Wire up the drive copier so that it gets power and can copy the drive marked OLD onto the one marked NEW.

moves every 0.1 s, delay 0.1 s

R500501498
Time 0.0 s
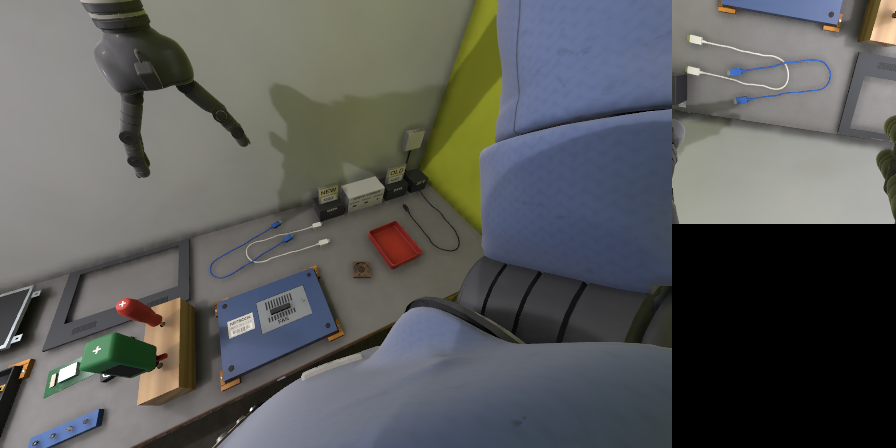C551 R430560342500600499412500452152t500408677i515590678m485590678e538454358

B499504498
R499500499 B497513494
B495525488
R497500496 B493537483
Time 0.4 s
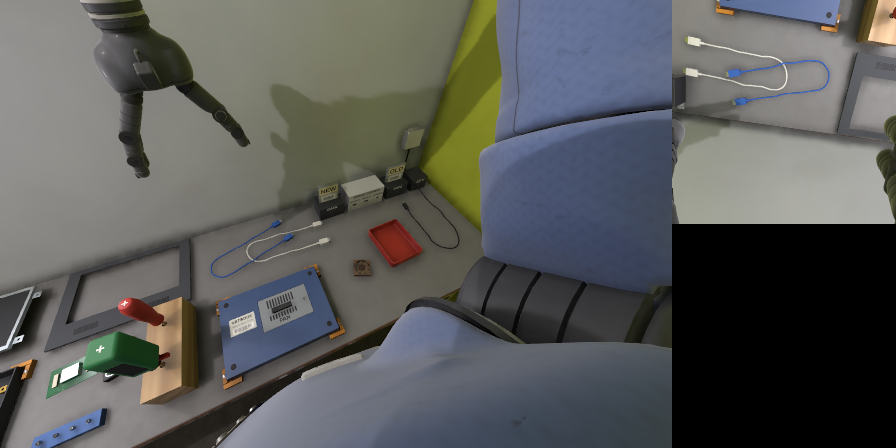C551 R429560341500600499412499452152t500408677i515590678m485590678e536454358

B491547478
B489554474
B488560472
B488562472
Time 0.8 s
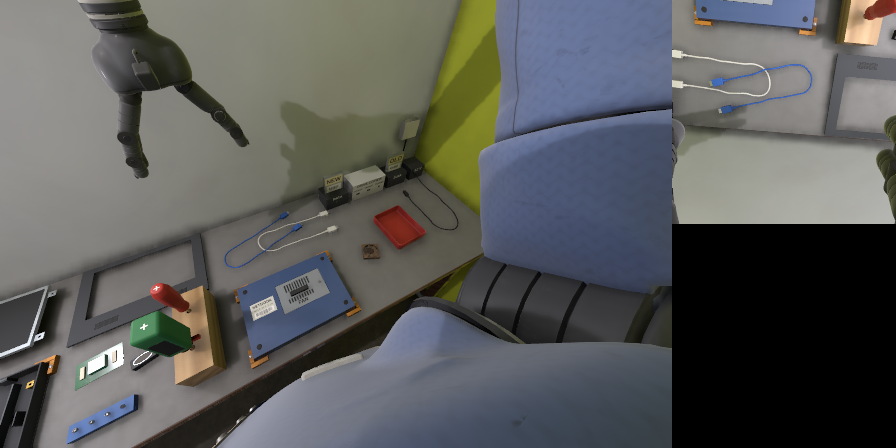C551 R429560341500600499412499452152t500408677i515590678m485590678e537454358

B488560472
B489556473
B490550477
B492541481
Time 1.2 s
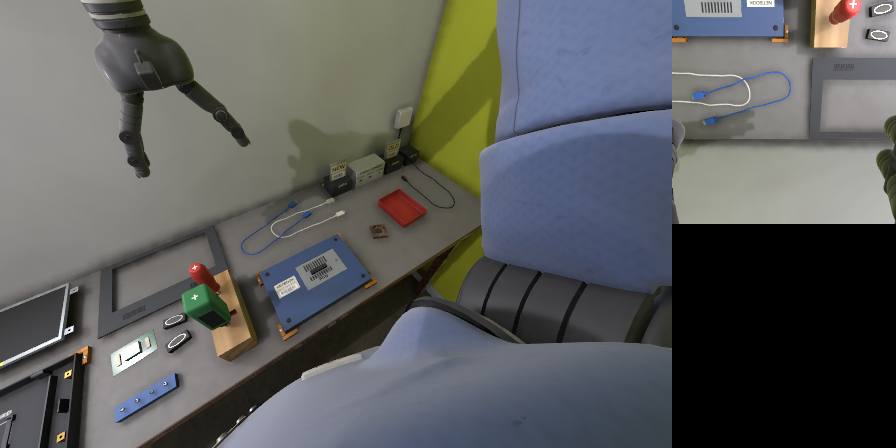C551 R430560342500600499412500452152t500408677i515590678m485590678e539454359

B494530486
B496518492
hold
hold
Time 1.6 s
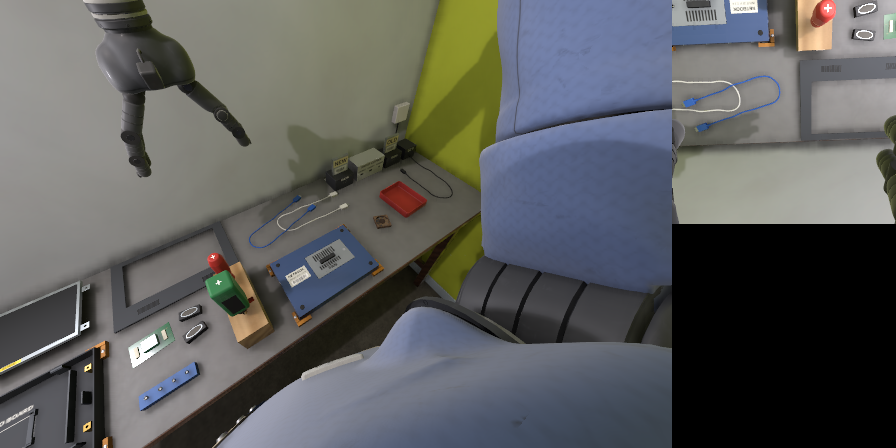C551 R430560342500600499412500452152t500408677i515590678m485590678e539454359

hold
hold
hold
hold
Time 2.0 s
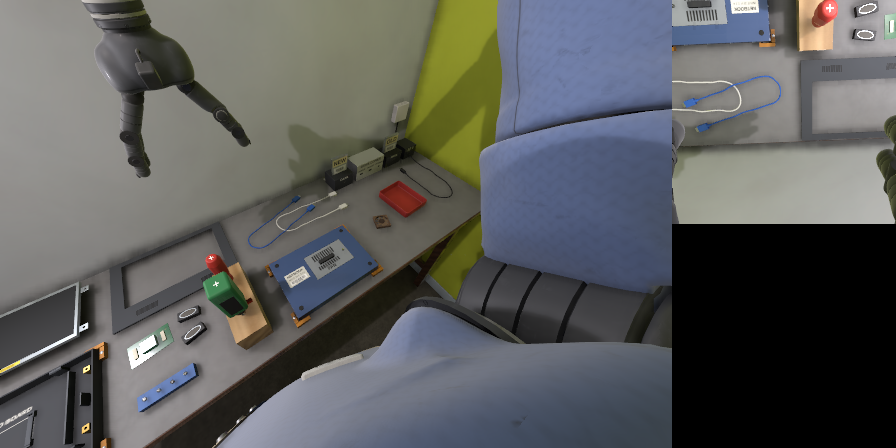C551 R430560341500600499412499452152t500408677i515590678m485590678e538454358

hold
hold
hold
hold
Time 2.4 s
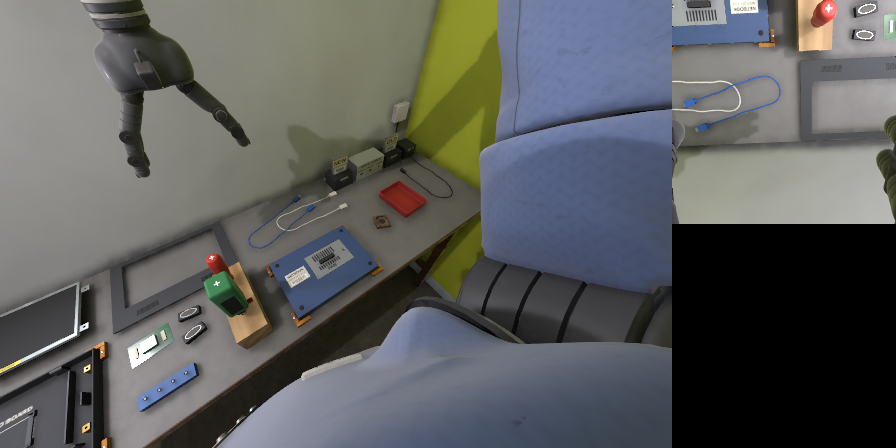C551 R430560342500600499412499452152t500408677i515590678m485590678e538454358

hold
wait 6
R502506501t500502500i500498500m500498500
R505511504t500511500i500489500m500489500
R509515507500501500500t500512500i500488500m500488500
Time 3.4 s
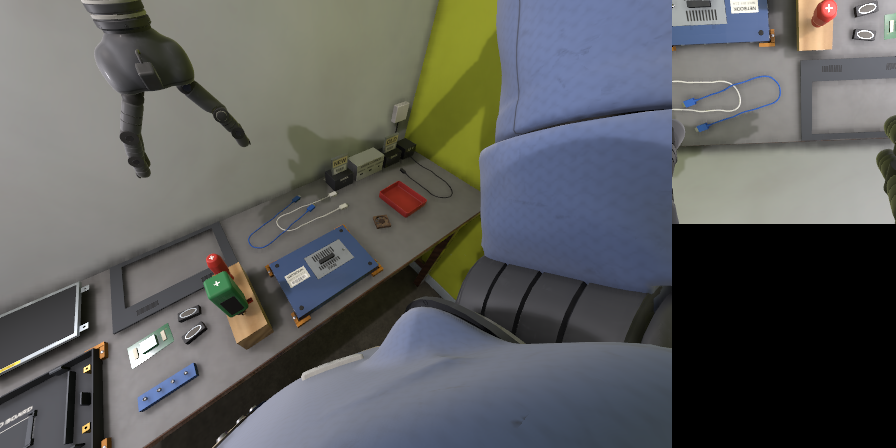C551 R430562342500600499412500452152t500410677i515588678m485588678e539455360

R511518508500503500500t500510499i500490499m500490499
R512522510500505500500t500508499i500490499m500490499
R513524511500506500500t500506500i500489500m500489500e511512511
R514524512501507500500t500506500i500488500m500488500
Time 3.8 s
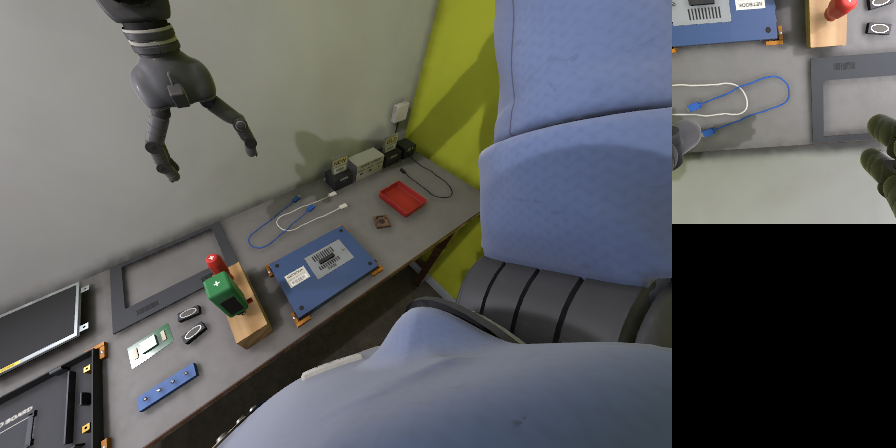C551 R435570347500600499410499457126t500424676i515573678m485573678e543460365

R515525512501509500500t500507500i500488500m500488500
R515525513500510500500t500507500i500488500m500488500
R515526514500511500500t500508500i500488500m500488500
R515526513501511500500t500508500i500488500m500488500
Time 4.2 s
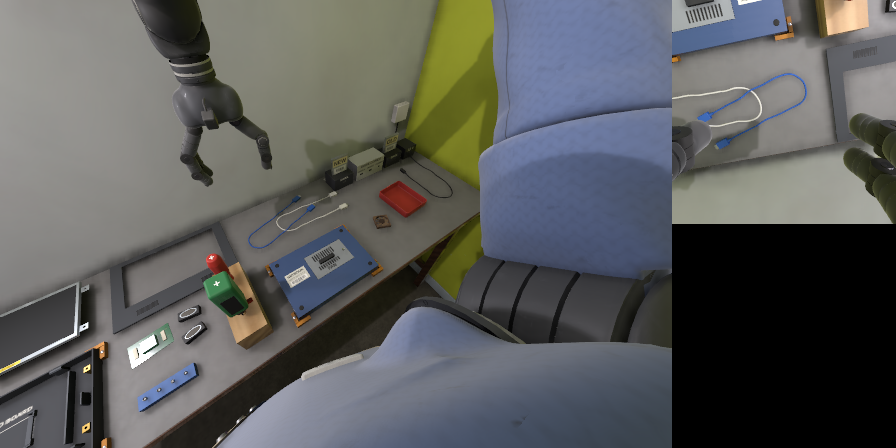C551 R442581353500600499405499470103t500432677i515558678m485558678e548468371

R515526512501512500500t500509500i500488496m500488496e513515510
R515525512500512500500t500509500i500488491m500488491e513515510
R516525513500513500500t500510500i500487484m500487484e513517511
R515526514501513500500t500509500i500488486m500488486
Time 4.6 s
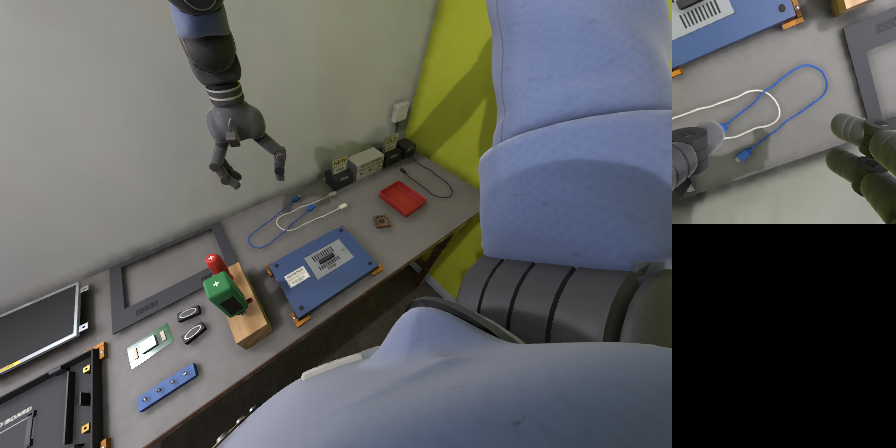C551 R448591359500600499401500485079t500442677i515544674m485544674e552473374

R515527513501513500500t500511494i500489492m500489492
R515526513501513500500t500512489i500490497m500490497
R515525513500513500500t500512485i500494499m500494499
R515525513500513500500t500512487i500494499m500494499e512516507
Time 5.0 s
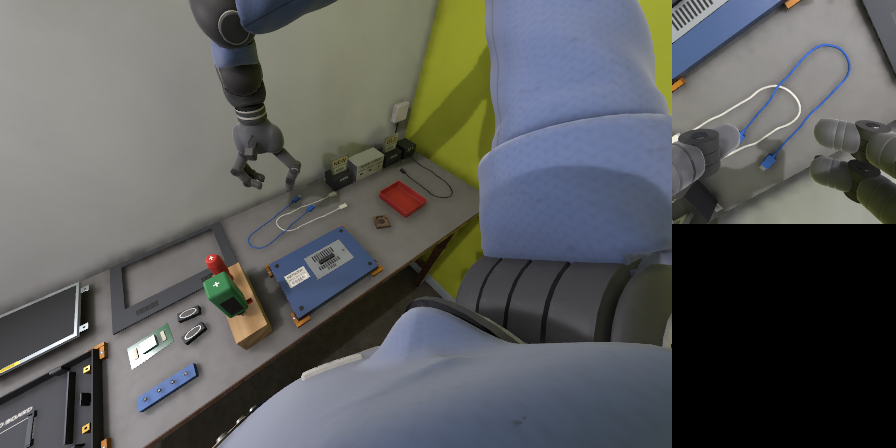C551 R455604366500600499400500508047t500458669i515528660m485528660e559484380

R515525513501513500500t500510493
R515525513501512500500t500507497
R515526513500512500500t500505499i500499500m500499500
R515526513500512500500t500505500
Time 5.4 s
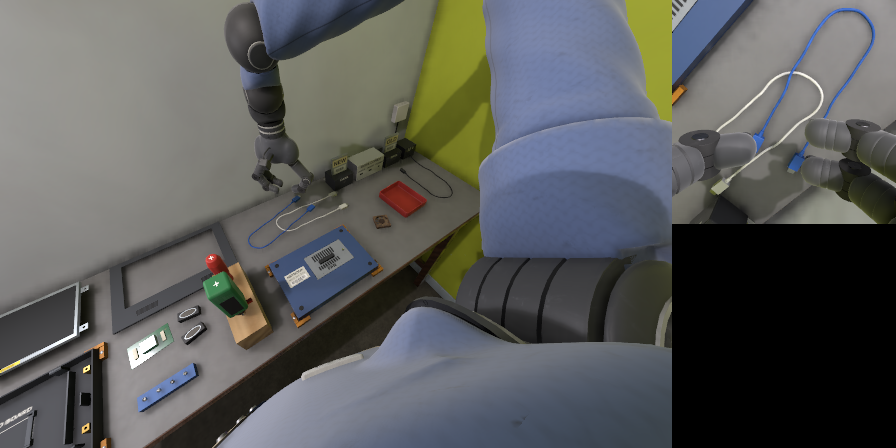C551 R461614372500600499403500525031t500470659i515524660m485524660e563489383

R515526513501511500500t500504500e513517506
R515525512501510499500t500506499i500497499m500497499e511515505
R513524511501509500500t500501500i500499500m500499500e511516505
R512523510501507500500i500501500m500501500e511516505
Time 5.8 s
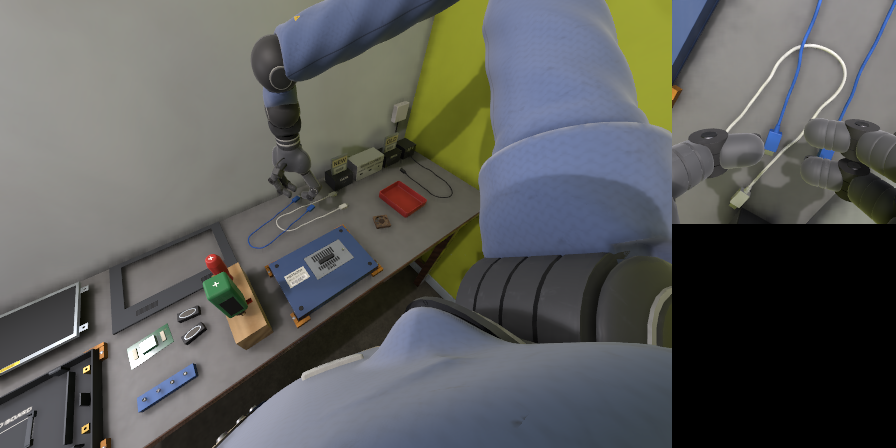C551 R468625378500600499409500541025t500475658i515523660m485523660e567497386

R511521509500506500500e509514504
R509519507500505500500
R506517505501504500500
R503515502
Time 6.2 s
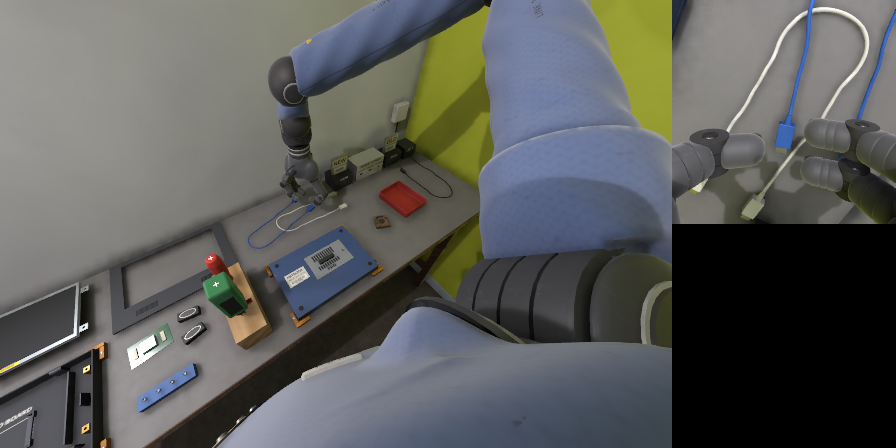C551 R473635382500600499414500550026t500475658i515524660m485524660e571504388

R501512501
R500507499
hold
hold
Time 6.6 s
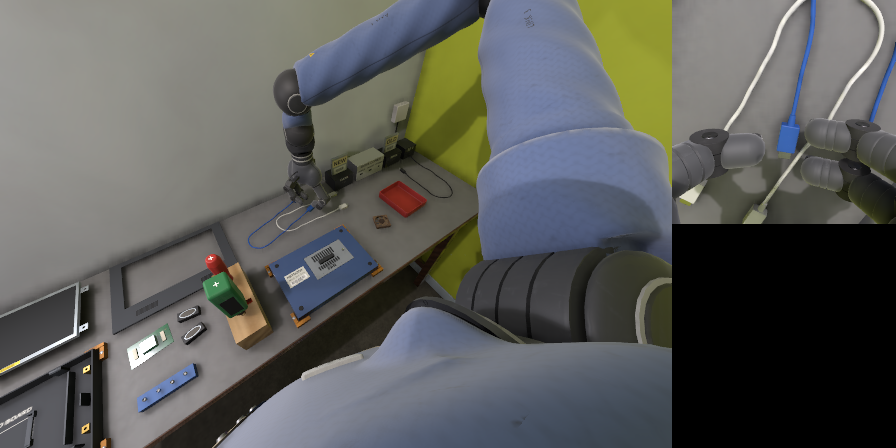C551 R474640383500600500414500551026t500475658i515524660m485524660e571506389

hold
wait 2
R499500498
hold
hold
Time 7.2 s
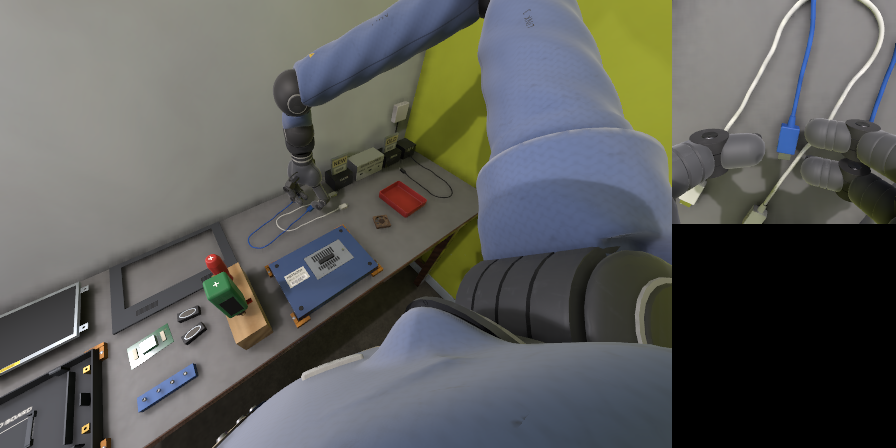C551 R474639383500600500414500551026t500475658i515524660m485524660e571506389

hold
R499511503500504500500
R498522506500507500500
R498523504500505500500
R499518500500502500500e500517505
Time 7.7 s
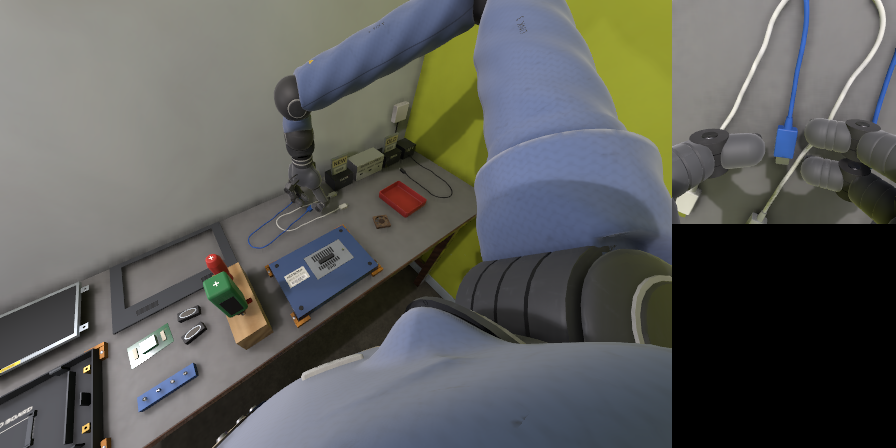C551 R473645385500600500417500556026t500475658i515524660m485524660e569511391

R503509496e507516503
R506503494e512514502
R507500493e512508500
R507501493
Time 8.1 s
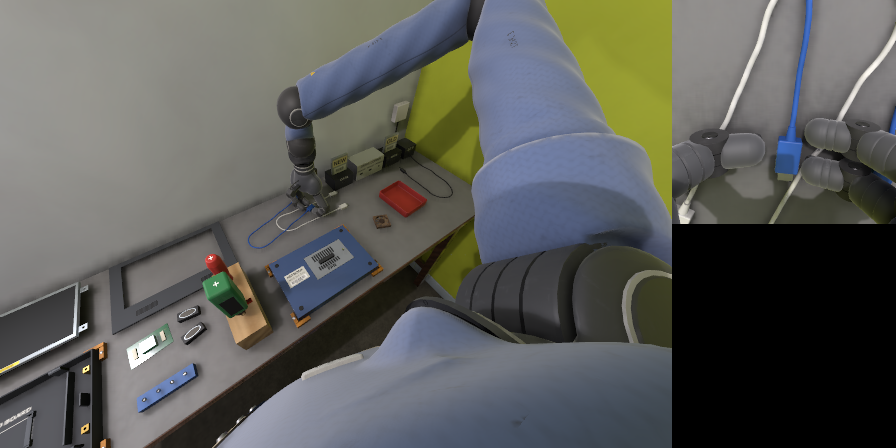C551 R474649384500600500418500557026t500475658i515524660m485524660e571516392

R506500493
R506500494
hold
hold
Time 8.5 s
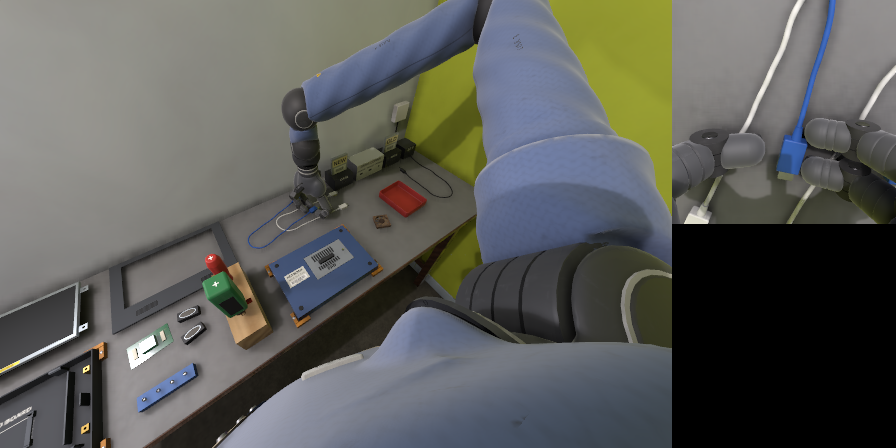C551 R478649381500600500418500557026t500475658i515524660m485524660e575517392

R496500500
R493500502
R494500501
hold
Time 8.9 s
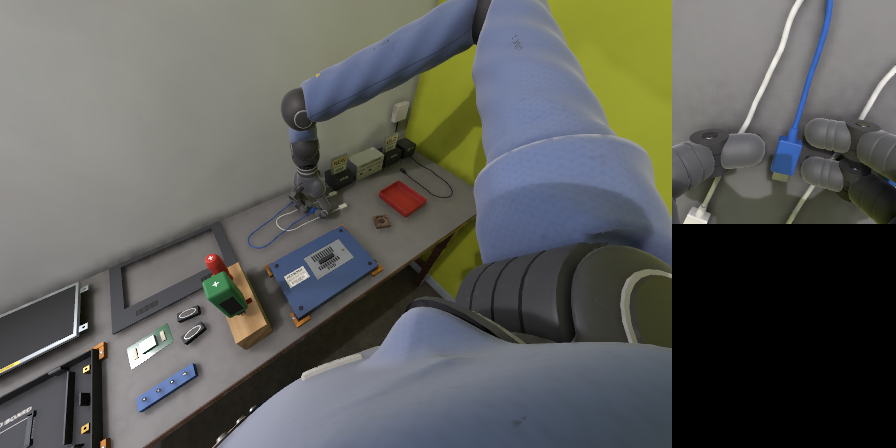C551 R476649382500600500418500557026t500475658i515524660m485524660e573517392

hold
hold
R499503499500504500500
R499506499500507500500
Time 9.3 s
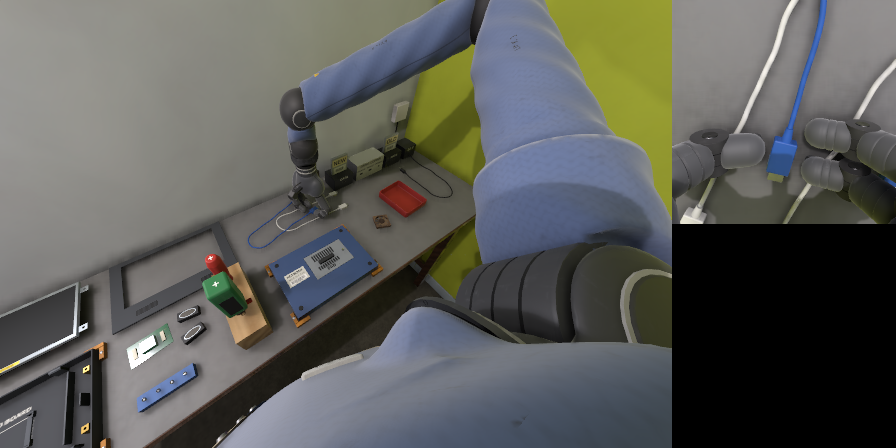C551 R476649382500600500419500559026t500475658i515524660m485524660e573517392

R499505498500505500500
R500503498i500500501m500499501
Rt500500501
hold
Rt500504501i500497501m500496501
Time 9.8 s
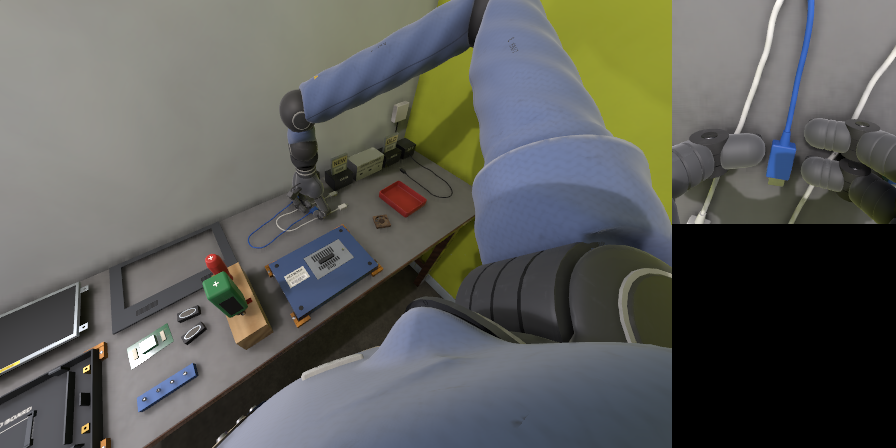C551 R475650382500600500422500562026t500475658i515523660m485524660e573518392

R500502499t500505500i500495500m500495500
R501501499i500495500
R501501498t500504500i500495500m500495500
Ri500495500m500495500
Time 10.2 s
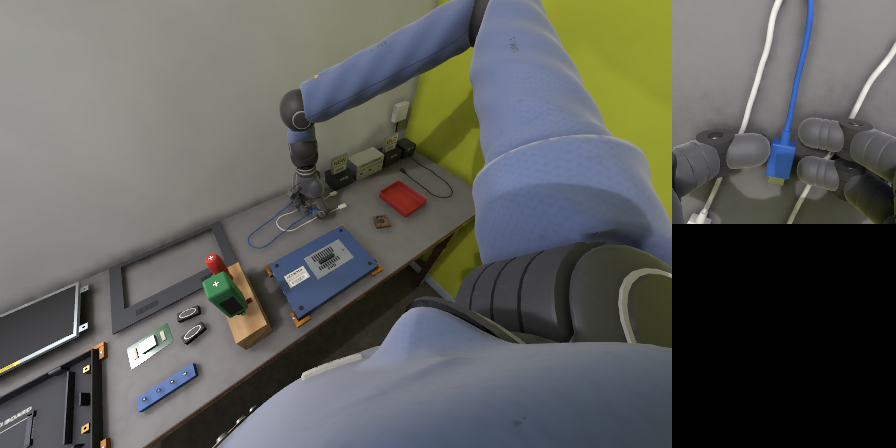C551 R476649382500600500422500562017t500479659i515518660m485520660e573518392

Rt500503500i500495500m500495500
Rt500504500i500495500m500495500
Rt500499500i500495500m500499500
Rt500500499i500499499m500499499
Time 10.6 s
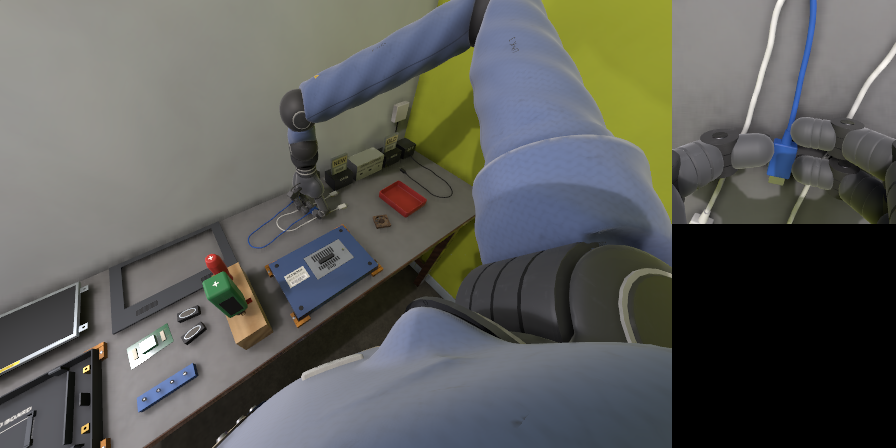C551 R476649382500600500422500563011t500481659i515513661m485517661e573518392

Rt500506496i500495497m500494497
R500501499t500513493i500491495m500489495
Rt500516491i500488493m500486493
hold
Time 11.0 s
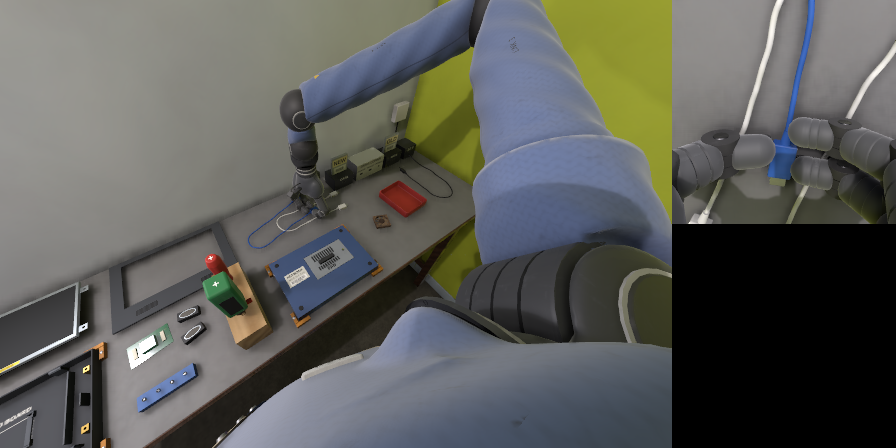C551 R476650382500600500422500562009t500483658i515512659m485516660e573518392

Rt500515491
hold
Ri500488494m500486493
Rt500515491
hold
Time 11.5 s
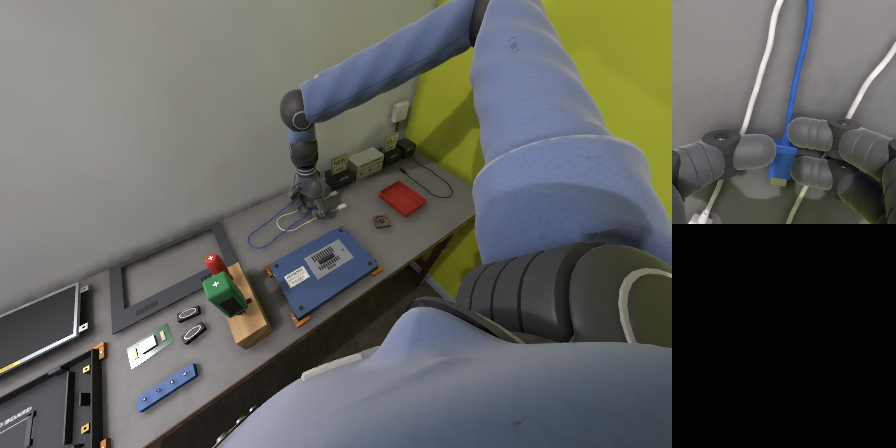C551 R476650382500600500422500562008t500483658i515511659m485516660e573518392

hold
hold
R500491499
R501481499e505486495
R506474502501496500500
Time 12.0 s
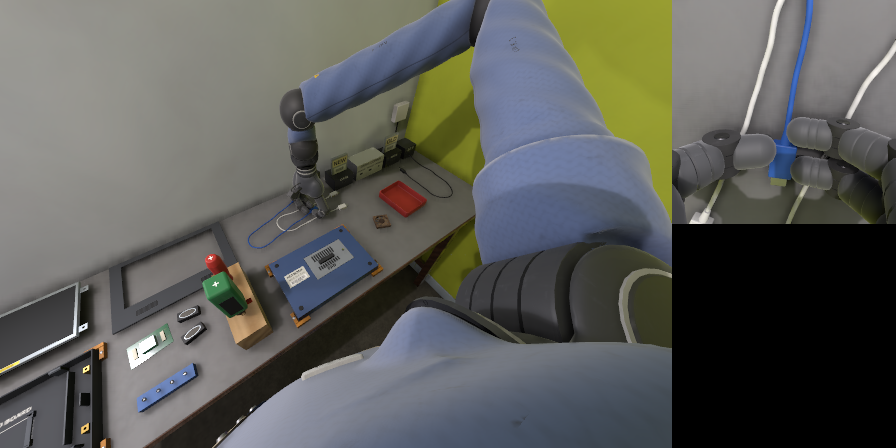C551 R476647382500600499422500562008t500483658i515511659m485516660e574515391

R513472506500490500500
R526477512500484500500
R536485518500480500500
R541493520500477499500e542499486
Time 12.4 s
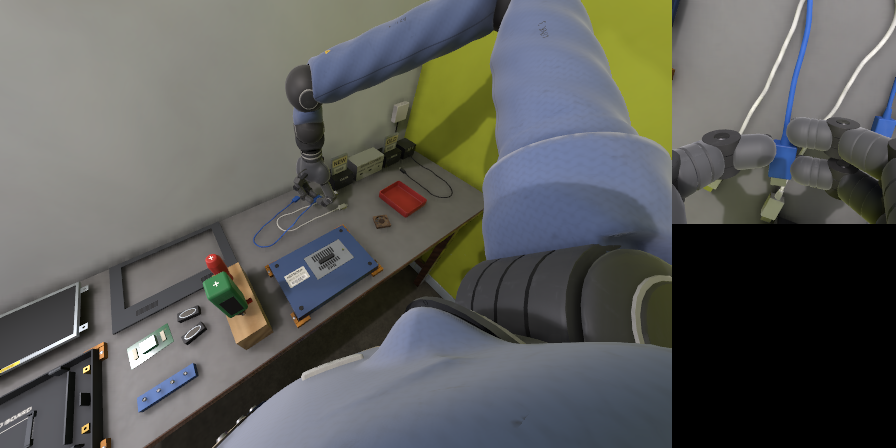C551 R482637386499600500414499551008t500483658i515511659m485516660e583511388

R542497522500474499500e540500485
R541499521500472499500e539503485
R541500520500471500500e538505484
R540500521500471500500
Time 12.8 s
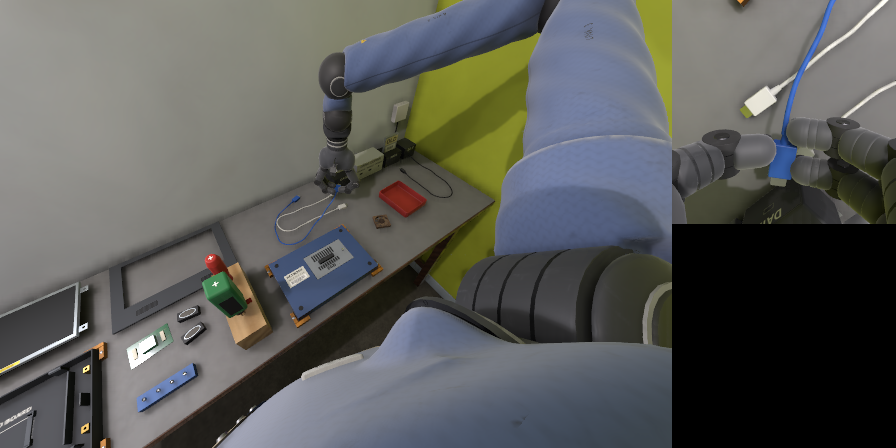C551 R502635396499600499400499509008t500483658i515511659m485516660e605512379

R541500521500471499500
R541500521501472499500
R542500521501472499500e530507484
R541500521500474499500e528505484
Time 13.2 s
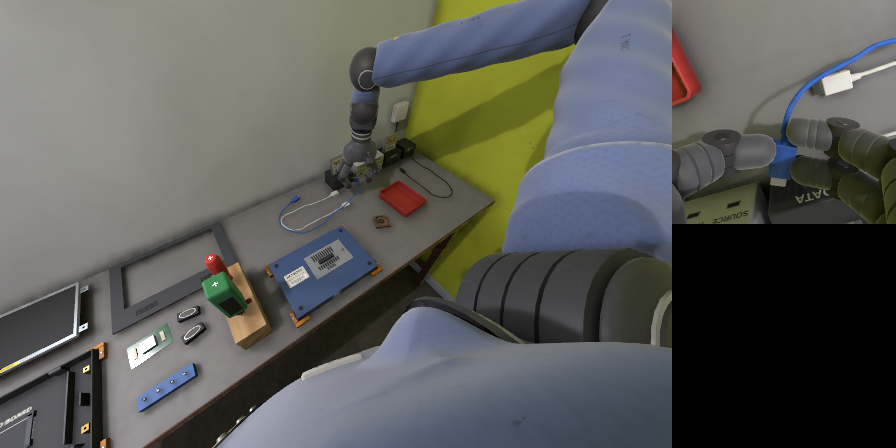C551 R521635406499600499406498467008t500483658i515511659m485516660e620516372

R540501521500478499500e525506485
R537503522500482499500e520508488
R531505522501486499500e514507492
R515511520501492499500
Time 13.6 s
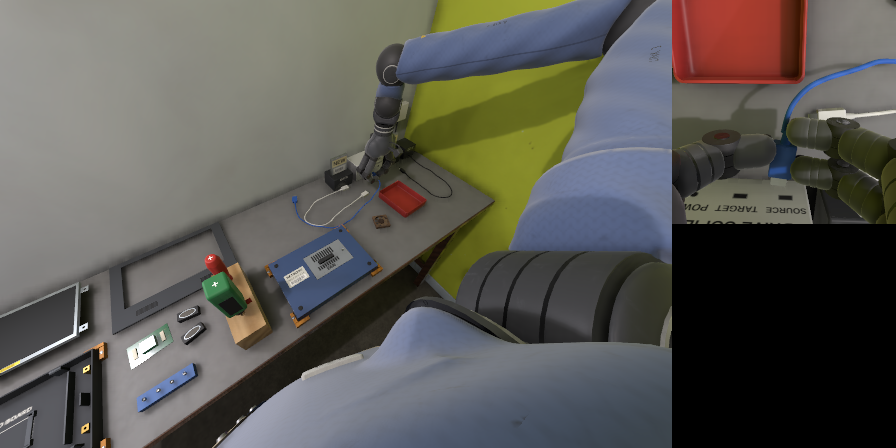C551 R537636416499600498421498439008t500483658i515511659m485516660e629519367

R500517517e492510509
R495518511e493514509
R497514504e498513505
R499506500e502508501
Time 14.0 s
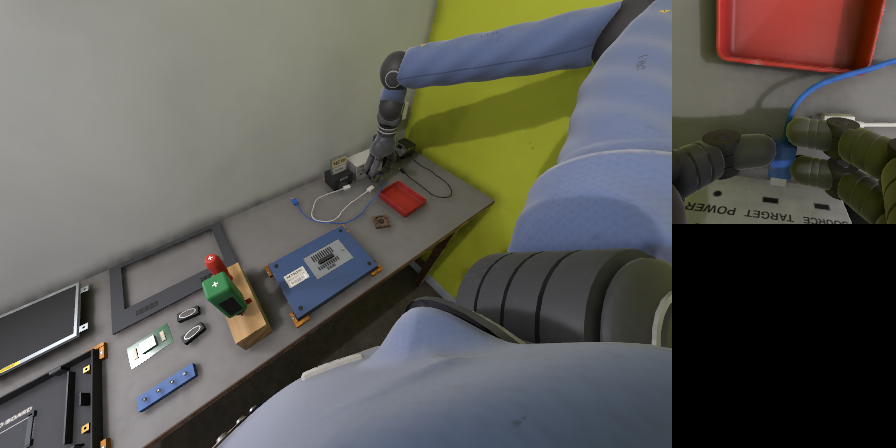C551 R539643423500600498424499435008t500483658i515511659m485516660e627523370

hold
hold
hold
hold
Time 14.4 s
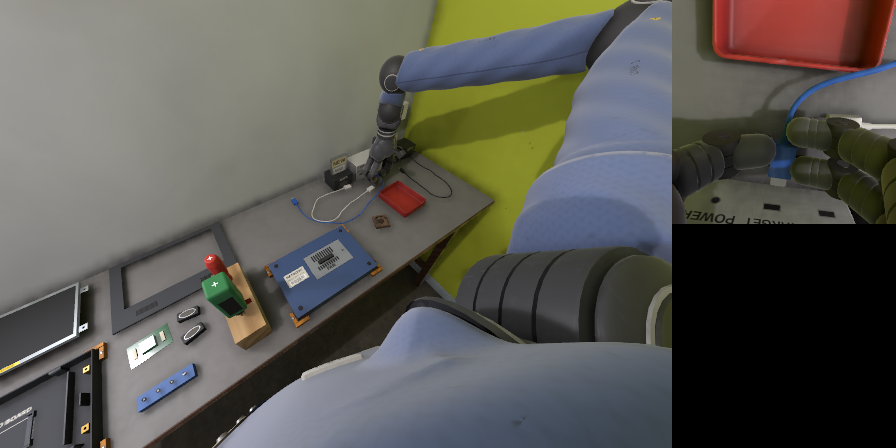C551 R539644423500600499424499436008t500483658i515511659m485516660e627524370

R499500501
R498499503
R497499504
R496499503500499500500
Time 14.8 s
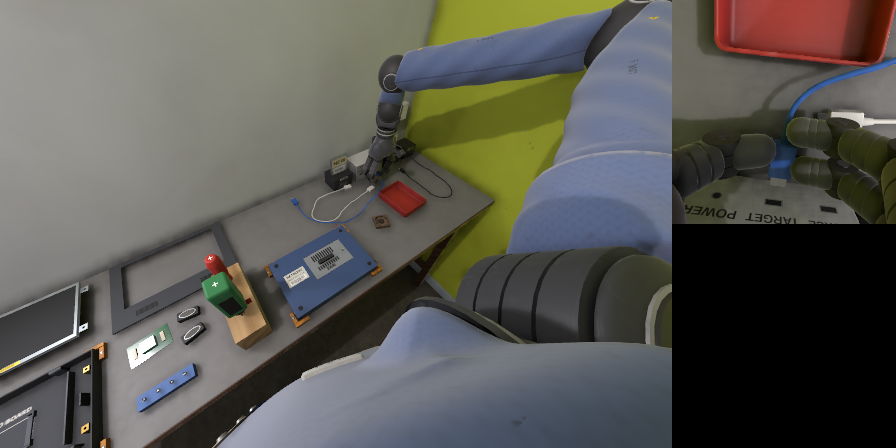C551 R538643425500600499424499436008t500483658i515511659m485516660e625524371

R497499503
R497499504
R497500504
R497500503
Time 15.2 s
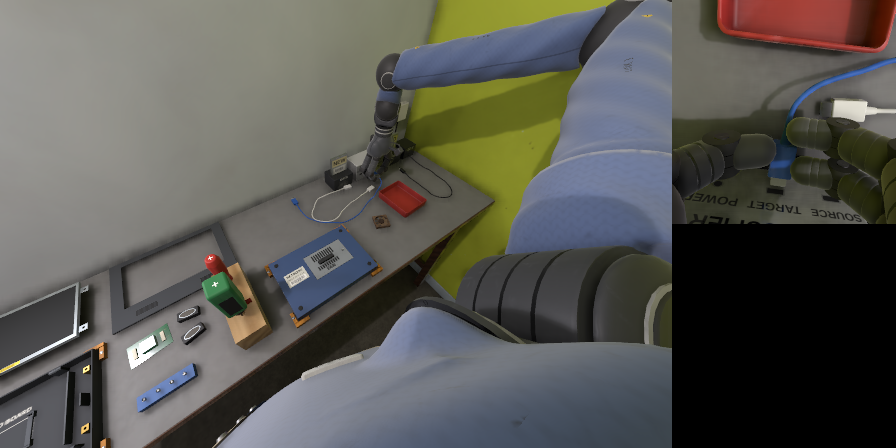C551 R537643427500600498424499435008t500483658i515511659m485516660e623524372

R497500502
R497499502
R498499502
R498499502
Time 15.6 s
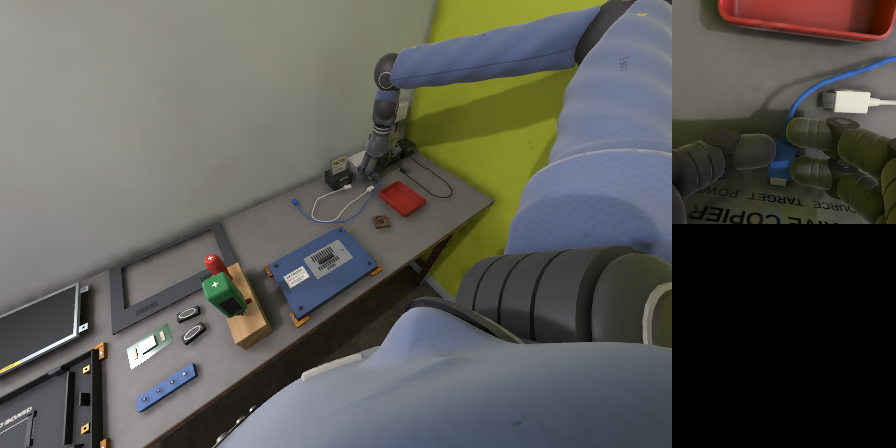C551 R536643428500600498424499435008t500483658i515511659m485516660e622523373

R497499502
R497499503
R496499504
R496499504
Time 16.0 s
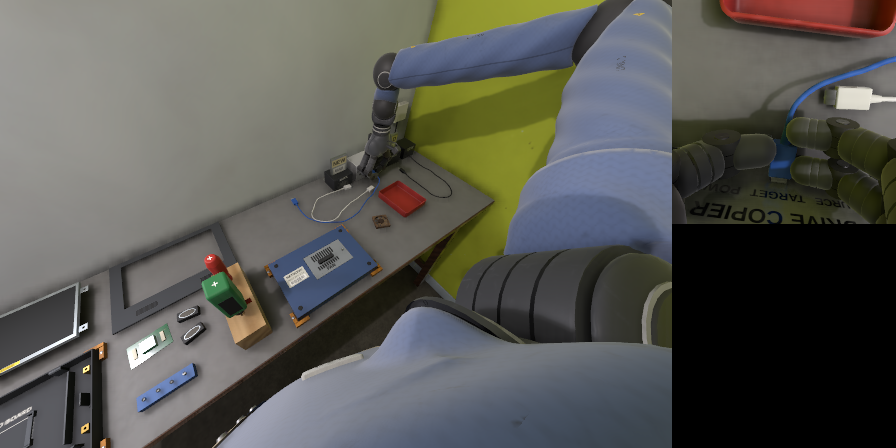C551 R535643429500600498424499435008t500483658i515511659m485516660e621523374

R495498504
R495498505
R495499505
R495499504
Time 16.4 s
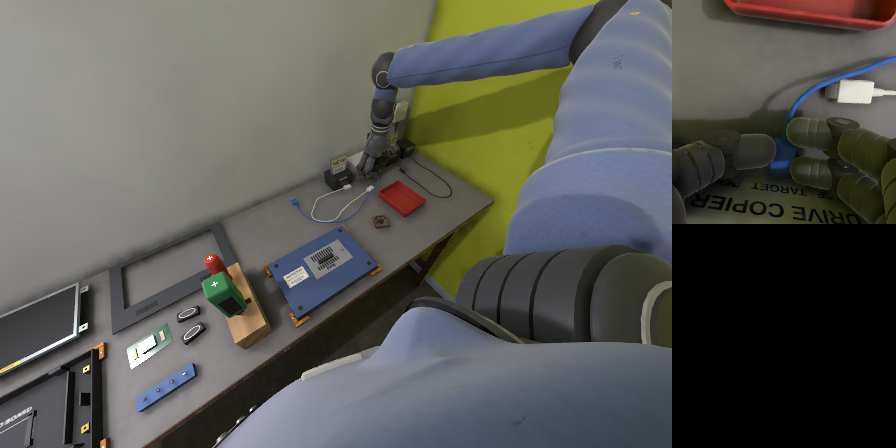C551 R534643430500600498424499435008t500483658i515511659m485516660e620523374

R495499505
R500500499
R500499499
hold
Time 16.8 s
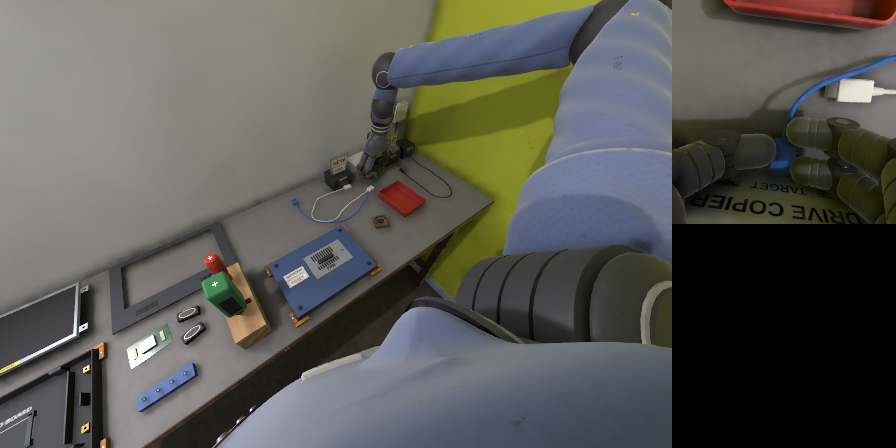C551 R535643430499600499424499435008t500483658i515511659m485516660e620523374

R498499499
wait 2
Rt500516490i500488493m500485493
R499499498t500513492i500491495m500488494
Rt500504497i500501498m500497497
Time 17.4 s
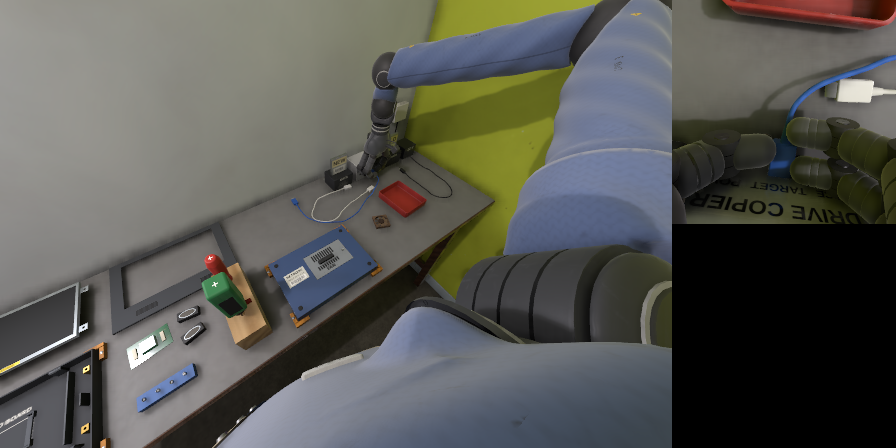C551 R535643429500600499424499435008t500483659i515511659m485516660e621523374

Rt500495500i500510500m500506499
Rt500492501i500512501m500508500
Rt500492501i500511501m500508500
Rt500496500i500505501m500504501
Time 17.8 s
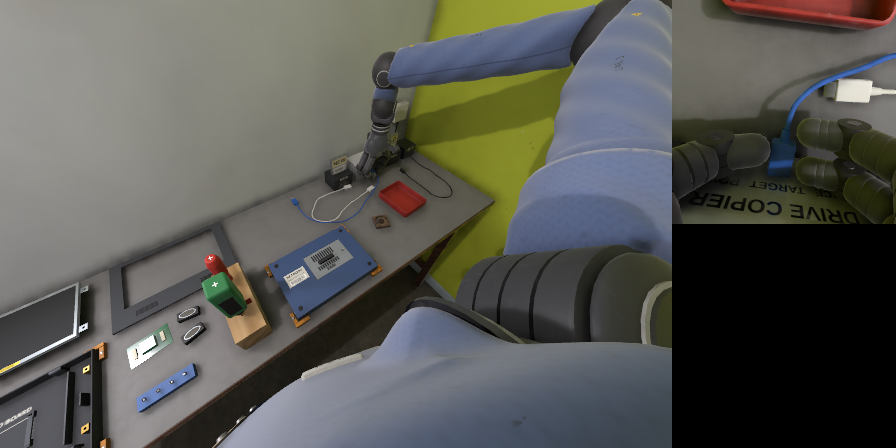C551 R535643429500600498424499435021t500477659i515520660m485521660e621523374

R500498498
R502490496
R506480494t500501500m500499500
R519475497500502500500
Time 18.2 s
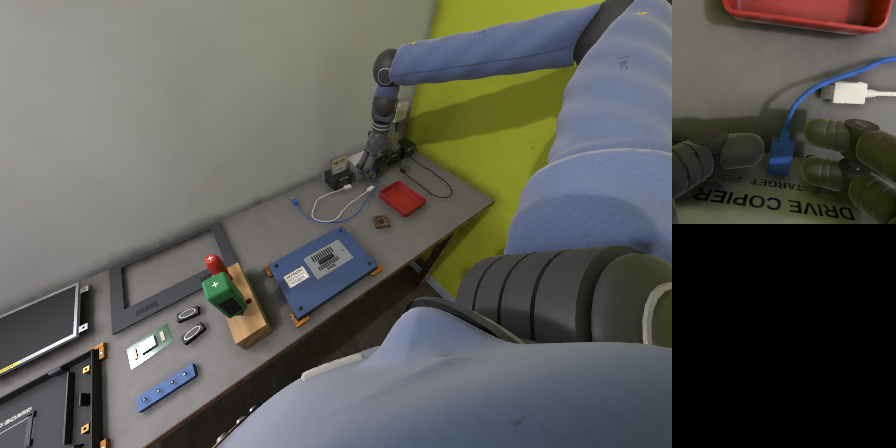C551 R536639428499600499424499435026t500475659i515523660m485524660e623523372

R534476502500505500500e525500482
R546486509500508500500e528505480
R551497515501509499500e526511482
R550506517501508499500e520513486
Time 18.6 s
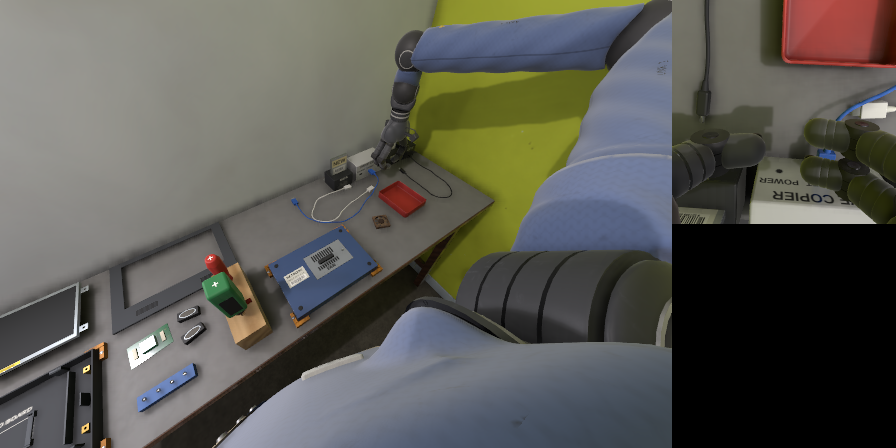C551 R554632432499600499418499443025t500475659i515523660m485523660e635525364

R543509516501506499500
R529513511500504499500
R516515506
R506510502
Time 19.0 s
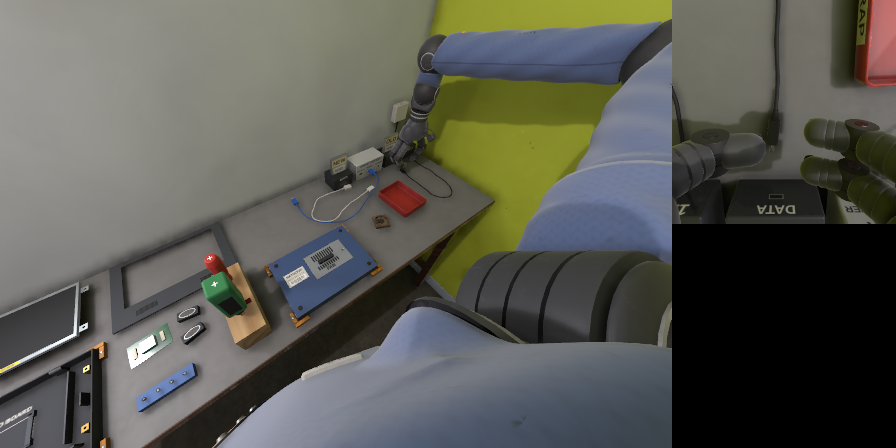C551 R567637438499600499414498449025t500475659i515523660m485523660e640529360

R501503500501500499500
hold
hold
R499511500
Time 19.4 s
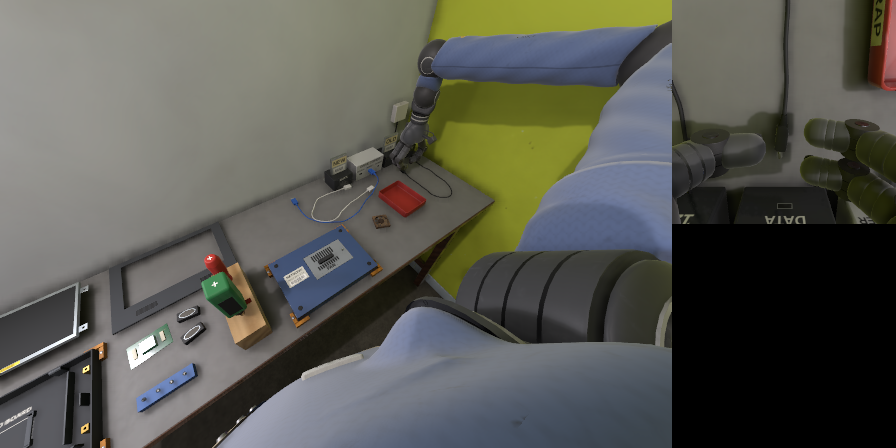C551 R568638438500600500414500449025t500475659i515523660m485523660e640530360

R499522502500499500500
R500525501
R500521500e498505503
R500514499501500500500e498501502
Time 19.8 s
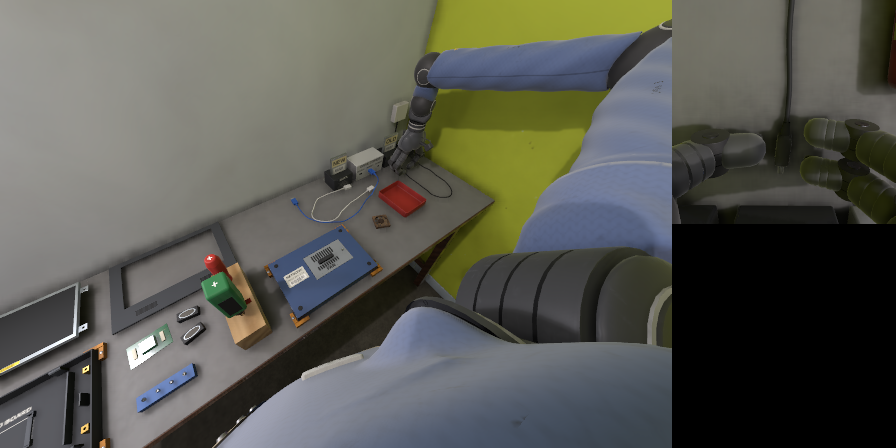C551 R568648439500600499415499448025t500475659i515523660m485523660e638532362

R499507499
R499503498
R500502498
hold
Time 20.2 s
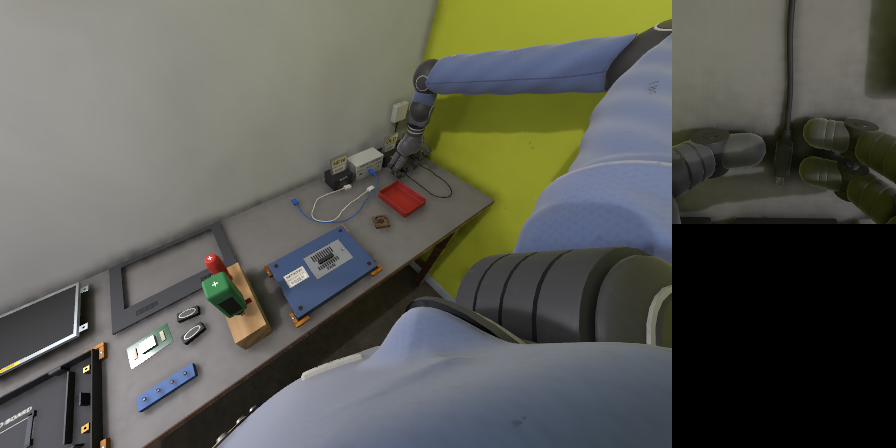C551 R568650439500600500415500448025t500475658i515523660m485523660e638532363

Rm500501501
Rt500504500i500497500m500497500
Ri500496500m500496500
R500501499t500504500i500496500m500496500
Rt500503501i500496501m500496501
R500500498t500503501i500496501m500496501
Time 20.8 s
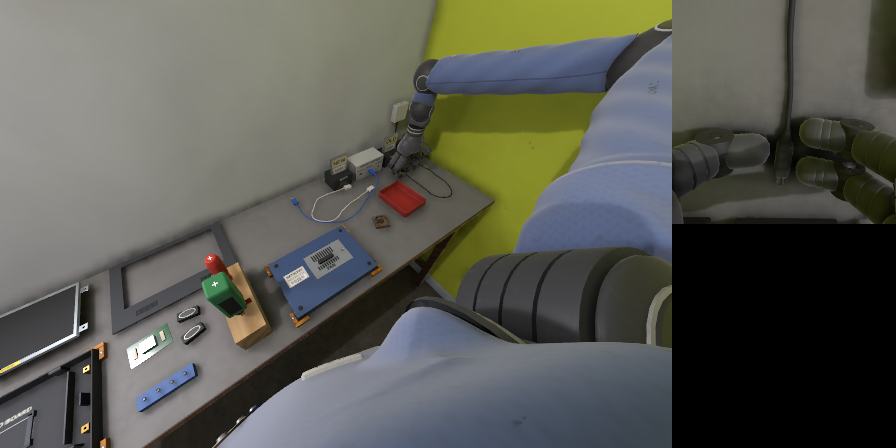C551 R568650439500600500415500448017t500479658i515519659m485519659e638532363

Rt500503500i500496500m500496500
Rt500504500i500495500m500495500
Rt500504500i500495500m500495500
Rt500504500i500495500m500495500
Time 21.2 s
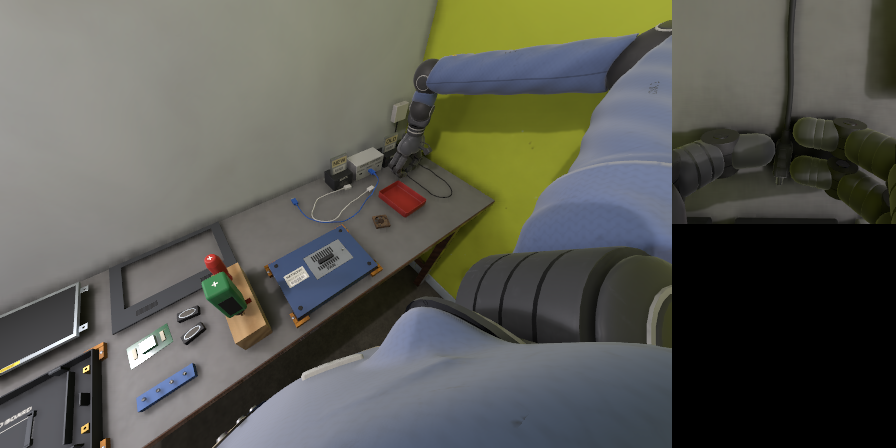C551 R568650439500600500415500448009t500483659i515514660m485514660e638532362

Rt500499500i500499500m500499500
Rt500506496i500495497m500495497
Rt500512493i500490495m500490495
Rt500516490i500487493m500487493
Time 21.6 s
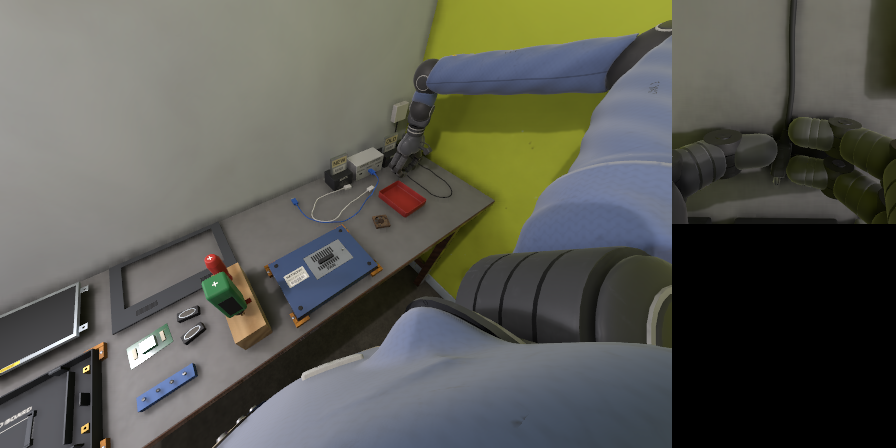C551 R568650439500600500415500448005t500485658i515512660m485513660e638532362

hold
Rt500515491m500487493
R499500499
Rm500486493
R499498499
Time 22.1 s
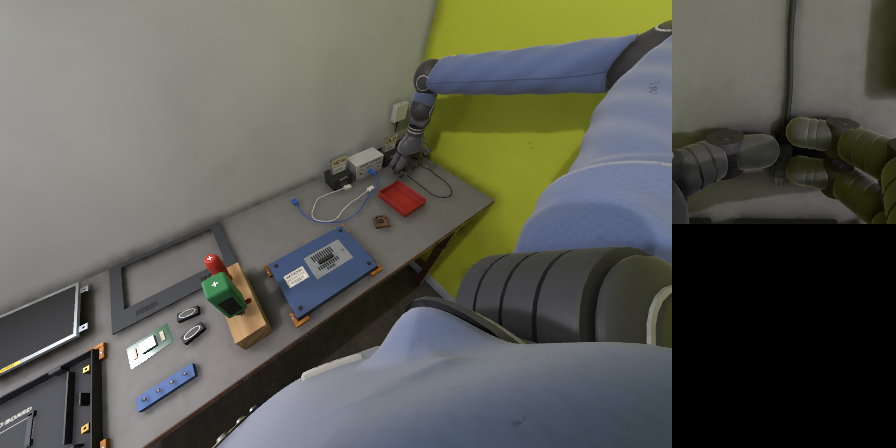C551 R568650439500600500415500448004t500485658i515511659m485513660e638532362

R500491499
R499482498
R496473496499498502500
R490469492498496503500
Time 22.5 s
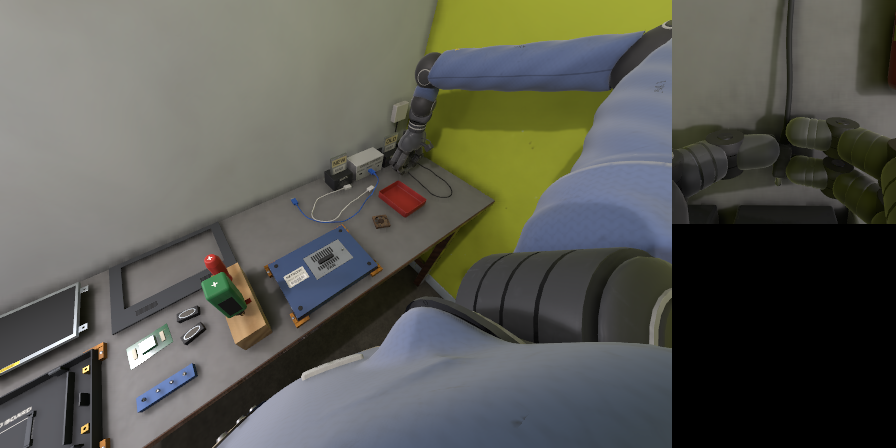C551 R568642438498600499415498447004t500485658i515511659m485512660e640531361

R479475484496494505500e499492499
R467485478495493507500e496493502
R462496478496493506500
R464504483497495504500
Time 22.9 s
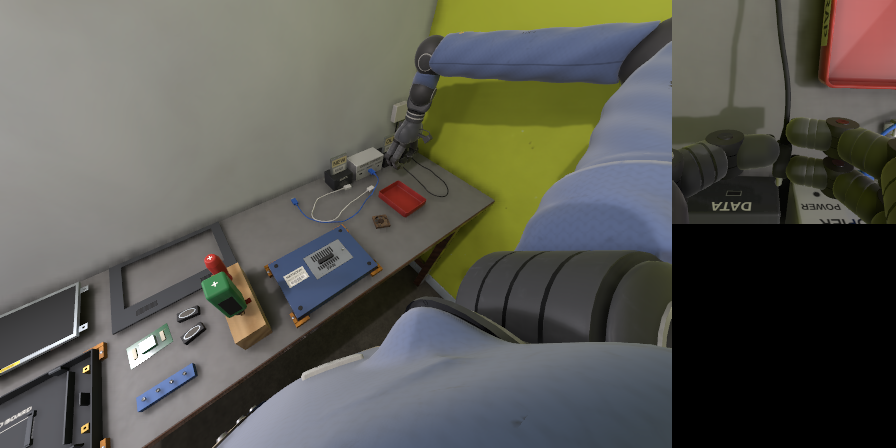C551 R555635431491599494421489439004t500485658i515511659m485512660e639528361

R473513495498497503500
R485519506
R493518508
R497512503
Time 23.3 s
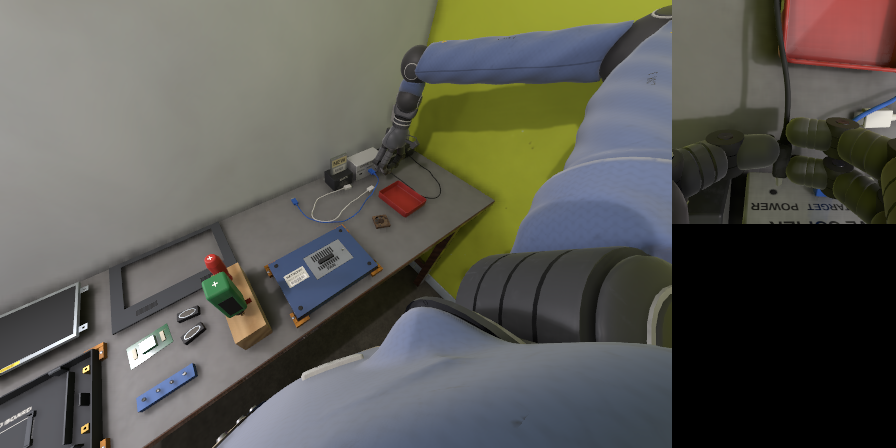C551 R547642431489599491423486437004t500485658i515511659m485512660e633529366

R499506499
hold
hold
hold
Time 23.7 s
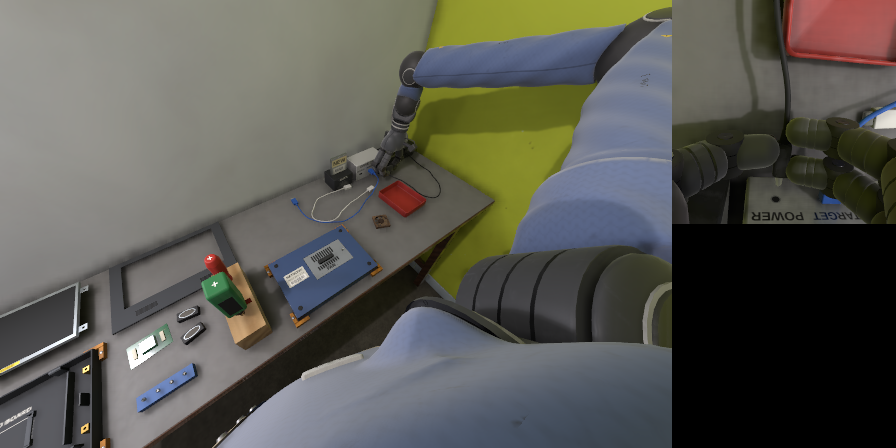C551 R547643431488599491423486438004t500485658i515511659m485512660e633529366

R499500500
R498500502
R497500503e492495505
R496500504500501499500
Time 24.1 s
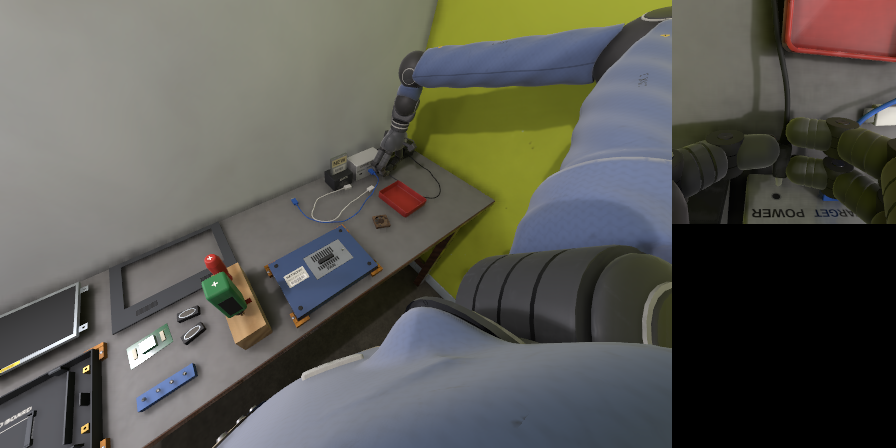C551 R546644432488599491423485438004t500485658i515511659m485512660e632528367

R496500504
R497500502500500500500
R498500502
R498500502
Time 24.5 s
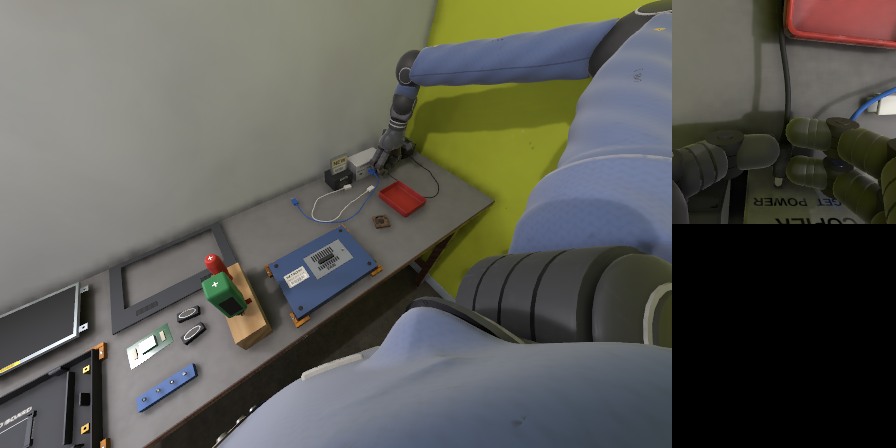C551 R545644434489599491423486438004t500485658i515511659m485513660e630528368

R498500502
R497500502
R497500503
R497500503
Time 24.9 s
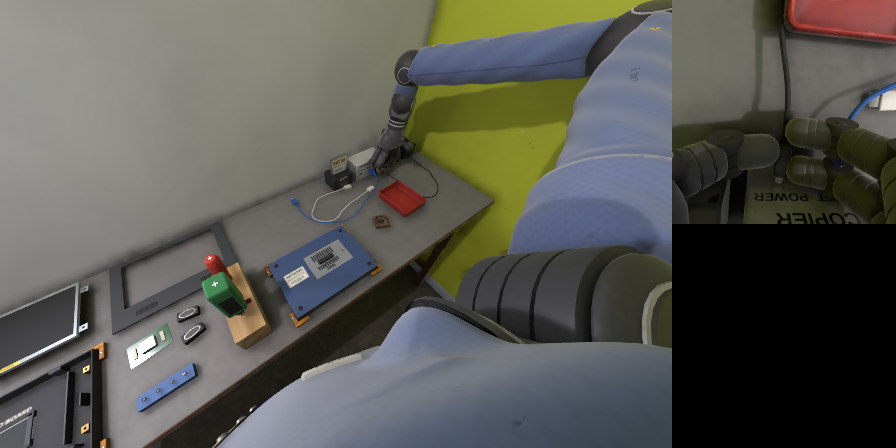C551 R545644435489599491423485438004t500485658i515510659m485513660e629527369

R497499503
R497499504
R496499504
R495499505
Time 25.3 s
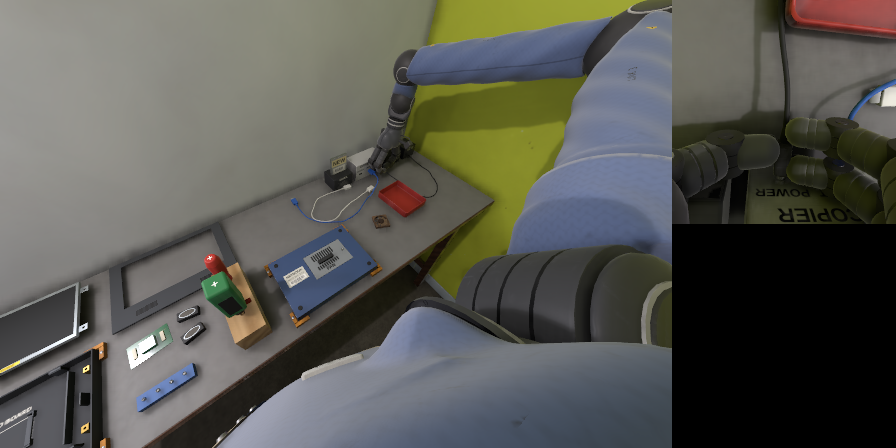C551 R544643436489599491423486438004t500485658i515510659m485513660e628527370

R496499504
R496499504
R495499506
R495499507
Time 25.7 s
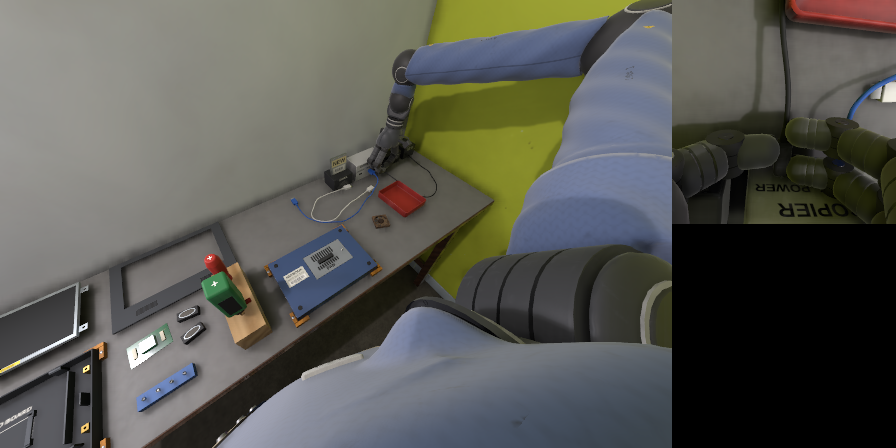C551 R543644437489599491423485438004t500485658i515510659m485513660e627527371

R494499508
R499500499
hold
hold
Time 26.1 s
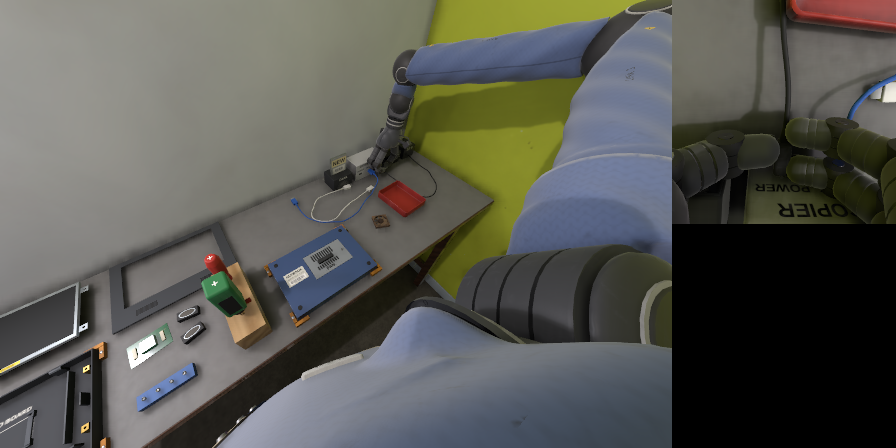C551 R544644437488599491423486438004t500485658i515510659m485513660e628528370

hold
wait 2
R498499501t500516490i500488494
R499499500t500513492i500491495m500488494
Rt500503497i500500499m500498497
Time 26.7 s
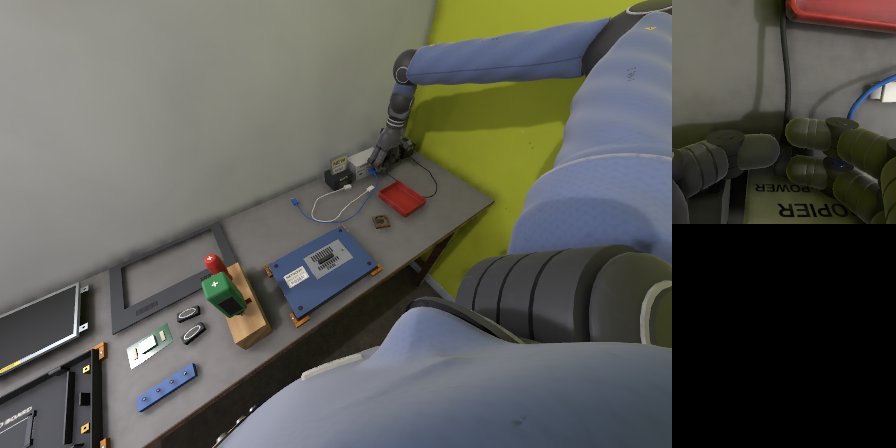C551 R544643437488599491423485438004t500485658i515510659m485513660e628527370

Rt500493501i500510501m500508499
Rt500490502i500513501m500510500
R499499499t500489502i500513501m500511500
Rt500495500i500506501m500509501
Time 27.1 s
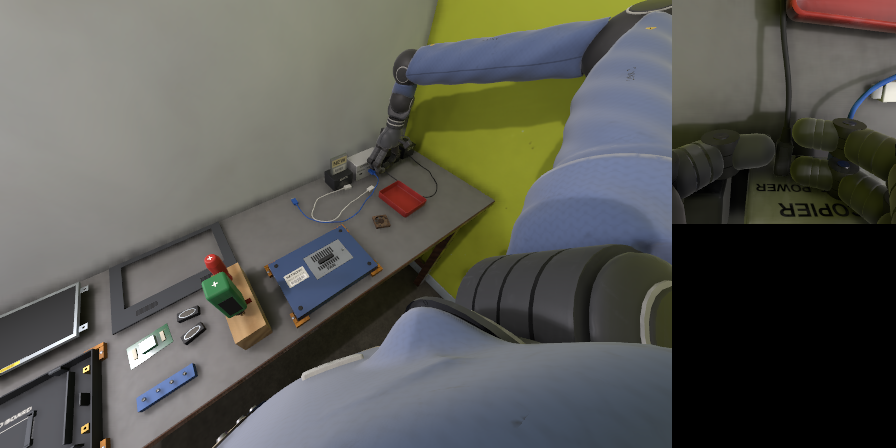C551 R544643437489599491423486438019t500478660i515520660m485519659e628527370

Rt500499499m500507501
R499498498
R501491496
R502483493500501500500
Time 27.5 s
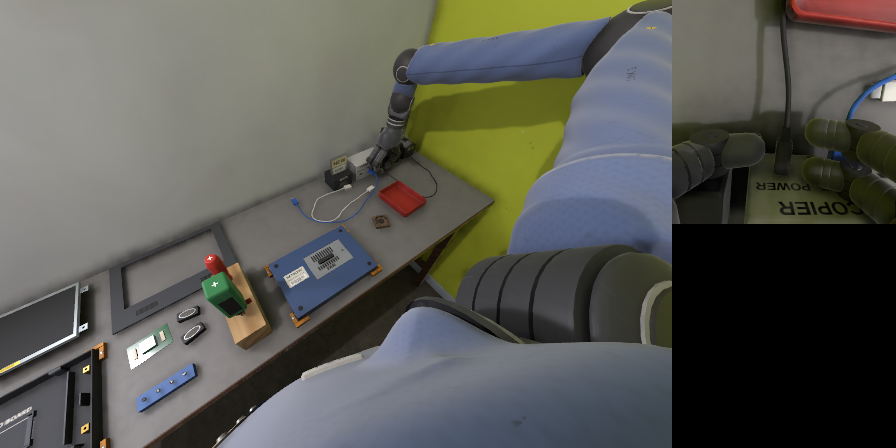C551 R544643436489599491423486438027t500475659i515524660m485526660e629527369

R500479488500506499500m500498500
R496479483500513499500m500497500
R489484477501521498500m500497500e509497492
R484490473501527497500m500498500
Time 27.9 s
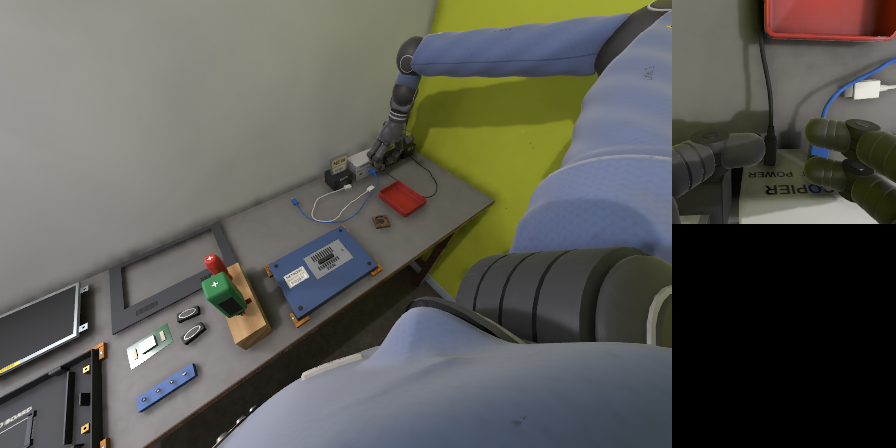C551 R543634431488599493415487449027t500475659i515524660m485525660e633526365

R479494472501530497500
R478498473500532497500
R478500474500534498500e494497504
R478501475500534498500
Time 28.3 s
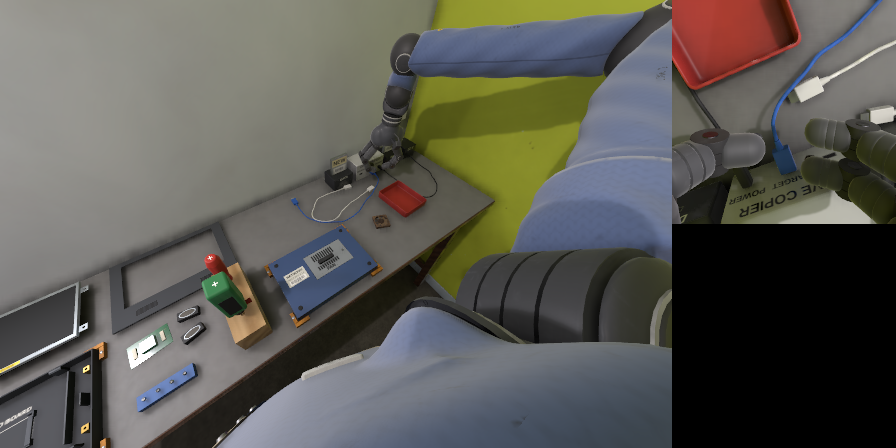C551 R534632419492600499401492493026t500475659i515524660m485524660e632525366

R478502475499534497500
R478503475498534497500
R477503475498533498500e483494511
R478504474499530498500e482493511
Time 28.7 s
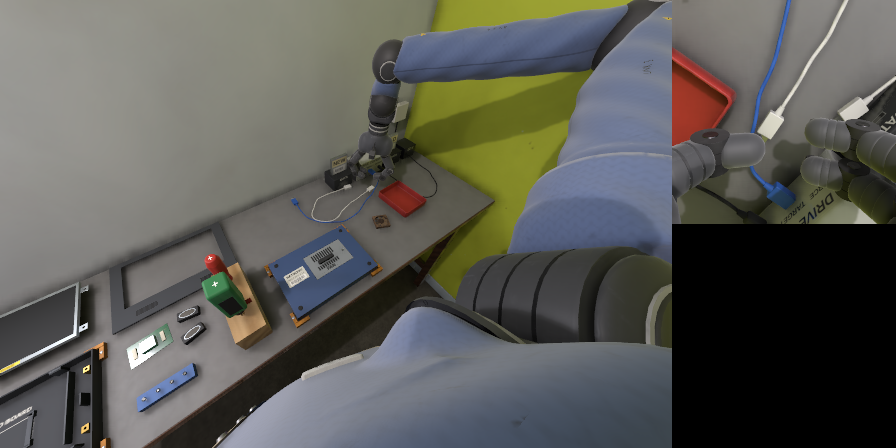C551 R526633410496600501407496538026t500475659i515524660m485524660e627524370

R480504476499525498500e482496511
R482506479498520499500e486499509
R487511486499514500500
R493513491499508500500
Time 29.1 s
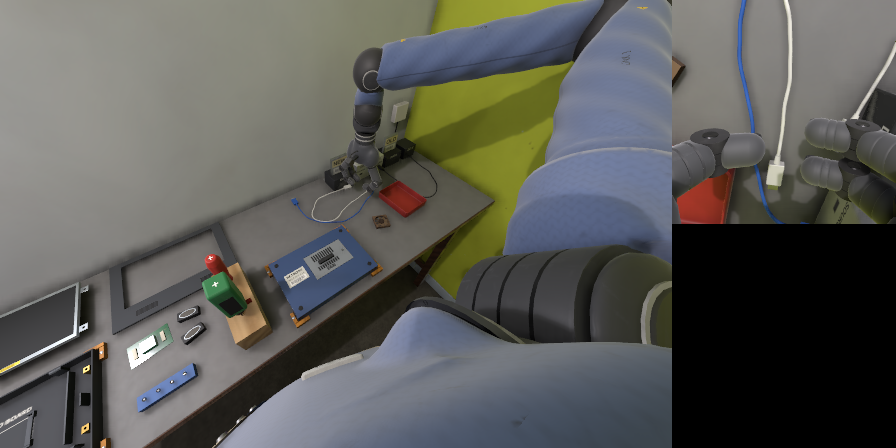C551 R517635400500600500430500572026t500475659i515524660m485524660e618522376

R497509496
hold
hold
hold
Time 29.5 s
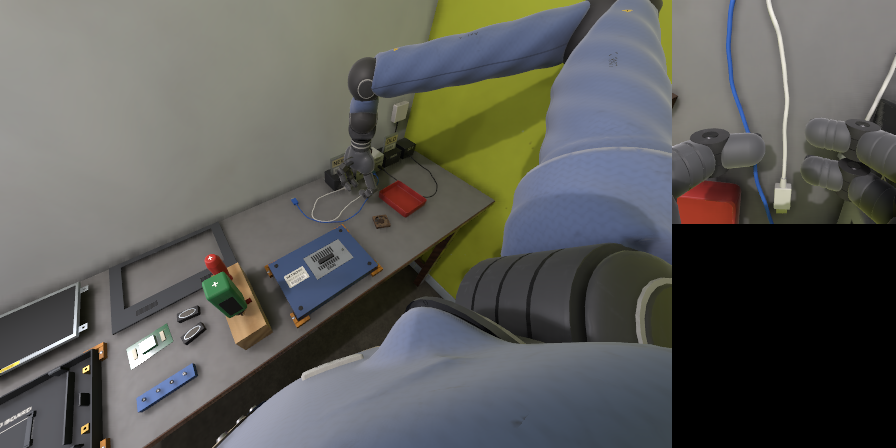C551 R516638398500600499434501575026t500475659i515524660m485524660e617523376

hold
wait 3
R501511498
R501521497
R500524498
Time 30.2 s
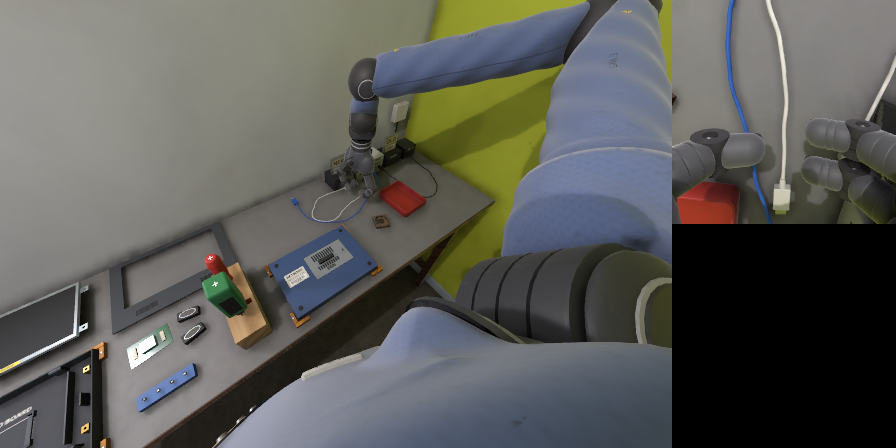C551 R516640398500600499434500575026t500475659i515524660m485524660e617524377

R499521499e498507503
R500515498
R500508498
hold
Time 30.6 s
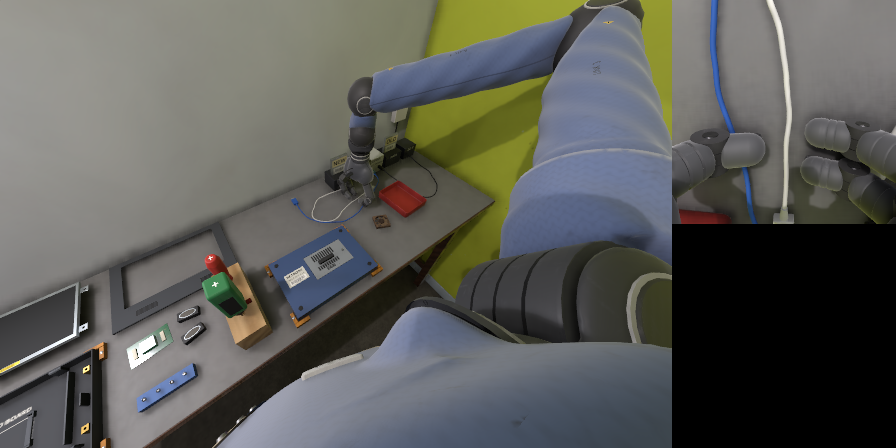C551 R516650398500600499434501575026t500475659i515524660m485524660e615527378

hold
Rt500505500i500495500m500495500
hold
R500500499i500495500m500495500
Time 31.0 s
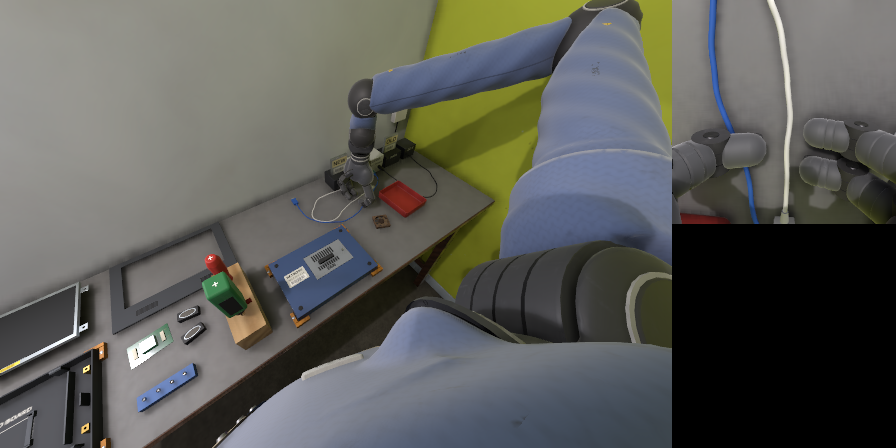C551 R516650398500600499434501575020t500478659i515520660m485520660e615527378

Rt500504500i500495500m500495500
Ri500495500m500495500
R499501498t500504500i500495500m500495500
Rt500504500i500495500m500495500
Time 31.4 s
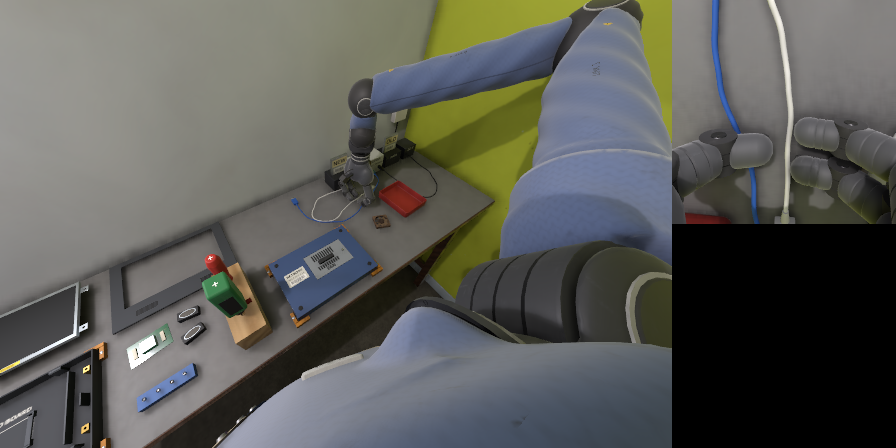C551 R516650398500600499434501575011t500481659i515515660m485515660e615527378

Rt500504500i500495500m500495500
Rt500504500i500495500m500495500
Rt500505500i500495500m500495500
Rt500505500i500495500m500495500
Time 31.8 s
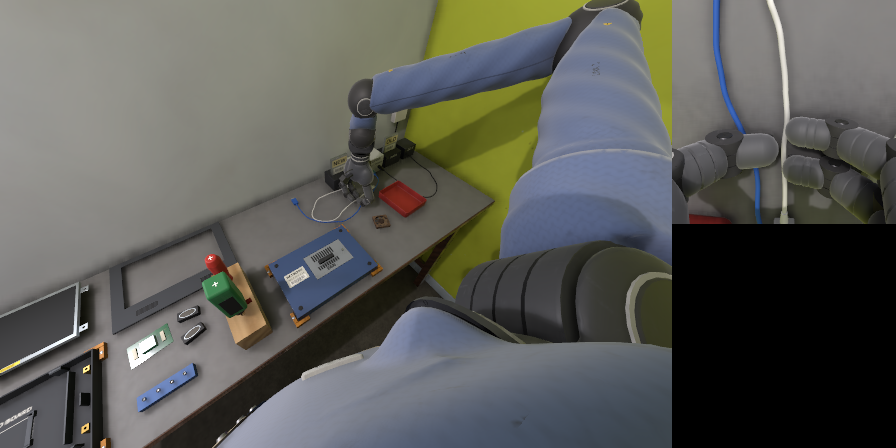C551 R516650398500600499434501575001t500485659i515509660m485509660e615527378

R500500500t500505500i500495500m500495500
Rt500505500i500495500m500495500
R500501499t500505499
Rt500503498i500497498m500497498
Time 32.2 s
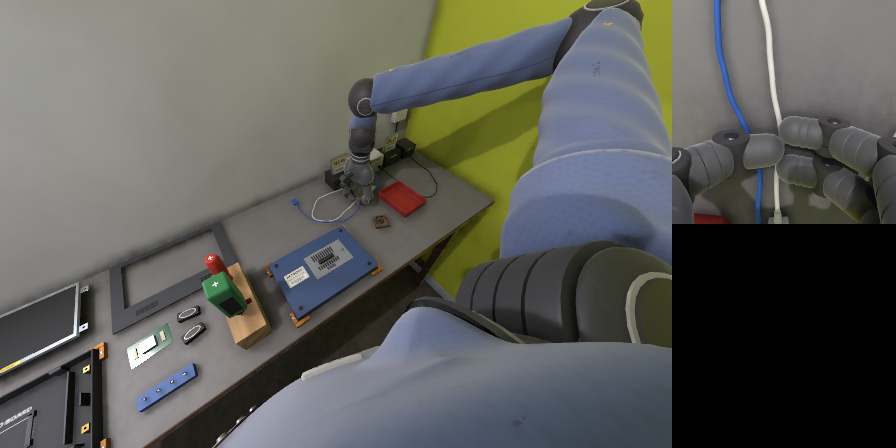C551 R516649398500600499434501575000t500489660i515505661m485505661e615527378

Rt500508495i500493496m500493496
R499501499t500512492i500490494m500490494
Rt500513492i500489494m500489494
Ri500490494m500490494
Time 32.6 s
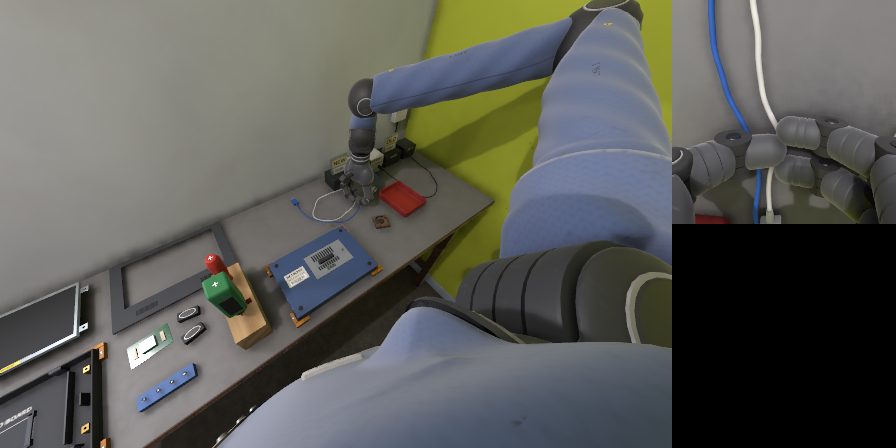C551 R516649398500600499434501575000t500490659i515504660m485504660e615527378

hold
hold
hold
R495500493501500500500
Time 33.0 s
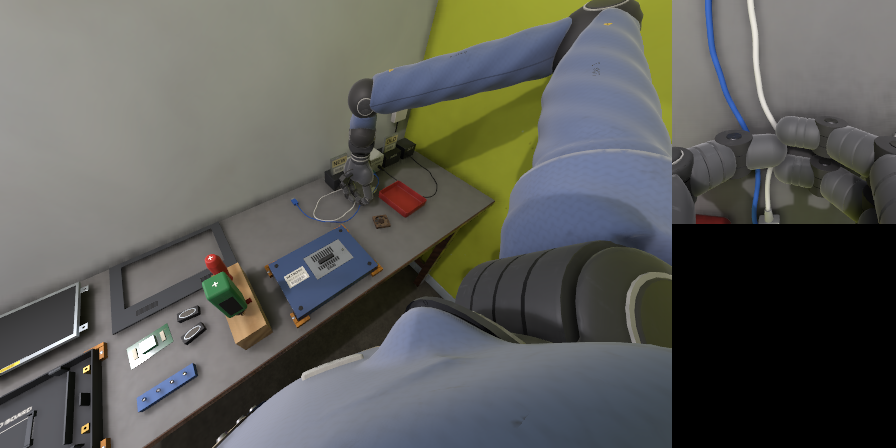C551 R516649398500600499434501575000t500490659i515504660m485503660e615527378

R489499487
R484499482
R481499480
R480499479e485495507
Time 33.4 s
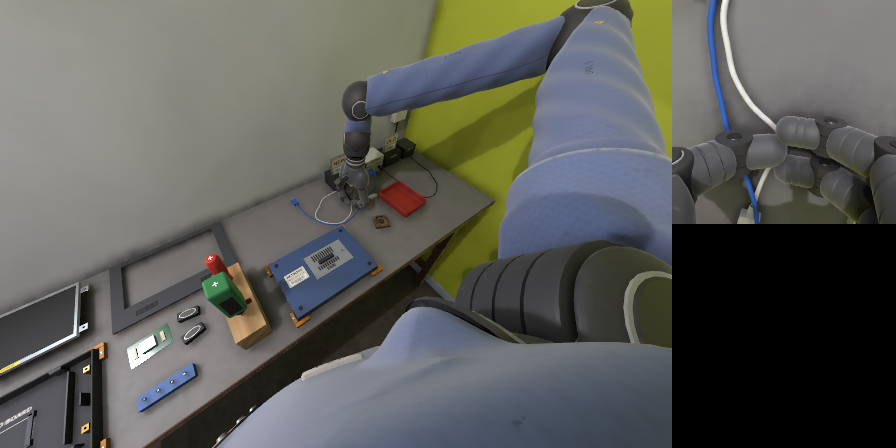C551 R510649391500600500434500575000t500491659i515503660m485503660e610527381

R482499480i500490494e487494506
R486500484
R490501489
R495501494
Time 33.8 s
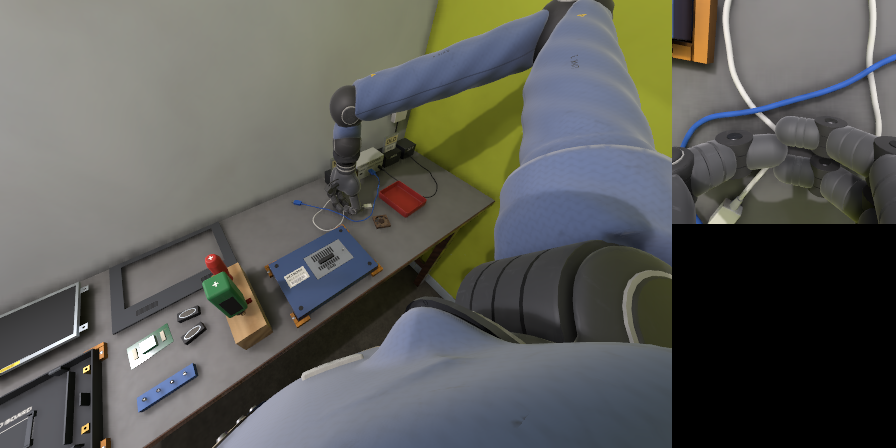C551 R504649385500600500434500575000t500491659i515503660m485503660e605525383

R499500497
Rt500513492
hold
R499500499t500512492
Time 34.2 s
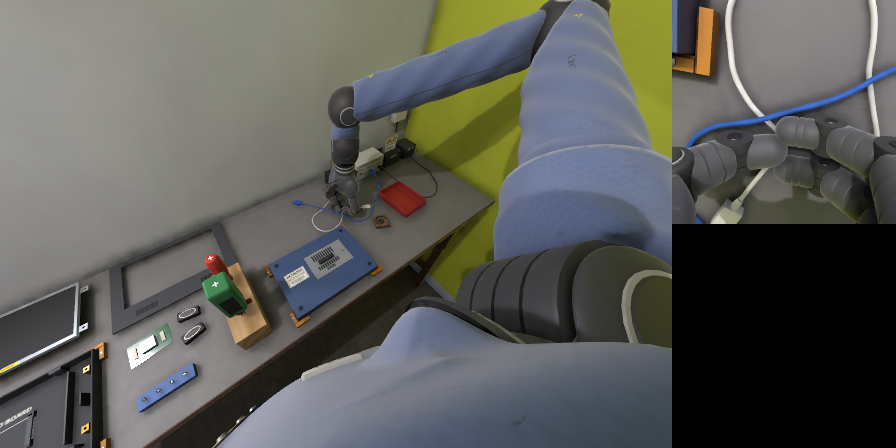C551 R504649384500600500434500575000t500491659i515504661m485503661e604525384

Rt500506494i500497496m500497496
R500499499t500494498i500510499m500510499
R500499499t500485500i500518499m500518499
Rt500483502i500520501m500520501
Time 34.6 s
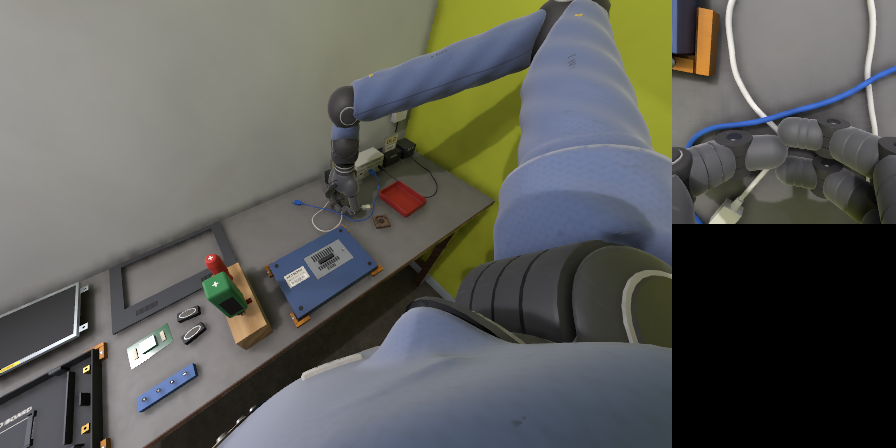C551 R504649384500600500434500575000t500489657i515508659m485508659e604525384

Rt500489501i500516501m500517501
R500499499t500496500i500511501m500511501
R500491499i500507500m500507500
R500482499501501500500i500503500m500503500
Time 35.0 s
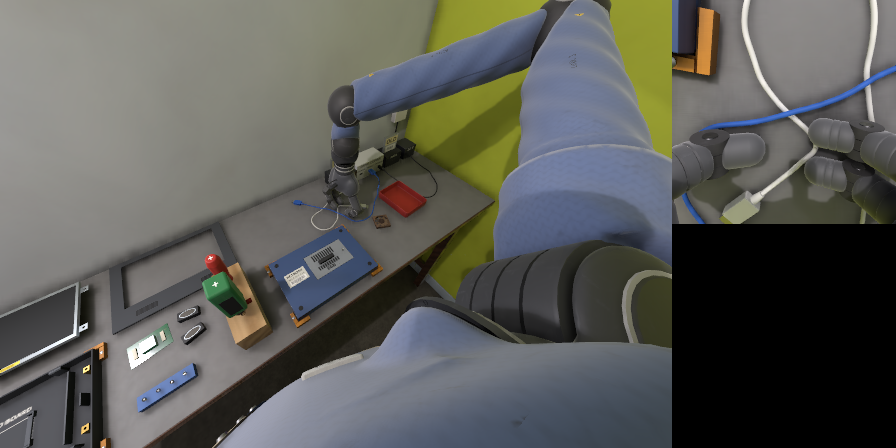C551 R504648384500600500434500575030t500475659i515528660m485527660e604525384

R503474499500506500500m500501500
R508470500500511500500i500498500m500498500e516488489
R520475502500516500500i500497500m500497500e527493484
R531485503500520500500i500496500m500496500e535503481
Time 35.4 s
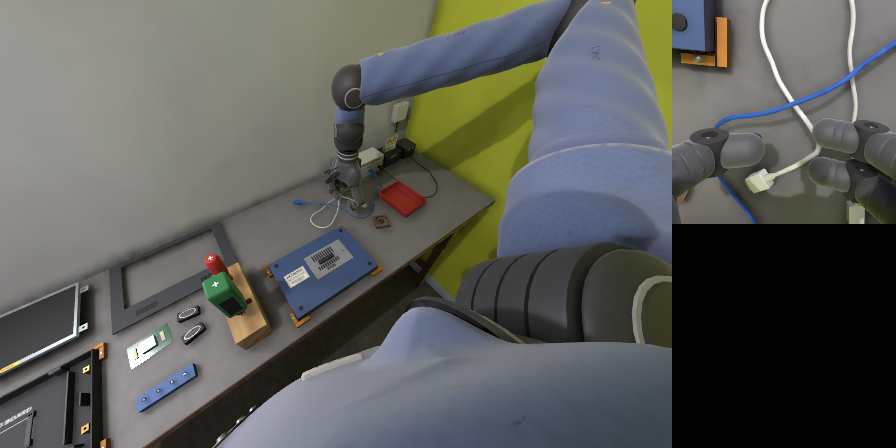C551 R508635385500600501446499584031t500475659i515528660m485528660e612520379

R535495504500520500500i500496500m500496500e538509480
R531503504500516500500i500497500
R521510502500511499500i500498500
R511515500500506499500m500499500
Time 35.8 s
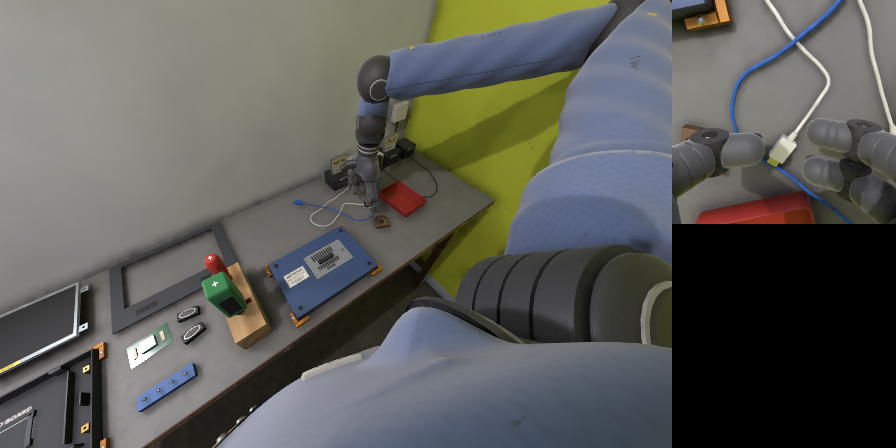C551 R520635387499600500467499594027t500475659i515524660m485524660e623523373

R504511500
hold
hold
hold
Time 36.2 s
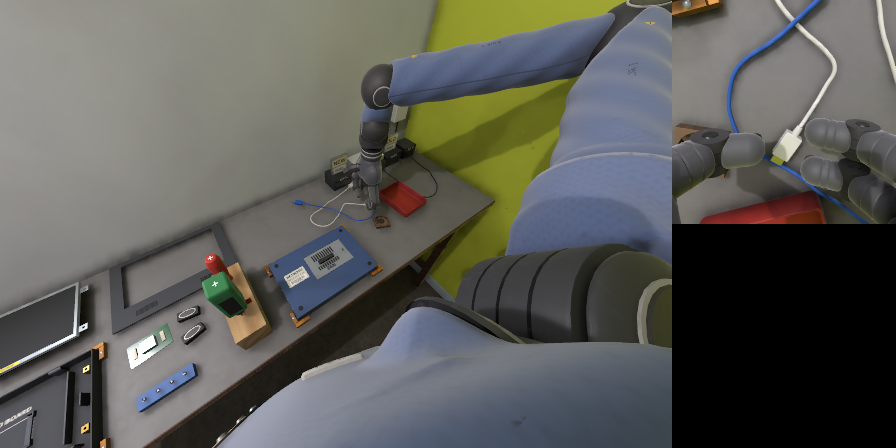C551 R522639387500600500470500595026t500475659i515524660m485524660e625526372

R503505502500505500500
R505511505500510500500
R505516505500512500500
R503518503501511500500
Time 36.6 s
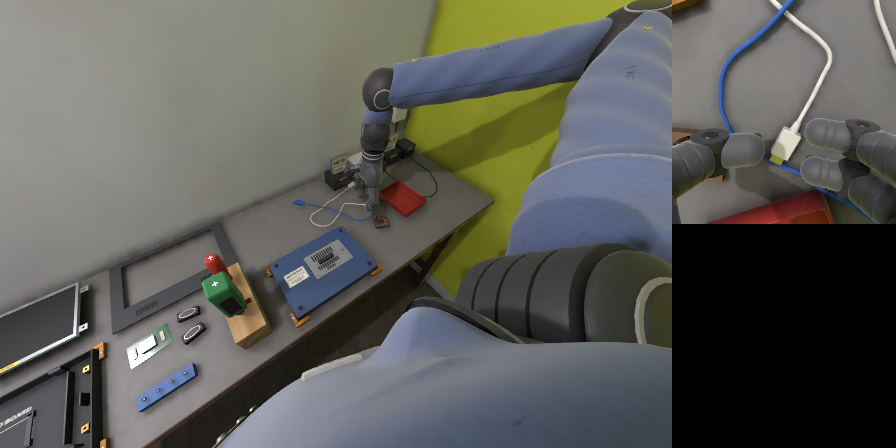C551 R524643389500600500482500598026t500475659i515524660m485524660e626529372

R501518501501507500500e500505501
R500516499
R500510499
R500505498
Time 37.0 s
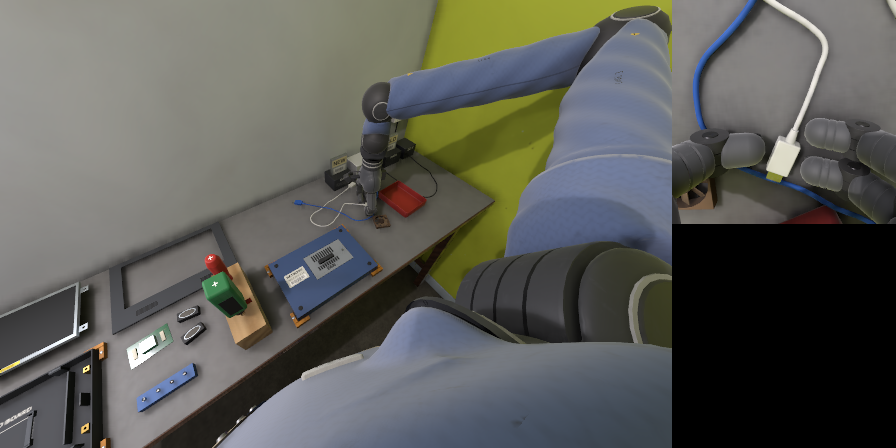C551 R525650390500600500488500599026t500475659i515524660m485523660e625530373

hold
hold
Rt500503500i500496500m500496500
R499500499t500504500i500495500m500495500
Ri500495500m500495500
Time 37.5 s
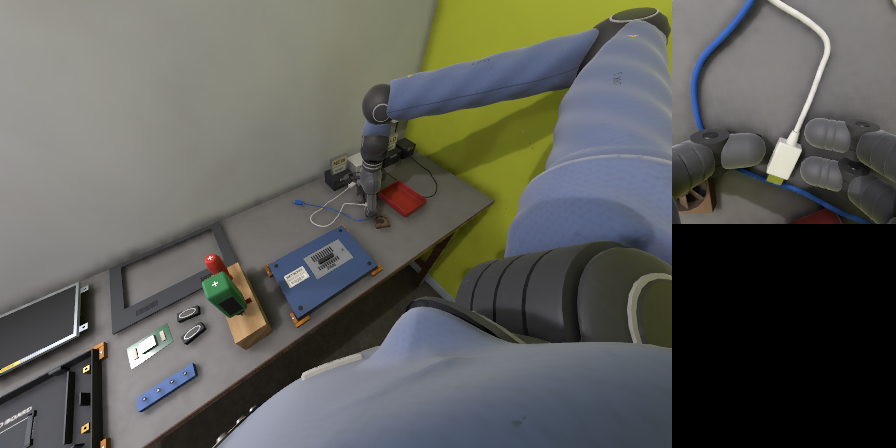C551 R525650390500600500488500599023t500476658i515522660m485522660e625531373

Rt500503500i500495500m500495500
Rt500503500i500495500m500495500
Rt500503500i500495500m500495500
Rt500504500i500495500m500495500
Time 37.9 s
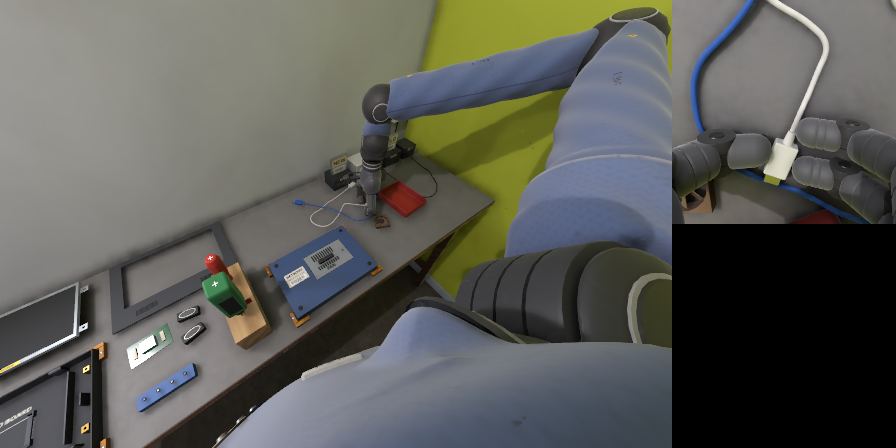C551 R524650390500600500488500599013t500480658i515516660m485516660e625531373

Rt500499500i500495500m500501500
Rt500498500i500494500
Rt500501499i500499499m500498499
Rt500508497i500496497m500493497
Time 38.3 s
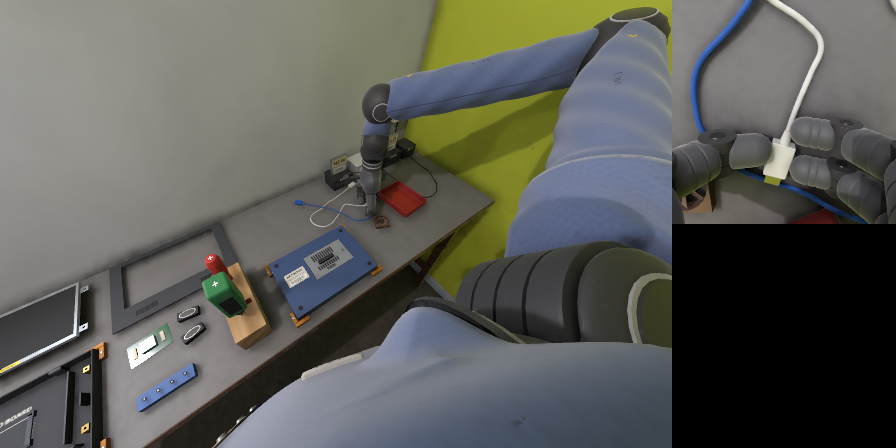C551 R524649390500600501488499599012t500479659i515512661m485516660e625531373

Rt500514493i500492494m500488494
Rt500517491i500488493m500486493
hold
R500500499m500485493
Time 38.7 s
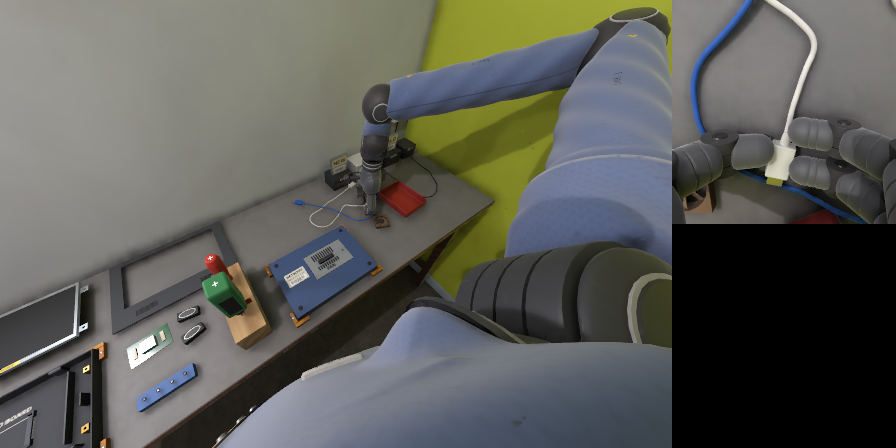C551 R524650390500600500488500599009t500482658i515511659m485515660e625531373

Ri500488494
Rt500516490
Rt500517490i500488493
hold
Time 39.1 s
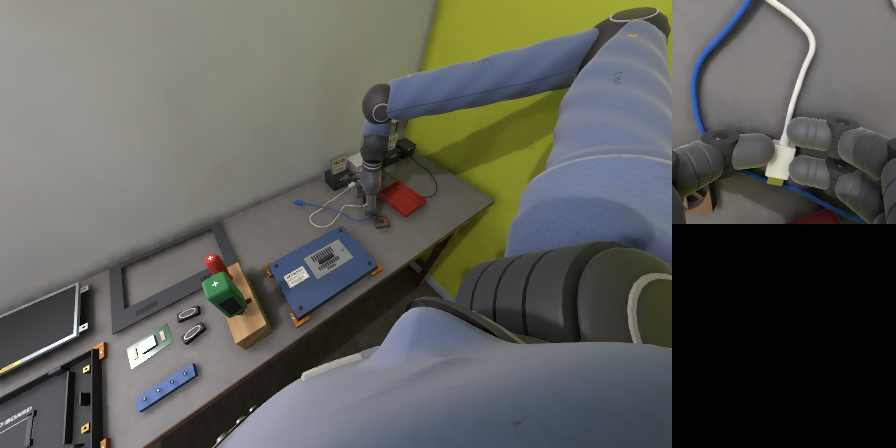C551 R524649390500600500488500599008t500482659i515511660m485515660e625531373

hold
hold
hold
hold
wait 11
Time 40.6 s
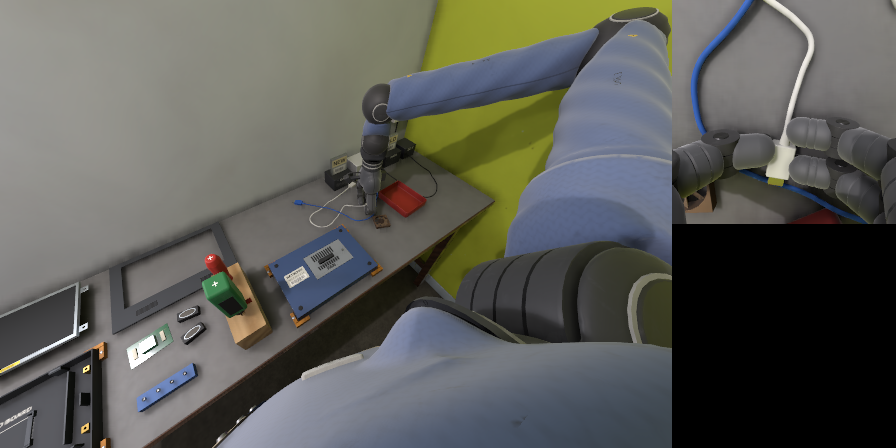C551 R525649390500600500488500599008t500482659i515511660m485515661e625531373

hold
hold
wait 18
R500491499
R500480499500499500500
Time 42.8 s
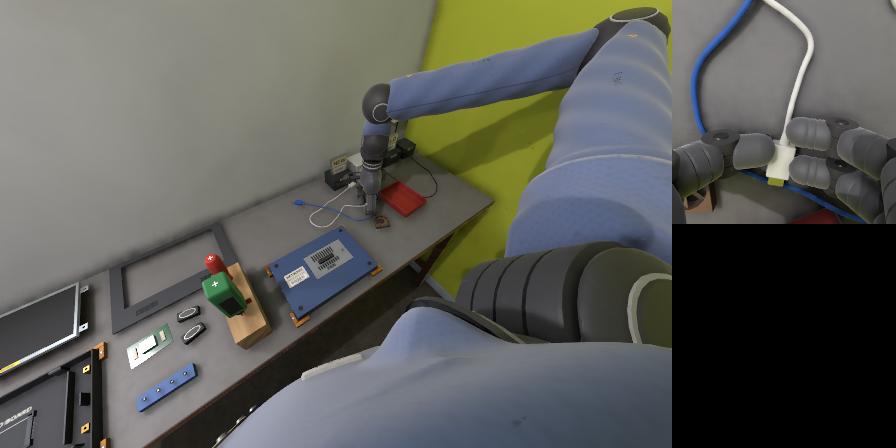C551 R525649390500600500488500599008t500482659i515510659m485515661e625530372

R504474502500493500500
R509474507500485499500
R517479515500477499500e514495488
R524486521500471499500e517499486
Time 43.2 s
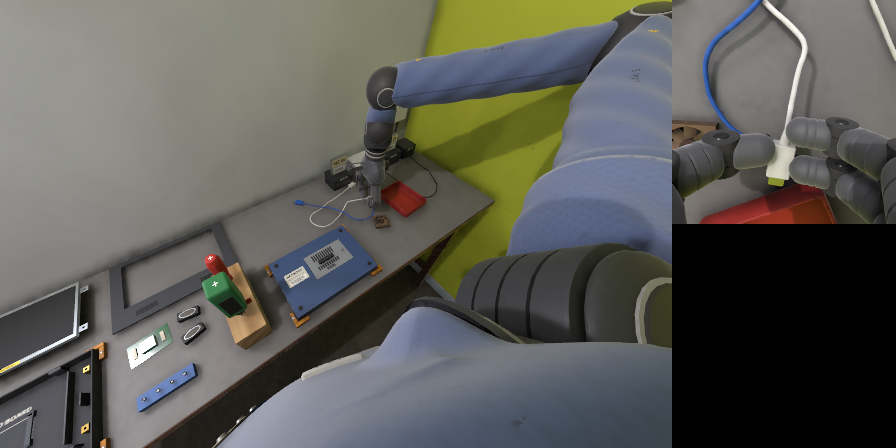C551 R527639391500600501476499597008t500482659i515510659m485515661e629528370

R528492523500467499500e520504485
R528496524501465499500e516506487
R526499523501464499500e515506488
R525499522501463499500e514507489
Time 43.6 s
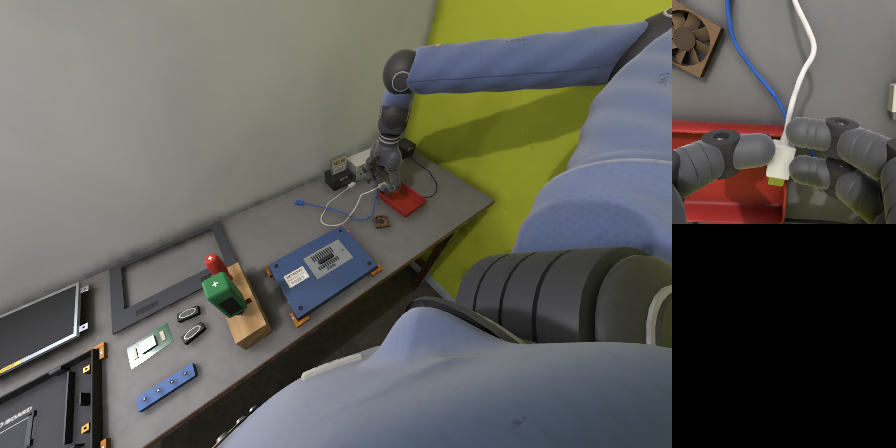C551 R539635403500600501429499571008t500482659i515510659m485515661e638530362

R525499521501463499500e514507489
R525500520502463499500e513507489
R525501520502463499500e511506490
R525500521501463499500
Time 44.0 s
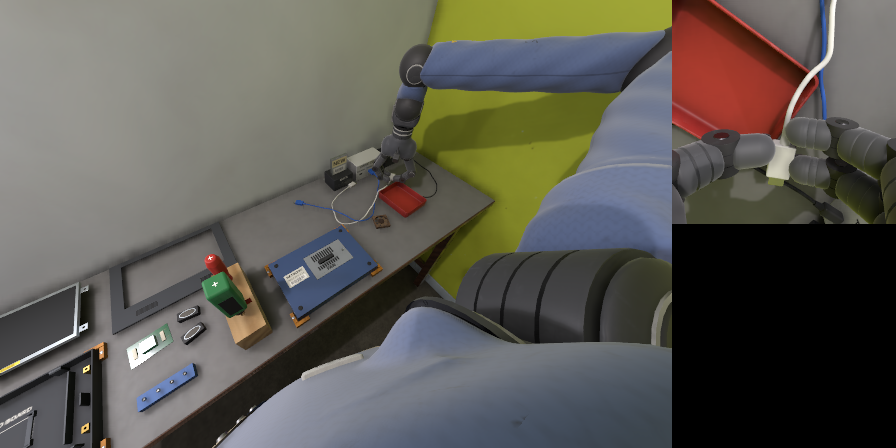C551 R550635413499600502402499522008t500482659i515510659m485515661e643532358

R525500522501463499500
R526501523501464499500
R527501525501465500500
R526503526501467500500e506504495
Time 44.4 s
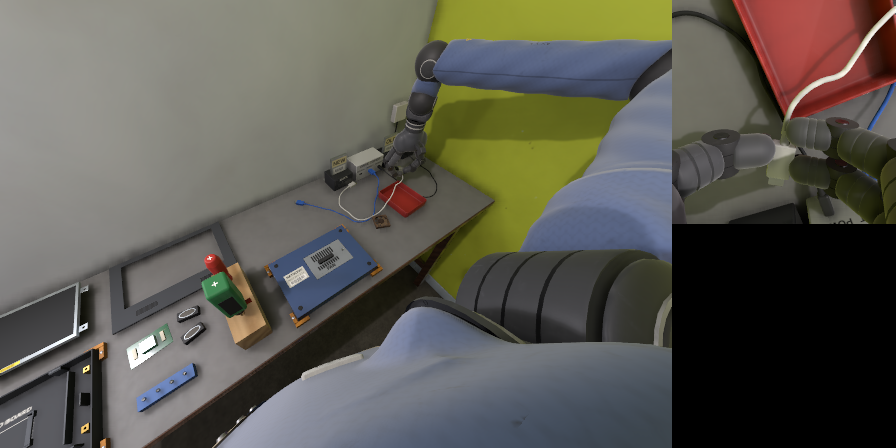C551 R562635424498600502405499468008t500482659i515510659m485515661e647535355

R521507526502472500500e500500500
R513511526502478499500e494498506
R500516524501486499500e487496513
R490517521501494500500e480493518
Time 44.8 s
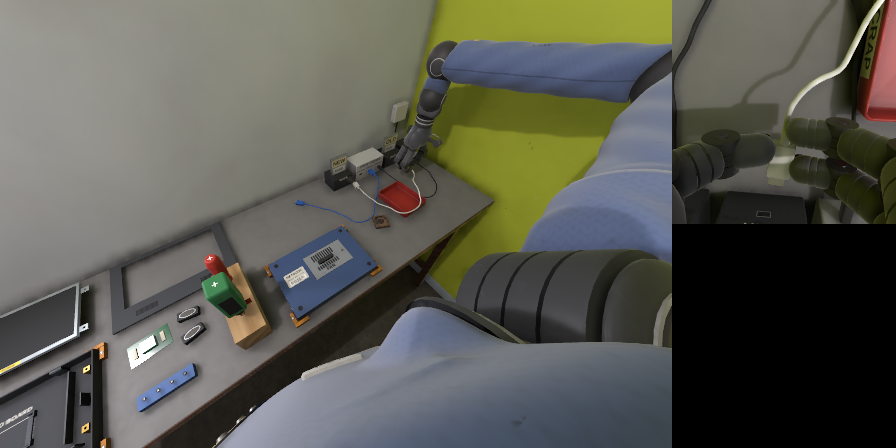C551 R569639436496600502425498434008t500482659i515510659m485515661e644535357

R486511518e482494516
R489503513501500500500
R494500506
hold
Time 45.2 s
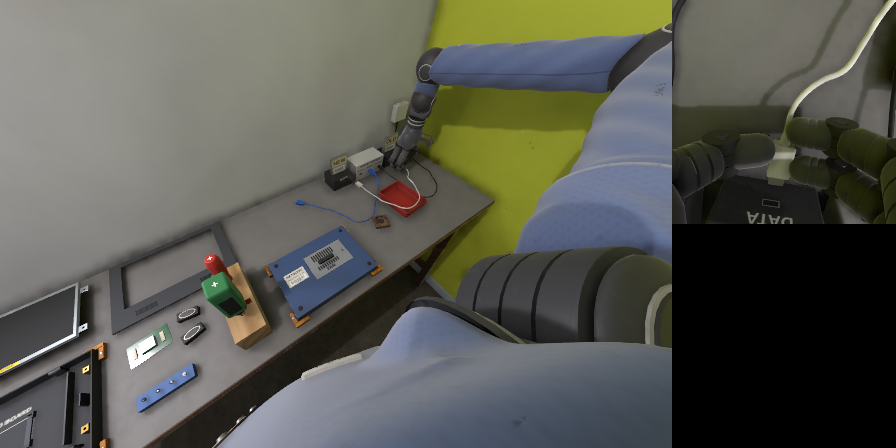C551 R565643443496600502427499432008t500482659i515510659m485515661e638532362

hold
hold
hold
R499499500
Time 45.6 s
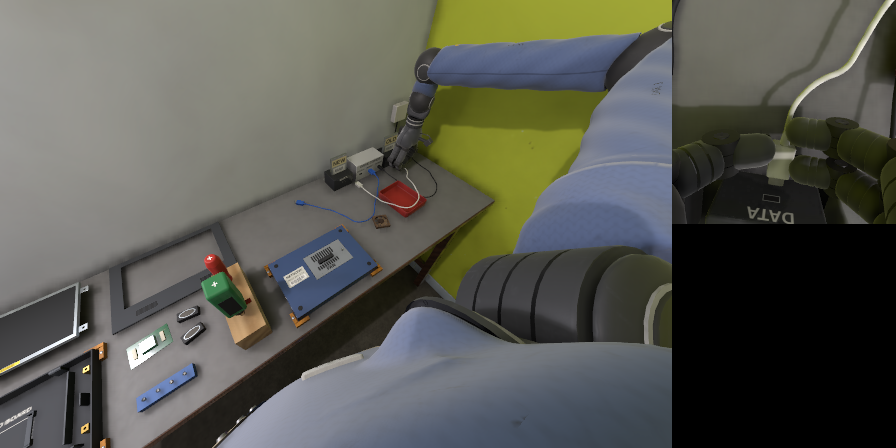C551 R565643443496600502427499432008t500482659i515510659m485515661e638532362

R498499501499500499500
R497499503497500497500
R497498504497500497500
R496498504498500498500
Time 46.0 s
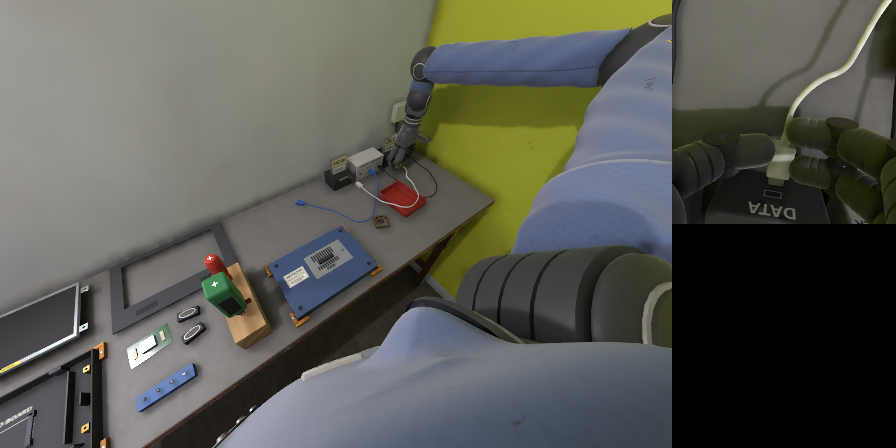C551 R564643444499600499427499432008t500482659i515510659m485515661e634530366

R497499503
R497500502
R497500502
R498500502
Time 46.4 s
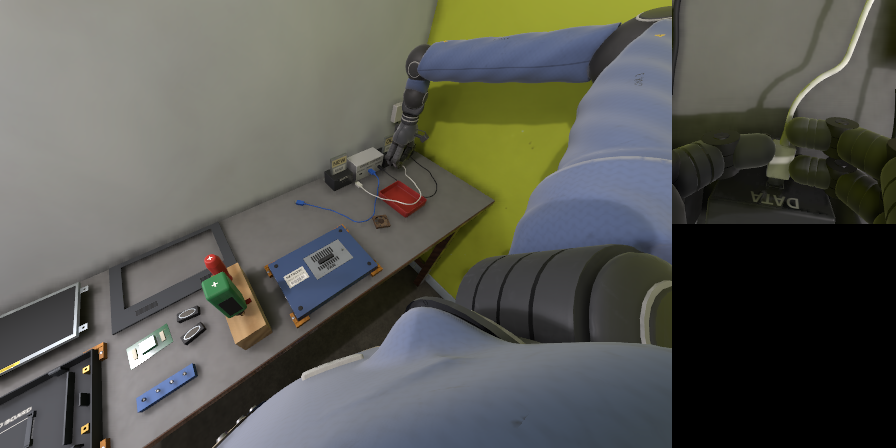C551 R563643446500600498426499432008t500482659i515510659m485515661e631529368

R498499502
R498499502
R497499502m500484492
R497499503
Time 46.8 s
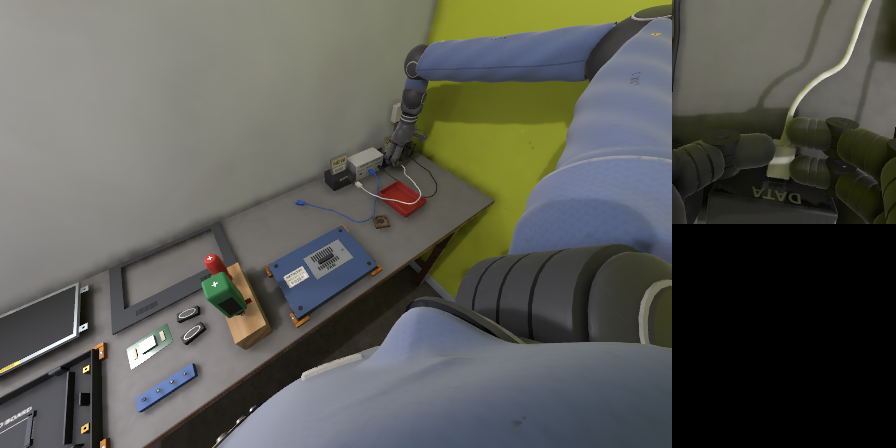C551 R562643447500600498426499432008t500482659i515511660m485515661e630529369

R496498503
R496498504
R496499504
R496498504
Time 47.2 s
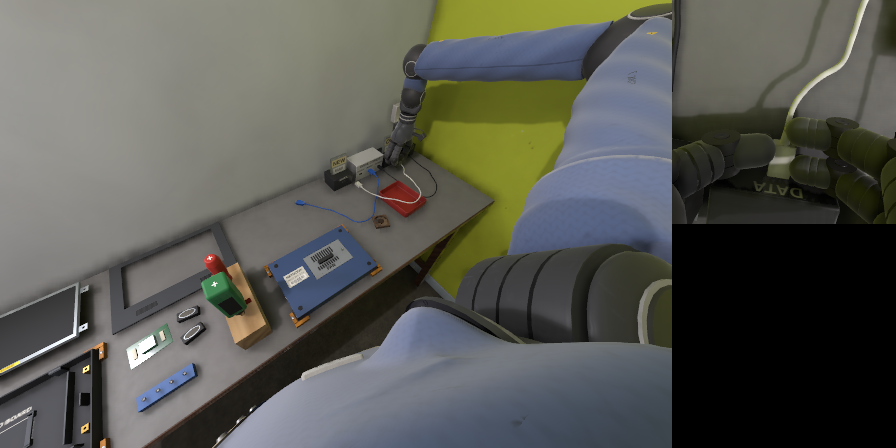C551 R561643448500600498426499432008t500482659i515511660m485515661e629529370

R496498504
R495498505
R494498506
R500499499
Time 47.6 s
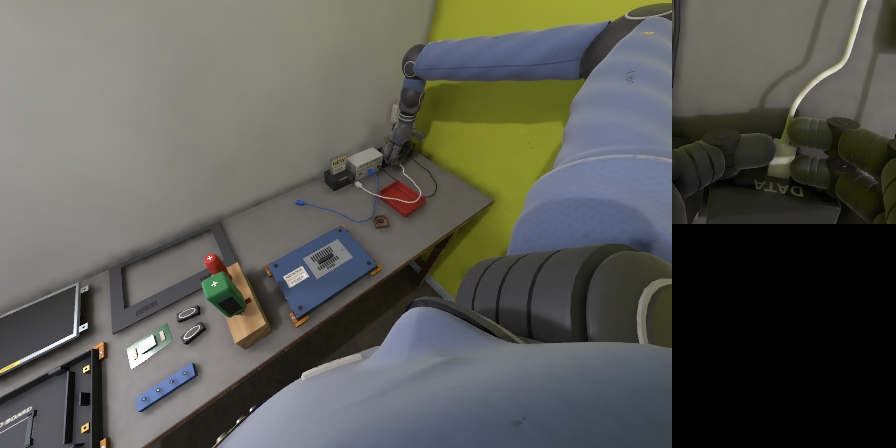C551 R561643449500600498426499432008t500483659i515511660m485515661e628529370

hold
hold
hold
hold
hold
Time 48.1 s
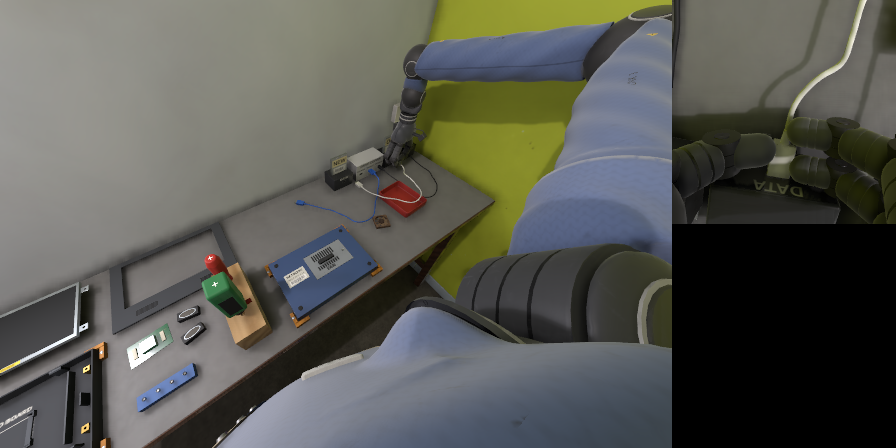C551 R562643448500600498426499432008t500482659i515511660m485515661e629529369

R499498499t500516490i500488493
Rt500509494i500495496m500491494
Rt500499499i500506499m500502498
Rt500493501i500512500m500508499
Rt500492501i500513501m500508499
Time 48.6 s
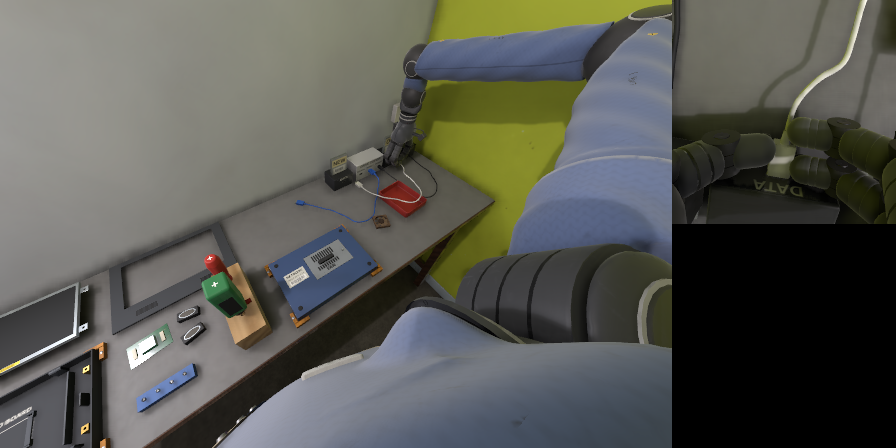C551 R562643448500600498426499432011t500481659i515514659m485517660e629529369

Rt500493500i500508501m500507500
R500500498t500498499m500503500
R501499498
R502491496m500499500
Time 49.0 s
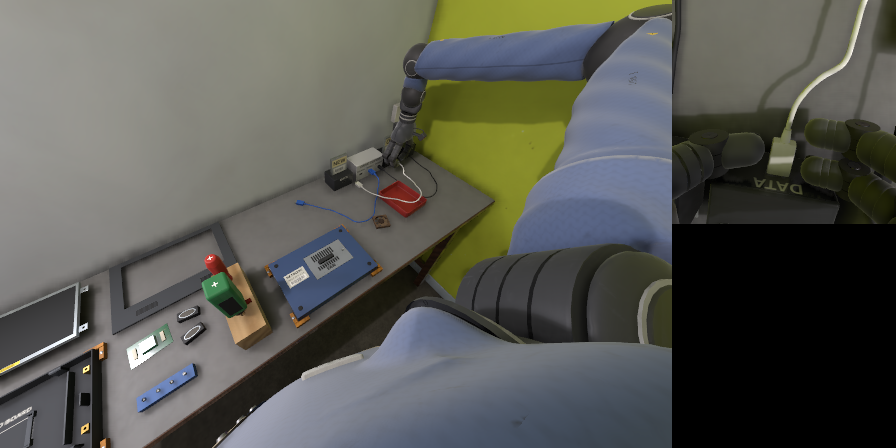C551 R562643448500600498426499432027t500474659i515524660m485524660e630529369

R501482493
R494476485
R486476478501500499500
R472482472e499492499
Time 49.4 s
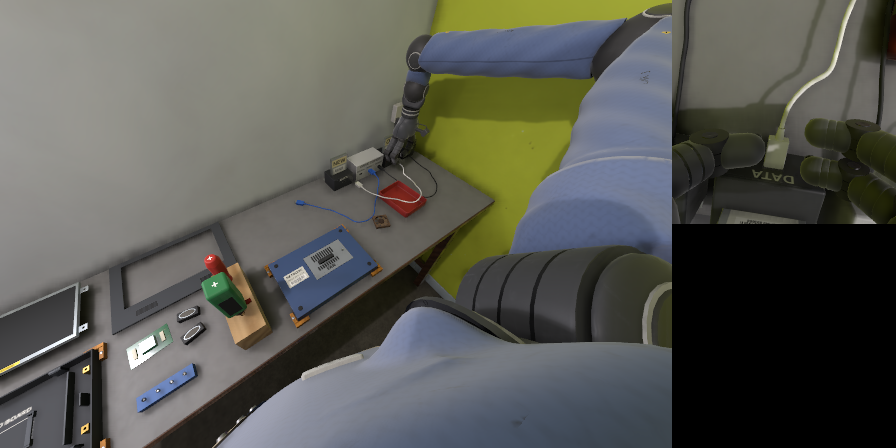C551 R560635443500600499426499432026t500475659i515524660m485523660e633528366

R460492468e491491505
R454499468501499499500e485493510
R453503469e482494512
R454503469501500500500e479492513
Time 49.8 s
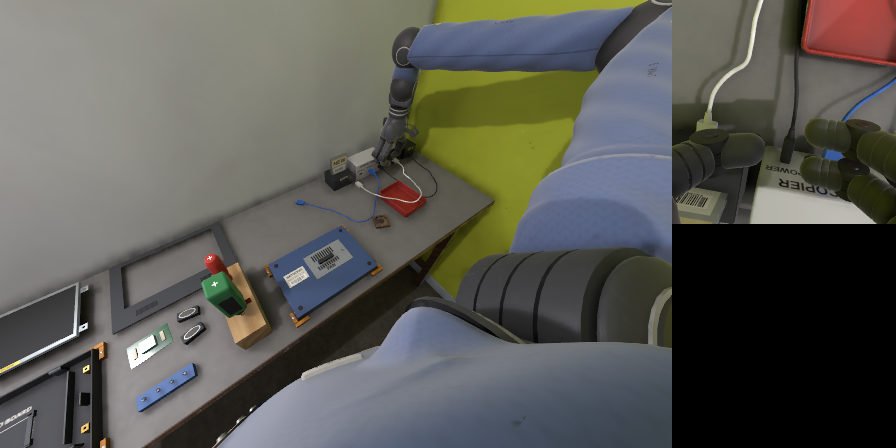C551 R544632431502600501427502432026t500475659i515524660m485523660e627524369

R456504470501500500500
R460506473
R466509477500499500500
R477511485
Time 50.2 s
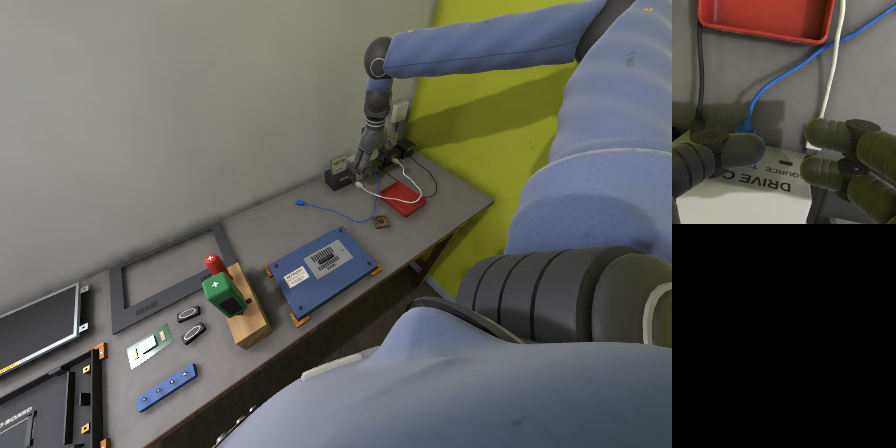C551 R526634419503600503427504432026t500475659i515524660m485523660e618522375

R487514491
R495510495
hold
hold
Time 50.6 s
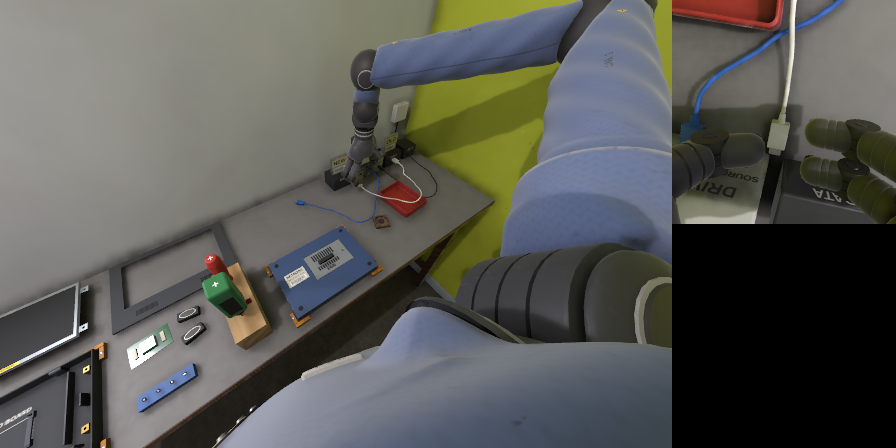C551 R521638415503600503427504431026t500475659i515524660m485523660e615523377

hold
R499511500500501500500e497502502
R499522501e496506504
R500524501500501500500e497510504
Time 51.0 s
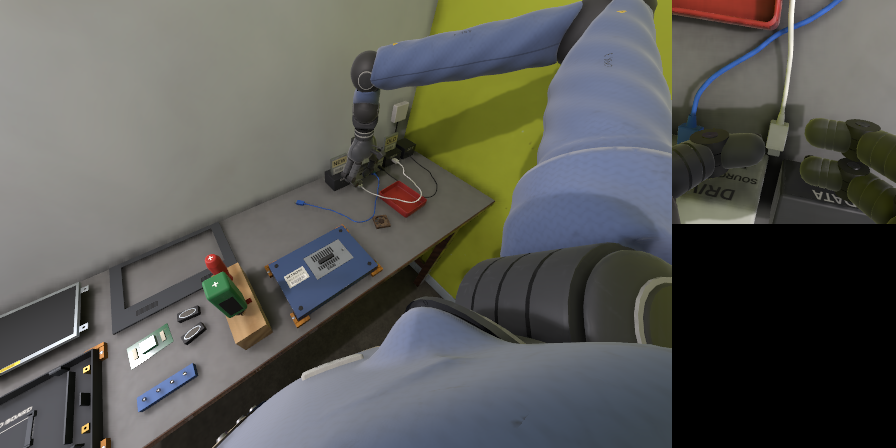C551 R520642416503600502427504432026t500475659i515524660m485523660e614524378

R500521500e498509503
R500514499
R500507498
R500503498
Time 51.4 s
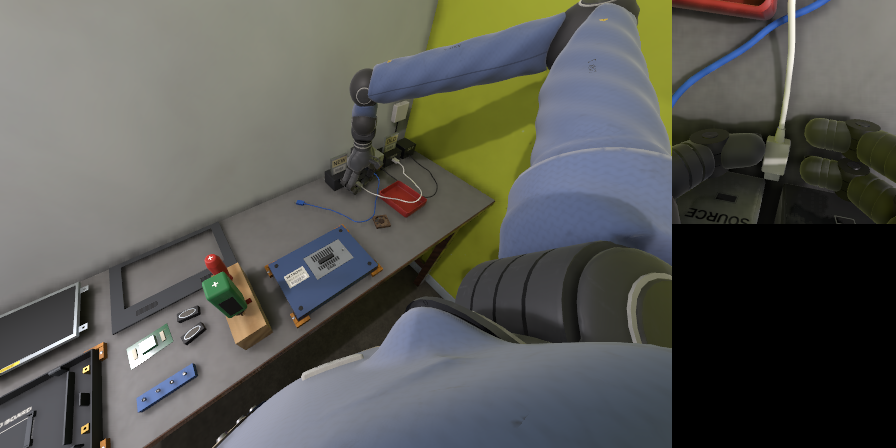C551 R521649416503600502426504432026t500475659i515524660m485523660e613526379

hold
Ri500500501
Rm500501501
Rt500504500i500496501m500496501
Rt500505500i500495500
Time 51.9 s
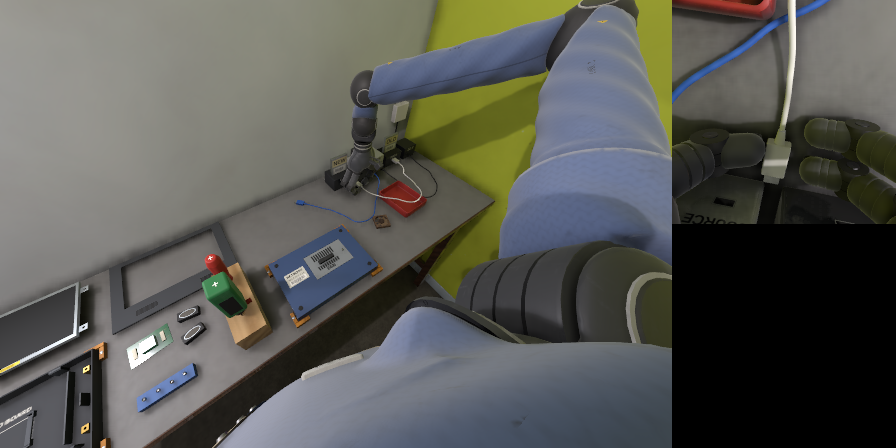C551 R521649416502600502426503432025t500475659i515523660m485523660e613526379

R500500499i500495500m500495500
Rt500504500i500495500m500495500
Ri500495500m500495500
Rt500503500i500495500m500495500
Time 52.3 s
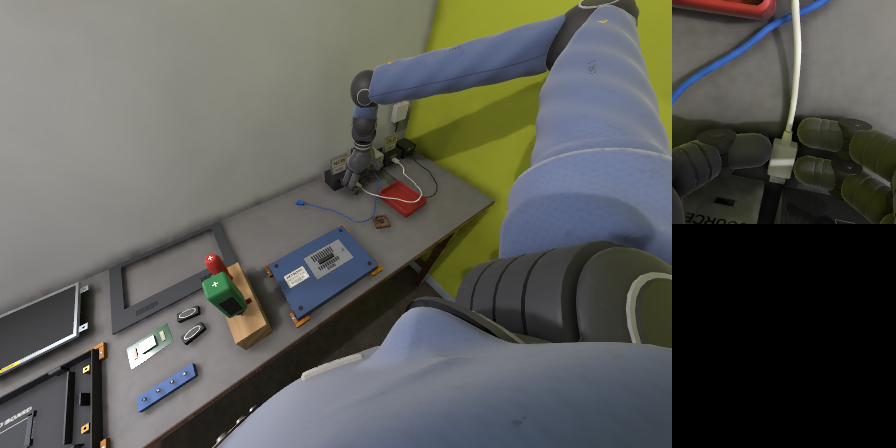C551 R521649416502600502426503432015t500480659i515518660m485518660e614526379

Rt500498500i500495500m500501500
Ri500495500
Rt500503498i500498499m500497499
Rt500511495i500495496m500491496
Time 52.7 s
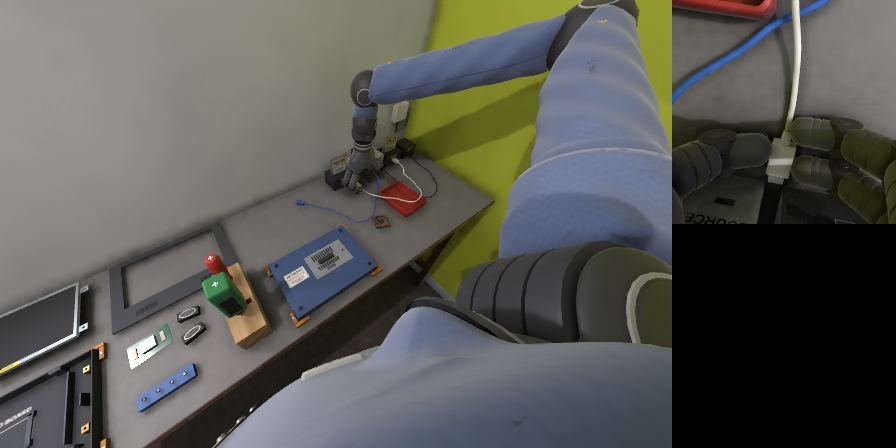C551 R521649416503600502426503432013t500479659i515512660m485517660e613526379

Rt500516492i500491494m500487494
Rt500516491i500489494m500486493
Rt500516491
Ri500489494m500485493
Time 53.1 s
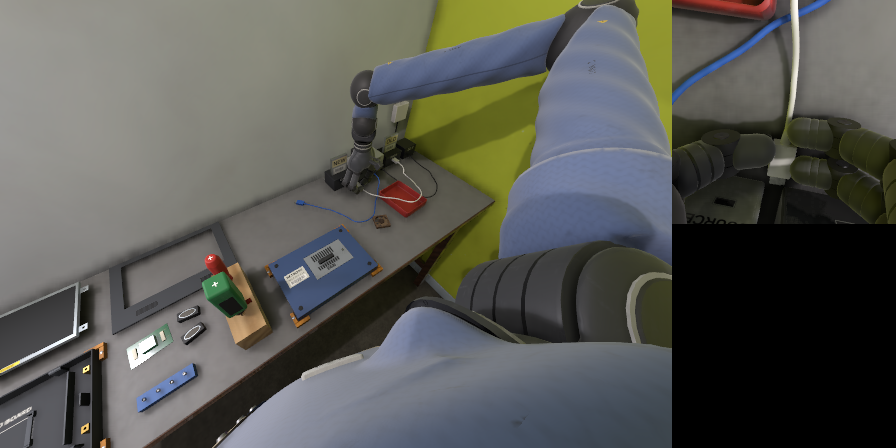C551 R521649416503600502426503432008t500482658i515511659m485516660e613526379

hold
Rt500516490
hold
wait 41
R501493497
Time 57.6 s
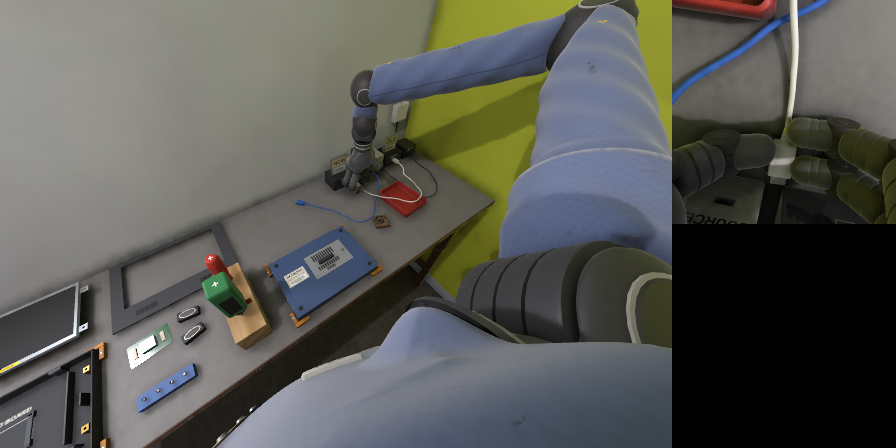C551 R521649416503600502426503432008t500483659i515511659m485516660e613526379

R503486495
R507483496500501500500
R509484500500502500500
R512488505499502500500
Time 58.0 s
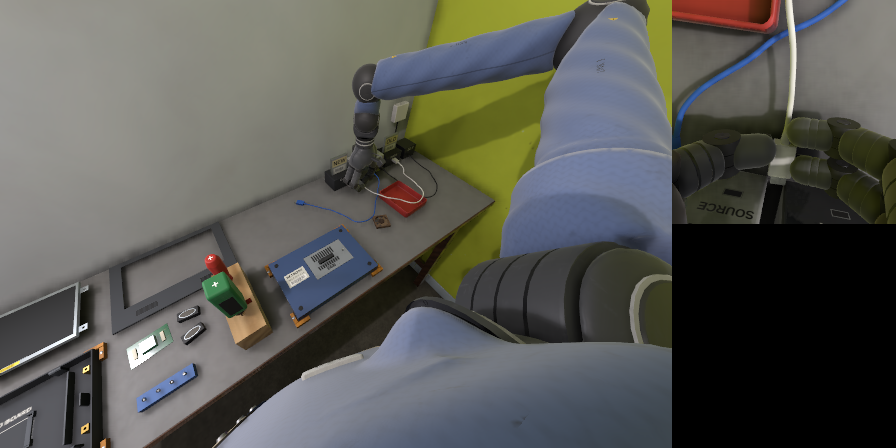C551 R523644415502600502426503433008t500483659i515511659m485516660e618525376

R513494508
R511500508
R507504505500501500500
R503503502e501499499
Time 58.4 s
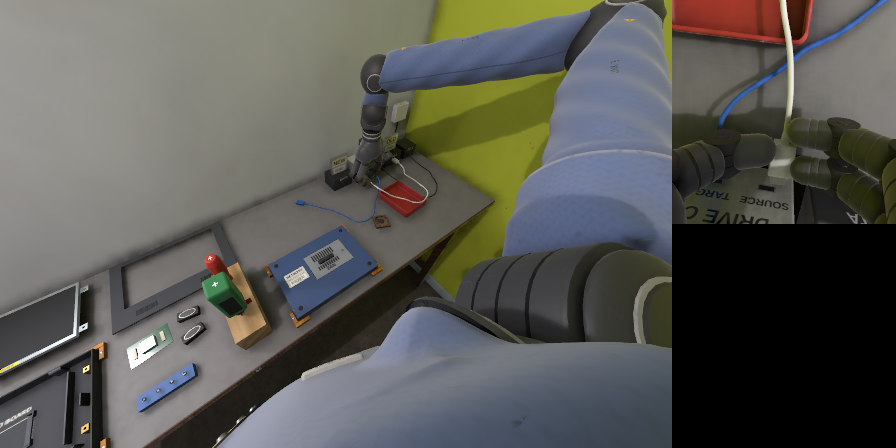C551 R528642418502600501425502434008t500483659i515511659m485516660e620526375

R501501500
hold
hold
hold
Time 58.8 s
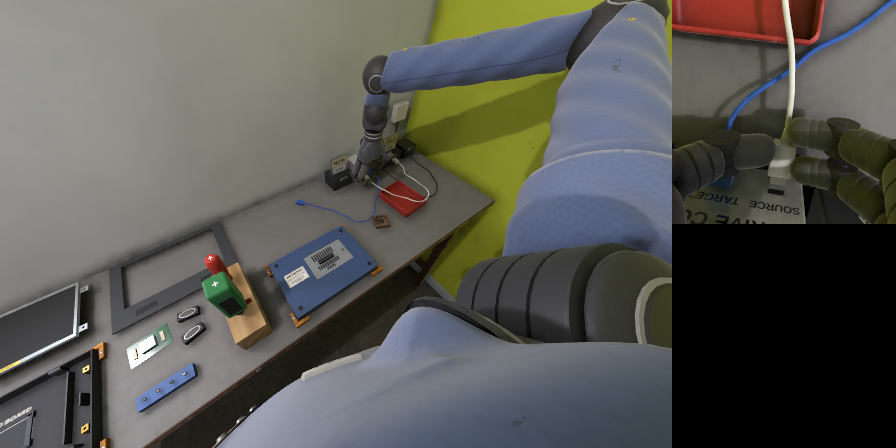C551 R529642419502600501424502435008t500483659i515511659m485516660e620525375

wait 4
R499500499
R498501501
R497501502
R497501502500500501500
R497500502
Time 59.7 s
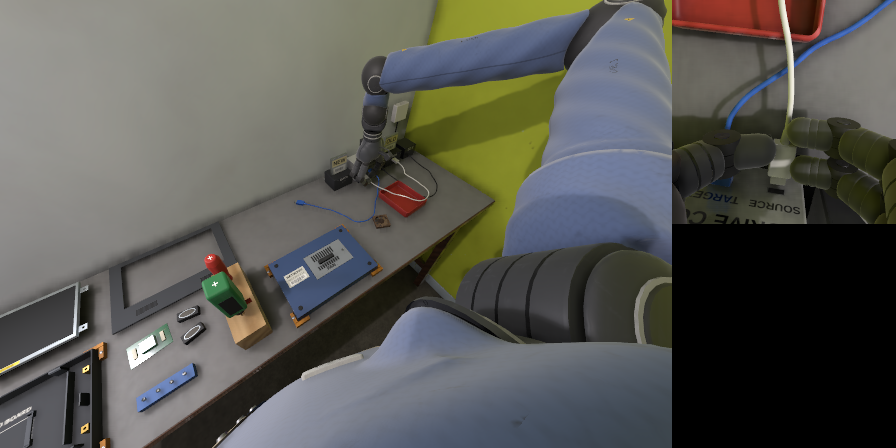C551 R528643420502600501424502435008t500483659i515511659m485516660e619525375

R498500502500500500500
R497500502
R497500502
R498501502
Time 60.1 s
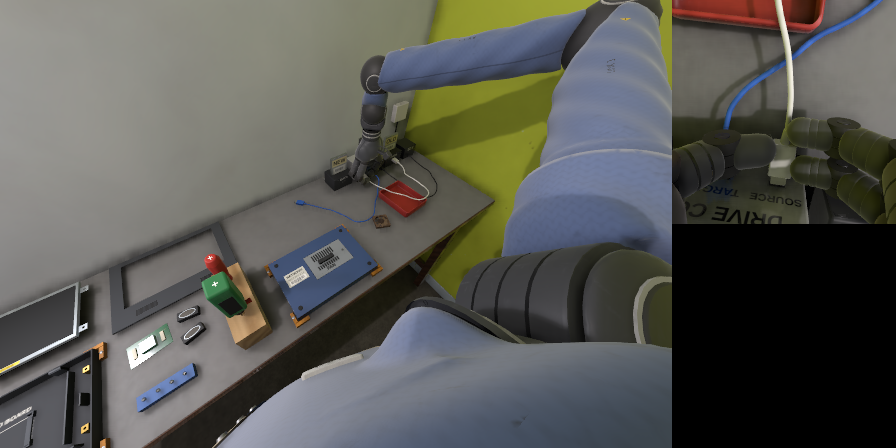C551 R527643421502600501424502435008t500483659i515511659m485516661e618525376

R498500502
R497500503
R497500503
R496500504
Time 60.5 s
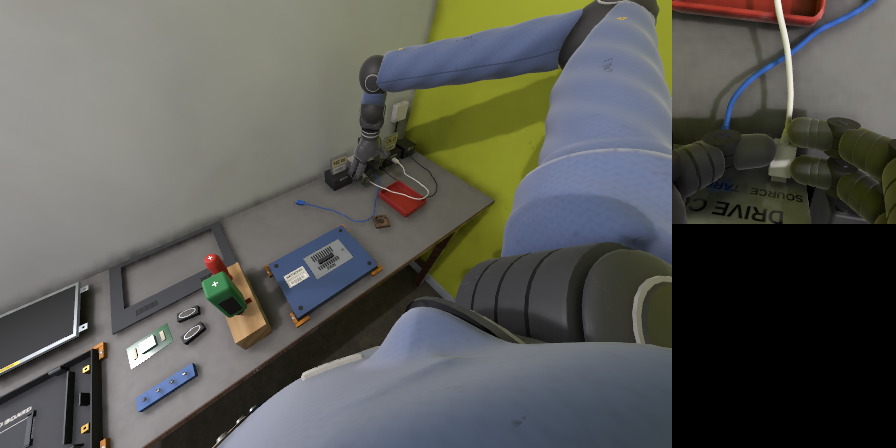C551 R526643422502600501424502435008t500483659i515511659m485516661e617525377

R496500504
R496500504
R495499505
R495499506
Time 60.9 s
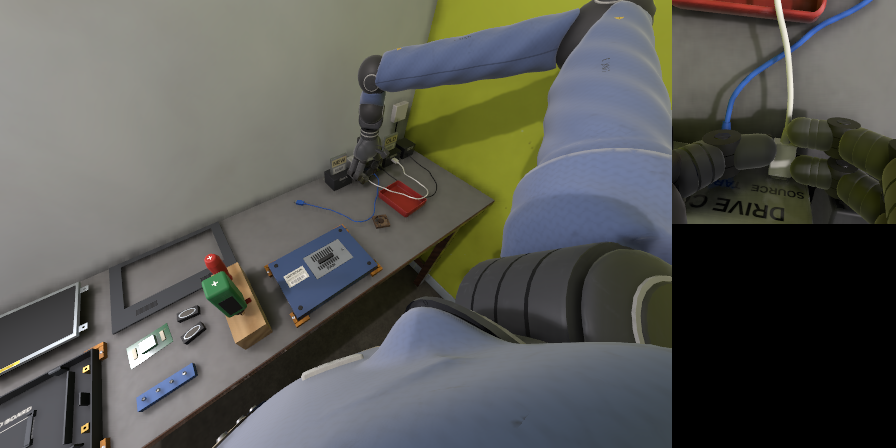C551 R525643423502600501424502435008t500483659i515511659m485516661e616525377

R495500505
R495500505
R494499506
R499500499500500500500
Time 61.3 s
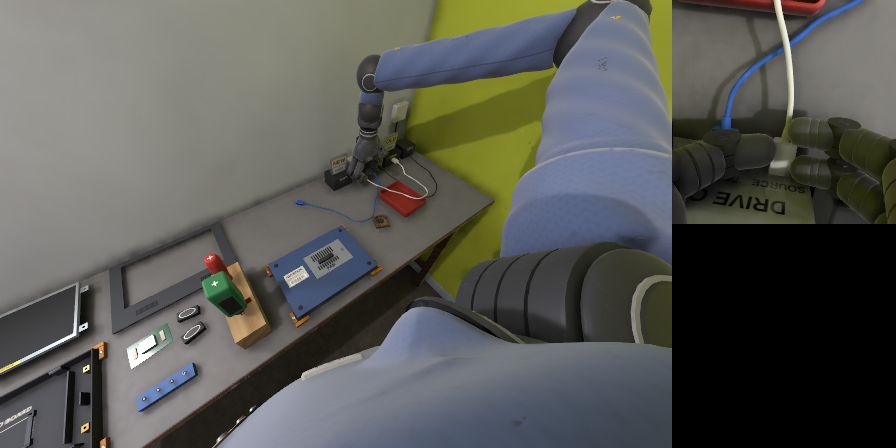C551 R525643424502600501424502435008t500483659i515512659m485516661e615525378

hold
hold
R499500499
hold
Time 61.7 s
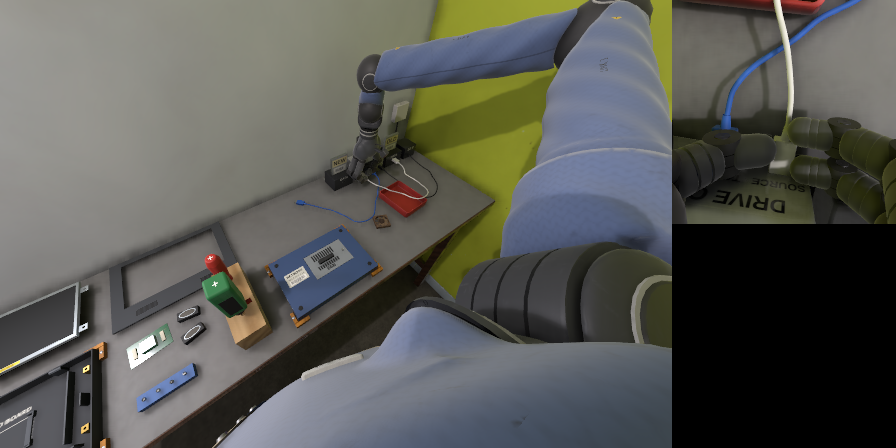C551 R525643423502600501424502435008t500483659i515512660m485516661e616525377

hold
Rt500516491
Rt500508496i500494497m500492497
R500500498t500499500i500500501m500499500
Rt500498500i500502500m500502500
Rt500497500i500503500m500503500
Rt500496500i500505500m500504500
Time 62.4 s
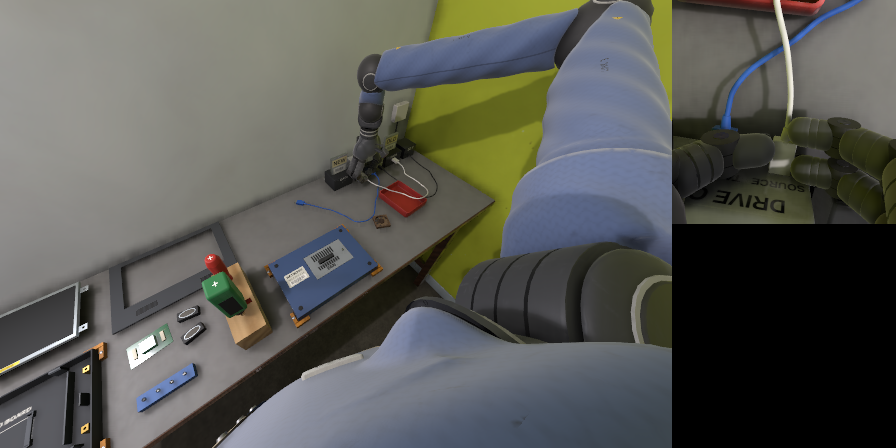C551 R525643423502600501424502435011t500481659i515513660m485517661e616525377

Rt500492501i500510500m500507500
Rt500492501m500505499
R500499498t500492501
R503494494500500501500
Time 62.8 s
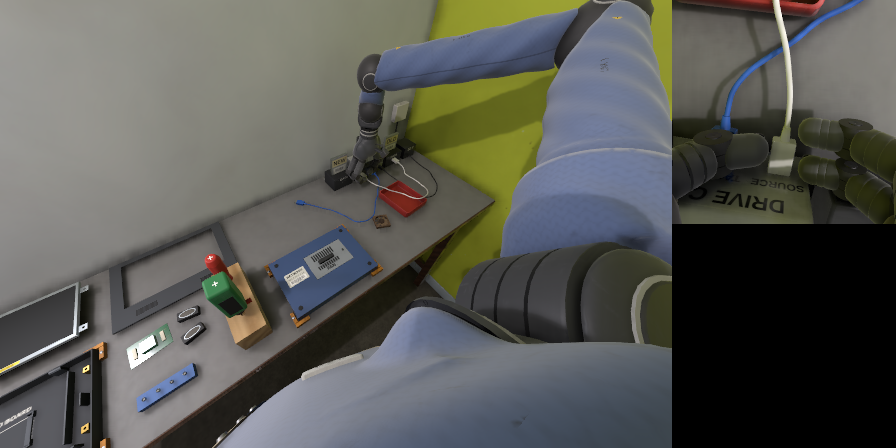C551 R525642423502600501424502435024t500475658i515522660m485523661e616525377

R506487489500499501500t500496500
R506479480500497500500t500502500
R501476473500494500500t500504500
R484481470500491500500t500504500e499490498
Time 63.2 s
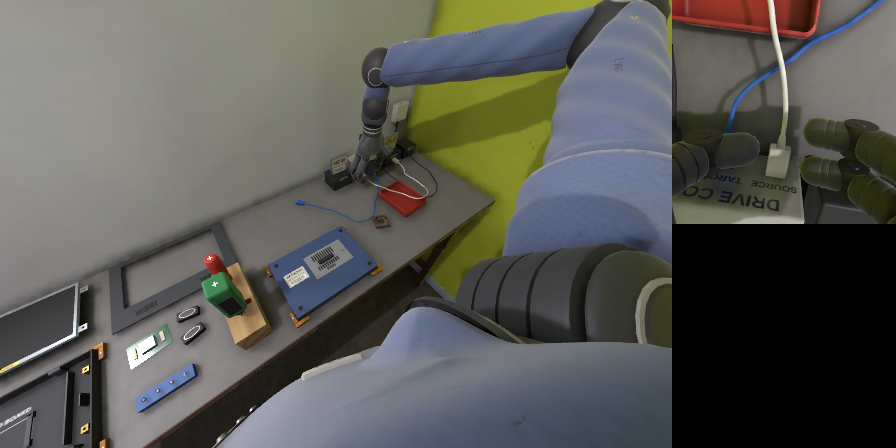C551 R527636417501600501426502432028t500472659i515523660m485523660e622524373

R467488469499488500500e482486508
R455495472499486500500e470487515
R452500476499485500500e466488517
R451502478499484500500
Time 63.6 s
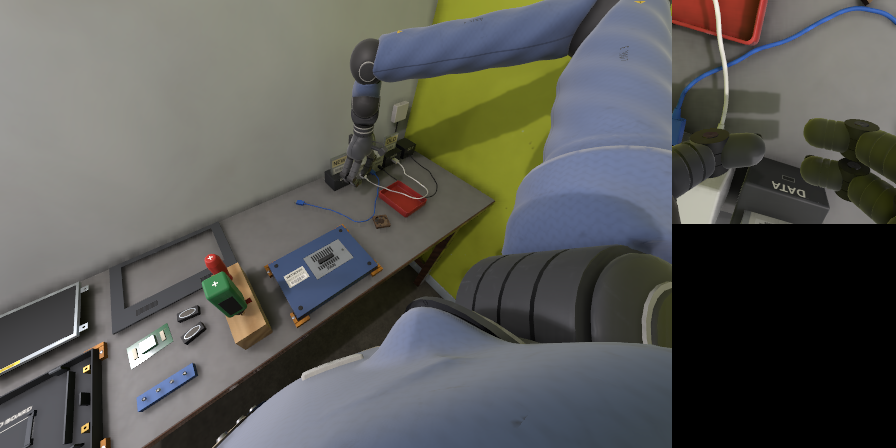C551 R515631406501600502438502422026t500475659i515523660m485523660e615519376

R451502477499483501500
R451502477499483501500e460494516
R451503478499484501500e458491514
R451504480499485501500
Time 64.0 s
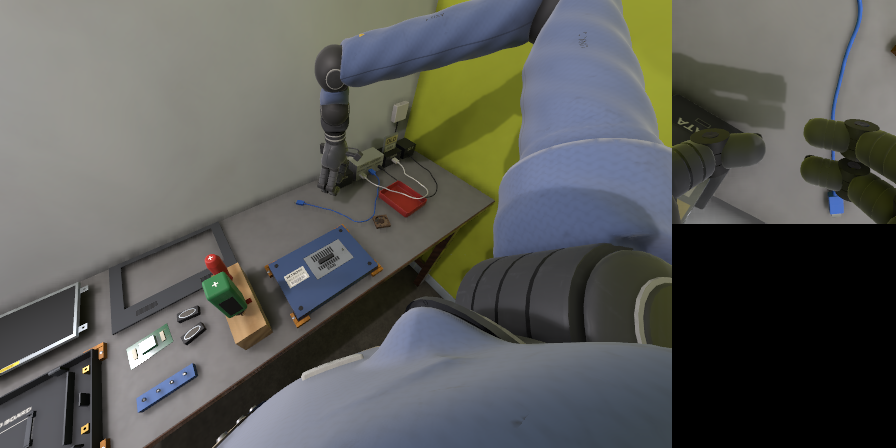C551 R492632395501600501462501407026t500475659i515523660m485523660e591514386

R453505483500487501500
R458507489500489501500
R463509495499492501500e465500508
R474511503499495501500e476502506
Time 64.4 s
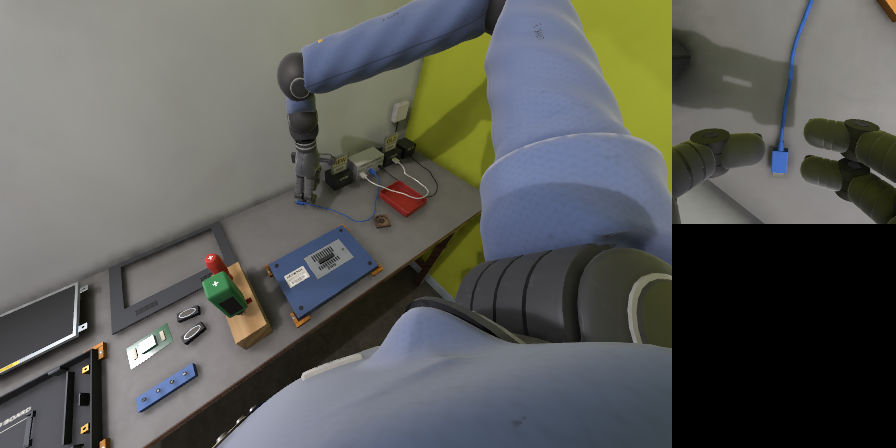C551 R472635389500600500480500402025t500475659i515523660m485523660e572512391

R485511509500497501500
R494507507
hold
hold
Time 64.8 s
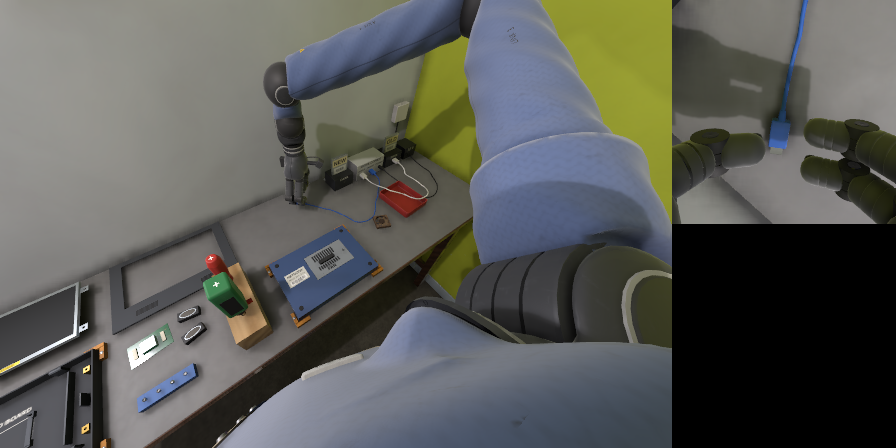C551 R467639392500600499484499401025t500475659i515523660m485523660e568514392

R499500499
R499502499
R501511500500499500500
R502520501500497500500
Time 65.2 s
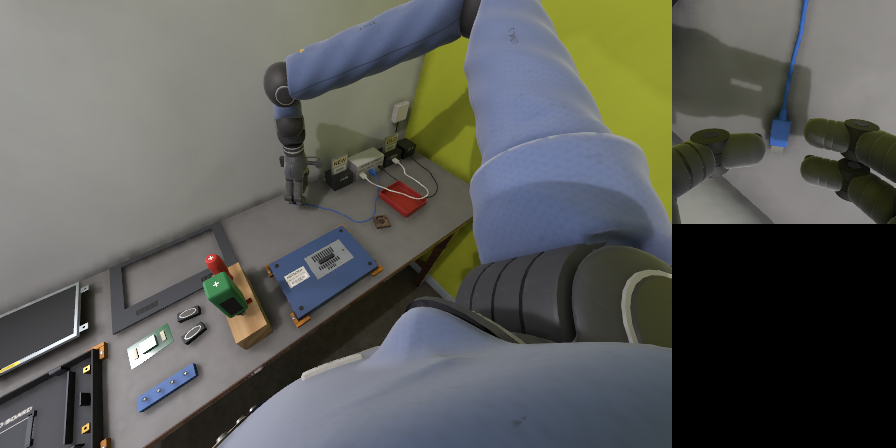C551 R466639392499600499484499401025t500475659i515523660m485523660e568516392

R502524501
R500522500501499500500
R500515498
R499507499
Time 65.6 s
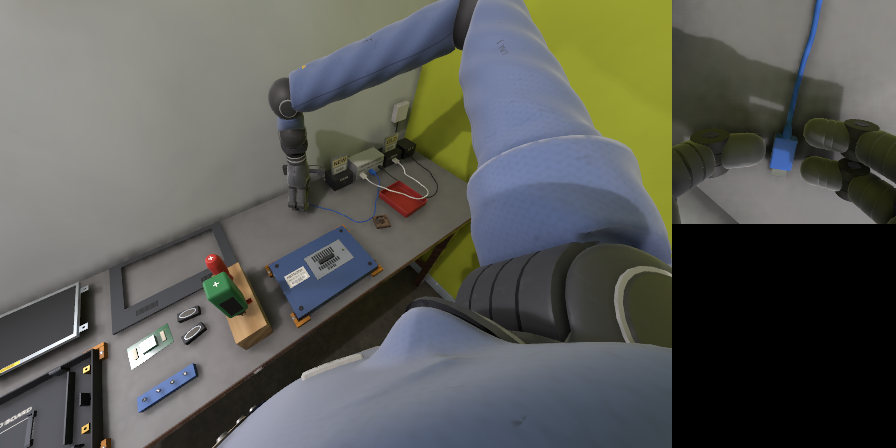C551 R467649393500600499487499401025t500475659i515523660m485523660e567521394

hold
hold
Rt500503500i500496500m500496500
R500500498t500504500i500495500m500495500
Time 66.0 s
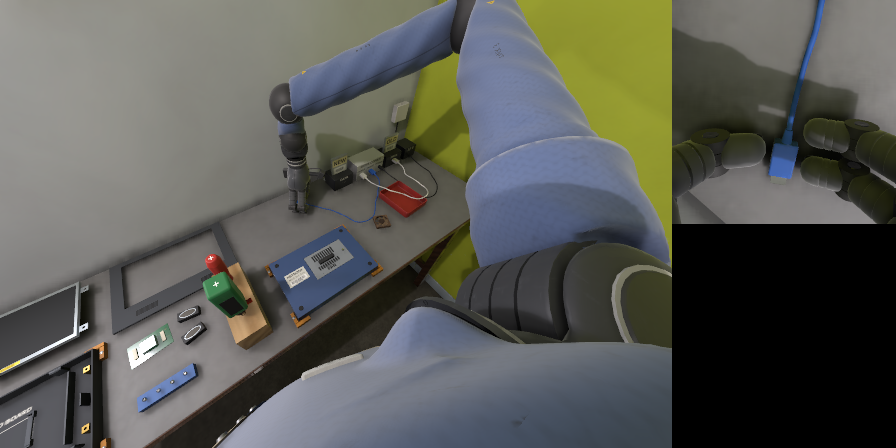C551 R467650393499600500487500401024t500476659i515522660m485523660e567521394

Rt500504500m500495500
Rt500504500i500495500m500495500
R500500499t500503500i500495500m500495500
Rt500503500i500495500m500495500
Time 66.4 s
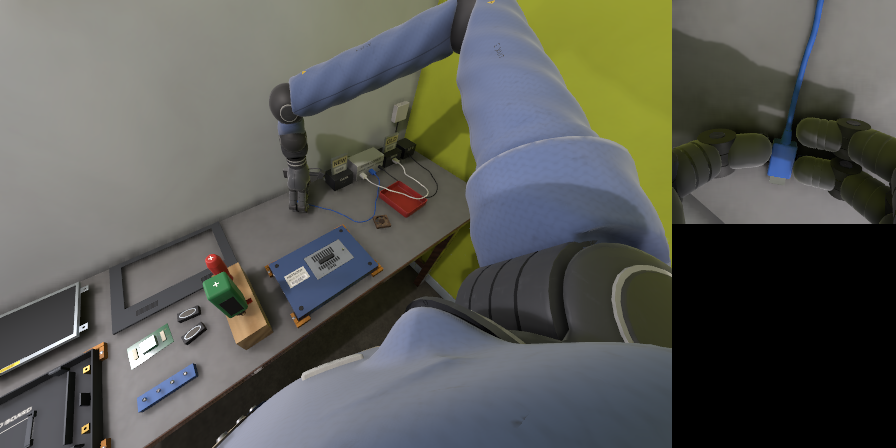C551 R467650393499600500487500401013t500480659i515516660m485517660e567521394

Rt500498500i500495500m500501500
Ri500495501m500501500
Rt500503498i500498499m500497498
Rt500510495i500495496m500491496
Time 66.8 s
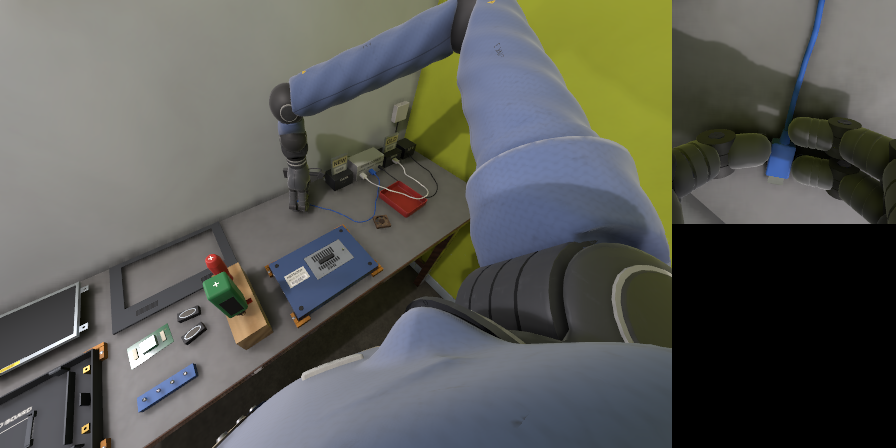C551 R467650393499600500487500401012t500479659i515511660m485516660e567521394

Rt500516492i500491494m500487494
hold
hold
Rm500487494
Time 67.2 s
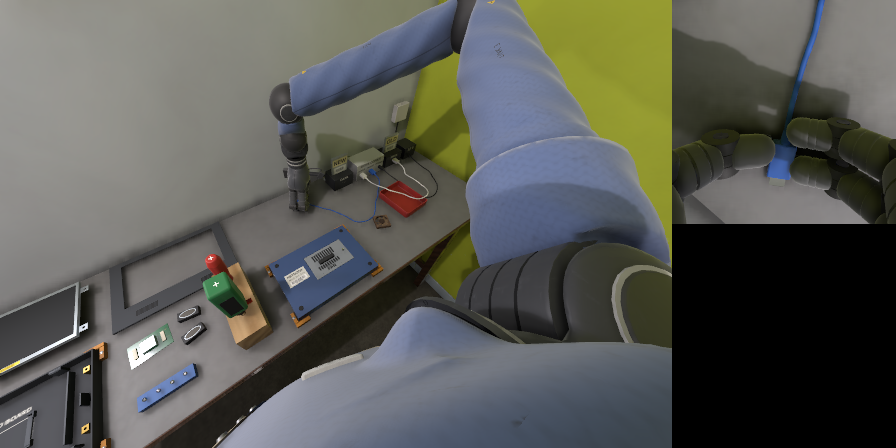C551 R467650393499600500487500401008t500482658i515511659m485515660e567521394

Ri500491495
Rt500514492
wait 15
R500490499
R500479499e505487496
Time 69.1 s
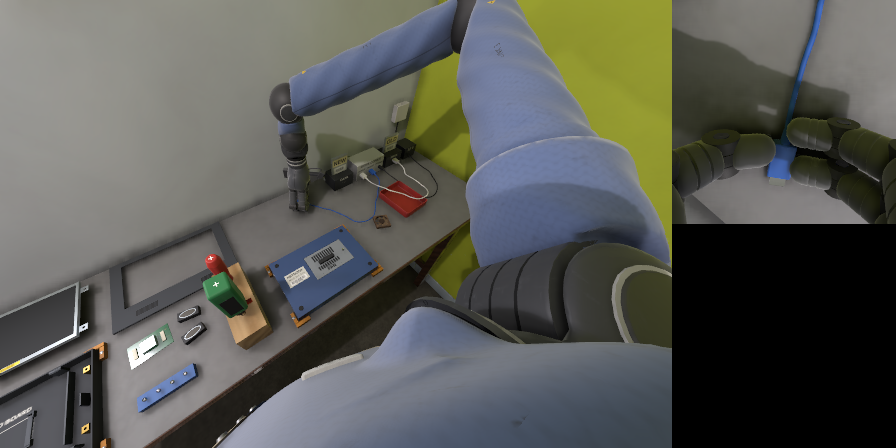C551 R467649393499600500487500401008t500482658i515511659m485515660e567520394

R500466499500504500500e506479493
R502457499500508500500e510478492
R511452502500512500500e521477489
R523455504500515500500t500516491i500488494m500485493
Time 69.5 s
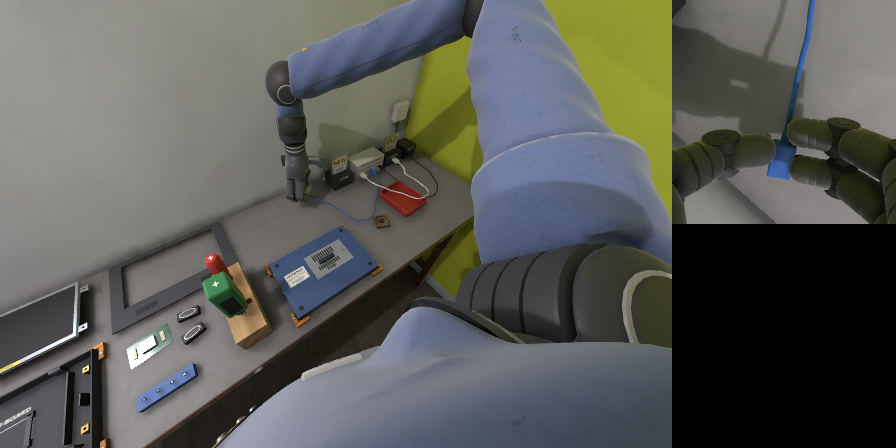C551 R468633393499600500479500402008t500482658i515511659m485515660e573510390

R537466506499517500500
R548479509499519500500
R555491511499520500500t500517490m500484492e553507484
R556499511500519499500e552506482
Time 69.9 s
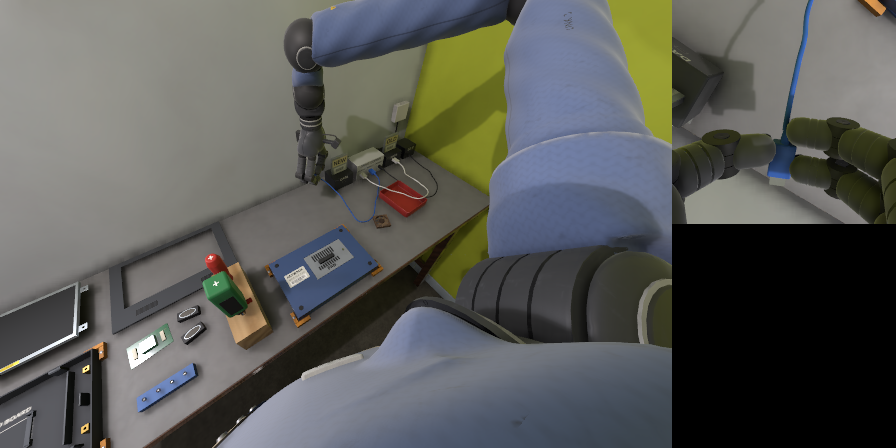C551 R486620397498600500454499411008t500482659i515511659m485515660e595510383

R554505511500518499500e547502480
R551512510500517499500e543506481
R539525509500515500500e531514488
R525538507500512500500e516521497
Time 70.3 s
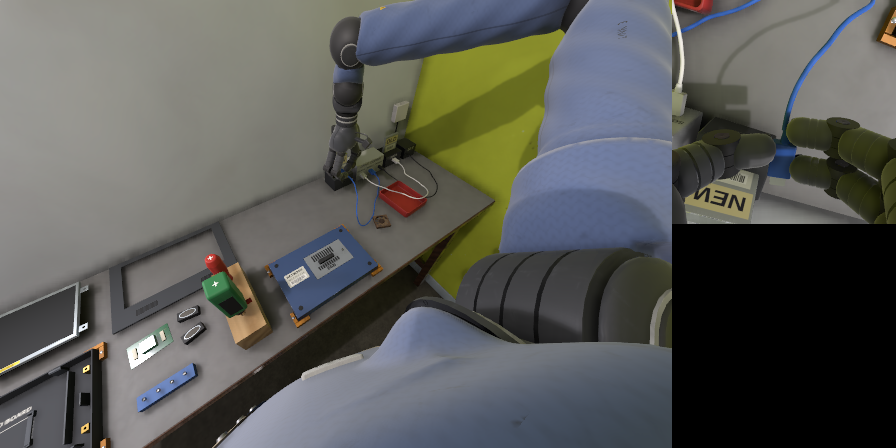C551 R508623402498600500432498427008t500482659i515511660m485515661e613513376

R510541506500507499500e504519504
R500537504e497522508
R496526504e497518507
R496517504
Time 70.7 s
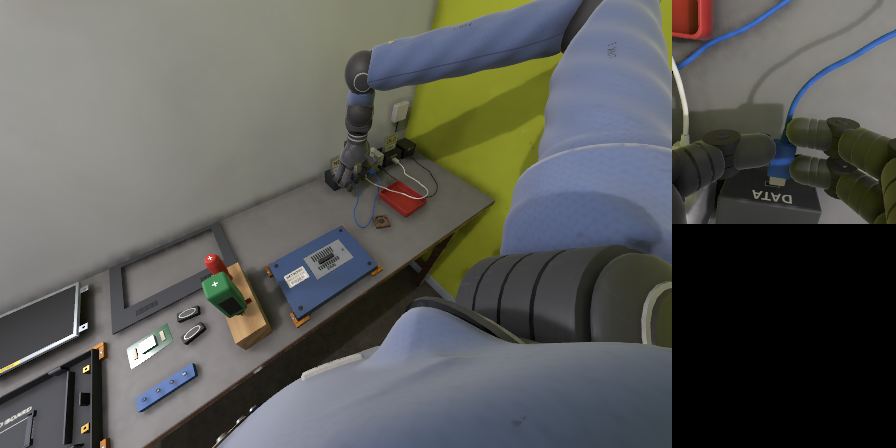C551 R512640405498600499425498433008t500482659i515511660m485515661e612522379

R497507502
hold
hold
hold
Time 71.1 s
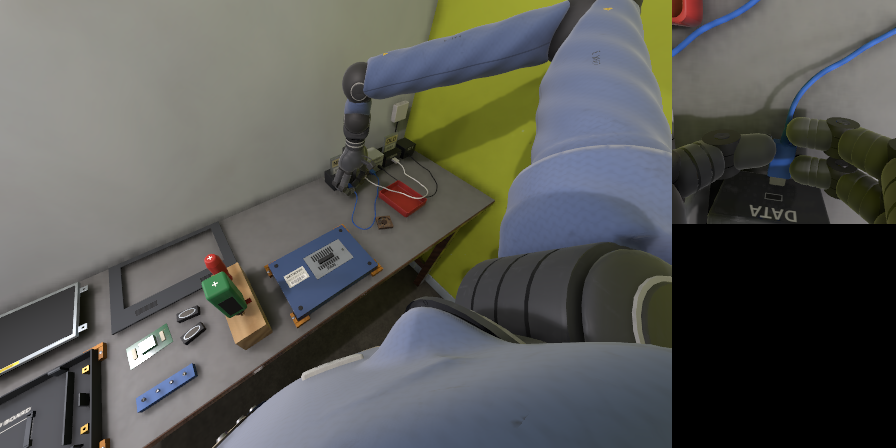C551 R511643406498600499426498433008t500482659i515511660m485515661e611522379

hold
hold
hold
hold
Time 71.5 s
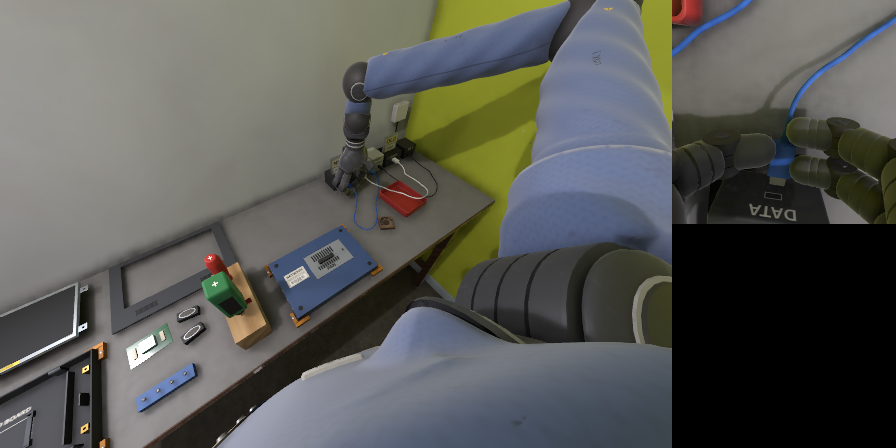C551 R511643406498600499426498433008t500482659i515511660m485515661e611522379

hold
hold
hold
hold
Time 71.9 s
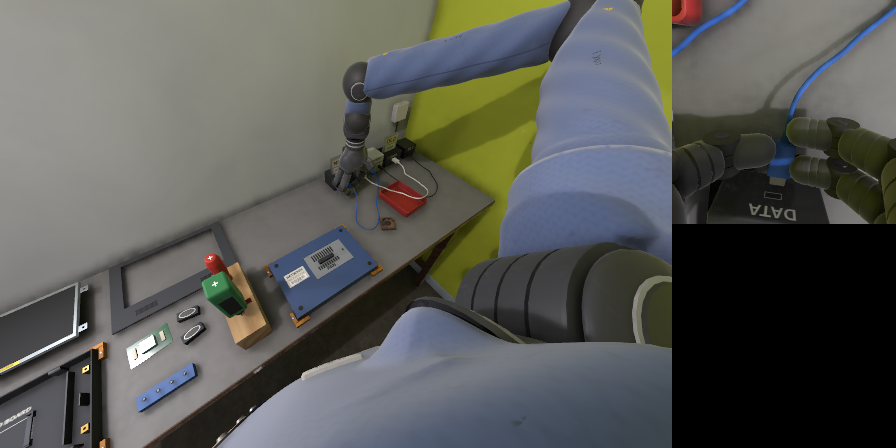C551 R511643406498600499426498433008t500482659i515511660m485515661e611522379

hold
hold
hold
hold
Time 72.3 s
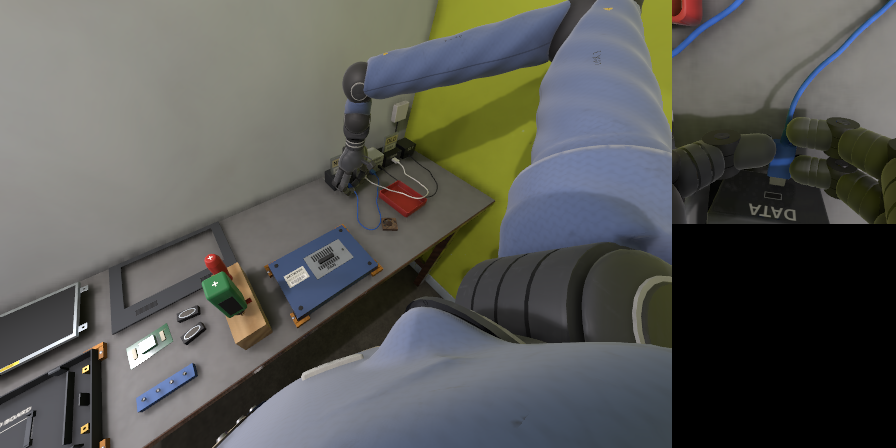C551 R511643406498600499426498433008t500482659i515511660m485515661e611522379

R499500500500501500500
R498500502501502499500
R497500503
R496500503
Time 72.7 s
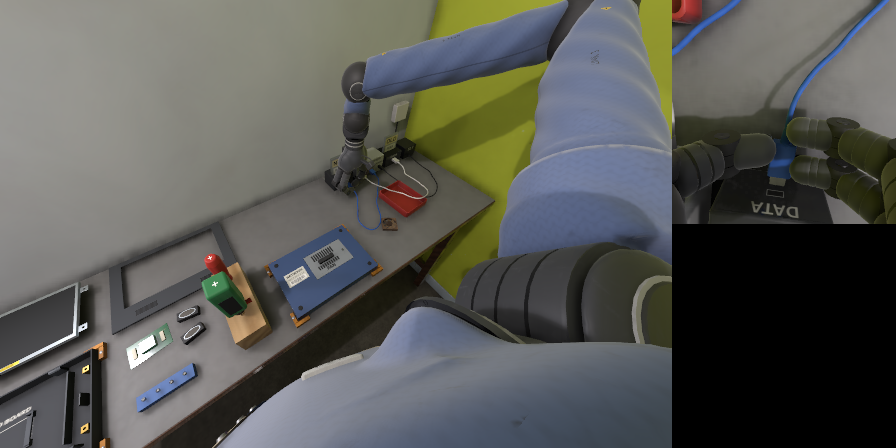C551 R511643407499600500424499435008t500482659i515511660m485515661e610522380

R497500503500500499500
R498500502
R498500501
R498500501
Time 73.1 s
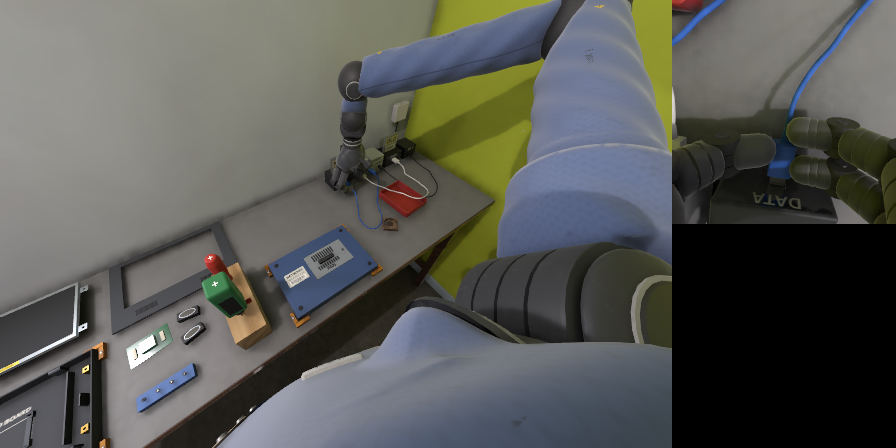C551 R510643409500600500424500435008t500482659i515511660m485515661e608522381

R497500502
R497500502
R497499502
R497499503
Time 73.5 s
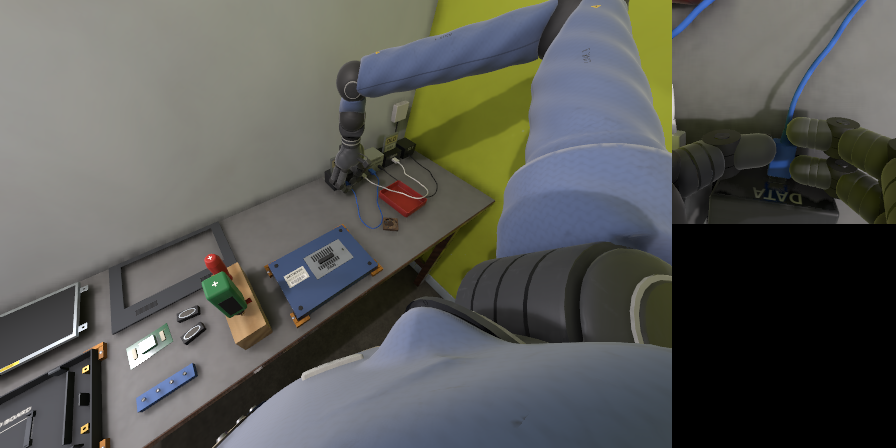C551 R509643410500600500424500435008t500483659i515511660m485515661e607522381

R497499503
R497499503
R496499504
R496499504
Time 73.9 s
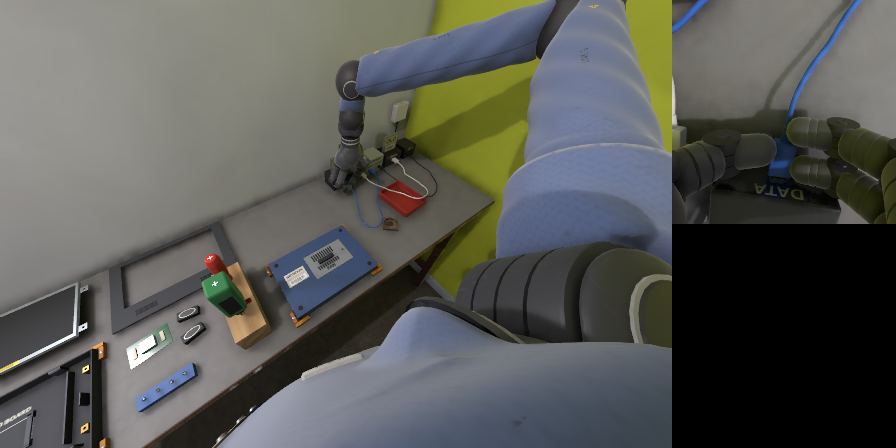C551 R508643411500600500424500435008t500483659i515511660m485516661e606522382

R496499504
R496499504
R495499505
R494499507
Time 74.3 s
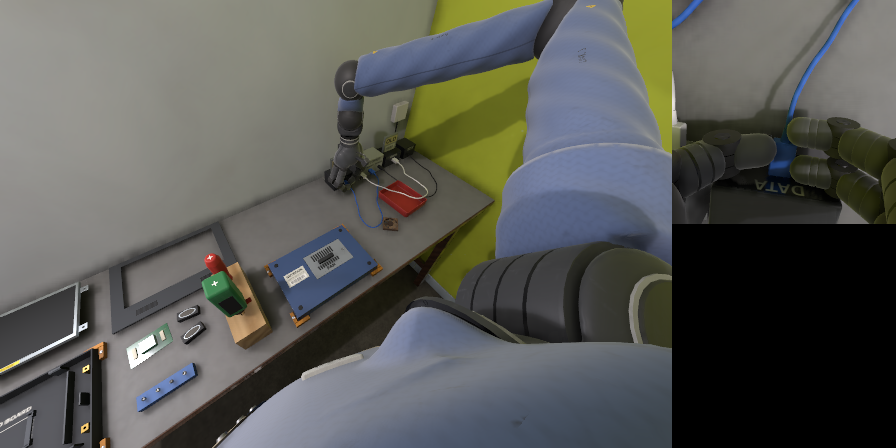C551 R508643412500600500424500435008t500483659i515511660m485516661e605522383

R500500499
hold
hold
hold
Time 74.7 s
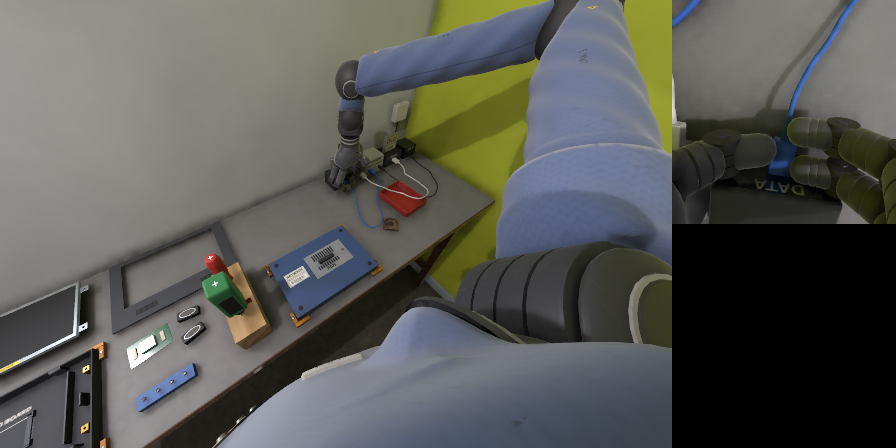C551 R508643411500600500424500435008t500483659i515511660m485515661e606522382

hold
hold
R500499499t500510494i500492496m500490495
R500499498t500502499i500498499m500498499
Rt500499500i500501500m500501500
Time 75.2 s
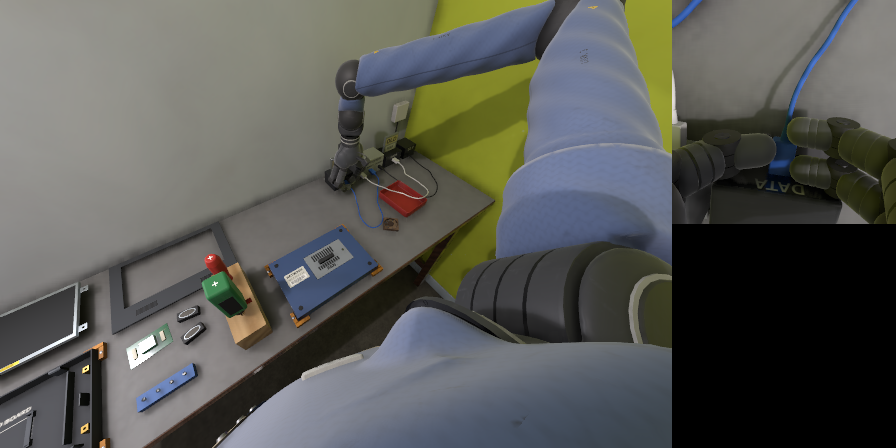C551 R508643411500600500424500435009t500482659i515511660m485516661e606522382

Rt500497500i500503500m500502500
Rt500496500i500504500m500503500
Rt500494500i500509500m500506499
Rt500495499i500510500m500507499
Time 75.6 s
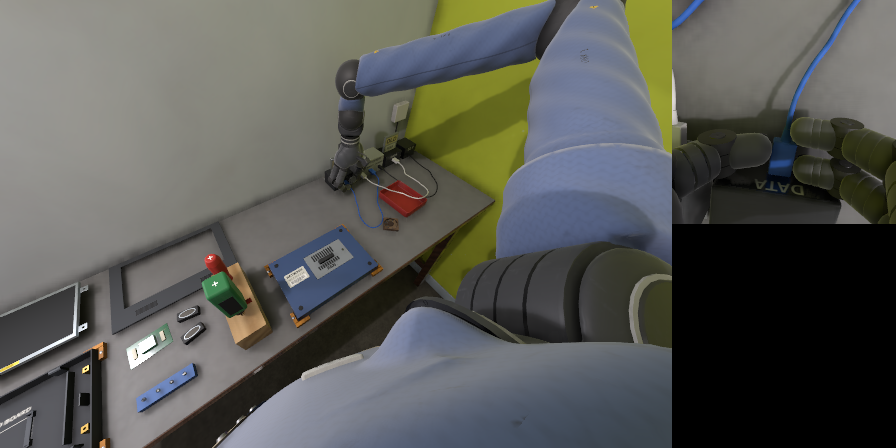C551 R508643411500600500424500435017t500478659i515516660m485519661e606522382

R500498499m500504499
R501491497
R504483494i500501500
R512476490
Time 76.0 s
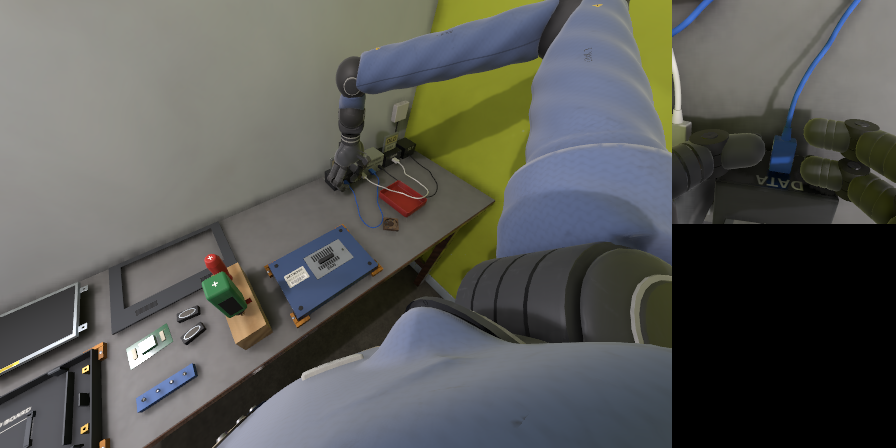C551 R509639410500600500424500435026t500475658i515523660m485523660e608521380

R521471488500501500500t500501500
R532471487500502500500e535495478
R541475487500502500500
R547479487500502499500
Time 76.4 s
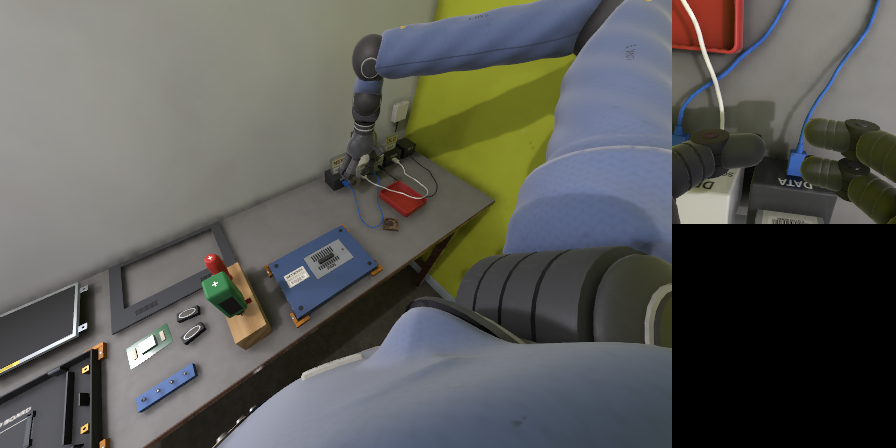C551 R523627405499600501423500436025t500475658i515523660m485523660e624520371

R548482488499503499500
R539486491e534505474
R530490493e522495479
R525491494500501498500e519492481
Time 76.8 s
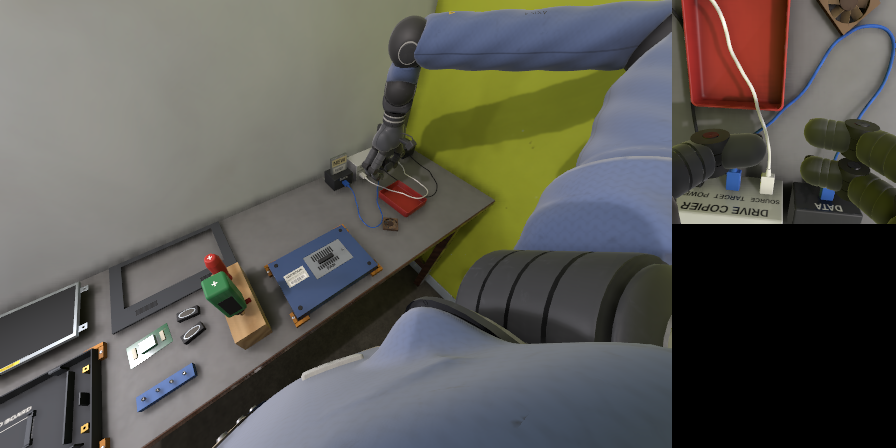C551 R540620402499600500421499438025t500475658i515523660m485523660e638522360

R524492494500502499500e516492481
R524492494e517493480
R523492494e515493481
R520493495500501499500e512493484
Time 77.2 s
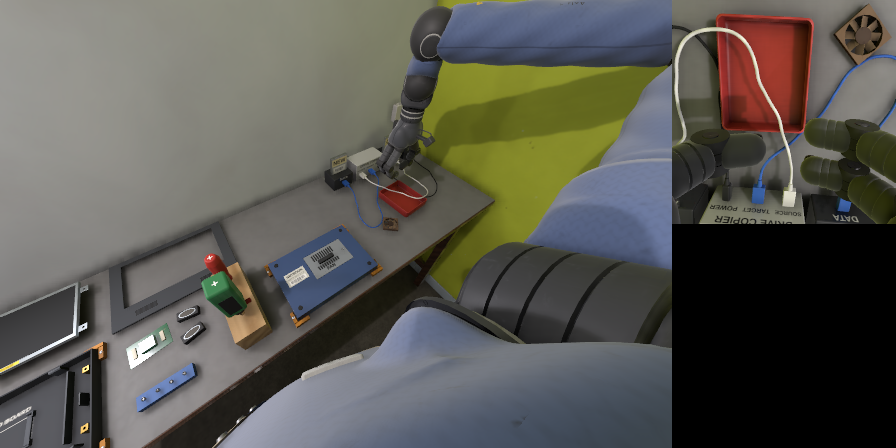C551 R550616400499600501420500440025t500475658i515523660m485523660e646519351

R514496496e508495489
hold
hold
R499499499
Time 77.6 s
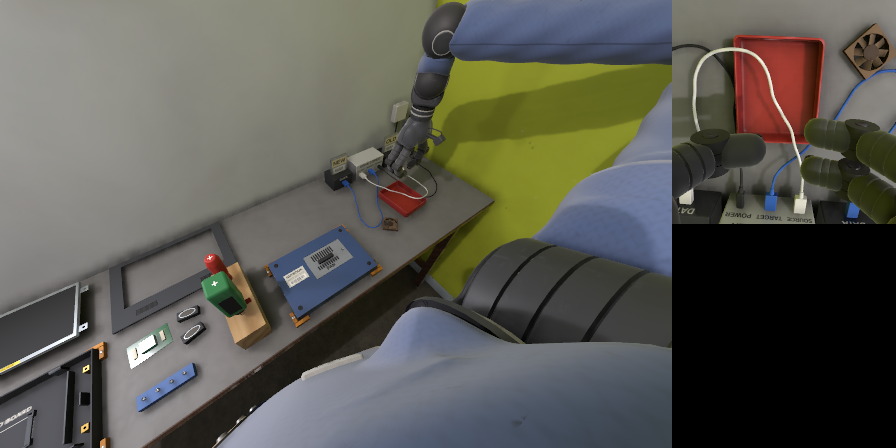C551 R554616399500600500420500440025t500475658i515523660m485523660e648517348

hold
hold
hold
hold
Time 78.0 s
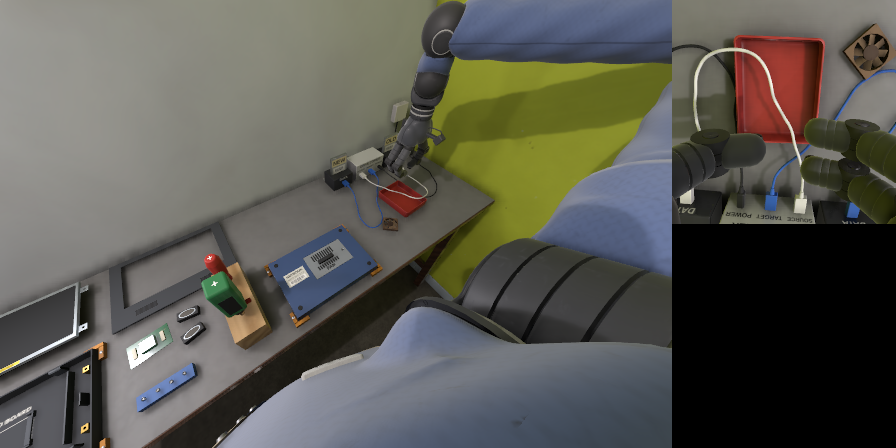C551 R554615399500600500420500440025t500475658i515523660m485523660e648517348

hold
hold
hold
hold
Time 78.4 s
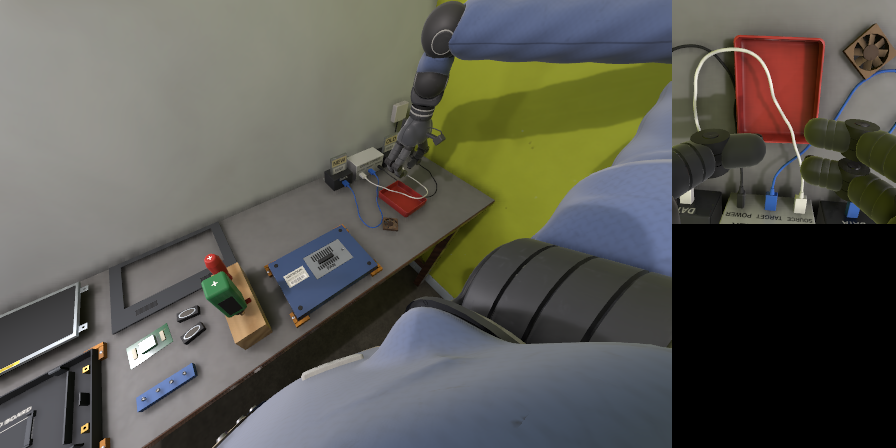C551 R554615399500600500420500440025t500475658i515523660m485523660e648517348

hold
hold
hold
hold
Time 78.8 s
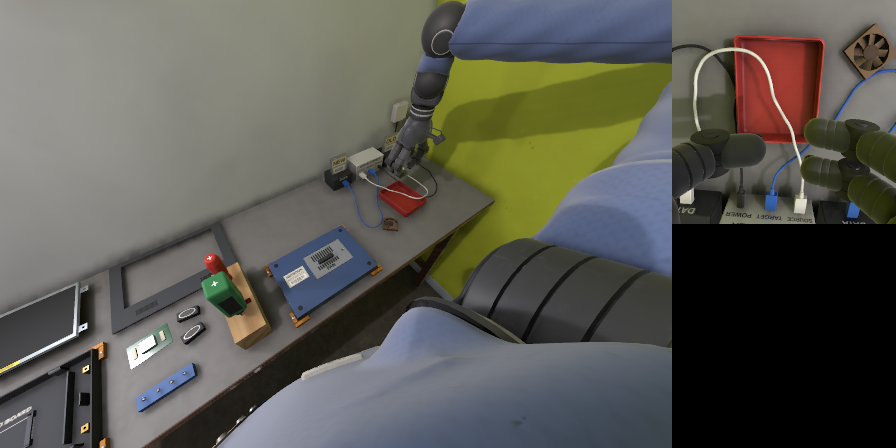C551 R554615399500600500420500440025t500475658i515523660m485523660e648517348

done
